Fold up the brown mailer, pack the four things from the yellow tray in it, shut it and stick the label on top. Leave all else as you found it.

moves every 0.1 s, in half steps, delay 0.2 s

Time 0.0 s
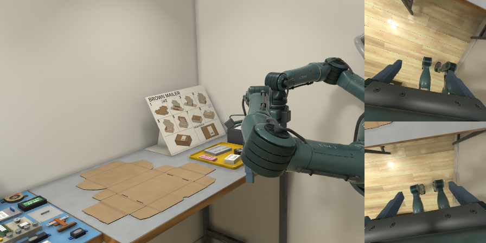C514 R576601541501600500560500580110e638544583 L548601482499600500559501581110e538558409

hold
R500496500 L500496500
R500486500e500486500 L500486500e500486500
R500472500e500472500 L500472500e500472500
R500460500e500460500 L500460500e500460500
R500452500e500456500 L500452500e500456500
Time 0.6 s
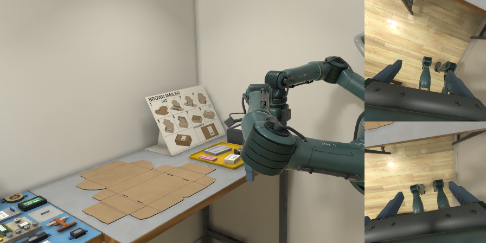C514 R575599541501600499560500580110e638543583 L548599482500600500559501581110e538557409

R500448500e500452500 L500448500e500452502
R500450500e500454500 L500450500e500454502
R500452500e500454500 L500452500e500454500
R500456500e500456500 L500456500e500454500
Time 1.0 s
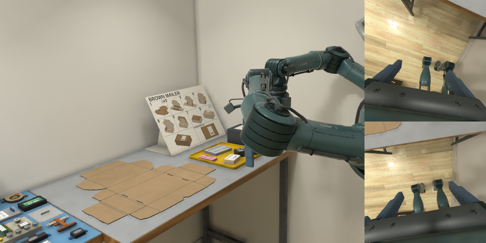C514 R576588541501600500560500580110e638534582 L548588482499600500559501581110e538547409

R500458500e500456500 L500458500e500456500
R500458500e500456500 L500456500e500456500
R500456500e500454500 L500454500e500456500
R500456500e500456500 L500456500e500456500
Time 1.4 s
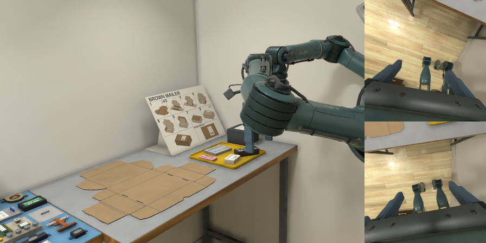C514 R576579541501600500560500580110e638524582 L548579482500600500559501581110e538538409

R500458500e500458500 L500460500e500458500
R500460500e500458500 L500460500e500458500
R500464500e500460500 L500464500e500460500
R500472500e498464502 L500472500e500464498
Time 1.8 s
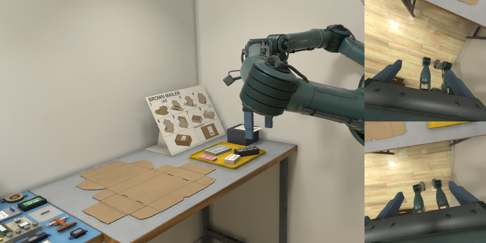C514 R576569541501600500560500580110e638515582 L548569482500600500559501581110e538528409

R500486500 L500486500
hold
hold
hold
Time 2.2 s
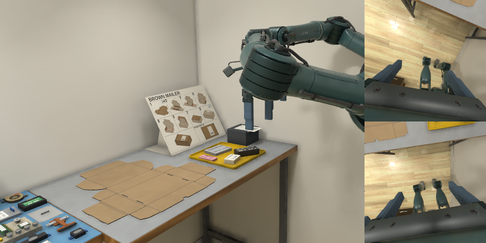C514 R576565541501600500560500580110e638507583 L548565482499600500559501581110e538521409

hold
hold
B502502500
B508506498
B516511497
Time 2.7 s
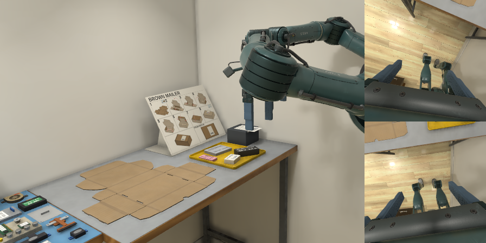C514 R576565541501600500560500580110e638508583 L548564482499600500559501581110e538521409

B524516495
B530521494
B536525493
B542529492
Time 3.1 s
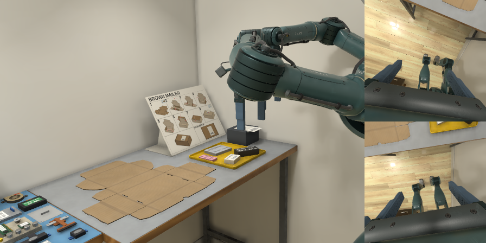C514 R569565542500600500561500579110e632508583 L541564483499600500560501580110e530521410

B546532491
B550534490
B552535490
B553536490
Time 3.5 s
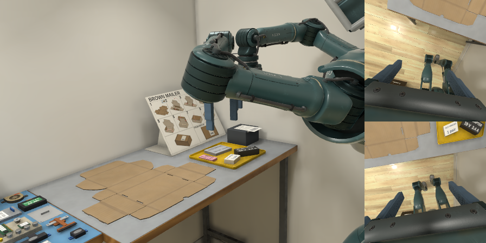C514 R550565545500600500563500578110e613508584 L520564486499600500562501579110e508521414

B554537489
B553536489
B551535490
B548533491
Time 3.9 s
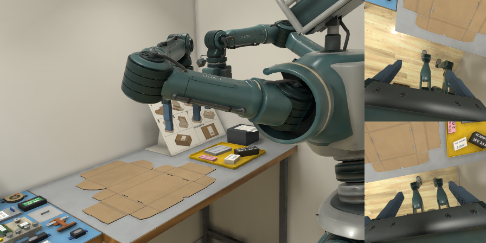C514 R524565549501600500565500576110e589508587 L493564492499600500564501577110e478521420

B544531491
B539527492
B533523493
B527518495
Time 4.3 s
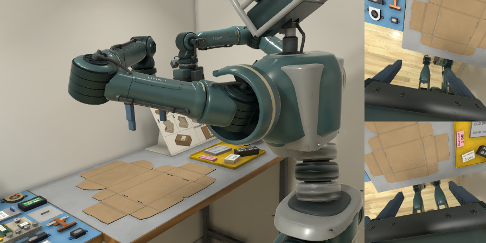C514 R501565554501600499567500574110e567508590 L469565497500600500566500575110e452521426

B520514496
B512509498
hold
hold
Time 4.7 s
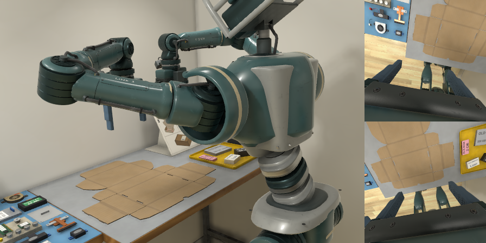C514 R488565557501600499569500573110e555508592 L454565501500600500567500574110e436521430

hold
hold
hold
hold
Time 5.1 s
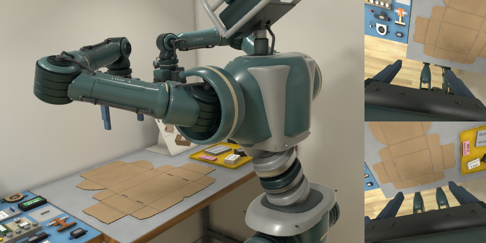C514 R487565557500600499569500573110e554508592 L454564501499600500568501574110e435521430

hold
R499534529500500500484 L477534516500500500484
R498568555500500500468 L453568531500500500468
R496586570 L440586539
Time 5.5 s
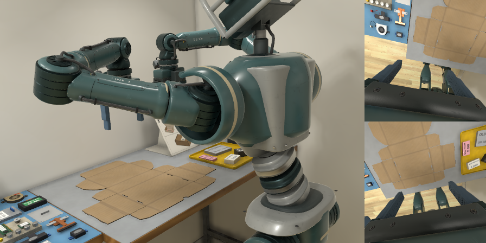C514 R487565557500600500569500573110e554508592 L453565501499600500568501574109e435521430

R498582569500500500462 L442582539500500500466
R500580567e512540520 L444582537
R498582567502500502464 L442582539502500502468e492526532
R498582569 L440582539e492526536
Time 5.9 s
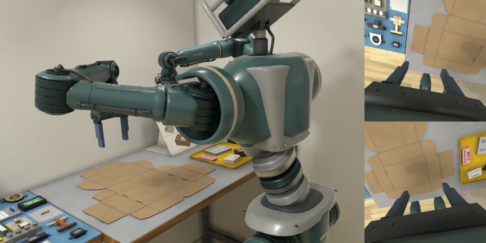C514 R486583572501600499569500573077e556517597 L441582509500600499567501574073e432528435

R498582569500498500466 L442582539502500502470e493530540
R498580567 L442582539e495530540
R500582567500500500468 L442582539502500500472
R500580567 L442582539
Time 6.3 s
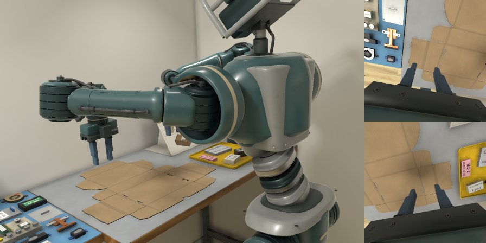C514 R486600586501600499568500573041e557526601 L429600517500600500568500574037e431534443

R498582565502500502473 L442584539500500502476
R497586560 L446586536
R497590551 L453590533502500502500
R499586537 L468586524e510544543
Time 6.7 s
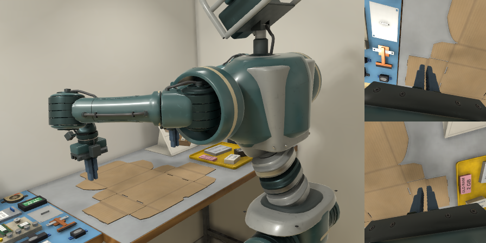C514 R486618600500600500568500573005e557537602 L416618525500600499568501574001e430543454

R498576521 L482576515e510536533
R497558509 L493556507
R498538502 L499538504
R500518500 L498518502
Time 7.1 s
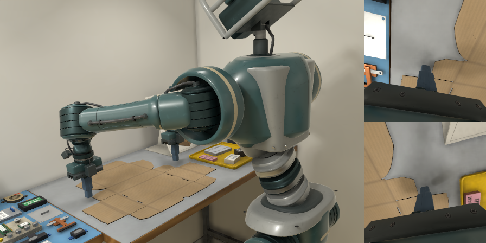C514 R485635607500600500568500573000e554548601 L411635529500600500568500574000e432552463

hold
hold
hold
R498504500
R498508500
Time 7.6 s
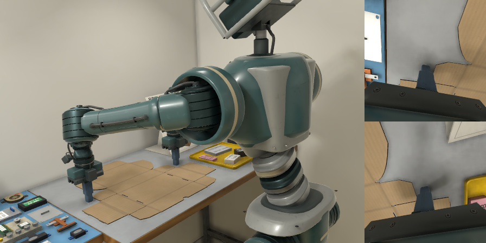C514 R486639607500600500568500573000e553551600 L411638529500600500568500574000e433555465

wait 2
R491504496 L509504506
R482502489500498500500 L518502509
R479502486 L521502513
R486502488 L514502512
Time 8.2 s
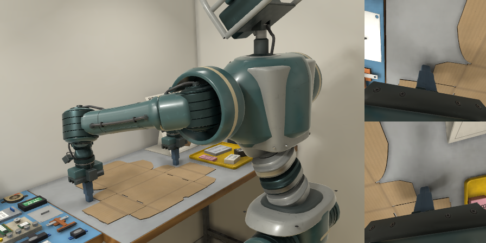C514 R485639607500600500568500573000e552551600 L411638530499600500568501574000e433555465

R490502490 L512502510
R493502493 L508500509
R495494493 L507494507
R495484493 L507484507
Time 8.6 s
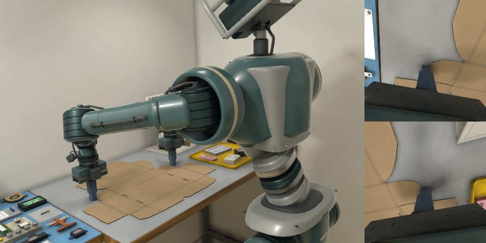C514 R482639605500600500568500574000e550552599 L414638531499600500567501574000e433555466

R492472491 L508470509
R490462488 L510462512
R485460484 L513460518
R482462479e491478497 L518462521
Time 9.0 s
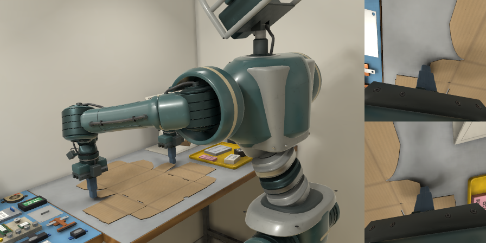C514 R482635604501600501568499574000e550550599 L414634532499600499567501574000e433553465

R477470476493500505500e493480497 L523466526507500495500
R474478470490500510500 L526476530510500490500
R470490469488498510500 L530488533512502488500
R467502463486498511500 L533500537512502488500
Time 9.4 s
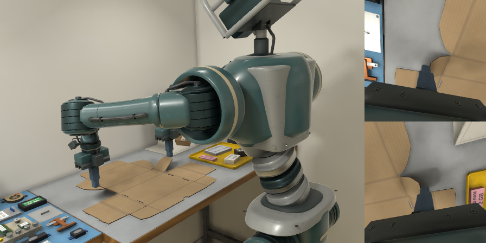C514 R479627601499600499568501573000e549545599 L417626535500600501567499574000e433549465

R465508462486500513500 L535506538514500487500e502508512
R462504458486500513500 L538504542514500487500
R460506457486500513500 L540506542514500487500
R462514458486500513500 L538512542514500487500
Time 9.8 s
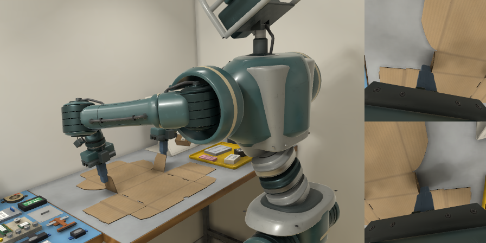C514 R472627594490599490567514573000e548546598 L424626543509599510567486573000e433550466

R465526464490500510500 L533524539510500490500
R470536467495500505500 L530534533507500495500
R479540475498500502500 L523540524
R487538486 L513538514
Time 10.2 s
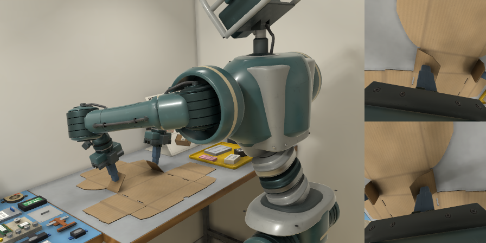C514 R464631585483597481565525571000e545551596 L431629551517597518565475571000e435555470

R495526495 L505526505
R500506500 L500506500
R505474507504500497500 L495474493494500503500e494474503
R514446508507500493500 L493444485491500506500
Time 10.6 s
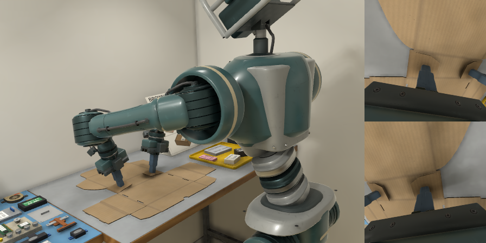C514 R462637583483597481565526571000e541556593 L434636554517597519565474571000e437559473

R528430489509500492500 L513430473493500507500
R544434464507500495500 L539436456495500505500
R566466451507500495500e537450526 L555468435493500505500
R585500452508500490500e538462521 L556500419489500506500e488484470
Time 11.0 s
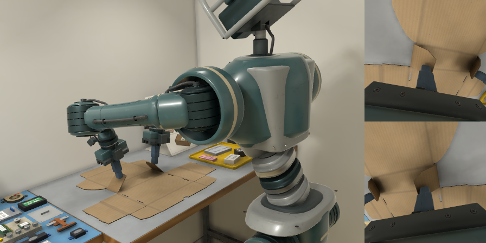C514 R466626581487598486566520572000e544549595 L436624550513598515566480572000e434552471

R597520464508500488500 L546520404487500508500
R602522481510500490500 L528520397489500508500
R606520491510500490500 L520518395489500508500
R607520495510500490500 L515520394489500508500
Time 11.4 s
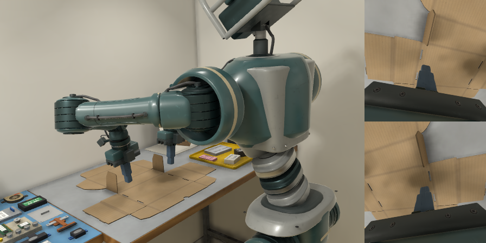C514 R485625573492599492567511573000e552541600 L446624532507599508567489573000e431547459

R605520497508500490500 L515522394489500508500e500496431
R605520495507500493500 L514522396491500506500e503498426
R601528494 L516528399e508504421
R592538493e566524515 L516536408e510508423
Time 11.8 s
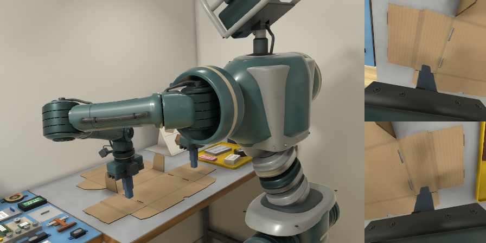C514 R507629571498600499567502574000e564538605 L449628510500600501567499574000e430546444

R562546493500500498500e547542510 L512544441
R531550494e519546503 L507548472e502514487
R508532499 L503532491e500512502
hold
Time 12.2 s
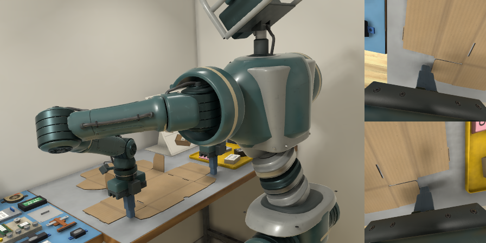C514 R524637570500600500567500574000e576542607 L452636494500600500567500574000e432548430

R500514500
hold
R500512500 L502508500
R495508495 L508506511
R488504490 L514504520
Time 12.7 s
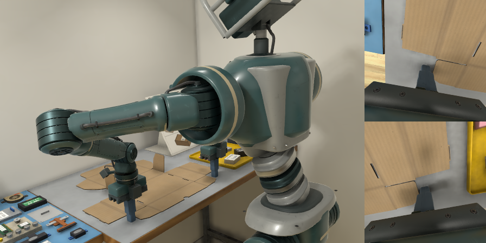C514 R524639570500600500567500574000e577545607 L452638493500600500567500574000e432549430

R485502486 L516502523
R486502488 L509502515
R491494494 L503494508
R491484494 L503484508
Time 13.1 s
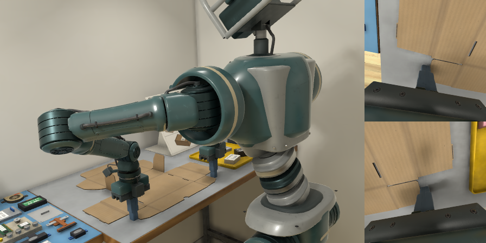C514 R523639569501600500567499574000e575545607 L454638496499600499567501574000e431550433

R490472492 L506472509
R488464488 L508464513
R485460484 L513460516
R480462479 L518462521
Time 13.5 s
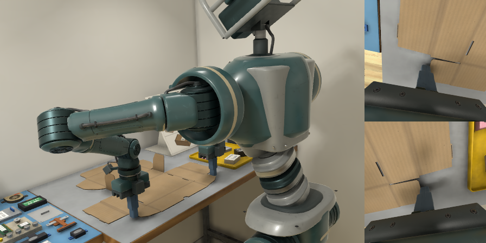C514 R523636568501600501568499574000e574544607 L454635496499600499567501574000e431549433

R477468476493500507500 L523468526507500495500
R473476472488500510500 L526476530512502490500
R470488469486500513500 L528486531514502487500
R465498464486498513500 L533498537514502487500
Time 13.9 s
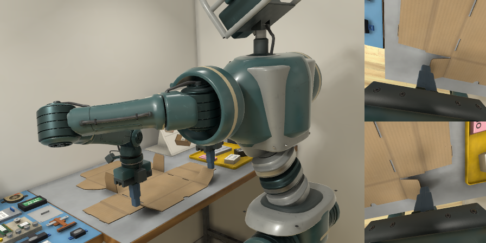C514 R520628566500600500568500574000e574540607 L457627499500600500567500574000e431546434

R460508460486498513500e477510496 L534506541514500487500e497508519
R457506455486500513500 L538504542514500487500e496504521
R457508455486500515500 L540506542514500487500
R460514458486500513500 L538510542514500487500
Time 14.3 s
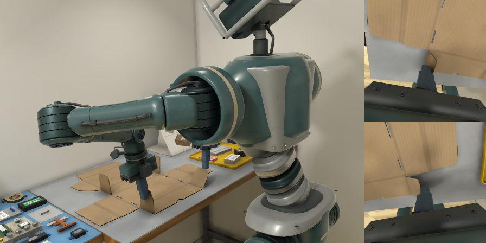C514 R514626559492599491567512574000e572541607 L463626506508599509567488573000e431547436

R465526462490500510500 L533524539510500490500
R470536467493500505500 L528534533507500495500
R479540475496500503500 L522540522
R485538486 L515538514
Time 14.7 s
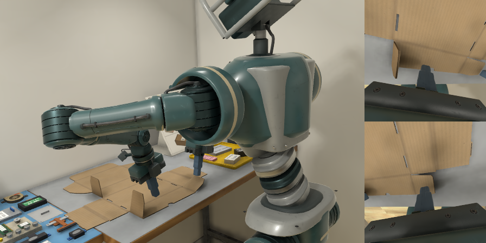C514 R506629550484597482565524572000e566546605 L471629514516597518565476572000e430550442

R493524495 L505524507
R500506500 L500506500
R507472505504500497500 L495472493496500503500
R508442511509500492512 L490444490491500508512e494458501
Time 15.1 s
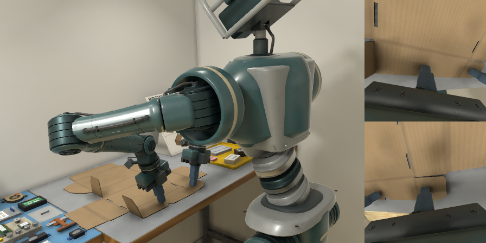C514 R502637546483597481565526571000e561551604 L474636518517597519565474571000e431555447

R490420512 L492432491491500508500
R472418513502502498525 L497436496491500508527
R453440523500514498500e487464494 L498442498491500508500
R441468533499530496519e469478487 L497452496493504507522
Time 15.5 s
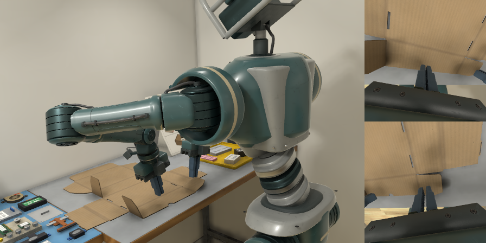C514 R502626548486598485566521572011e561544604 L473626517513598515566480572006e430549447

R438490538501550492500 L495470493497528507500
R440498537500566490515 L492486489499554506514
R444504539500572490500 L492498487499568506500
R442502539501572492516 L492498487499570506512
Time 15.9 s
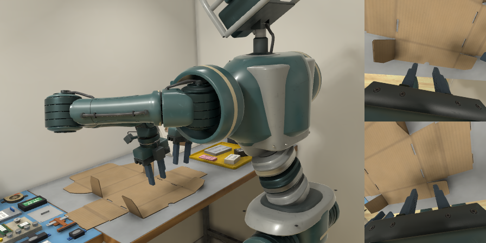C514 R491617555486598488581518556039e557539602 L472616516509599510573486567037e430542449

R444502539501572492500 L492498487499570508500
R444502539500574490516 L489498486499570508512
R446504536500574490500 L490498488501568506500
R446508536502572489516e452504468 L492500487501568506512e502488500
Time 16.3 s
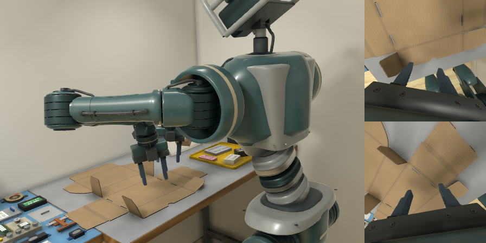C514 R479618563490599495599511507064e548540598 L470615513508600505597491523058e430541448

R451518533502572489500e451512464 L492504487499570508500
R458532528501568492519e457520465 L492506487499570508512
R471556519501552494500e464536468 L492510491499570506500
R484572511502530498500 L495520495501564506500
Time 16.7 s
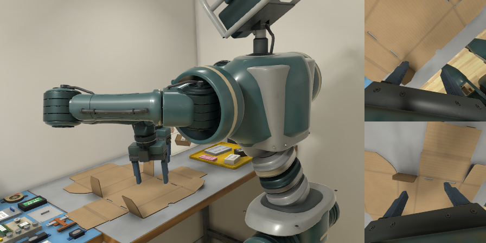C514 R467620570497600499589502455088e538542591 L469615510504600501596496473079e430539448

R494578503502512500500 L498554498501544504500
R498568502 L500582498500520502500
R500542502500500500500 L500564498
R500516500
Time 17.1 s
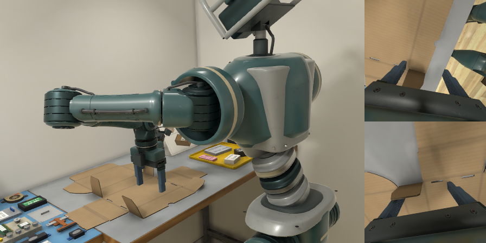C514 R463634573500600500574500433103e532551586 L467621509501600500576500435089e430541449

hold
hold
hold
hold
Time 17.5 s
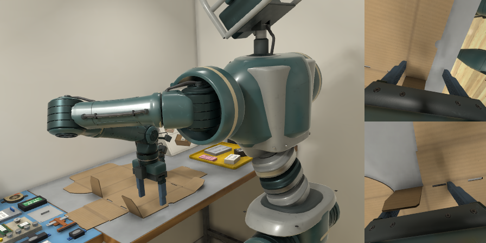C514 R463638573501600500574499433103e531554584 L467629509500600500574500433089e430546451

R507508505 L494468509
R512508512500498502500 L482438515e501460496
R522510522 L468434516
R532510529502496500500 L453446513
R535510534504494499500 L446468504502500498500
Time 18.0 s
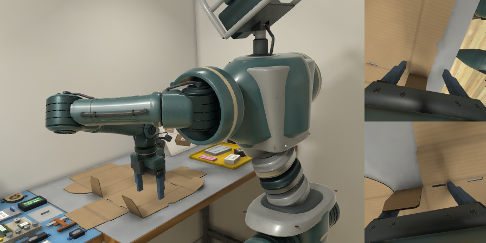C514 R463638574500600499574499433103e532554585 L466623510500600500574500433089e430542450

R535510534502494500500 L448488493505500495500
R535510534502494500500 L457504487507500495500
R530508529 L470518489507500495500
R522510522 L487536496507500495500
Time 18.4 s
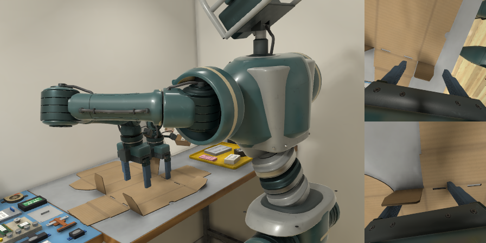C514 R469638579500600499576499434103e537553590 L455615511502600502574500433089e430538442

L501548504507500495500
R505512507504498499500 L513542514505500495500
L520526523503500495500
R505514505 L528514531507500495500e497504531
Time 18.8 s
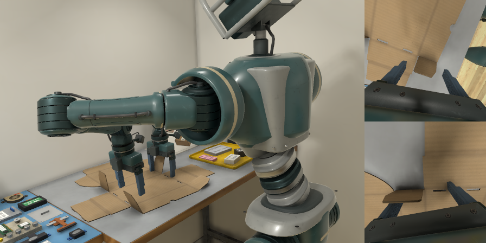C514 R472638582500600498576499436103e540552593 L452622509506600507574500433089e431542437

L533508537509500492500e498504525
L533508539512500490500
L533512539512500488500
L533524537508500490500
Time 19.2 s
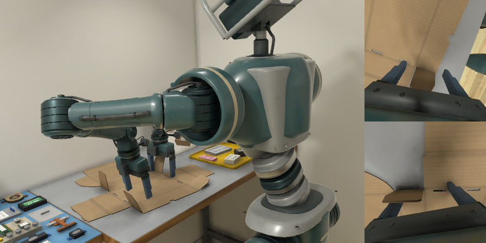C514 R472638582500600499576499436103e540552592 L458626515511599512574500433089e430544443

L528534533505500495500
L521540525504500497500
L513538514
L505524507
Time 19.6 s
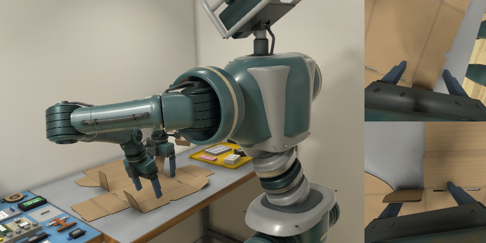C514 R472638582500600499576499436103e540552592 L464630523517597518574500433089e430549449

L501506504
L498478500497500505500
R505508503502498500491 L500454498491500508500e499466514
R513476496 L511448506488500510500
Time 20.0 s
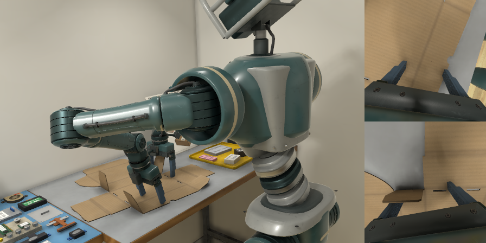C514 R472638582500600499576499436103e540552592 L466636525518597519574500433089e431552451

R523444484502498502479 L525456514490500510500
R533436468502494502500 L532476508493500507500
R545454457500486500481 L528500497495500505500
R552474462500464498500 L520520496493500505500
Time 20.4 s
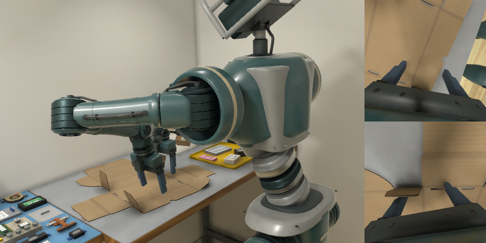C514 R475633581500600500577500436086e543548595 L468626526511599513574500433089e431546457

R558486473500442498482 L512530500489500508500
R564494484500430498500e545480522 L507536505489500508500
R566498494500430500482e544482520 L505538507489500508500
R567502498500430500500 L501536508491500508500
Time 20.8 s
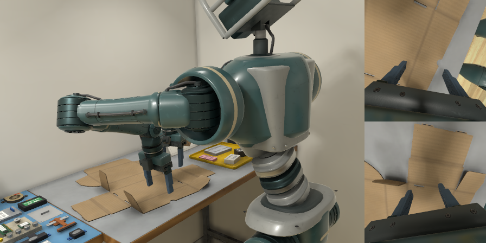C514 R485626573500600500590500457058e550542599 L473628526506600507574500433089e432547464

R567504500500430498482 L501530506493500507500
R567504500500430498500 L501522504
R567502498502430498482 L500516502
R567504498502430498500 L500514500
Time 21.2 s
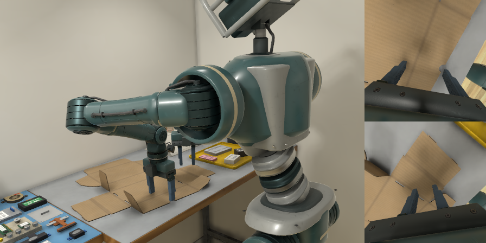C514 R500626572500600500600501508031e561539604 L474636528501600500574500433089e435550472

R567506500500430498483 L500516498
R567514500500440498500 L500518498
R565522498500452498500 L500520498
R546540496500472498500e521512502 L500522498
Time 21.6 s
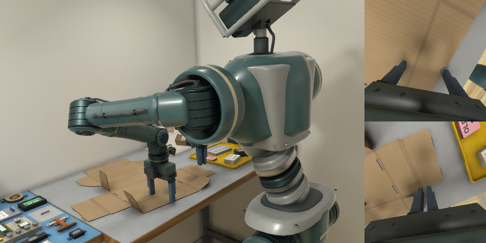C514 R514626572500600500583500556004e572538607 L474637528500600500574501433089e435551472

R524552496
R508538497
R502514500500500500500
R498502502
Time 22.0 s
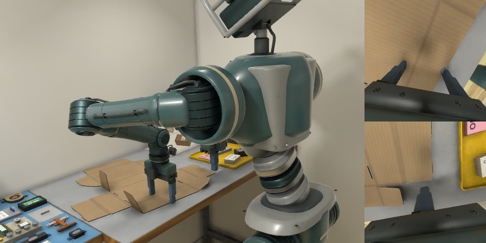C514 R525634570500600500567500574000e578541608 L474638528498600502574503433089e435551472

hold
hold
hold
hold
R496502503
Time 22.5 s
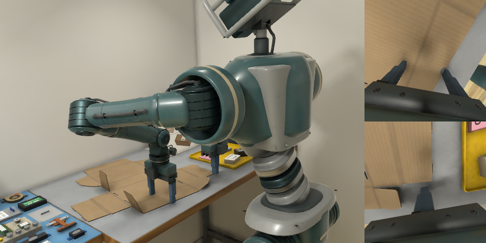C514 R525636570500600500567500574000e578542608 L474638528498600502574503433089e435551472

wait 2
R498500502
hold
R494500491500510500500 L493508497495512495500
R488496470500528500500 L483490495495528495500
R484496454500530500500 L459482489497530496500
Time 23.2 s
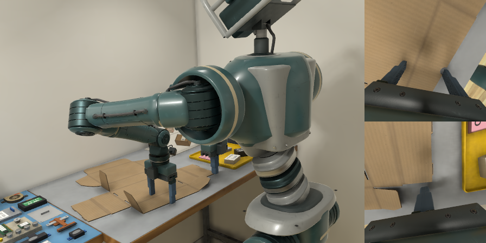C514 R525636571500600500567500574000e577542608 L474638528498600502574503433089e435551472

R479498451500516500500 L438484481500518498500e486478458
R478502459 L439500479e489488461
R477502474 L459518487e493500475
R479502484 L483526495
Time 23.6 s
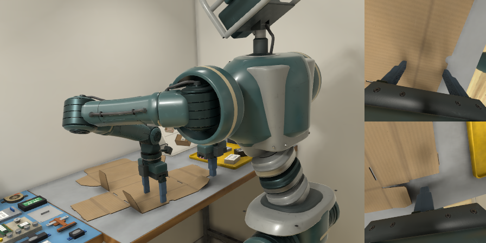C514 R522635563500600500578500562000e571544607 L466635525499600500562501422089e433548467

R481500487 L496524499
R486496488 L498524498
R489486494
R486476490
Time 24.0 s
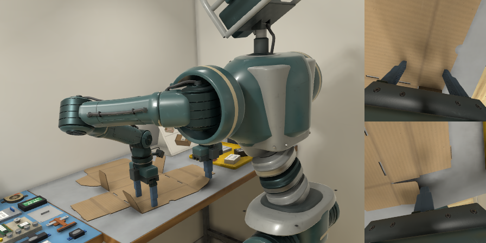C514 R517635558500600500578500562000e564545605 L461637524500600500562500421089e432548464

R481470487
R477468484496500503500
R474474480493500507500
R469482477490498512500e500494500
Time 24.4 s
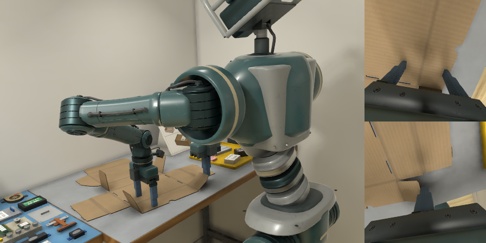C514 R516630557501600501579499562000e562543604 L461637524500600500562500421089e432548464

R467492475488498512500e496498499
R462502472488498512500
R455506467488500514500
R451508464488500514500
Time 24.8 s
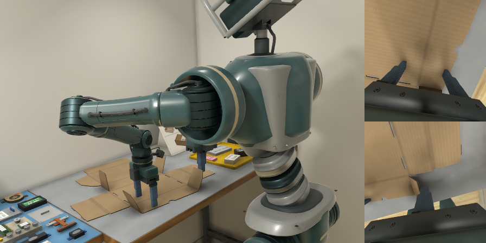C514 R510626552494600495578508562000e562541604 L461637524500600500562500421089e432548464

R451510466488500514500
R455520467490500514500
R460532473494500509500
R467540477
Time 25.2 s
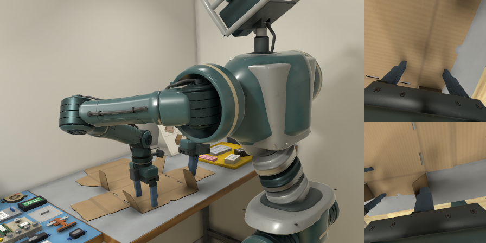C514 R501627545484598487577521561000e558545603 L461637524500600500562500421089e432548464

R477542486498500500500
R488534492
R496518499
R503492504502500498500
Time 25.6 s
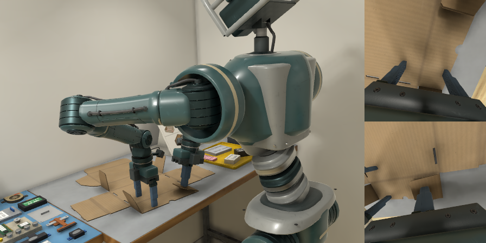C514 R494635540480597484576525560000e552552600 L461637524500600500562500421089e432548464

R508460509505500493500
R502432514505500493512
R489416518503500495500e503440508
R473428531502500498525e507450505
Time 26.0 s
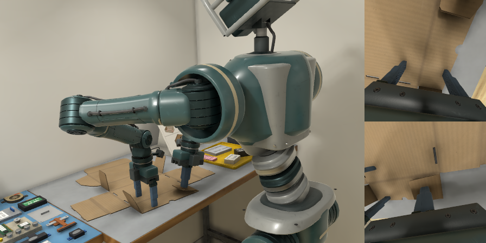C514 R495633540482597486576523560000e551550600 L461637524500600500562500421089e432548464

R461456552
R457482565497516496521
R460498568497544492500
R461504566498568490517
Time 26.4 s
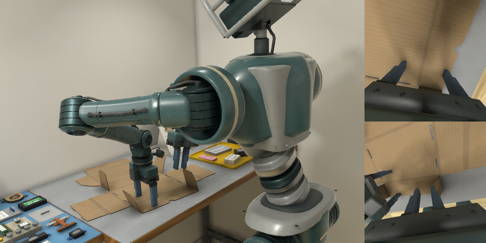C514 R490618547483598488577521561028e553541601 L461637524500600500562500421089e432548464

R462506562500580488500e484496493
R459508556500586488516e473496487
R454512549500586488500e466502482
R450518540498584488516e455512476
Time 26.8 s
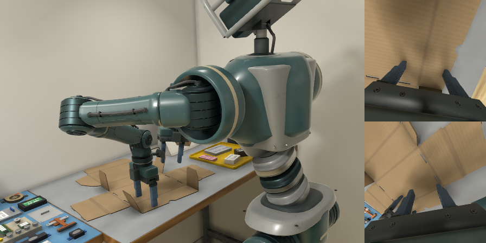C514 R482618561486599493596515522054e552541600 L461637524500600500562500421089e432548464

R445522530498584488500e445514467
R443526521498586488516
R444530514500586488500
R447540512501568492517
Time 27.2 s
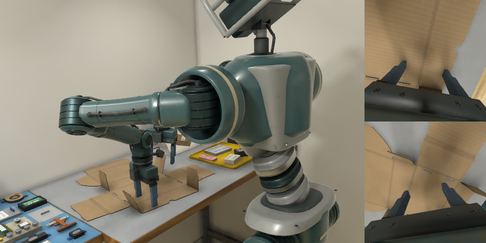C514 R472621569493600498591506460078e542543595 L461637524500600500562500421089e432548464

R453560511501536496500
R467570508500512498500 L498520498
R485562505 L498514498
R494544503 L500512500
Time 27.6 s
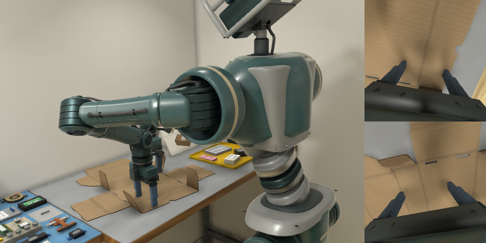C514 R461630572500600500563500422104e531550585 L461637524500600500562500421089e432548464

R498524502 L500512500500498500500
R500514502500496502500 L506512499500496500500
R502514502500492502500 L514512501500492500500
R507514503502488500500 L527512503500488498500
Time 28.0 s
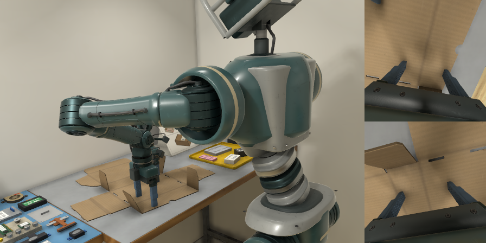C514 R459638572501600500562499421104e528556581 L461637524500600500562500421089e432548464

R511514504502486500500 L537512503502488498500
R515514505502484500500 L540512505502486498500
R516514507502484500500 L540512505502486498500
R516514507502486500500 L540512505502486498500
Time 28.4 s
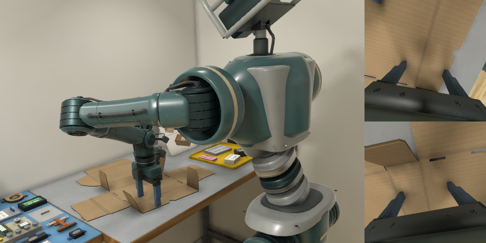C514 R459638572500600499566499425104e529556582 L464637524499600500567500426089e433549466

R516514507502488500500 L535512504500490498500
R513514506502490500500 L527512505502492498500
hold
hold
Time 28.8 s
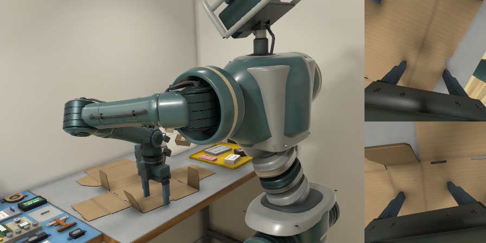C514 R461638572500600499572499431104e530555583 L470637525499600500573501432089e434550469

hold
hold
R503514506 L482464493499506494500
R498514502 L455418486501510492500e481444440
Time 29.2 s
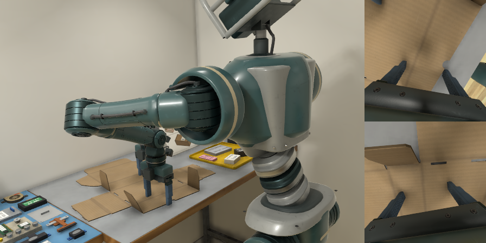C514 R461638572500600499573499432104e531555584 L471637525498600501575503434089e434551469

Re499508496 L426396483504512491500e481434418
L415408477504514491500
L402432465505514493500
L398464455505514495500
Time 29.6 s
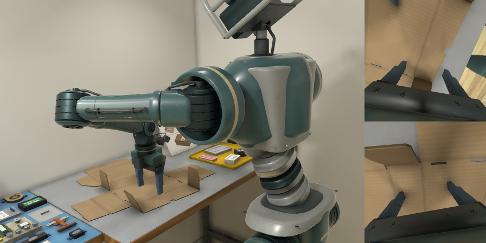C514 R461638572500600499573499432104e530556583 L463624522502600503571501430089e431542459

L411518459505512495500
L438560471503508495500
L476562492501504496500e500522500
L511538514504502497500
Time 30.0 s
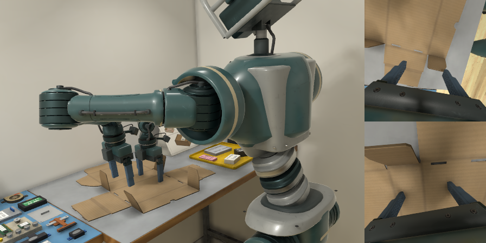C514 R461638572500600499573499432104e530556583 L443616514507600506564500423089e430540440

L531520527505502495500
L538512530506500491500
L541510533510500488500
L539514534512500486500
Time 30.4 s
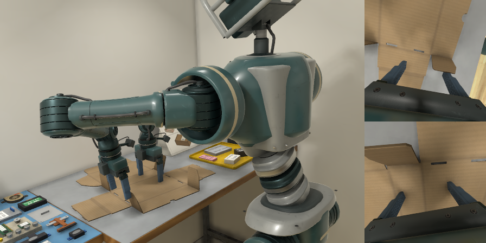C514 R461638572500600499573499432104e530556583 L443625515511599509562500421089e430544441

L536526530508500488500
L534536528505500493500
L524540522
L515538514e502514522
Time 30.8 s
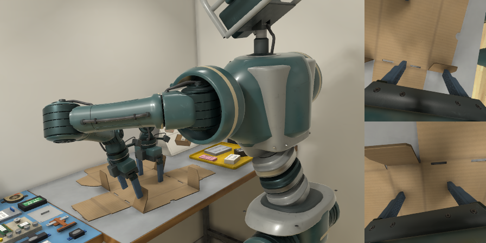C514 R461638572500600499573499432104e530556583 L451628521519597515562500421089e430548445

L505526507e501504514
L500508502
L499484492497500505500
L501464482492500510500
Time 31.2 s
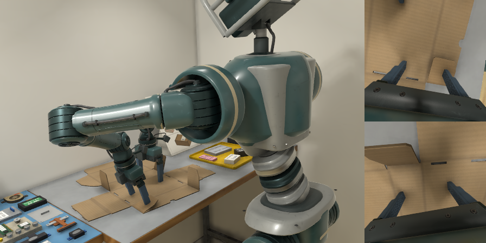C514 R461638572500600499573499432104e530556583 L455635524520597516562500421089e430551450

L505464462488500514500
L506472446487500517500
L502488443485500517500
L495502448485500517500
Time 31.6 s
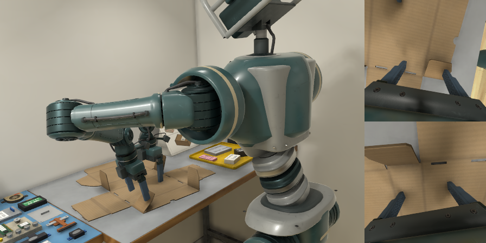C514 R461638572500600499573499432104e530556583 L456630520514598511562500421089e430546448

L489508463488500514500
L484508477492500510500
L488506488
hold
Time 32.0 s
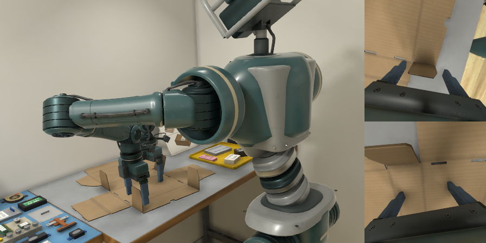C514 R461638572500600499573499432104e530556583 L455628509502600502562501422089e430544445

hold
hold
hold
hold
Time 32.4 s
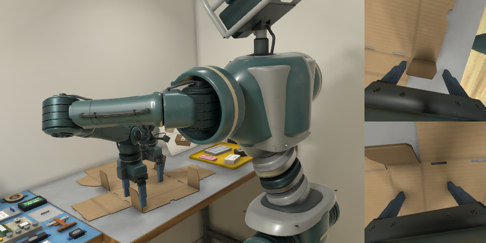C514 R461638572500600499573499432104e530556583 L454629508500600500562500422089e430544444

L498504502
hold
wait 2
R498518502 L493500516
R498522502 L485498529
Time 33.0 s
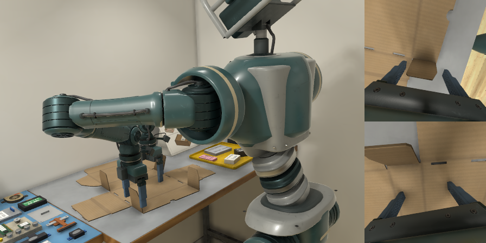C514 R461638572500600499573499432104e530556583 L454629508500600500562500422089e430544444

L480488534
L479478530e501484518
L475470531e501480516
L468472538e501484518
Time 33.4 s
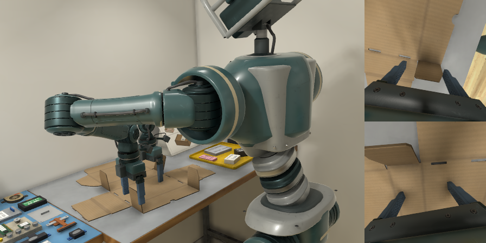C514 R461638572500600499573499432104e530556583 L452628512500600500562500422090e430543448

L465476543
L463482545
L460490548
L467496543503500504497
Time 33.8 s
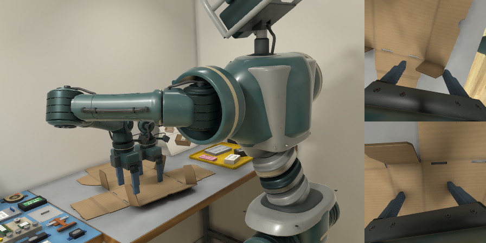C514 R461638572500600499573499432104e530556583 L447622518501600499562498421090e430540451

L509496504505500503500
L557496465507500505496
L587508454509500506500e499492474
Re500508498 L599526464509500506494
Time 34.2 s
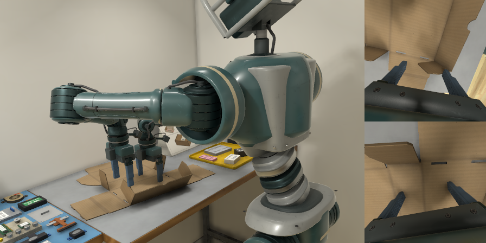C514 R461638572500600499573499432104e530556583 L444619523501600499562499421088e431540455

L591550486507500505500
L576566505505500503490
L550568517502500502500
L523552526502500500485
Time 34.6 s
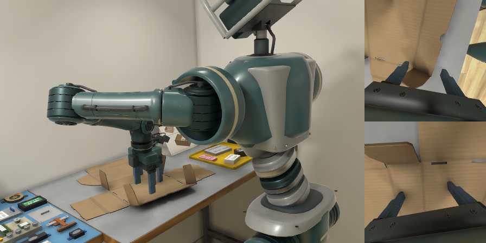C514 R461638572500600499573499432104e530556583 L463624516495600506562507422078e430540455

L505526526
L494502521500500500482
L489482518
L487472517500500500481
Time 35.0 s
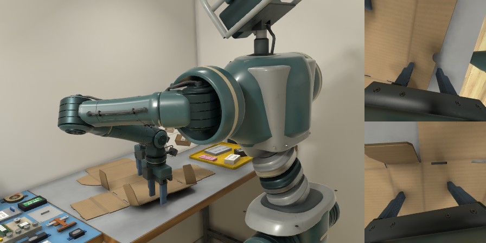C514 R461638572500600499573499432104e530556583 L471634521495600507562509422054e432548464

L480468524500500498500
L475472529498498498479
L475478529495498497500
L478486526495500495481
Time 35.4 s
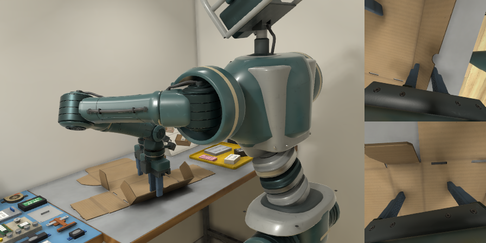C514 R461638572500600499573499432104e530556583 L469629524495600506562508422028e432545464

L485492517493500495500
R500516502 L491498508493500495500
R501488508502504500500
R504456520502510500500
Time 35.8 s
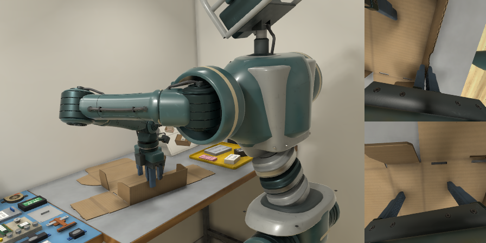C514 R461638572500600499573499432104e530556583 L465625529498600503562504422004e433543467

R506450546500512502500 L503508493
R514468569500514502500 L501516496
R534492575500514500500 L501524496
R548504564500514500500 L501530496495498497500
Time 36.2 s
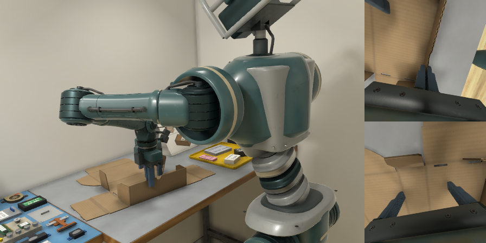C514 R462632577500600500569500428104e532552586 L465625529499600502562502421003e433543467

R535506538
R510504512
R498502500500500498500 L503532493
hold
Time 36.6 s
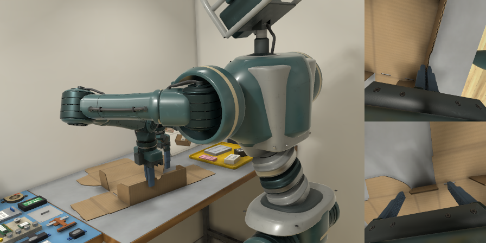C514 R470631590499600500562500422104e540550593 L465625529499600502562502421002e433543467

L503530495
L500518498
L500506502
R498500502500498500500 L505504503498496498500
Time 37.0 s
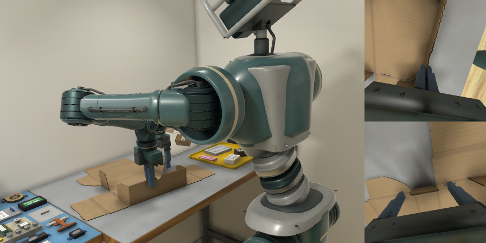C514 R470631590500600500562500422104e540550593 L465626529499600502562502421003e433543467

R498500502500494500500 L511502502498494498500
R501500504500492500500 L519502503498490498500
R501502504500488500500 L525502504498488498500
R501502506500486500500 L529502505500486498500
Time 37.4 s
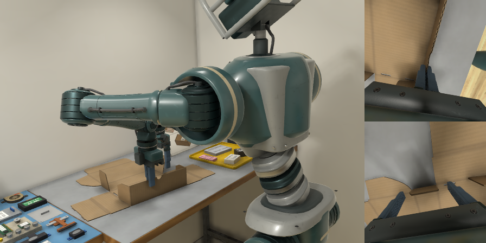C514 R469631590500600500564500423104e540550593 L465626529499600501563501423002e433544468

R499500506500486500500 L531502504500486498500
R499500506500488500500 L531502504498488498500
R499502504500488500500 L529502503498488498500
R500502502500490500500 L521502502498490498500
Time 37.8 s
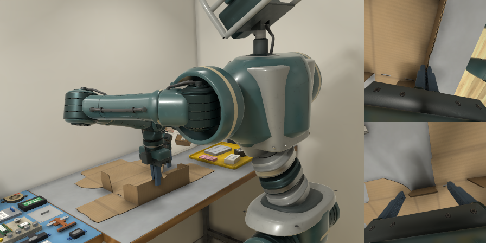C514 R469631591500600500571500429104e540551593 L471626530499600501571501429002e434544471

R500500500500494500500 L514504501
R500500500 L506506501500498498500e503500508
L502512500e503502506
L500520500
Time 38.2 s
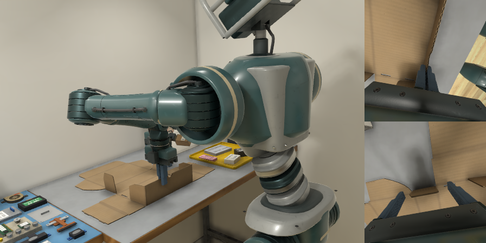C514 R469631592500600500575500434104e540551593 L475626531499600500575501434002e435545474

L500526500
L500528500
hold
hold
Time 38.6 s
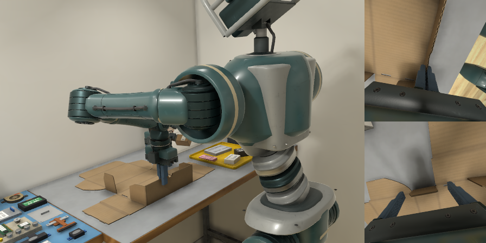C514 R469631591500600500575500434104e540550593 L475626531499600501576501435002e435544474

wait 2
R514496485
R527490469500502500500 L500528500
R527484471
R522480478498502498500
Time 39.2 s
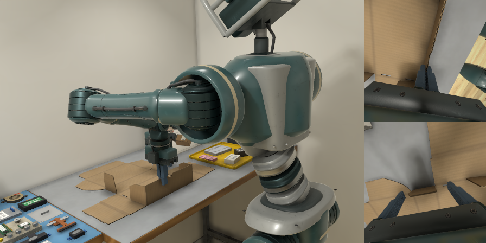C514 R471631590500600500575500434104e541550593 L475626531499600501576501434002e435544474

R524480477
R528482473497500496496
R533486470
R537490467
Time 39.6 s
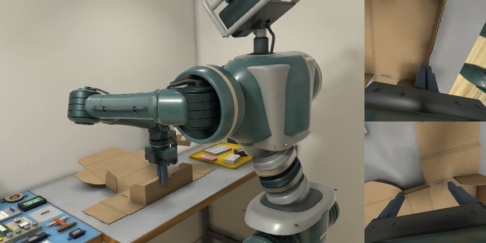C514 R475625586498600501574502433106e546545597 L475626531500600501576501434002e435544474

R539496467495500493495
R537500469495500495493
R535506471495500495500e516494507
R531510472495500495494e513494506
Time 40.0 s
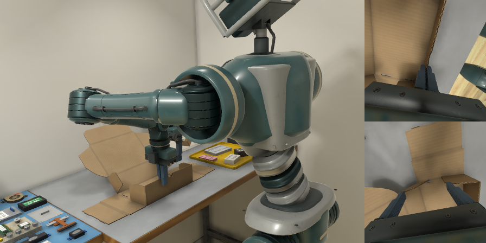C514 R481621580498600502575503433099e550542599 L475626531500600501576501434002e435545474

R528512477
R523512482495500495489
R514514487
R506518491497500496489
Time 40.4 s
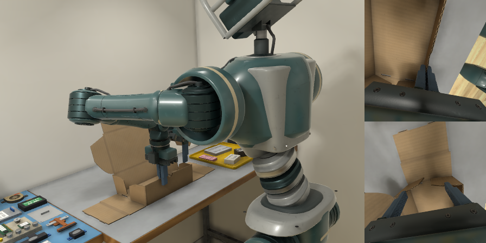C514 R487621574498600501575502434091e553540601 L475626531500600501576501434002e435545474

R503522495
R500522498
R500524498
hold
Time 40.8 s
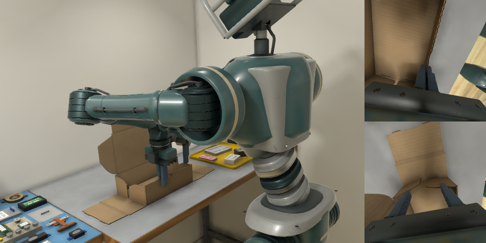C514 R489622572500600500575500434072e553541601 L475626531500600501576501435002e435545474

hold
L500514500498500498512
L500498500498500498518
L498462502
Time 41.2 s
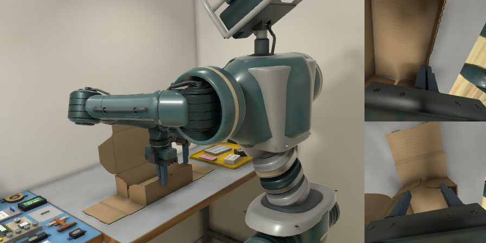C514 R489622572500600500575500434071e553541601 L475626531500600501576501435002e435545474

L493436495e495458485
L468450471500490500495e486462454
L441474444500476500492e479478420
L433490431500456500500
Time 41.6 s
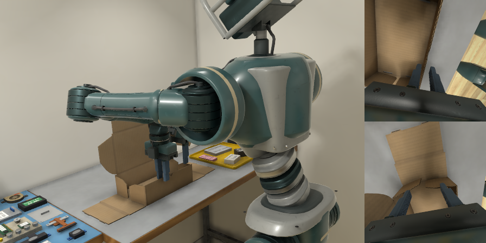C514 R489622572500600500575500434071e553541601 L475619531500600500576500434020e435541473

L438494436498440500497
L437498446498432498500
L433506453500432498500
L427514458500432500500
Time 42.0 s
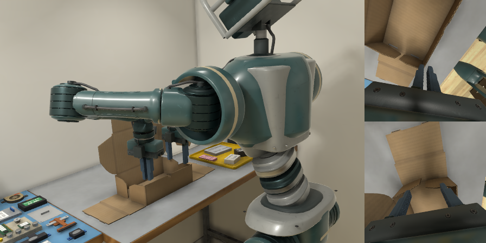C514 R489622572500600500575500434071e553541601 L463615517500600500592501460009e431538454

L426520465498432500500e503506447
L426524471498432500500e504506457
L422526473498432500491e504506465
L422526473500432500500
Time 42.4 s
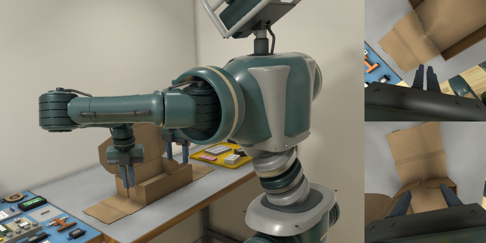C514 R489622572500600500575500434071e553540601 L448617508500600500600500509009e430540439

L422526475500434500500
L424534473500438500500
L424540475500448500500
L440556480500470500500
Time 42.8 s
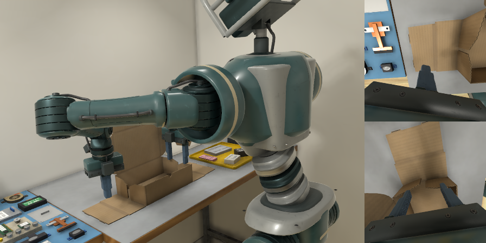C514 R489622572500600500575500434071e553540601 L432623502500600500583500556000e431542432

L459568487
L481560495e497514517
L494542501e497508517
L498520502e499506506
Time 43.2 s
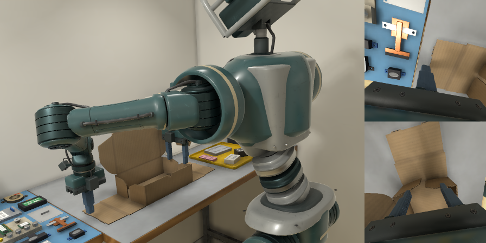C514 R489622572500600500575500434071e553540601 L420634497500600500566500575000e432547431

L498510502500500500500
hold
hold
L508508509
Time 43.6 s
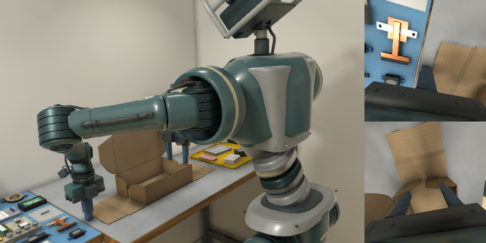C514 R489622572500600500575500434071e553541601 L419638497500600500566500575000e431548433

L517504515
L520504519
L513502516
L508496511
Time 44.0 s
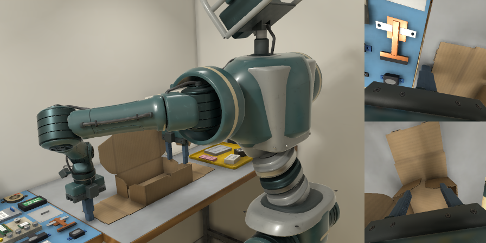C514 R489622572500600500575500434071e553541601 L420638498499600500566501575000e431548434

L510488510
L510476512504500497500
L513468516505502495500
L516462520507502495500
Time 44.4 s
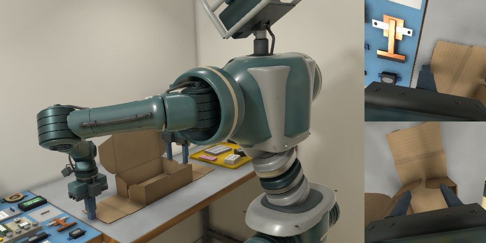C514 R489622572500600500575500434071e553541601 L421637498499600499566501575000e431547434

L521460525507502495500
L526464532507502495500
L533470539505502493500
L541480547
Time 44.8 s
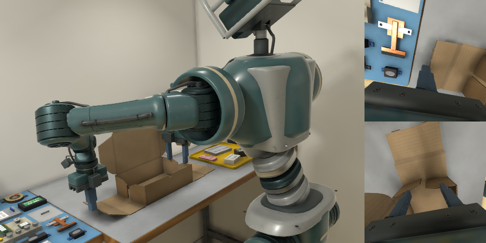C514 R489622572500600500575500434071e553541601 L423629500501600501566499575000e431545432

L546492553
L546502553e494496544
L541504545e496496543
L523524526500500500500
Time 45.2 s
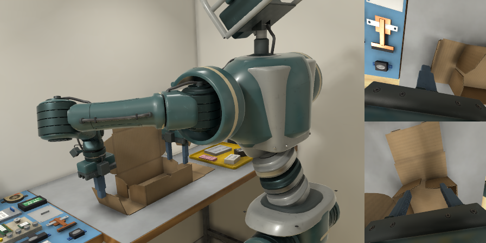C514 R489622572500600500575500434070e553541601 L430624508503600503566496575000e431544437

L503546504498500502500
L488558488496500503500
L483560483494500503500
L488548488494500503500
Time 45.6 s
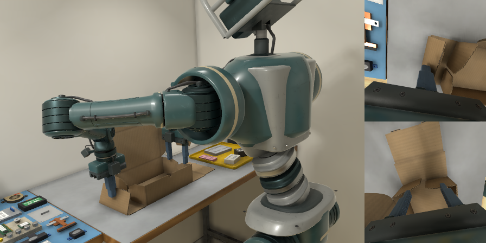C514 R489622572500600500575500434071e553541601 L435628514502600503566497575000e430545443

L495534497
L503520506
L508508511
L508504513
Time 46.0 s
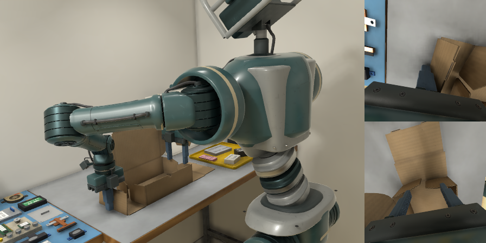C514 R489622572500600500575500434071e553541601 L432637511500600500566500575000e430549445

L508500513
L508492513
L508484513504502497500
L511472514505502495500e499484494
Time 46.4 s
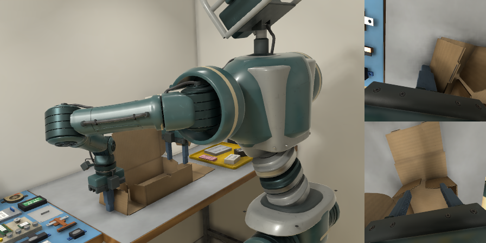C514 R489622572500600500575500434071e553541601 L432638511499600499566501575000e430549446

L513464518509502492510e499484486
L518458523518502485508e501488471
L523456528524502477518e502494465
L526460532528502475500e503500461
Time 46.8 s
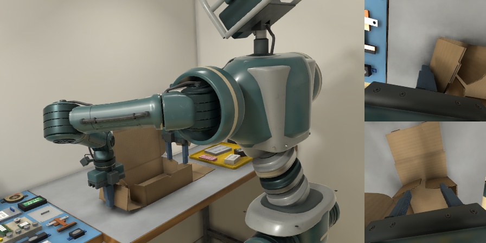C514 R489622571500600500575500434071e553540601 L433633512501600500566499575000e430547444

L526472534532502474520e505508460
L508506513531502472500
L476530478530500472512
L458532459530498474500
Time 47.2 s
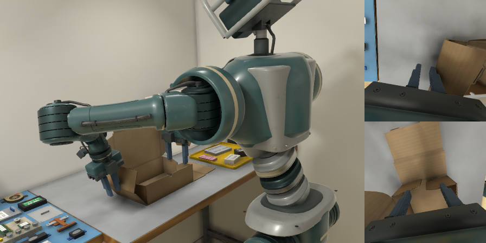C514 R489622571500600500575500434071e553540601 L437625516517597519564475572026e431546436

L458516459528498477508
L468486471528500477500
L483462487526500477500
L493468497518500485500
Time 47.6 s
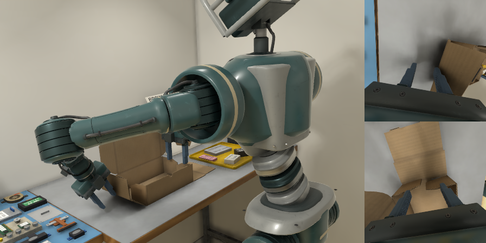C514 R489622571500600500575500434071e553540601 L431630510534586539556448564045e434553424

hold
hold
hold
L524508530509500492500
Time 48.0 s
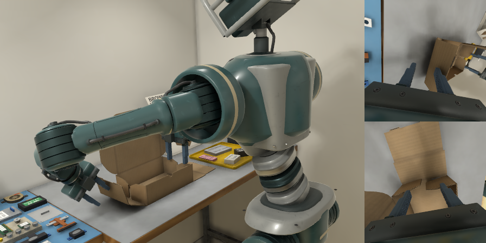C514 R489622571500600500575500434071e553540601 L429624507543575549550434556045e436554419

L546514555519500482497
L546516553522500478500e496532525
L531508537521500482495
L526488532514500487500
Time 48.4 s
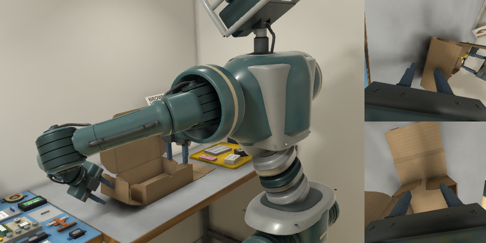C514 R489622571500600500575500434071e553540601 L434625513548569554546428551042e436557421

L526472532505500493494
L531472535
L533482537496500503494
L533498539490500510500
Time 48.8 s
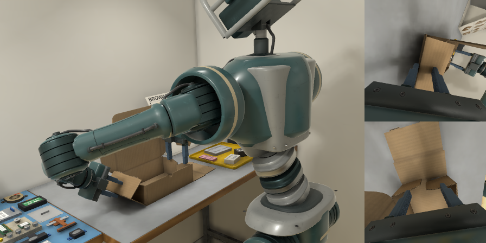C514 R489622571500600500575500434071e553541601 L440623520554558561538418543032e435560424

L533512537480502516500
L523526524472502523500e483468550
L510536510467500530500
L500532502468496534500
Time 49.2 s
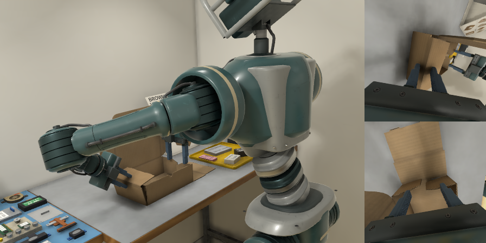C514 R489622571500600500575500434071e553541601 L447621528550565557543424549026e433557429

L498524500474494535500
L496518503476494535500
L496518501478494535503
L494518501482494536500
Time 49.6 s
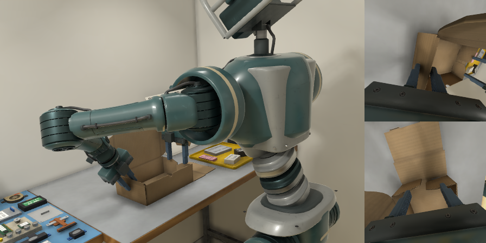C514 R489622571500600500575500434071e553541601 L449625530531585542557448564026e431548439

L494516503488494535500
L494516503492494534500
L496516503492496534500e502486544
L496518503494496532500
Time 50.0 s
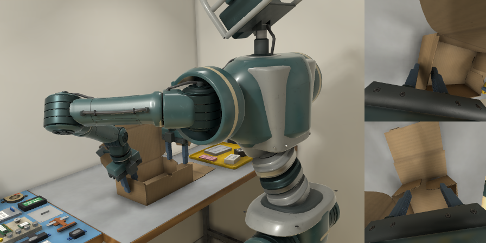C514 R489622571500600500575500434071e553541601 L448628530506594532564471572030e430542448

L494520503496496531503
L494520501496498533500
L492518501498498533492
L487514498508498531500
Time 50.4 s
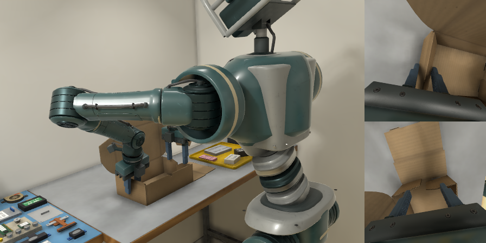C514 R489622571500600500575500434071e553540601 L448630532483594530566489574031e431541457

L482510493515498528482
L482506491513498516500
L484502493505500505491
L484502493498500502492
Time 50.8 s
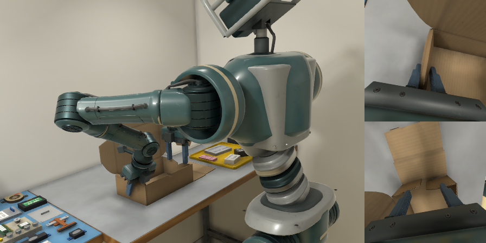C514 R489622571500600500575500434071e553540601 L447632531462586535566500575018e431546460

L484500493496498503494
L487500494496498503494
L489500494498498500495
L489502494500500500495
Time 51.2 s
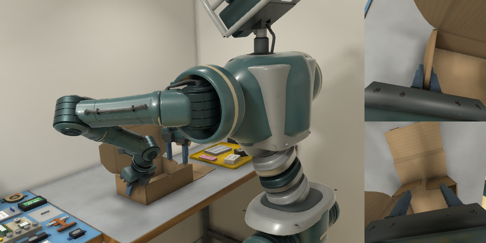C514 R489622571500600500575500433070e553540601 L446632531460584537567499575010e431547459

L491502494500500500495
L491500494
hold
hold
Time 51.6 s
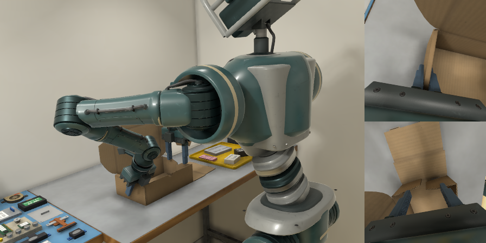C514 R489622571500600499574500433070e553540601 L446632531458584536566501575009e431547460

L493506497500500498507
L496514501
L498520500
L496526501
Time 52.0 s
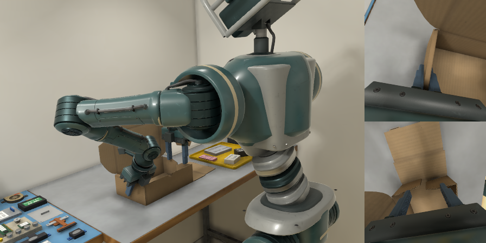C514 R489622571500600500575500433070e553540601 L446632531458583536566501575008e431547460

L498530500499502496507
L498534500
L498536500
L498538500500502498500
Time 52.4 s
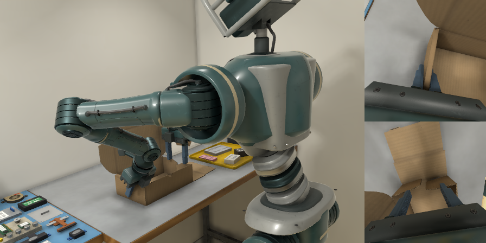C514 R489622571500600500575500433070e553540601 L445633531458583536566500576009e431548460

hold
hold
hold
L496524501502502502490
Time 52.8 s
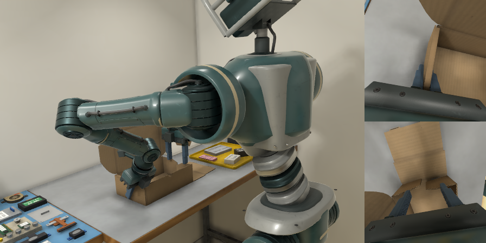C514 R489622571500600500575500433071e553540601 L446635531459584535566500576010e431549460

R503518504 L498518500
R503494504 L498516500
R509468504502498500486 L498514502
R527464513500488502500
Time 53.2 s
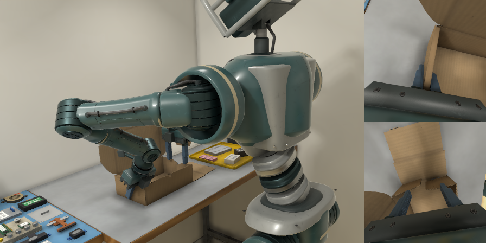C514 R489622571500600499575500433071e553540601 L446635531459584535566500576009e431549460

R549482524500474500473
R555502537500454498500 L498512500
R545512545500436498478
R537518548500426498500
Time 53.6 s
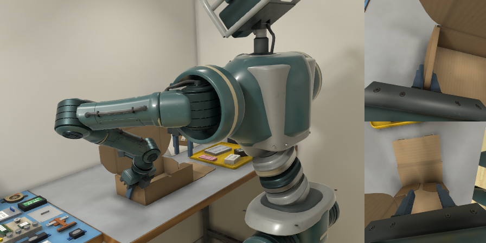C514 R497617575500600500583500444048e560537603 L446635531460584535566500575009e431549460

R534522551500424500483
R532524553500424500500
R530522553500424498486
R532522551502424498500e533500504
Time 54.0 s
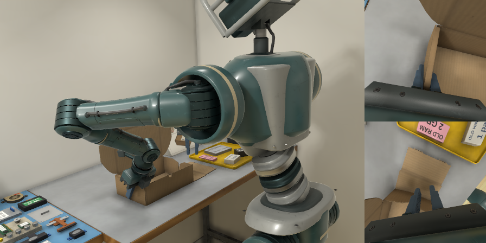C514 R505620585500600500600500494019e571539606 L446635531460584535566500575009e431549460

R532522551502424500490
R529526550500424500500
R527534548500428498500
R523552537500448498500
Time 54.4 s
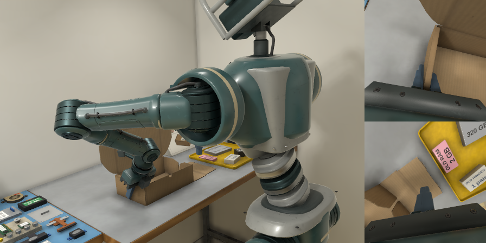C514 R511625596500600500588500548000e579540608 L446635531460585535566500575009e431549459

R518564529500468500500
R509560517500486500500
R503544508
R498524500
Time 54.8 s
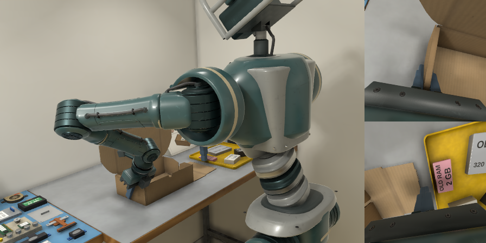C514 R516636603500600499567500574000e582545608 L446635531460585535566500575009e431549459

R498510500
hold
hold
R494506491
R491504483500502500500
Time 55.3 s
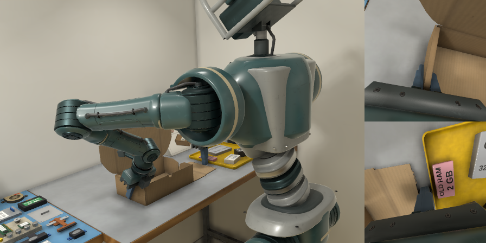C514 R516639604500600499566500575000e581547608 L446635531460585535566500575009e431549459

R488504478
R489502482
R492496489
R492488489
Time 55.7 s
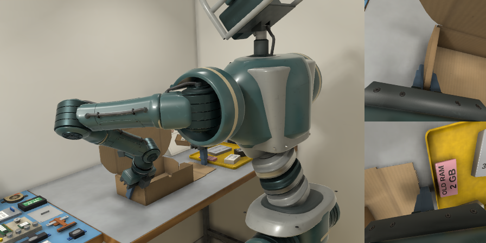C514 R515639602501600500567500574000e580547608 L446635531460585535566500575009e431549459

R490476488496500503500e500486500
R487466486495500505500e504478501
R484460480495500505500e506480501
R482460477495500505500
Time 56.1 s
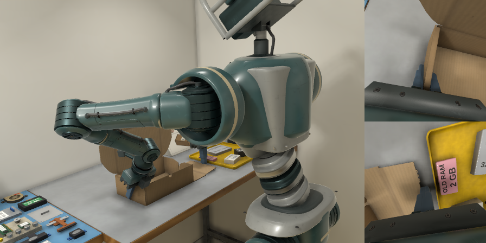C514 R515637602501600500567499574000e580546608 L446635531460585535566500575009e431549459

R474462470493500505500
R469470463
R461478454494498503500
R454488447496498503500
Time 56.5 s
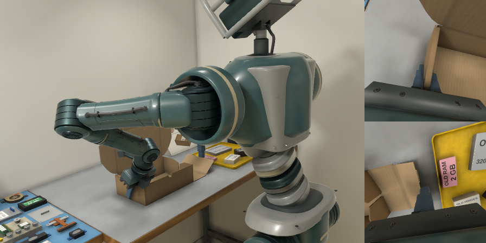C514 R512628599498600498568503573000e581542608 L446635531460585535566500575009e431549459

R454500447
R457504455
R477524474500500500500
R497544496502500498500
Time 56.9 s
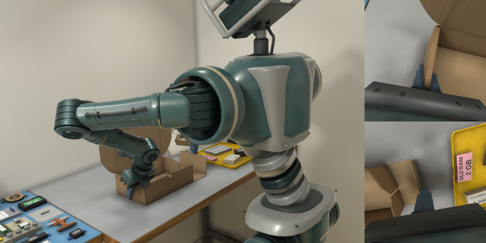C514 R504625590497600497567505574000e574541607 L446635531460585535566500575009e431549459

R513558514503500495500e489516498
R516560520505500495500e491518497
R511546514
R503534504
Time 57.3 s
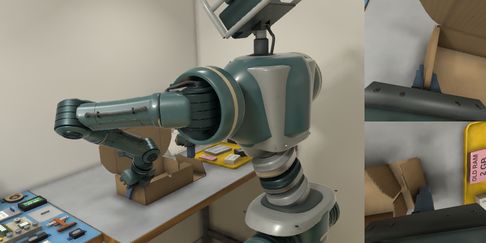C514 R503632587499600498567502574000e569545606 L446635531460585535566500575009e431549459

R495516497
R490506492
R490502490500500500500
R490500490
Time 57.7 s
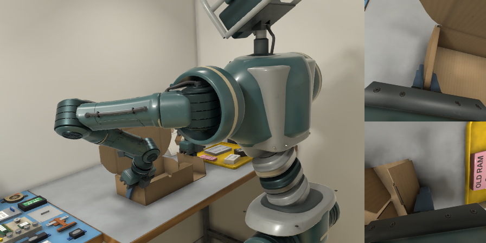C514 R504639589500600500567500574000e568547606 L446635531460585535566500575009e431549459

R490492490
R490482490
R487472486495498505500
R487466482491498508510
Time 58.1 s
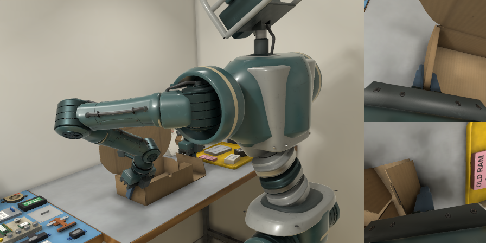C514 R504638589501600501568499574000e567547606 L446635531460585535566500575009e431549459

R482458479482498515508
R477456472476498523516
R474462468472498525500
R474472470470498526525
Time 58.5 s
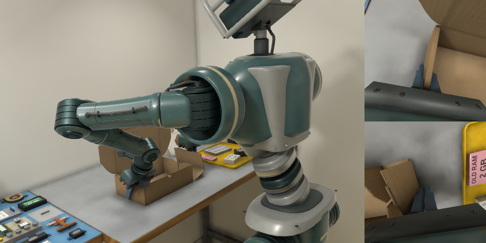C514 R502632588496600496567506574003e570545606 L445635530459585534566501575009e431549459

R494506489468498526500
R523532524470500526514
R538534544470500528500
R538516544470500528507
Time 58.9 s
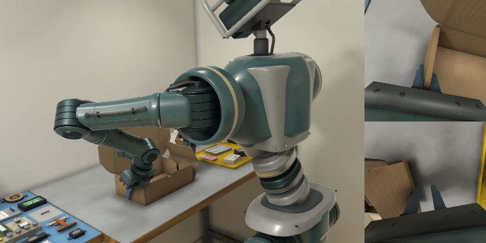C514 R499626584479595476564532570029e580548608 L445635530460585535566500575009e431549459

R526484532472500525500
R513460516474500523500
R503468506484500515500
hold
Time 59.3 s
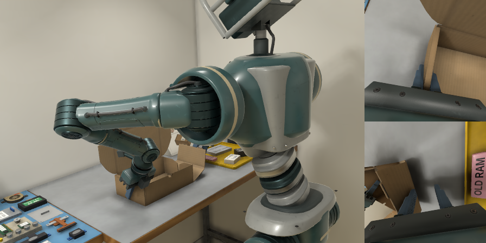C514 R507629592461582457555558560044e596555606 L445635530460585535567501575009e431549459

R498500498
hold
R495502497498500502500
R475508474490500510500
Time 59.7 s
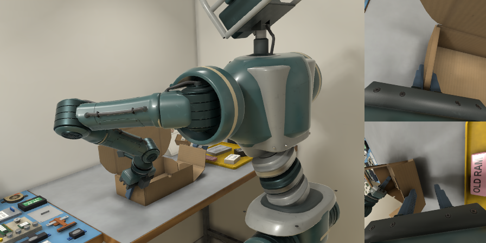C514 R507625592456576452551565556044e600556606 L445635530460585535567501575009e431549459

R455514451481498518500
R455514451479498518500
R467510463480500516492e501592471
R477496474486500513500e509578472
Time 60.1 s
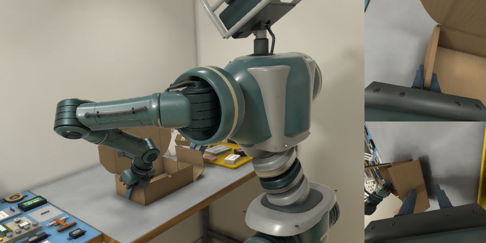C514 R502626587451569446546573551044e597559605 L445635530460585535567501575009e431549459

R477478474491500508489e499536486
R470470469
R465478464502500498494
R465492462508500490500
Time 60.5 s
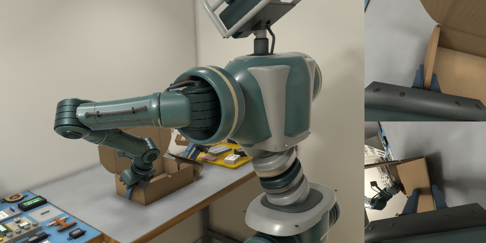C514 R496624581445558439539582543032e597573601 L445635530460585535567501575009e431549459

R465506462516500485500
R475522472524500477500
R487536486533500470500
R496536499537502471500
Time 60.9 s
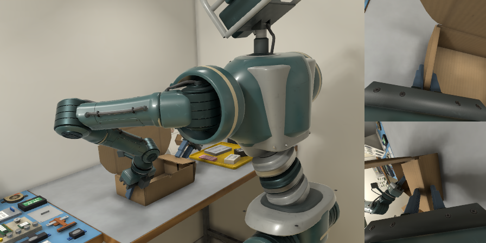C514 R489621573448564443543577547027e591571602 L445635530460585535567501575009e431549459

R498528502538506475500
R498520502539508479500
R496514503539508481503
R497514505538506487500
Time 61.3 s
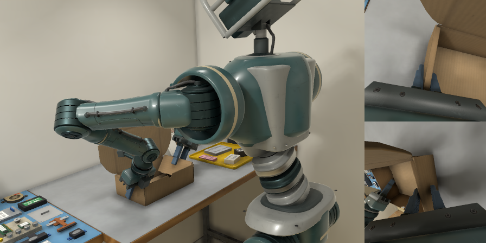C514 R487626571461584462556554562026e581566604 L445635530460585535567501575009e431549459

R495514505535506492500
R497516505536506496500
R495514505536506496500
R495514505534504498500
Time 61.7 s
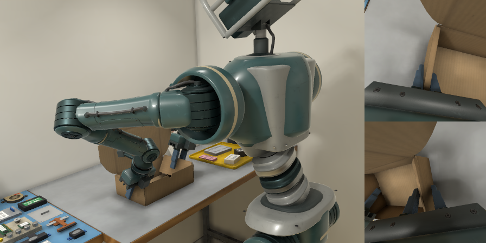C514 R486629571469594488564530571030e572563604 L445635530460585535567500575009e431549459

R495514505533504500503e464500490
R497516505533504502500e464498490
R497516505533502502493e463506486
R499512508532502508500
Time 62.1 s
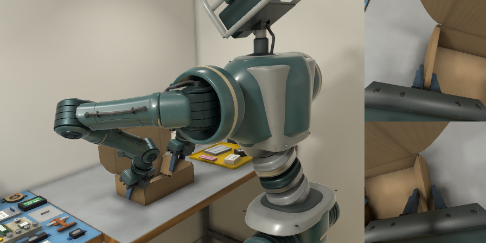C514 R485631571469594513566512574030e565562602 L446635530460585535567500575009e431549459

R503508516528502517481
R503504516517500517500
R504502513507498507490
R506500513502500500492
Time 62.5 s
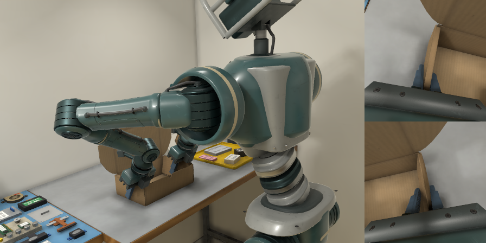C514 R485633573463586534568500574019e561564601 L445635530460585535566501575009e431549459

R506500511502500498494
R504500511502500498494
R504500509502500498495
R501500508502500498495
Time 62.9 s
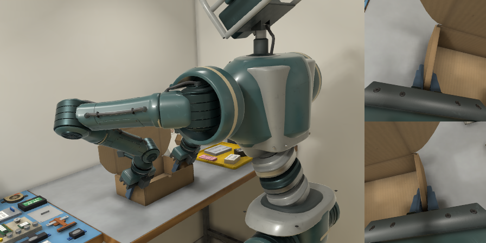C514 R486633574459584536567501574010e563565601 L446635530460585535566500575009e431549459

hold
R501500506500500500500
hold
hold
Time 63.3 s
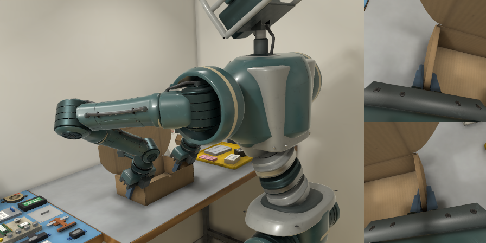C514 R486633574460584536567500574008e563564601 L446635531460585535566500575009e431549459

R501506506500500500507
R499514504
R499518504
R501526504
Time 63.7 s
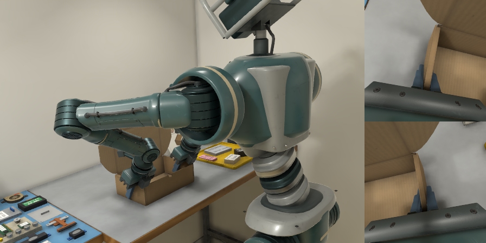C514 R486633574459584536567501574009e563565601 L446635531460585535566500575009e431549459

R501530504499498496507
R500534502
R501536504
R501538504
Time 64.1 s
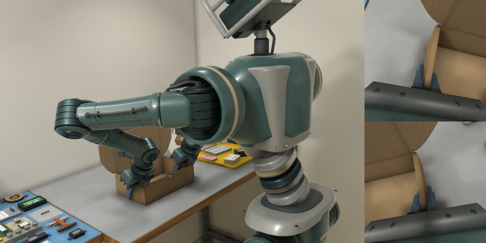C514 R486634574459583537568500574009e563565601 L446635531460585535566500575009e431549460

R499538504
R499534504
hold
hold
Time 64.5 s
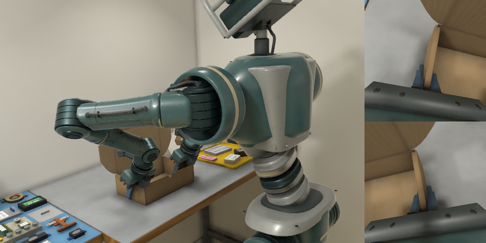C514 R486635574461585536568500574009e562566601 L446635531460585535566500575009e431549460

R499510504502498502510 L496500503503502504510
R498486502500500500512 L495484505500502500512e500486498
R502456500487500486500e502490502 L496458501487500486500e497452496
R507432495474500470500e492444512 L503434493472500470500
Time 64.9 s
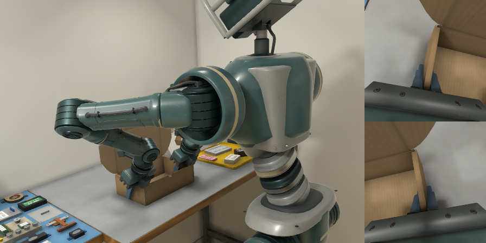C514 R487636574461585535567500574009e562566601 L446634531460585535567500574015e431549459

R512424490466500459500e479430510 L508424490461500464500
R508428488467500455486 L509428494457498465487
R504458489477502451500 L508456499455496474500
R499486494487502452480 L507486503456496482481
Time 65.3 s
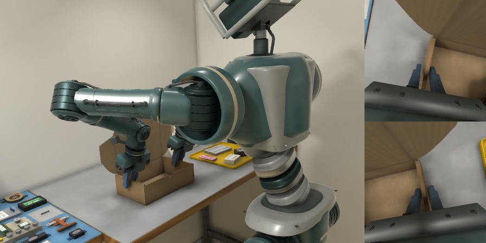C514 R488623573479595522568498573021e561556603 L446623530476595519567502574021e431536459

R497508496492502469500 L505510503470498489500
R500518498 L502518500
R502520500 L502518500
R500518500 L502518500
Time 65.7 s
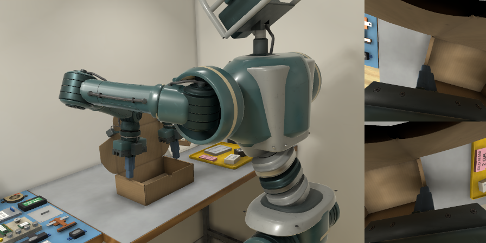C514 R488619572509599510567487573000e550553599 L447618530490599490566514574000e434533469

R500524500 L500524500
R500530500 L500530498
R500534502500500498500 L500534498
R502536502 L500536498
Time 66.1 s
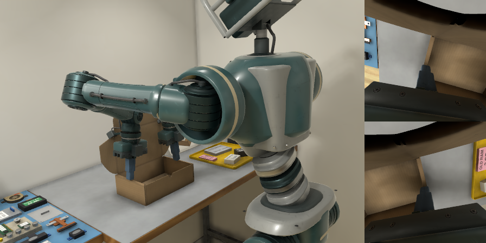C514 R488620572509599510567487573000e550553598 L448619530490599490566514574000e434534470

L500536498
hold
hold
R502510498488500510500 L502510498510500486500
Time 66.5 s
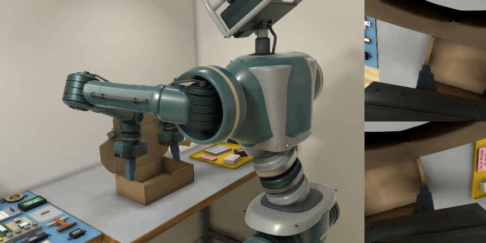C514 R488621572509599511567486573000e549554598 L448619530489599490566515574000e434534471

R506484499477500518500 L503480495520500478510
R532462521482500515500 L493438475517500483508e485472419
R562448548493502507510 L476398456509500494518
R575466566498518502500 L462388456
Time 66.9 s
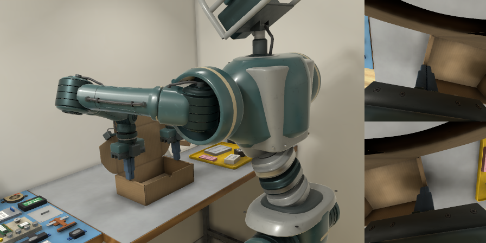C514 R489619572502600501567498574000e555554601 L448617529499600498567502574006e433535465

R576490574500538500524 L449394467500504502520
R573500576500554500500 L449410477499524506500
R567498575500564500524 L454428484498546513508e508470474
R561496580500568500500 L459442489497562517500e507474482
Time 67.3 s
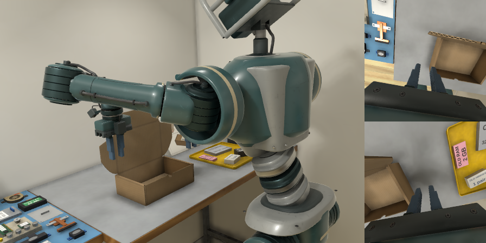C514 R505613586500600500580500560023e574551607 L439594520499600501569500572026e432526448

R556492583500568498524 L464450492497570519506e507480481
R550490584500570498500 L466452492499572518500e506486477
R546486587500570500523 L466450492499572518506
R545484589500568500500 L464450494499572518500
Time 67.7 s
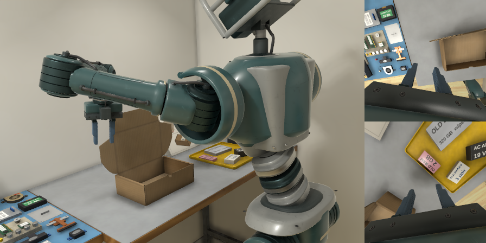C514 R517611604500600500599500514056e591549608 L431581518488599503594511533039e433521443

R545486589500568500523 L467450496499572518505
R544486587500570500500 L467450496499572518500
R544484587502568500510 L468450494499572518506e507496470
R543484590502566500500 L468450494499572518500e508494468
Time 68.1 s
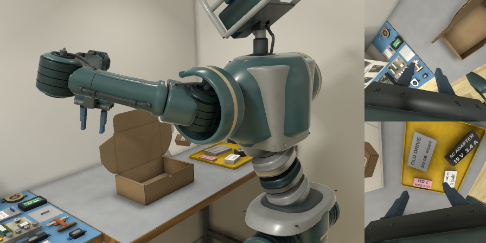C514 R527608623500600499593500463088e599548607 L424570517479597511596523482050e434519437

R542486586500562500500 L469454496499568518500
R528492554500538500500 L481470497498542513500
R509498519502514500500 L494490499499516504500
hold
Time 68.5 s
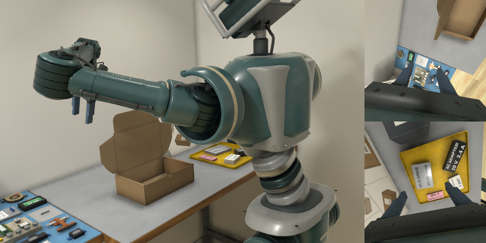C514 R536605641500600499566499425093e602547606 L417560515475594522572534439056e436519430

hold
hold
hold
hold
R502500498 L502500500
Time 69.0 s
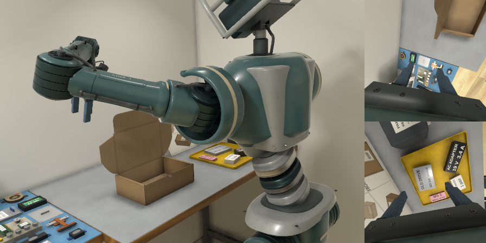C514 R536605641500600500565500424093e602547606 L417560515475594523570534437056e436519429

hold
R500500500
hold
hold
R493552495
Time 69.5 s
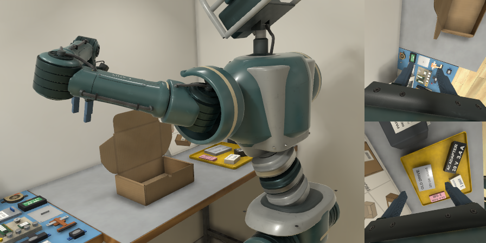C514 R536605641500600500565500424093e603547606 L417560515475594523570534437056e436519429

R486604492e484528501
R487630494e474532503
R491620497e474536501
R497596496
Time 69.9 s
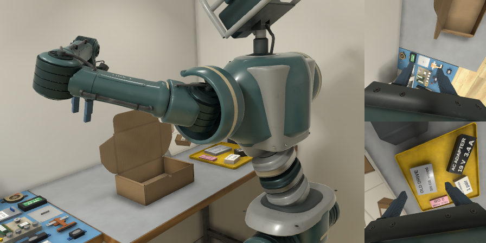C514 R534619640500600500565500424093e601550606 L417560515475594523570534437056e436519429

R500564498500500502460
R498532502500500500460
R497510505500500500460
R496500503500500500460
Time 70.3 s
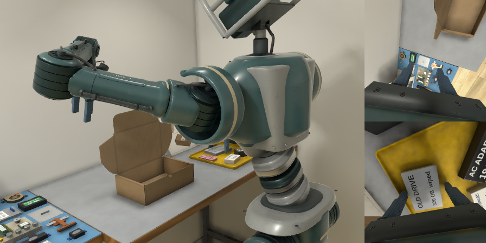C514 R534637640500600499565500424086e596556606 L417560515475594523570534437056e436519429

R500500502500500500490
R500500500500500500490
R500500500502500500490
hold
R500500500500500500500
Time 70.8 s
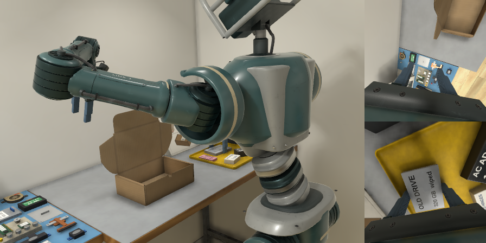C514 R533637640500600499565499424075e595557606 L417560515475594523570534437056e436519429

hold
hold
R500448500500490500500
R497400496500476500500
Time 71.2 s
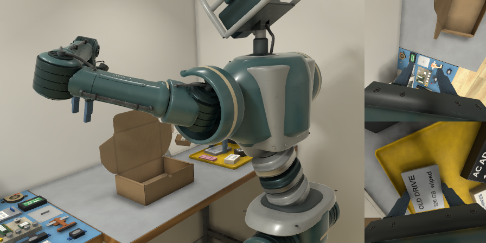C514 R533637640500600499565499424075e595557606 L417560515475594523570534437056e436519429

R490380479500454502500
R482396455500436500500
R468434426500430498500
R456468404500428498500
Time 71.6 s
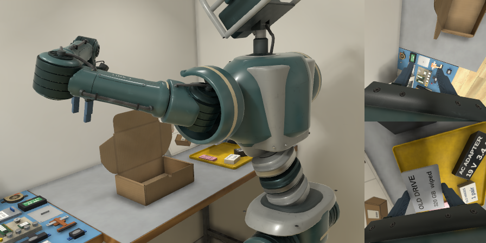C514 R532621638500600500578500437075e599551606 L417560515475594523570534437056e436519429

R450492391500426500500
R450500391500426500500
R450506391498428500500e460498505
R448506392498428500500
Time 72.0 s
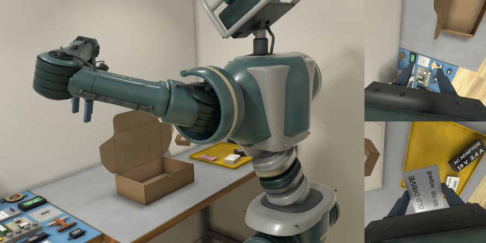C514 R524612620500600501599500485075e598549607 L417560515475594523570534437056e436519429

R442504395500428500500
R435504398500428498500
R426502406500430498500
R421502411498436500500
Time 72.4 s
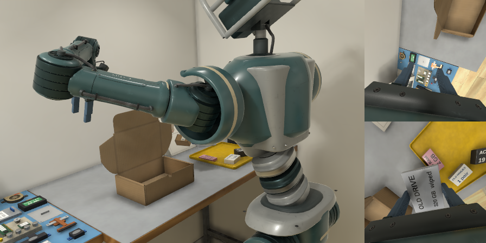C514 R513613597500600500592500538075e587549608 L417560515475594523570534437056e436519429

R415502412498460502500
R411502411
R409500413500498500500
R409500411
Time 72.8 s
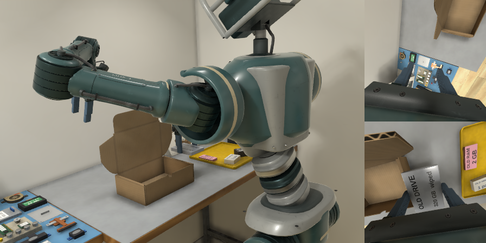C514 R496614577500600500568500574075e566552605 L417560515475594523570534437056e436519429

R411500412
R409500411
R409500413
R416500418
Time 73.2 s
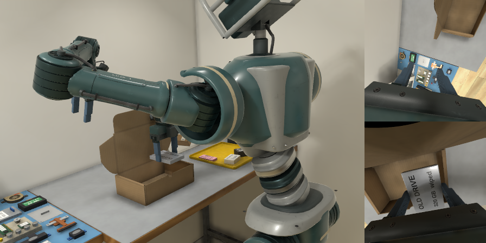C514 R477614558501600500567500575075e543553594 L417560515475594523570534437056e436519429

R446500449
R480500481
hold
hold
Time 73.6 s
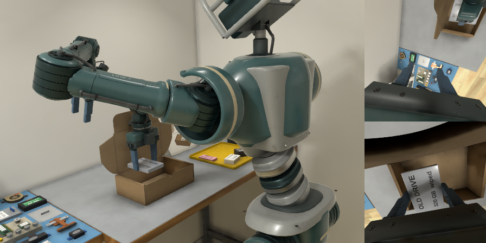C514 R461614542501600500567499575075e526554579 L417560515475594523570534437056e436519429

hold
hold
R498538502
R498576502500502500500
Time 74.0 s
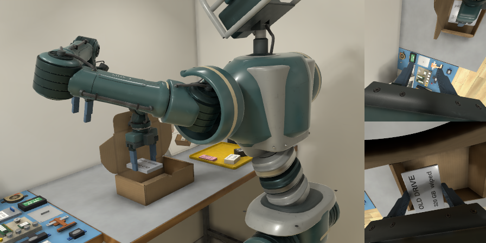C514 R461614542500600500567500574075e526554579 L417560515475594523570534437056e436519429

R500594500
R500586500
R500568500
R500548500502500502511
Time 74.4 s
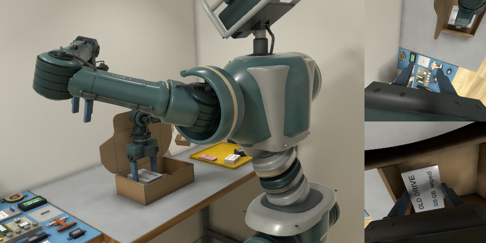C514 R460627542501600499567500574075e526560577 L417560515475594523570534437056e436519429

R500524500
hold
hold
hold
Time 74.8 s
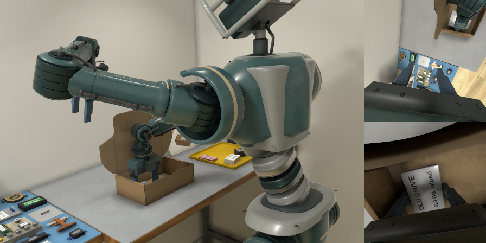C514 R461638542500600500568500574085e526565575 L417560515475594523570534437056e436519429

hold
R504448497
R510396498
R529378513
R551398533500504498497
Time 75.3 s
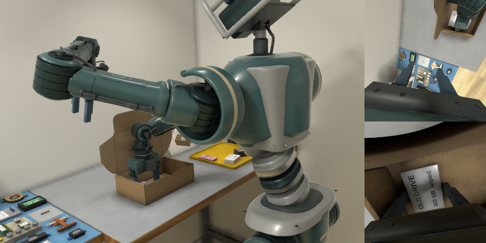C514 R461635542500600500568500574086e526564576 L417560515475594523570534437056e436519429

R574436560498522498500
R589470577498542500500
R599492588500558500500
R599498586500564498497
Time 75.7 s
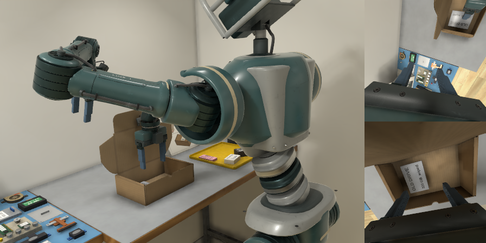C514 R470614548500600500572500569083e534553588 L417560515475594523570534437056e436519429

R601502587500568498500
R599502588500566498497
R601502587500566500500
R601502587500568500500
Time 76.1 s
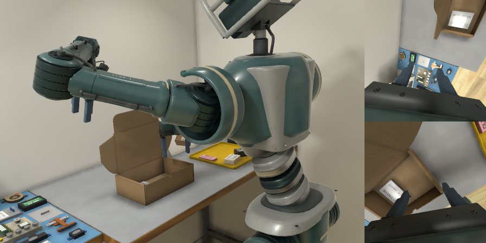C514 R491613567500600500595500531080e558552602 L417560515475594523570534437056e436519429

R601502585500568498500
R601502585500566498496
R600502581500564500500
R602500581500564500500
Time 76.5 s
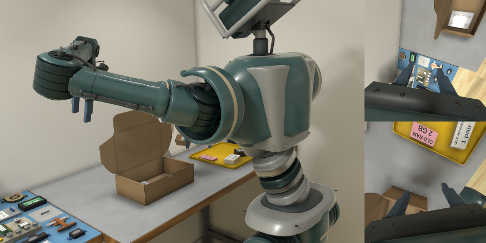C514 R513613585500600500598500482077e584552607 L417560515475594523570534437056e436519429

R602500581500564500500
R604500581500566500496
R604502579500566498500
R604502579500566498500
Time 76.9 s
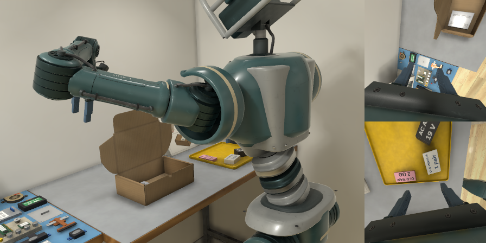C514 R534613603499600500579500438073e609550604 L417560515475594523570534437056e436519429

R602500581500562500500
R597500576500554500500
R561502546500534500500
R521500516
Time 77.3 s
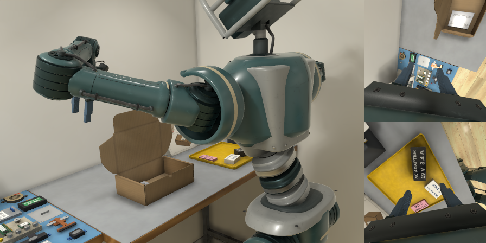C514 R556613620500600500541500409069e626546596 L417560515475594523570534437056e436519429

hold
hold
hold
hold
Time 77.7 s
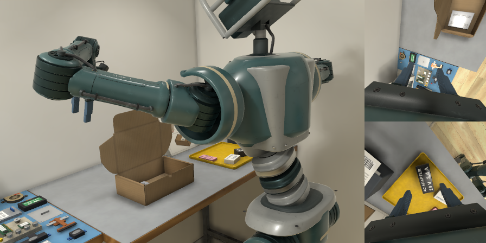C514 R564613626500600500527500404069e631545594 L417560515475594523570534437056e436519429

R500542500
R500582500
R500596500
R500586500
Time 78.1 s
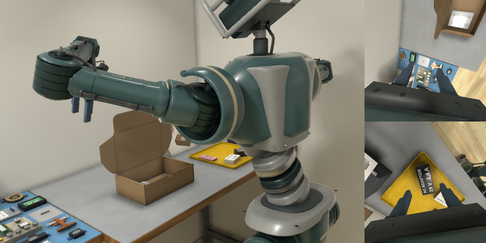C514 R564619626500600500528500404069e630546594 L417560515475594523570534437056e436519429

R500566500e482510511
R500546500
R500520502
R502508500
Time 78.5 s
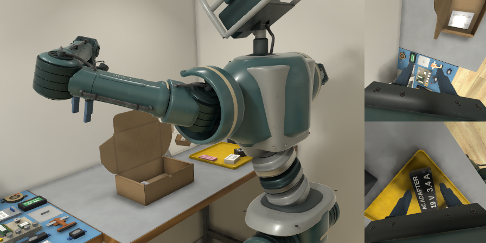C514 R564635626500600499527499404069e626549596 L417560515475594523570534437056e436519429

hold
R500500500500500500460
R500500500500500500460
R500500500500500500460
R500498500500500500460
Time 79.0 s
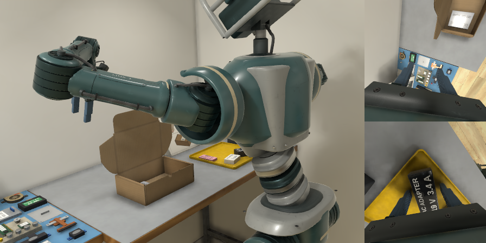C514 R564637626500600500527500404069e625550597 L417560515475594523570534437056e436519429

R500498500500500500460
R498500500500500500460
R498500500502500500490
R500500500500500500490
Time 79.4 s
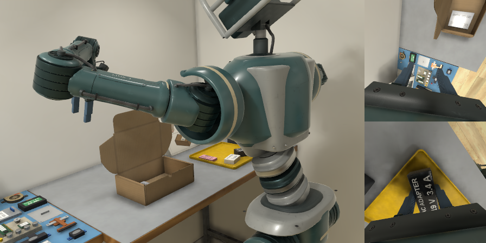C514 R564637626500600500528500404045e625550597 L417560515475594523570534437056e436519429

R500500500500500500490
hold
hold
hold
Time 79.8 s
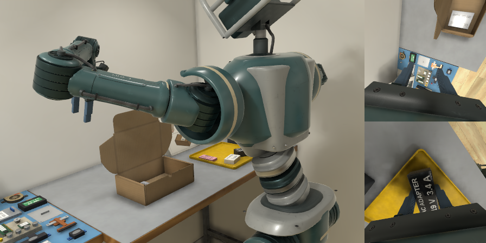C514 R564637626500600500528500404045e625550597 L417560515475594523570534437056e436519429

hold
R500450498500490500500
R497402496500476500500
R483384487500456500500
R464396470500440498500
R438430452500434498500
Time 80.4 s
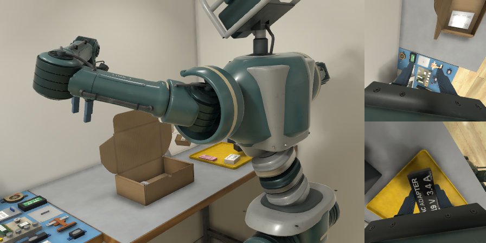C514 R564628625500600500535500406045e628547595 L417560515475594523570534437056e436519429

R415464436500432500500
R406488428500430500500e435506536
R406498428500432500500
R406502428500432500500
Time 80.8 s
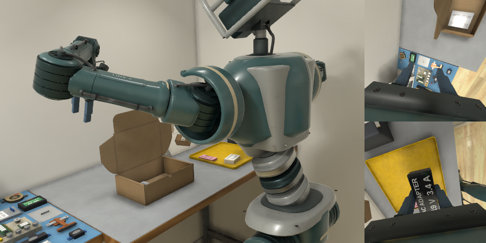C514 R552612616500600500574500432045e624547598 L417560515475594523570534437056e436519429

R403504426500432500500
R403504426500432500500
R405504426500432500500
R406504428500434500500
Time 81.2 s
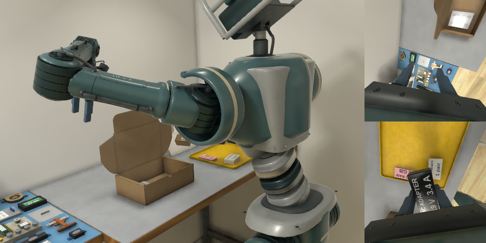C514 R531612601500600501597500477045e606549605 L417560515475594523570534437056e436519429

R404502428500434500500
R404502428498432500500
R404502430500432500500
R402502430500432500500
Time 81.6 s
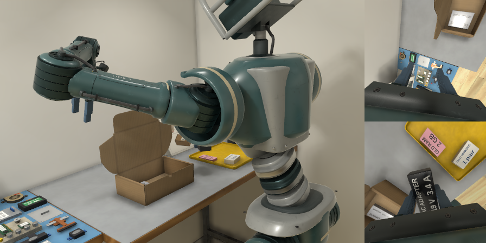C514 R511613585500600501596500527045e582552607 L417560515475594523570534437056e436519429

R402500430500438500500
R402500430500460500500
R411500435500486502500
R443500457
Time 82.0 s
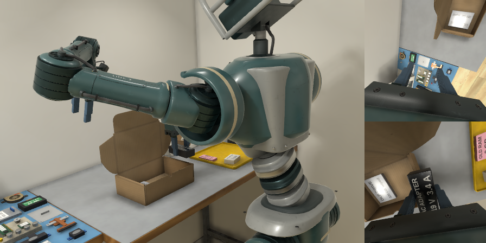C514 R490614570501600500572499569045e558554602 L417560515475594523570534437056e436519429

hold
hold
hold
hold
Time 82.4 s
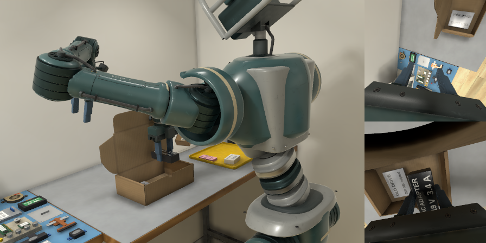C514 R478615561500600500567500574045e544554595 L417560515475594523570534437056e436519429

hold
R498538502
R498576502
R500592500
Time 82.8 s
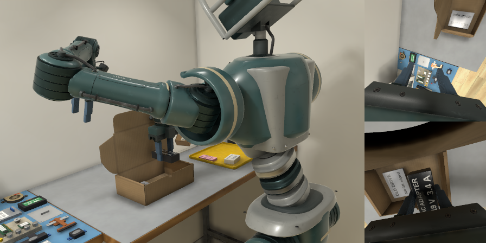C514 R478615561500600500568500574045e545554595 L417560515475594523570534437056e436519429

R500584500
R500568502
R500548502500500500510
R500524500
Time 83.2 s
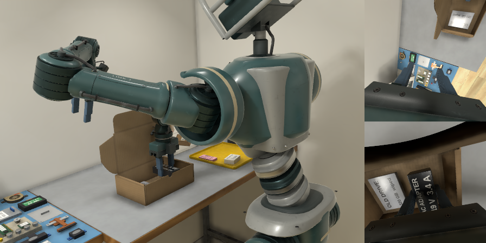C514 R478632561500600500568500574045e544563593 L417560515475594523570534437056e436519429

hold
hold
hold
hold
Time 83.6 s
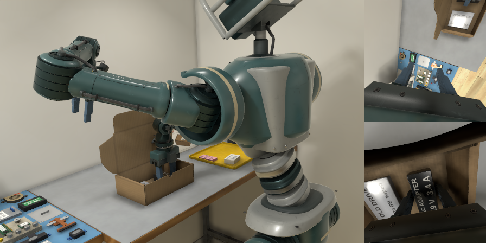C514 R478638561500600500568500574054e544566592 L417560515475594523570534437056e436519429

R503452495
R509402496500500500503
R525382512
R544396531500502500503
R565432555500510500500
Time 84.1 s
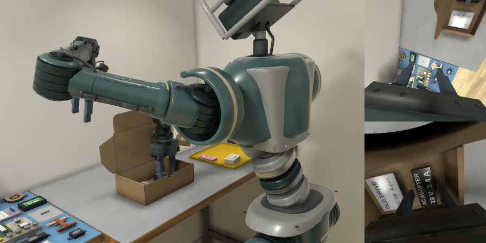C514 R479628561500600500568500574056e545561594 L417560515475594523570534437056e436519429

R581468575500522498500e591474542
R586490582500542498500e600484537
R584498582500562500505
R587502578500570500500
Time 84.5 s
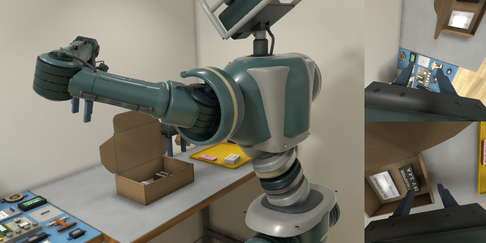C514 R491613571500600500573500568059e559553603 L417560515475594523570534437056e436519429

R591502575500572500503
R594502568500572498500
R599502561500570498500
R601502555500570500500
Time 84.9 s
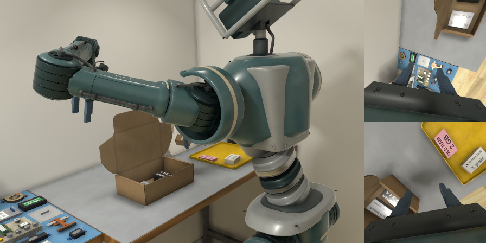C514 R510613588499600500597501526067e582551607 L417560515475594523570534437056e436519429

R605502550500570500500
R606502548500568500500
R601502543500562500503
R563500525500538500500
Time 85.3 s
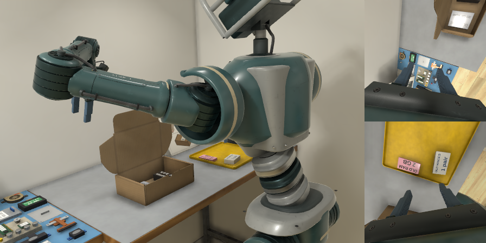C514 R531613600500600500597500474067e606550605 L417560515475594523570534437056e436519429

R522500508
R500500502500502498500
R498500500
hold
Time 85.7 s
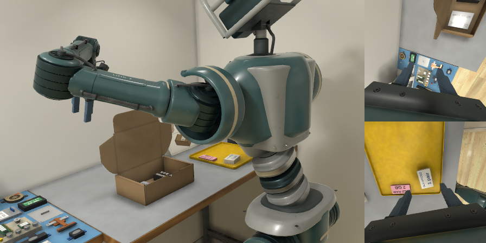C514 R545613606499600500585501447070e620548600 L418560515475594523570534437056e436519429

hold
hold
R500542500500498500500
R502582500
R502594500500498500500e487520504
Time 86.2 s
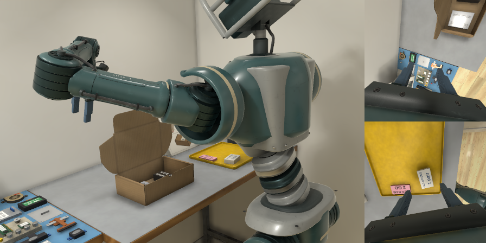C514 R545613606500600500584500446070e619548600 L417560515475594523570534437056e436519429

R502584502e485516505
R500566500
R500546500
R500522500
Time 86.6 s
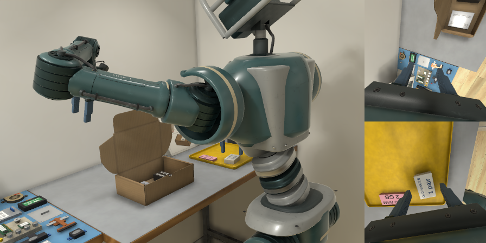C514 R545631606500600500585500447070e616552601 L417560515475594523570534437056e436519429

R500506500
hold
R500500500500498500460
R500500500500498500460
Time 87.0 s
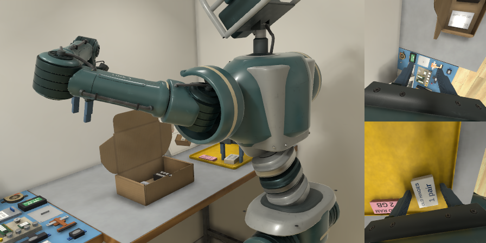C514 R545637606500600500585500447070e615554602 L417560515475594523570534437056e436519429

R500500500500500500460
R500500500500500500460
R500500500500500500460
R500500500500500500490
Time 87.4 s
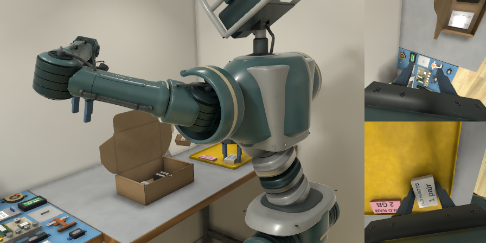C514 R545637606500600500585500448047e615554601 L417560515475594523570534437056e436519429

R500500500500500500490
R500500500500500500490
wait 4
R500446500500492500500
R495394497500480500500
R476378480500466500500
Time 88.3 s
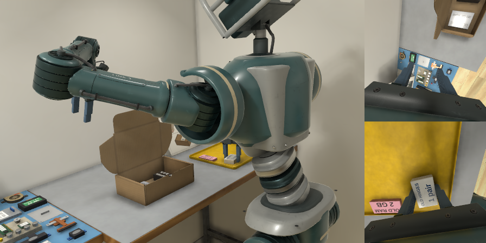C514 R545636606501600500586499448045e615554602 L417560515475594523570534437056e436519429

R452398460500456500500
R424440439500452498500
R407478425500452498500e398504531
R398498417500450500500e385506527
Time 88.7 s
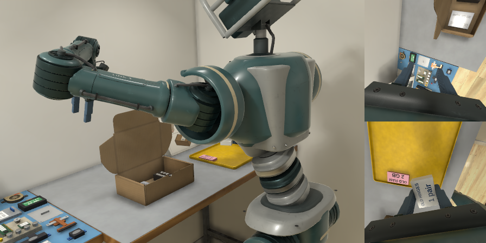C514 R538613600500600501596501473045e615549602 L417560515475594523570534437056e436519429

R398502417500450502500
R398504417500452500500
R398504417500452500500
R398504417498450500500
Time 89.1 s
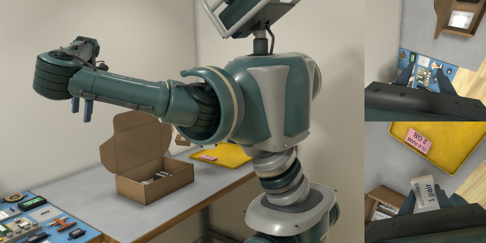C514 R517613583500600500600500509045e591551607 L417560515475594523570534437056e436519429

R400502419498450500500
R400502419500452500500
R398502419500452502500
R398502417500452502500
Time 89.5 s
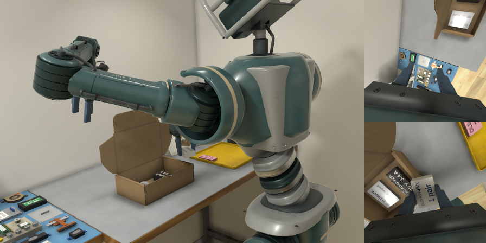C514 R495614565501600500590499544045e563554604 L417560515475594523570534437056e436519429

R400500419500454502500
R400500419500470502500
R405500424500486502500
R438500452
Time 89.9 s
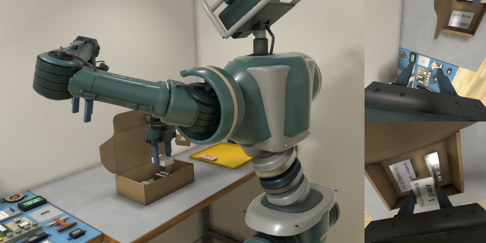C514 R474614548501600500570499572045e539554591 L417560515475594523570534437056e436519429

hold
hold
R501500504
R500506500
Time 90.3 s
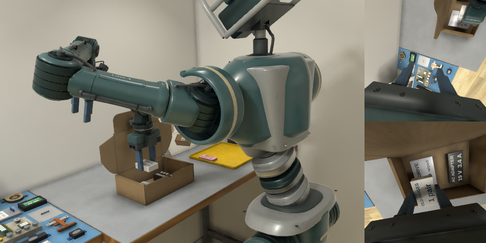C514 R463614539500600501567500574045e526554579 L417560515475594523570534437056e436519429

R500534502
R501564506
R503578504
R500572502498502500500
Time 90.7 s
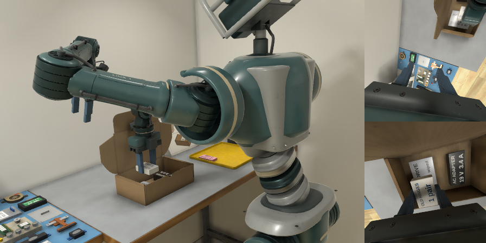C514 R463619539500600500568500574045e527556579 L417560515475594523570534437056e436519429

R500556500
R500542500500500500511
R500522500
R500506500
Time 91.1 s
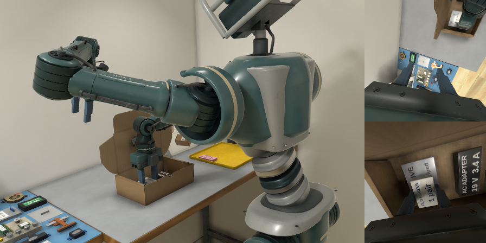C514 R464633540500600499568500573045e527563577 L417560515475594523570534437056e436519429

hold
hold
hold
R502452502
R507406507
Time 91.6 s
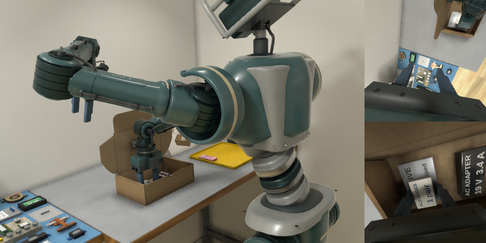C514 R464635540500600500568500573056e527564577 L417560515475594523570534437056e436519429

R525392524500506500500
R549414544500514500508
R569446565500532500500
R583478576500548498511
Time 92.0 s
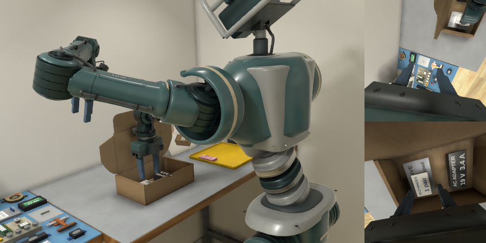C514 R466620542500600500569500572056e529557582 L417560515475594523570534437056e436519429

R588496582500558498500
R590500581500560498507
R590502583500560500500
R590502583500560500507 L505500505
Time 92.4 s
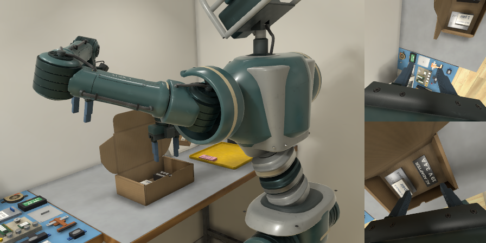C514 R482613557500600500588500548071e546553596 L417560515475594523570534437056e436519429

R590502581500560498500 L527498538
R588502582500560498507 L550498572
R581504589500560500500 L561498593e500470587
R570504595500558500507 L563498592e507468592
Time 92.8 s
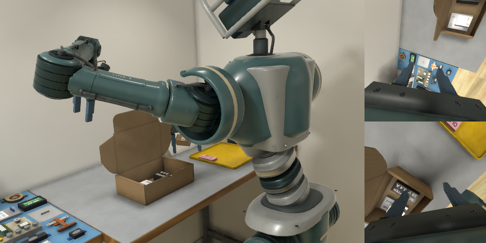C514 R501613574500600500600500505085e569553606 L419560518475594523570534437056e436518432

R555502604500558500500 L563498590500502500500e513472593
R540500611500558498500 L561500589e517480592
R525500615500556498500 L558514587e518492590
R516500611500550500500 L552536576e515506581
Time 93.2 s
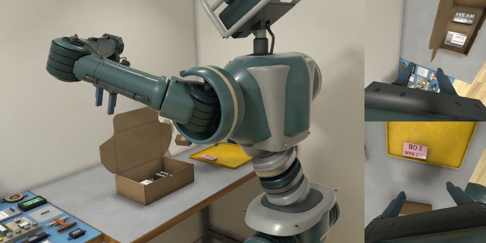C514 R516613594500600500593500462099e590552607 L433559538475594523570534437056e437512452

R508502568500530500500 L531570545e503522550
R502500524502512500500 L511588516502502500486e494528521
L507562495e490524502
L510522488500500500476e495508495
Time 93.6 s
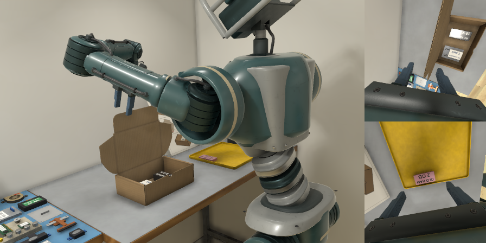C514 R520614616500600499574499433099e594551607 L443567553475594522569534436056e440513468

L514502487
L514500487500500498480
L514500485
L514502485500500500480
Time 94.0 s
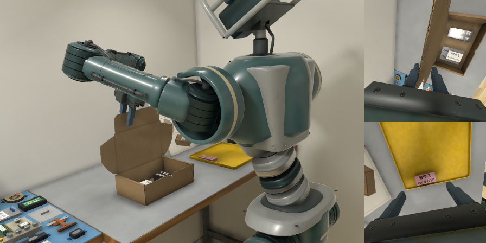C514 R520613616500600500573500432099e594551607 L445575552475594523569534436028e438515468

L514500485
L512500488
hold
L502498498
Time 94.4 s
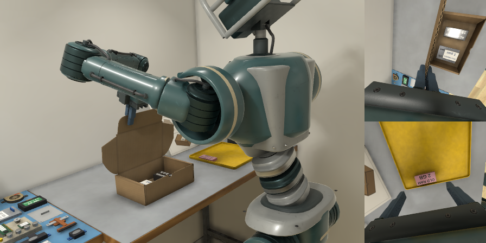C514 R520613616500600500574500432099e594551607 L448575549476594523569533436003e438515466

L500498500
L500498500500502500500
hold
hold
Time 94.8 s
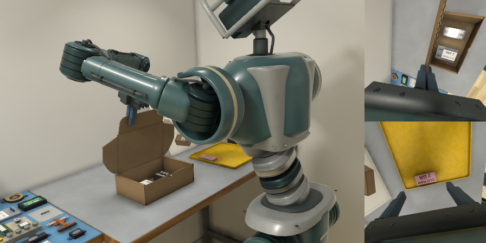C514 R520613616500600500574500432099e594551607 L449575548476594523570533436002e438515466

R500542500500498500500 L505504493518500521500
R502582500500496500500 L512508486536500540500
R504594497 L517510481541502549500
R500582500 L515514483541502549500
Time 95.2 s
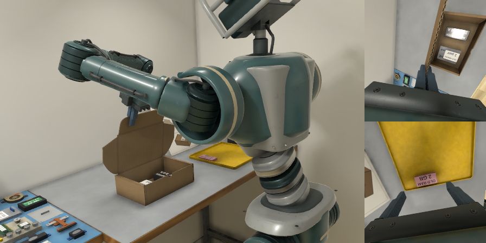C514 R520619616501600500574499433099e594552607 L450576547467590530566544440002e438515464

R498566500 L512516486541502547500
R500546500500500502460 L508516490541502545500
R500524500500500502460 L507518493539502546500e505534560
R500508500500500500460 L505518495536500540500e508538566
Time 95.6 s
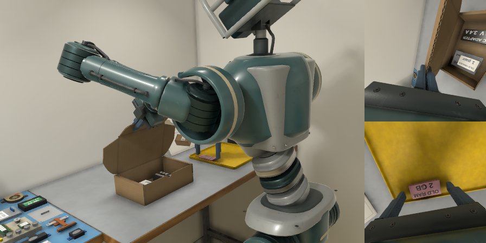C514 R520635615500600500575500434099e592559606 L453578544441560554544580460002e437515464

R498500500500500500460 L504512497523500524500
R500498500500500500460
R500498500500500500490 L498502502498500502500
R500500500500500500490
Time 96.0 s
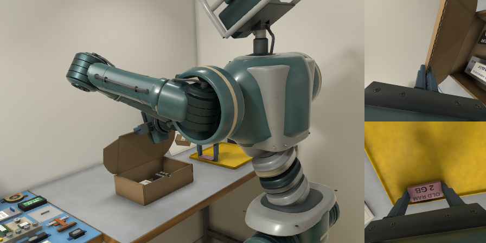C514 R520637615500600500575500434075e591560606 L455580543430531565523595479002e438522475

R500500500500500500490
hold
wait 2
R500448500500482500500 L498494500488500488512
R499396496500464500500 L498482500478500478528
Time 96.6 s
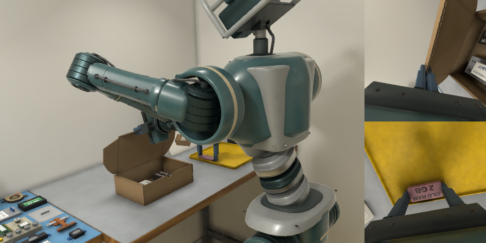C514 R520637615500600500575500434075e591560606 L455580543431531565523595479002e439522475

R495380474500446500500e516446507 L500458500482498479500
R492400447500436498500e503458506 L500442500493492483529
R488438413500430498500 L498440498497480470500
R480476388500428498500 L495448497497466452523
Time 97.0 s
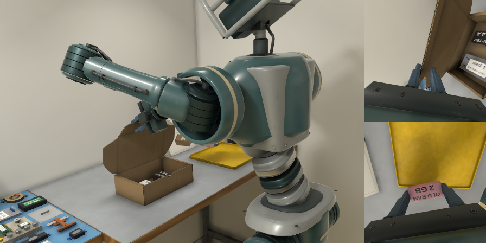C514 R520618612499600500591501459075e594553607 L454574543435547560536588469027e438517468

R462500381500428498500 L487456496495460440500
R447506386498430498500 L477466496495460438518e496494464
R430506397498430500500 L463484499497460438500
R418504405500430500500 L457500500497460440517
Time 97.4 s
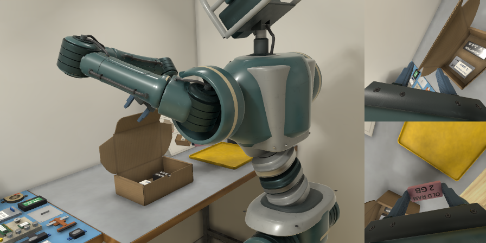C514 R514613589500600500599500510075e588551607 L452564542444571543571568480059e438512461

R408504409500430500500 L453514500495460440500
R407504411500434500500e382498466 L456520502495460440517
R409502411498450500500 L458520504495460440500
R416502418498470502500 L458520504497460440517
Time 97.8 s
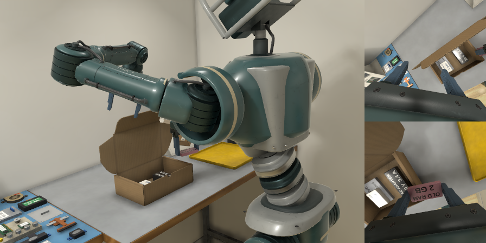C514 R496614569501600500581500558075e565554605 L443564542471592528596529504085e436516456

R446500449500486502500 L456520504497460440500
R480500481 L460516505496462444500
L476508504498476466500
hold
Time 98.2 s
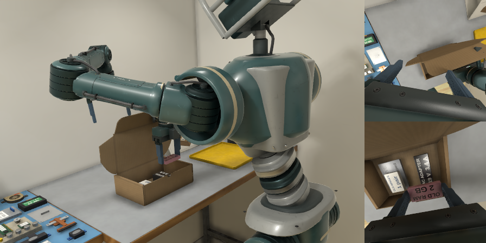C514 R482614555501600500568500574075e545554596 L434569542508597522593485532106e433524456

hold
hold
hold
hold
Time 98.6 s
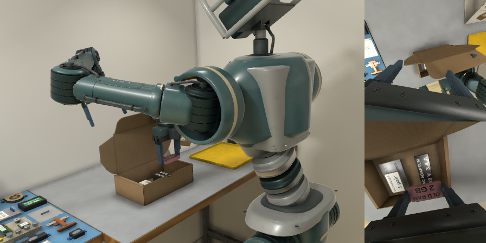C514 R482614555500600500568500573075e545554596 L432569543516596522589476539106e432527457

R500500502
hold
R500500502
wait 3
R496544499
R491586497
R496590499
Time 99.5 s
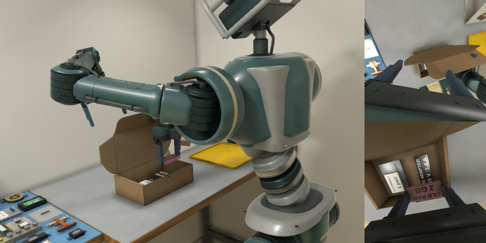C514 R482614555500600500568500573075e545554596 L432569543516596522589477539106e432527457

R498562500500500500511
R500532500 L500500500
R500510500500500502500
hold
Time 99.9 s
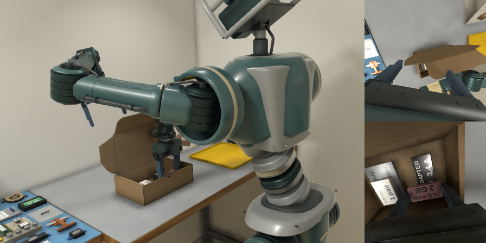C514 R481630555501600500568500573075e544562593 L432569543516596522589477539106e432527457

R502504500
hold
hold
hold
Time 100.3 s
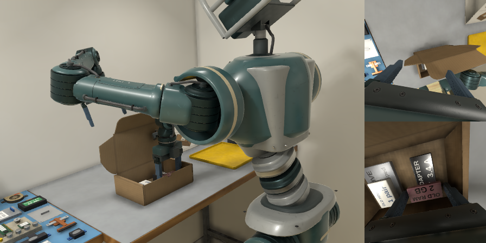C514 R481631555500600500568500573086e544562593 L432569543516596522589477539106e432527457

R500450500
R500400502500502500500
R505380505500512498500
R512390508499526496504
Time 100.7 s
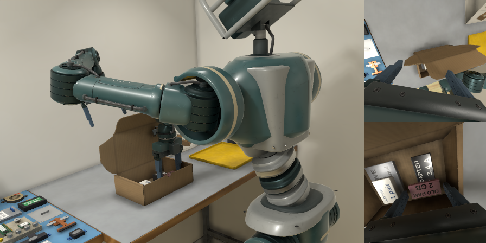C514 R481625555500600500568500573086e545561594 L432569543516596522589477539106e432527457

R516402511499554494500
R519412515499578492500
R521418514498588490500
R521418516496590491505
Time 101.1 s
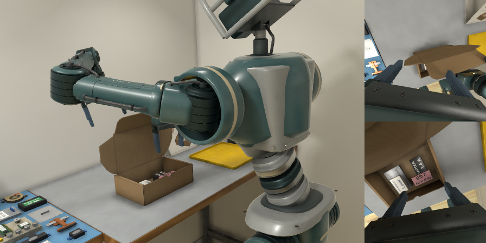C514 R484602557502600499586498551090e546549597 L432569543516596522589477539106e432527457

R521418516497590492500
R523420516495590493500
R523420514493592493500
R519420517491592494505
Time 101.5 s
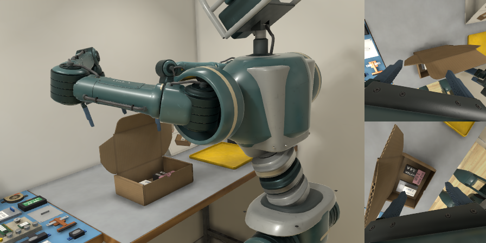C514 R488584561507600494599493487095e549541599 L432569543516596522589477539106e432527457

R511422525491590496500
R500430535491590497500
R480460546491590497500e523476506
R458492558490590500505e513490504
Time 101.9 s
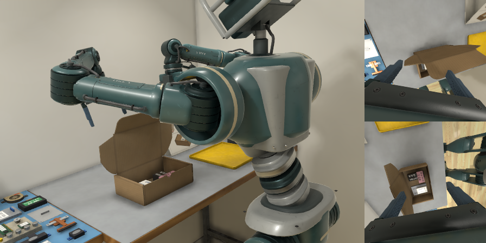C514 R491568565503599484569486429100e556534602 L432569543516596522589477539106e432527457

R444516563490592502500
R442530561492592503500
R440534560493590505500
R445532557495584505500
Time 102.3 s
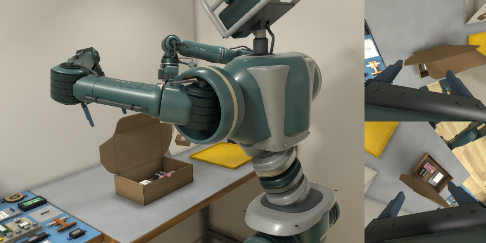C514 R482566577490597479509480402105e559532602 L432569543516596522589477539106e432527457

R466522535497552505500
R486510513498520502500
hold
hold
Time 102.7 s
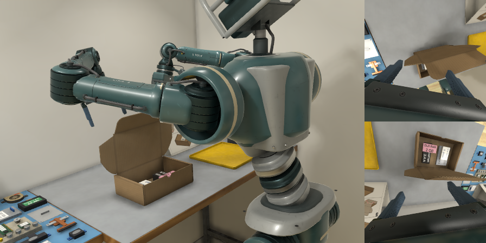C514 R473572587478596483463476410105e558534603 L432569543516596522589477539106e432527457

hold
hold
hold
R500500498
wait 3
R500512502502498500500 L496518499500496498500
R502524502502496500500 L493536497500494498500
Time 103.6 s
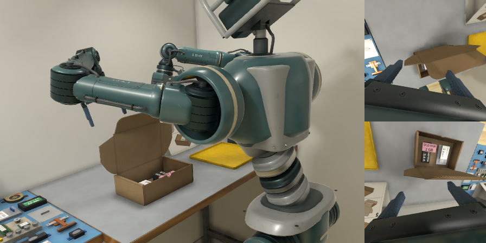C514 R473572586478596483463476410105e558534603 L432569543516596522589477539106e432527457

R512526490500494500500 L507536484500498500500e496506480
R524522477500492500500 L524524477500506500500
R524518475500482500500 L529516479500516500500
R513518481500472500500 L522518488500526500500
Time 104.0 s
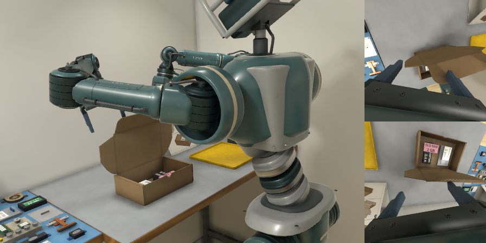C514 R474576586479596483466477409105e560536603 L432575541516596522588476541106e432529455

R505518485500468500500 L515520495500532500500
R505520485500468500500 L513520496498532500500
R504520487500476500500 L509520496498524500500
R501524494500488498500 L506524499500514500500
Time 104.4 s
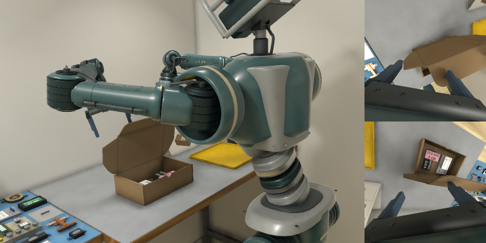C514 R478579581482596480482476404105e561539604 L437578538519596520594476525106e431531453

R498528502 L500528502500504502500
R497532507502502500500 L494530503500496502500
R496528509502508500500 L492528503500490500500
R496526509502514500500 L491526504500488500500
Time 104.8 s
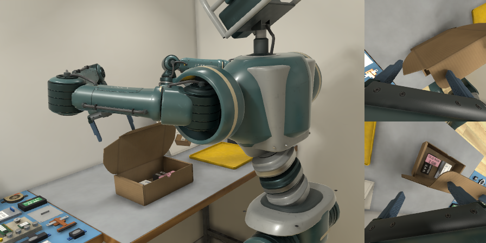C514 R478584580485596477493476403105e560541604 L439583538521596517596476514106e431533454

R494526509502516500500 L489526504498486502500
R495526507500516500485 L492524503498484502484
R503522495496526501500 L506520497499472496500
R509522484494538499475 L512520490499460492478e499498470
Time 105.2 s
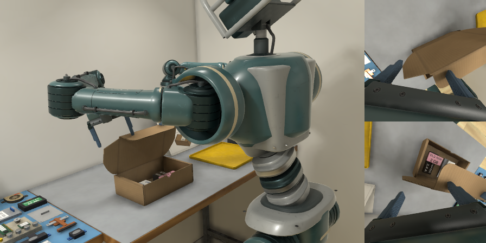C514 R478588581483596478486476404105e561543604 L437587538521596519595475521106e431535454

R513520483491540497500e526504508 L514518487499460492500
R512518486491536497480e521498506 L514516487499464492482
R509514484492530499500e519500505 L517512493501472492500
R506512479492524501481e515506503 L524508496502478489482
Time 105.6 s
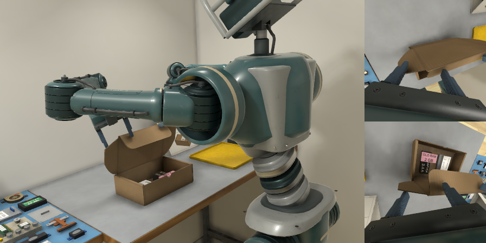C514 R479589578476594476466469411080e565545605 L441589537522594525586469541080e430535449

R504508477488514502500e511510502 L526506497504486487500
R504508475484504503486e513518502 L526506497505496485486
R504510475481488506500 L526508497509512480500
R507514472479476506500 L527512493508524478500
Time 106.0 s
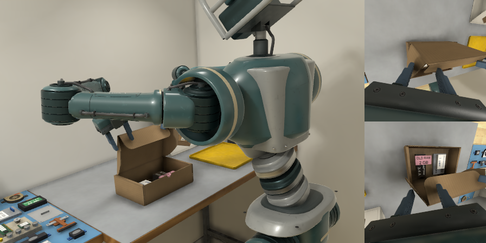C514 R481591573471592474454462420053e569546606 L445590536524592531576463553053e430537445

R519526470487468498500 L534522484500532488500
R526536467498464490500 L536532475492536499503
R529540468506468487500 L536538475489534504500
R523540471508476488503 L533540478489526506503
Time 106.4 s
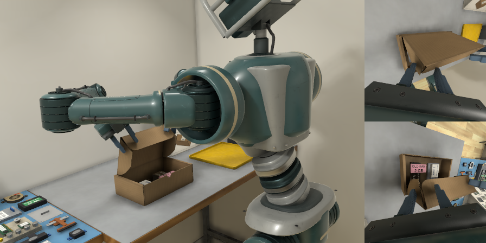C514 R484593568474587459467452419045e571550606 L450593533539588529578452541044e430541443

R518540476511482492500 L527540483491520508500
R514536479509486494500 L522536486492518512508
R508524488506492497500 L508520490490516524500
L495504497490514536508
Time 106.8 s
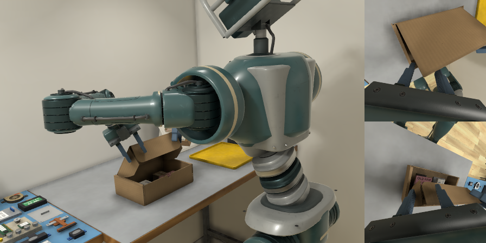C514 R490601563490591461479459411049e567552605 L457600528538591514587459528048e430542447

L490494502491512542500
L486494501490514545512e508456543
L484490503493524550500e511456549
R496502499 L483486509495534552505e513460548
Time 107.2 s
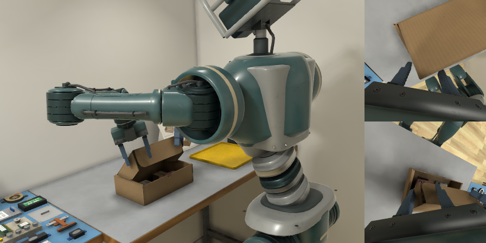C514 R491603561492592463482462409049e567552605 L457602527517598504596483521065e430538453

L488486514498542545500
L495488517500548535488
L505494517502552520500
L511500514502552510500
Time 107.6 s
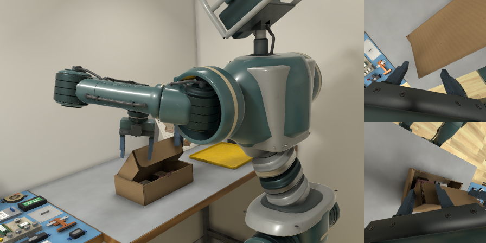C514 R491604561493592463482462409049e566553605 L454600529482598501598518498079e433530463

L508502509503534504500
hold
L500502500500502500500
hold
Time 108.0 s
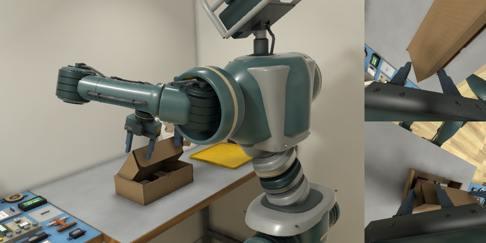C514 R491604561493592463482462409049e566553605 L456599532473596510590528467067e433529464

R500500500500500500507
R512494500
R532488506 L500502500500502500485
R561486534 L506510501500510500500
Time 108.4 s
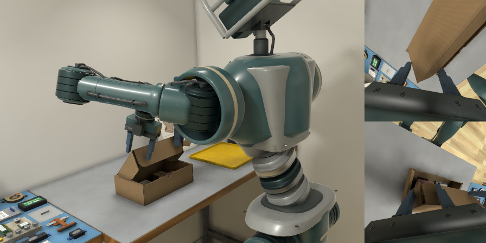C514 R491603561493592463482462409055e567552605 L456599532473596510590529466067e433529464

R582488562502500502500 L512522500500516502481
R592492579509494503500 L515534493504508511500
R593494585519484505500e604478501 L516542489510496523496e505510528
R589494588528478507500e601474494 L516544487513490528500e509512541
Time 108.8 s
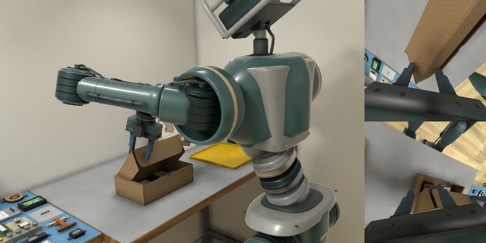C514 R503601568492593464482463409056e580551607 L457601531473596512587529460048e433530464

R587494590534474510500 L514544489513490528503
R590496591536472510500 L513540492510496521500
R588496592536472510500 L511536492506502513505
R586494592534474510500 L511526492499510492500
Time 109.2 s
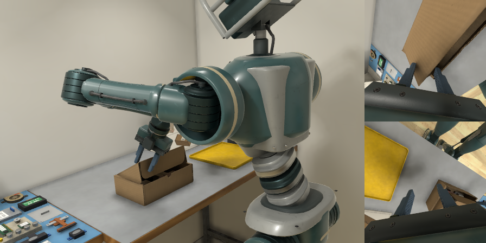C514 R522600586490597480498480402056e602547606 L460609529455588517581548467047e435533472

R586494592536472510503 L508516490489518474500
R585492590536472510500 L506510491483522464500
R585492590536472510500 L506510491481520463500
R585494590535472512500 L505514493478510459500
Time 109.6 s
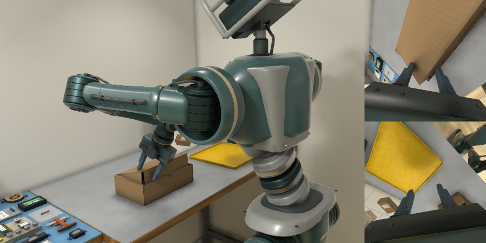C514 R541598606484599504519507402058e625545598 L462614527459589520580546461053e434535471

R585492590537472512500 L503518495476502458497
R585492590536474510500e566490427 L502520500476498460500e497512494
R583490589536472510500e555496431 L502518500479498463500
R584490591537472512500e542498440 L500516502483500473500
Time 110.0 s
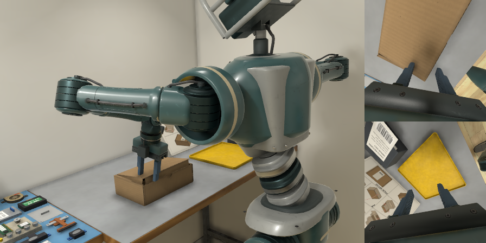C514 R559597625472593525536534413059e643541582 L463617526487599507585515449050e432536463

R585492588537472512500e533498447 L500514500489500484500
R578504585535472512500e522504464 L500510500497500492500
R570524583534474510500e510516486
R543560567523482506500e494520513
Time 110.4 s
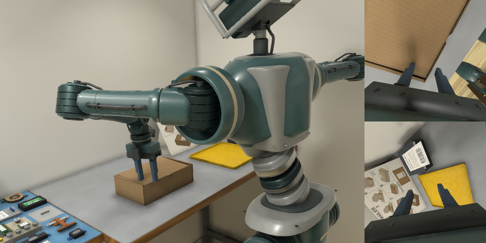C514 R577595644458581541548558434059e653541569 L464619525508600495585490449049e432539464

R517586548513492502500e481518532 L500508500e498506500
R500566524 Le501504504
hold
hold
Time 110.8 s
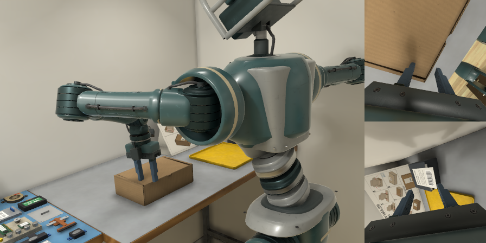C514 R587606658448571548551571451059e652544570 L464619525509599495585490449049e432540463

hold
hold
hold
R496502501
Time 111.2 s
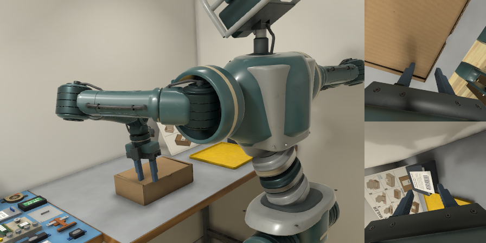C514 R587609659448571548551571452059e651545572 L464620525509599495585490449049e432539463

hold
hold
R498500500
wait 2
R482518511500498500500
R467534520
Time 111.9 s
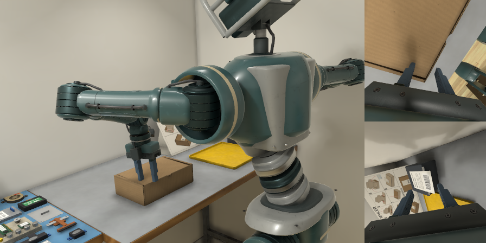C514 R586609659448571548552571452059e651545572 L464620525509599495585490449049e432539463

R468536524
R479528518
R490514510
hold
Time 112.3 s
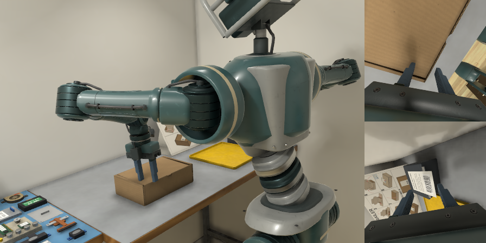C514 R581614662448571548552571452059e647545578 L464620525509599495585490449049e432539463

hold
R498500500500500500460
R498502500500500500460
R498502500500500500460
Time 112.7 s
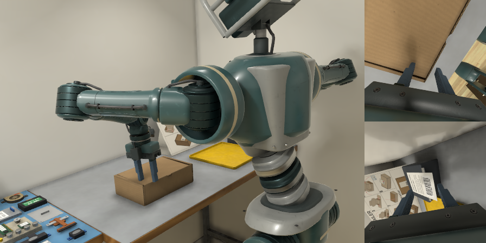C514 R580616663448571548552571452059e645545580 L464620525509599495585490449049e432539463

R500500500500500500460
R497496505502500500461
hold
hold
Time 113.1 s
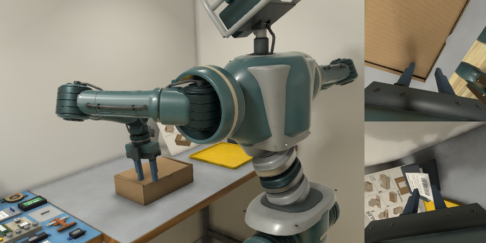C514 R581616662448571547552570451026e646545580 L464619525509600496585490449049e432539463

hold
hold
hold
hold
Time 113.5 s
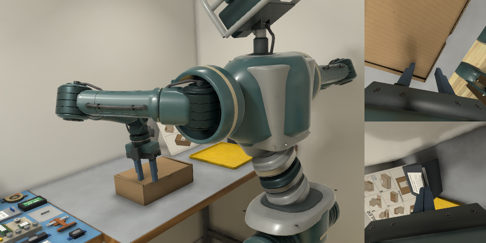C514 R580616664448571548552571452000e645545580 L464619525509599495585490449049e432539463

hold
hold
R500502500
hold
hold
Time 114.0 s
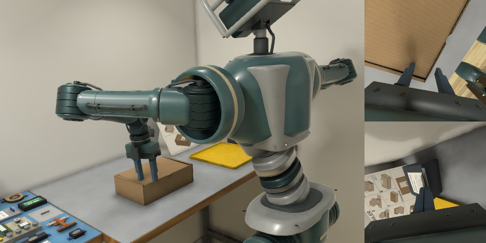C514 R580616664448570548552571453000e645545580 L464620525509599495585490449049e432539463

R500490500 L497478509508496490491
R498478502 L494452521519492482478
R495460505 L483454540530490476500
R491448506 L475474555534488474478
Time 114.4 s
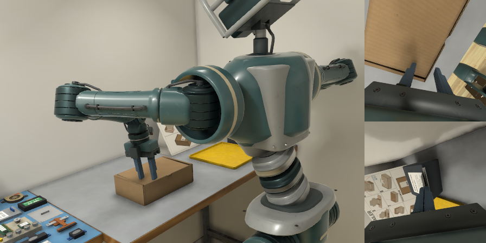C514 R580615664448571548552571452000e646545580 L463616527513599500586488450040e432539462

R480422500 L467490563535488471500
R467406486 L465494565537488471482
R443424455e510500488 L463496566537486471500e501540482
R422462429 L466496559534486474500
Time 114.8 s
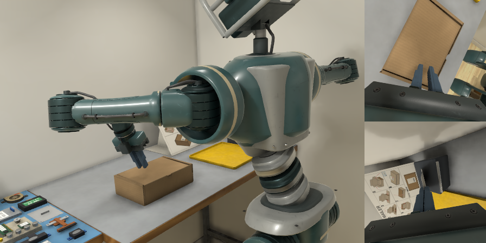C514 R577601664448571548552571453000e647544578 L458611538531592525587483454009e430544453

R411490414 L479496538522492486500
R410502409 L492498514509496494500
R410506407
R410508409
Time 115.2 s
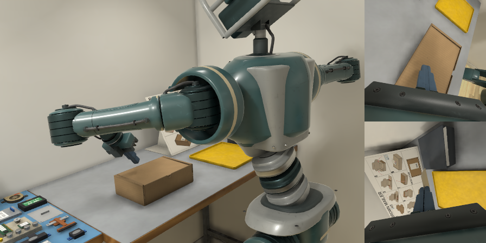C514 R561593649448571548553571453000e648543576 L452610548542579545587479456000e431551451

R410508409
R410508409
R410506409
R410506409
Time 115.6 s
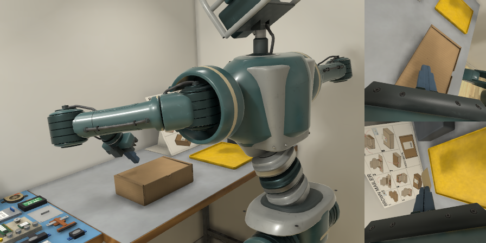C514 R542595629448571548553571453000e643543582 L452610548542579545587478457000e431552450

R412506408e405506570
R410506407e385504570
R410504409e369508562
R410506409e353512551
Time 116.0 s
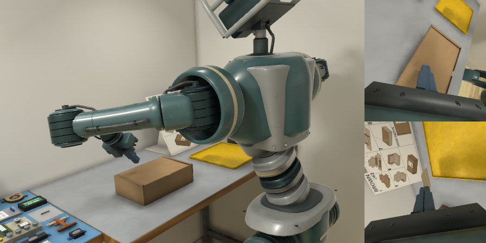C514 R523596609448571548553571453000e627545596 L452610548542579545587479457000e431552450

R410506407e342512537
R410506407e337512519
R412506406500500502500e339520499
R412508406e342522480 L500502500
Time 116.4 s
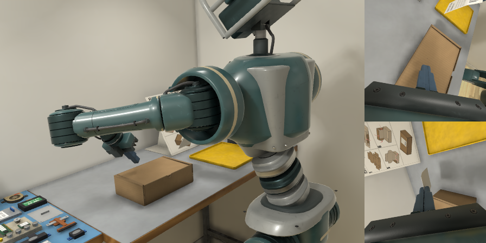C514 R504597589448571548553570452000e596547607 L452610548542579545587479457000e431552450

R410506407e350516466
R410506407
R412504406
R419504411
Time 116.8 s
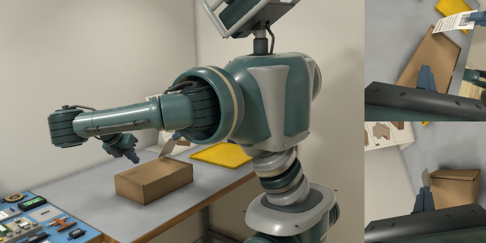C514 R485599570448570548552571452000e562550604 L452611548542579545587478457000e431552450

R449504444
R482502479
hold
hold
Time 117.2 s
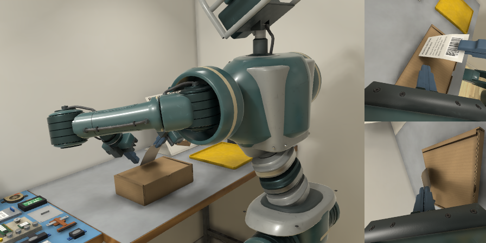C514 R471600555448571548552571452000e540553592 L452611548542579545587478457000e431552450

hold
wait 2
L498498500
hold
hold
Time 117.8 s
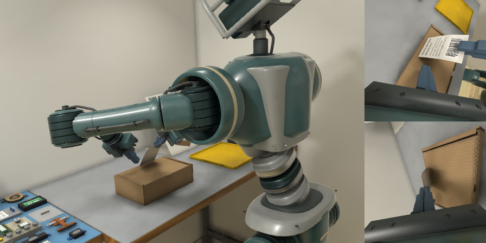C514 R471600555448570548552571453000e540553592 L452611548542579545587478457000e431552450

hold
R512512488500502500500e493492497
R524526475e484488489 L504500501
R528534473500502500500e481488487 L521498514500502500500
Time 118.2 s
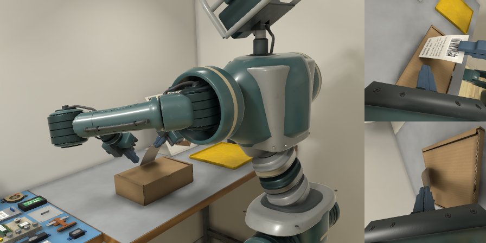C514 R471600555448570548552571452000e540553592 L452610548542579545587478457000e431552450

R523536480e484488489 L538496530500504502500
R518538485e488498492 L544504541
R514540487e488502490 L542518543500500500500
R510540490e486496488 L535532534
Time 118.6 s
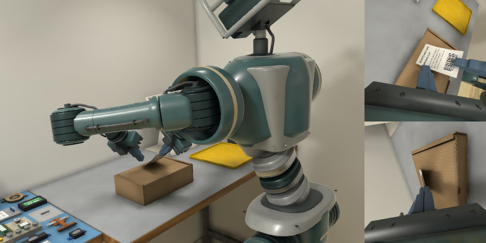C514 R477607550448570549551571452000e536551590 L457610552542579545587479455000e431551454

R505536495e488500488 L525538524
R503522495 L512536512
R500508500500500500514 L505530503
R496496503 L500516500
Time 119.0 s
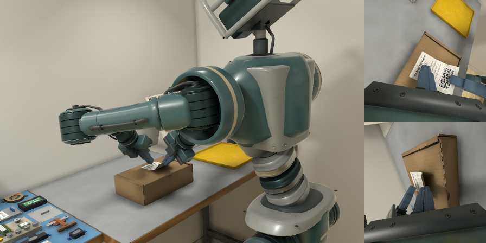C514 R479615548449571549552571452000e534551587 L464617559542579545587479455000e432554462

R496492503500500500524
R509488492
R522482478498500500510e488478492
R533476468e476458480
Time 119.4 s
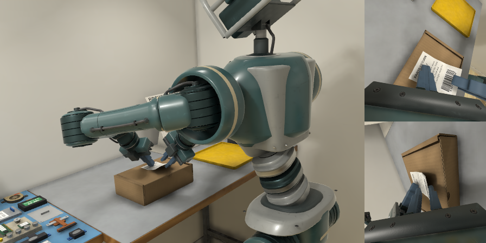C514 R479614548448570549551571452022e534551587 L464618559542579545587479455000e433556463

R535474467e471448477
R523484480e485468482
Re492484491
hold
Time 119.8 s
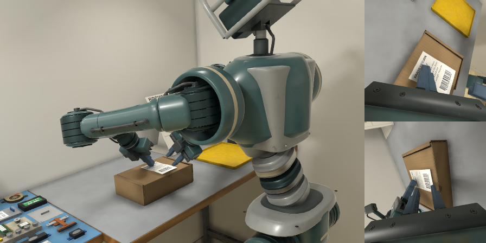C514 R485609542448571548551571451028e530544584 L464618559542579545587479455000e433556463

hold
R479492518505478485500 L485482472
R460488536513454471500 L471460440e486472435
R453488541516440463500 L456462413e486470411
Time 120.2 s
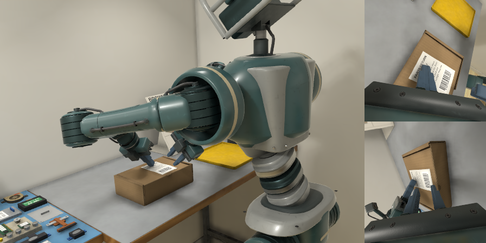C514 R486609541448571548553570452028e529542583 L464618559542579545587479455000e433556463

R458494536517436458500 L451486399
R460502536517434458500 L451512397
R460508536517432458500 L455526407
R462512537517432458500 L471538440
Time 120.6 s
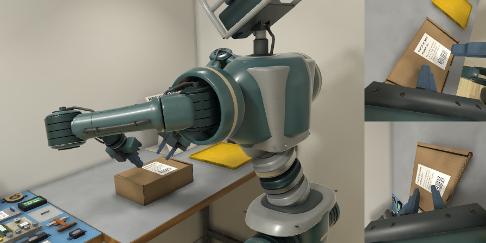C514 R476607550452580534583554491028e536530588 L455613540542579545587479456000e430552446

R464514537517434458500 L490542477
R464518537519434458500 L500530498
R466524535517434458500
R469540532516440463500
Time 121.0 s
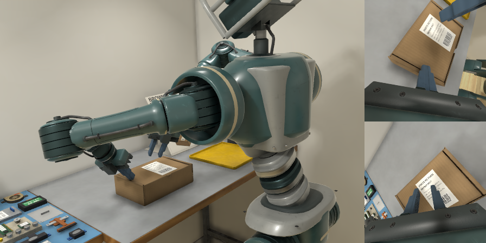C514 R468610558463590524588526539028e538523588 L450618530542578546587479455000e432554434

R474554527511452470500
R485546517507472482500
R497528505
R518512485
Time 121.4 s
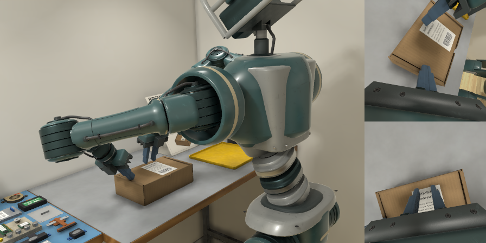C514 R462619564477595521570501572028e532528584 L450618530542578546587479455000e432555433

R535510467
R547512457
R550512452
R550512452
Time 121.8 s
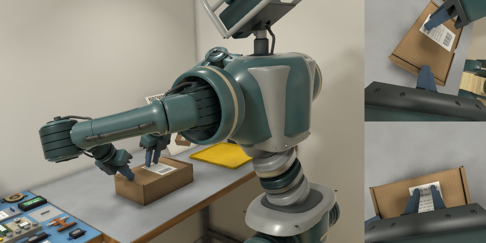C514 R466620560476595522569500573028e532529584 L450618530543578546587479455000e432555433

R550512450
R550512452
R547512455
R531510472
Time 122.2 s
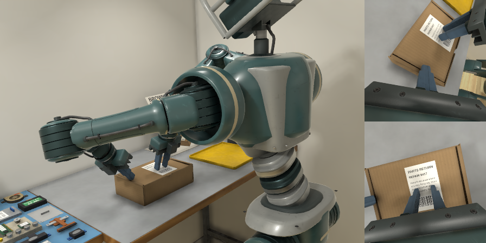C514 R475620552476594522569500573028e532526584 L450618530543578546587479455000e432555434

R516510485
hold
hold
R508474499500500498505 L496480491496500501510e499482494
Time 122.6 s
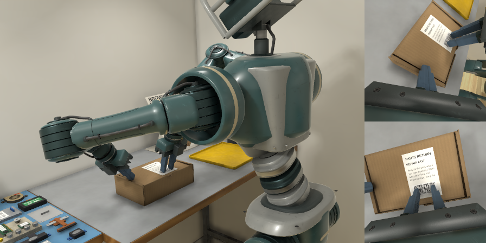C514 R480621547477595522569500573027e532526583 L450619530542578546587480455000e432555434

R513440504500500498514 L491442483496500501525e499466484
R523420516 L481422473e503462469
R541430525500500498512 L476432458498500500529
R553448535e567454533 L468450445
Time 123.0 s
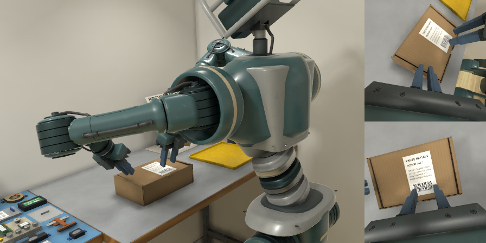C514 R482613548477595521569500573042e534521584 L448611528542579545587479455016e432551432

R560462542500500500510e573464533 L462464438500500500526
R569472544e580472536 L459474432
R569474546500500500510 L459476432500500500523
R570476548 L457478433
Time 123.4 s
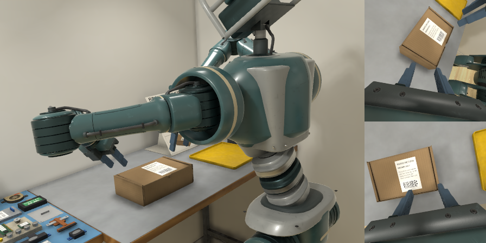C514 R494602555477595521569500573060e548512591 L441601515542579545587479455052e435547421

R565478545 L462480436
R540488527 L476486460
R514496510
hold
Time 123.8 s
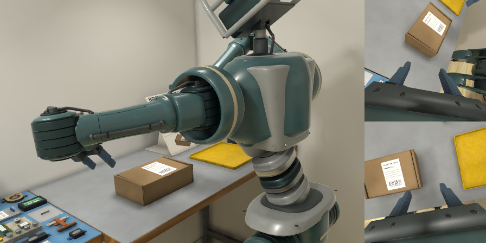C514 R508597565477595521568501573070e567509598 L433596501542579545587479456070e439545410

hold
hold
hold
hold
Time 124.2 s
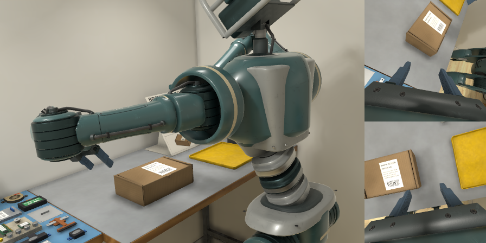C514 R508597565477595521568500573070e570509598 L433596501542579545587479455070e440545409

hold
hold
hold
hold
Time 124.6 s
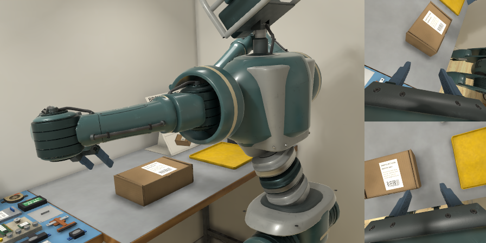C514 R508597565477595521569500573070e570509598 L433596501542579545587479455070e440545409

hold
hold
hold
hold
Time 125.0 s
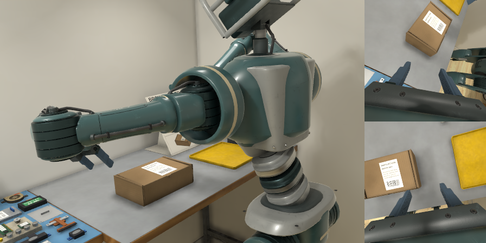C514 R508597565477595521569500573070e570509598 L433596501542579545587479455070e440545409

done
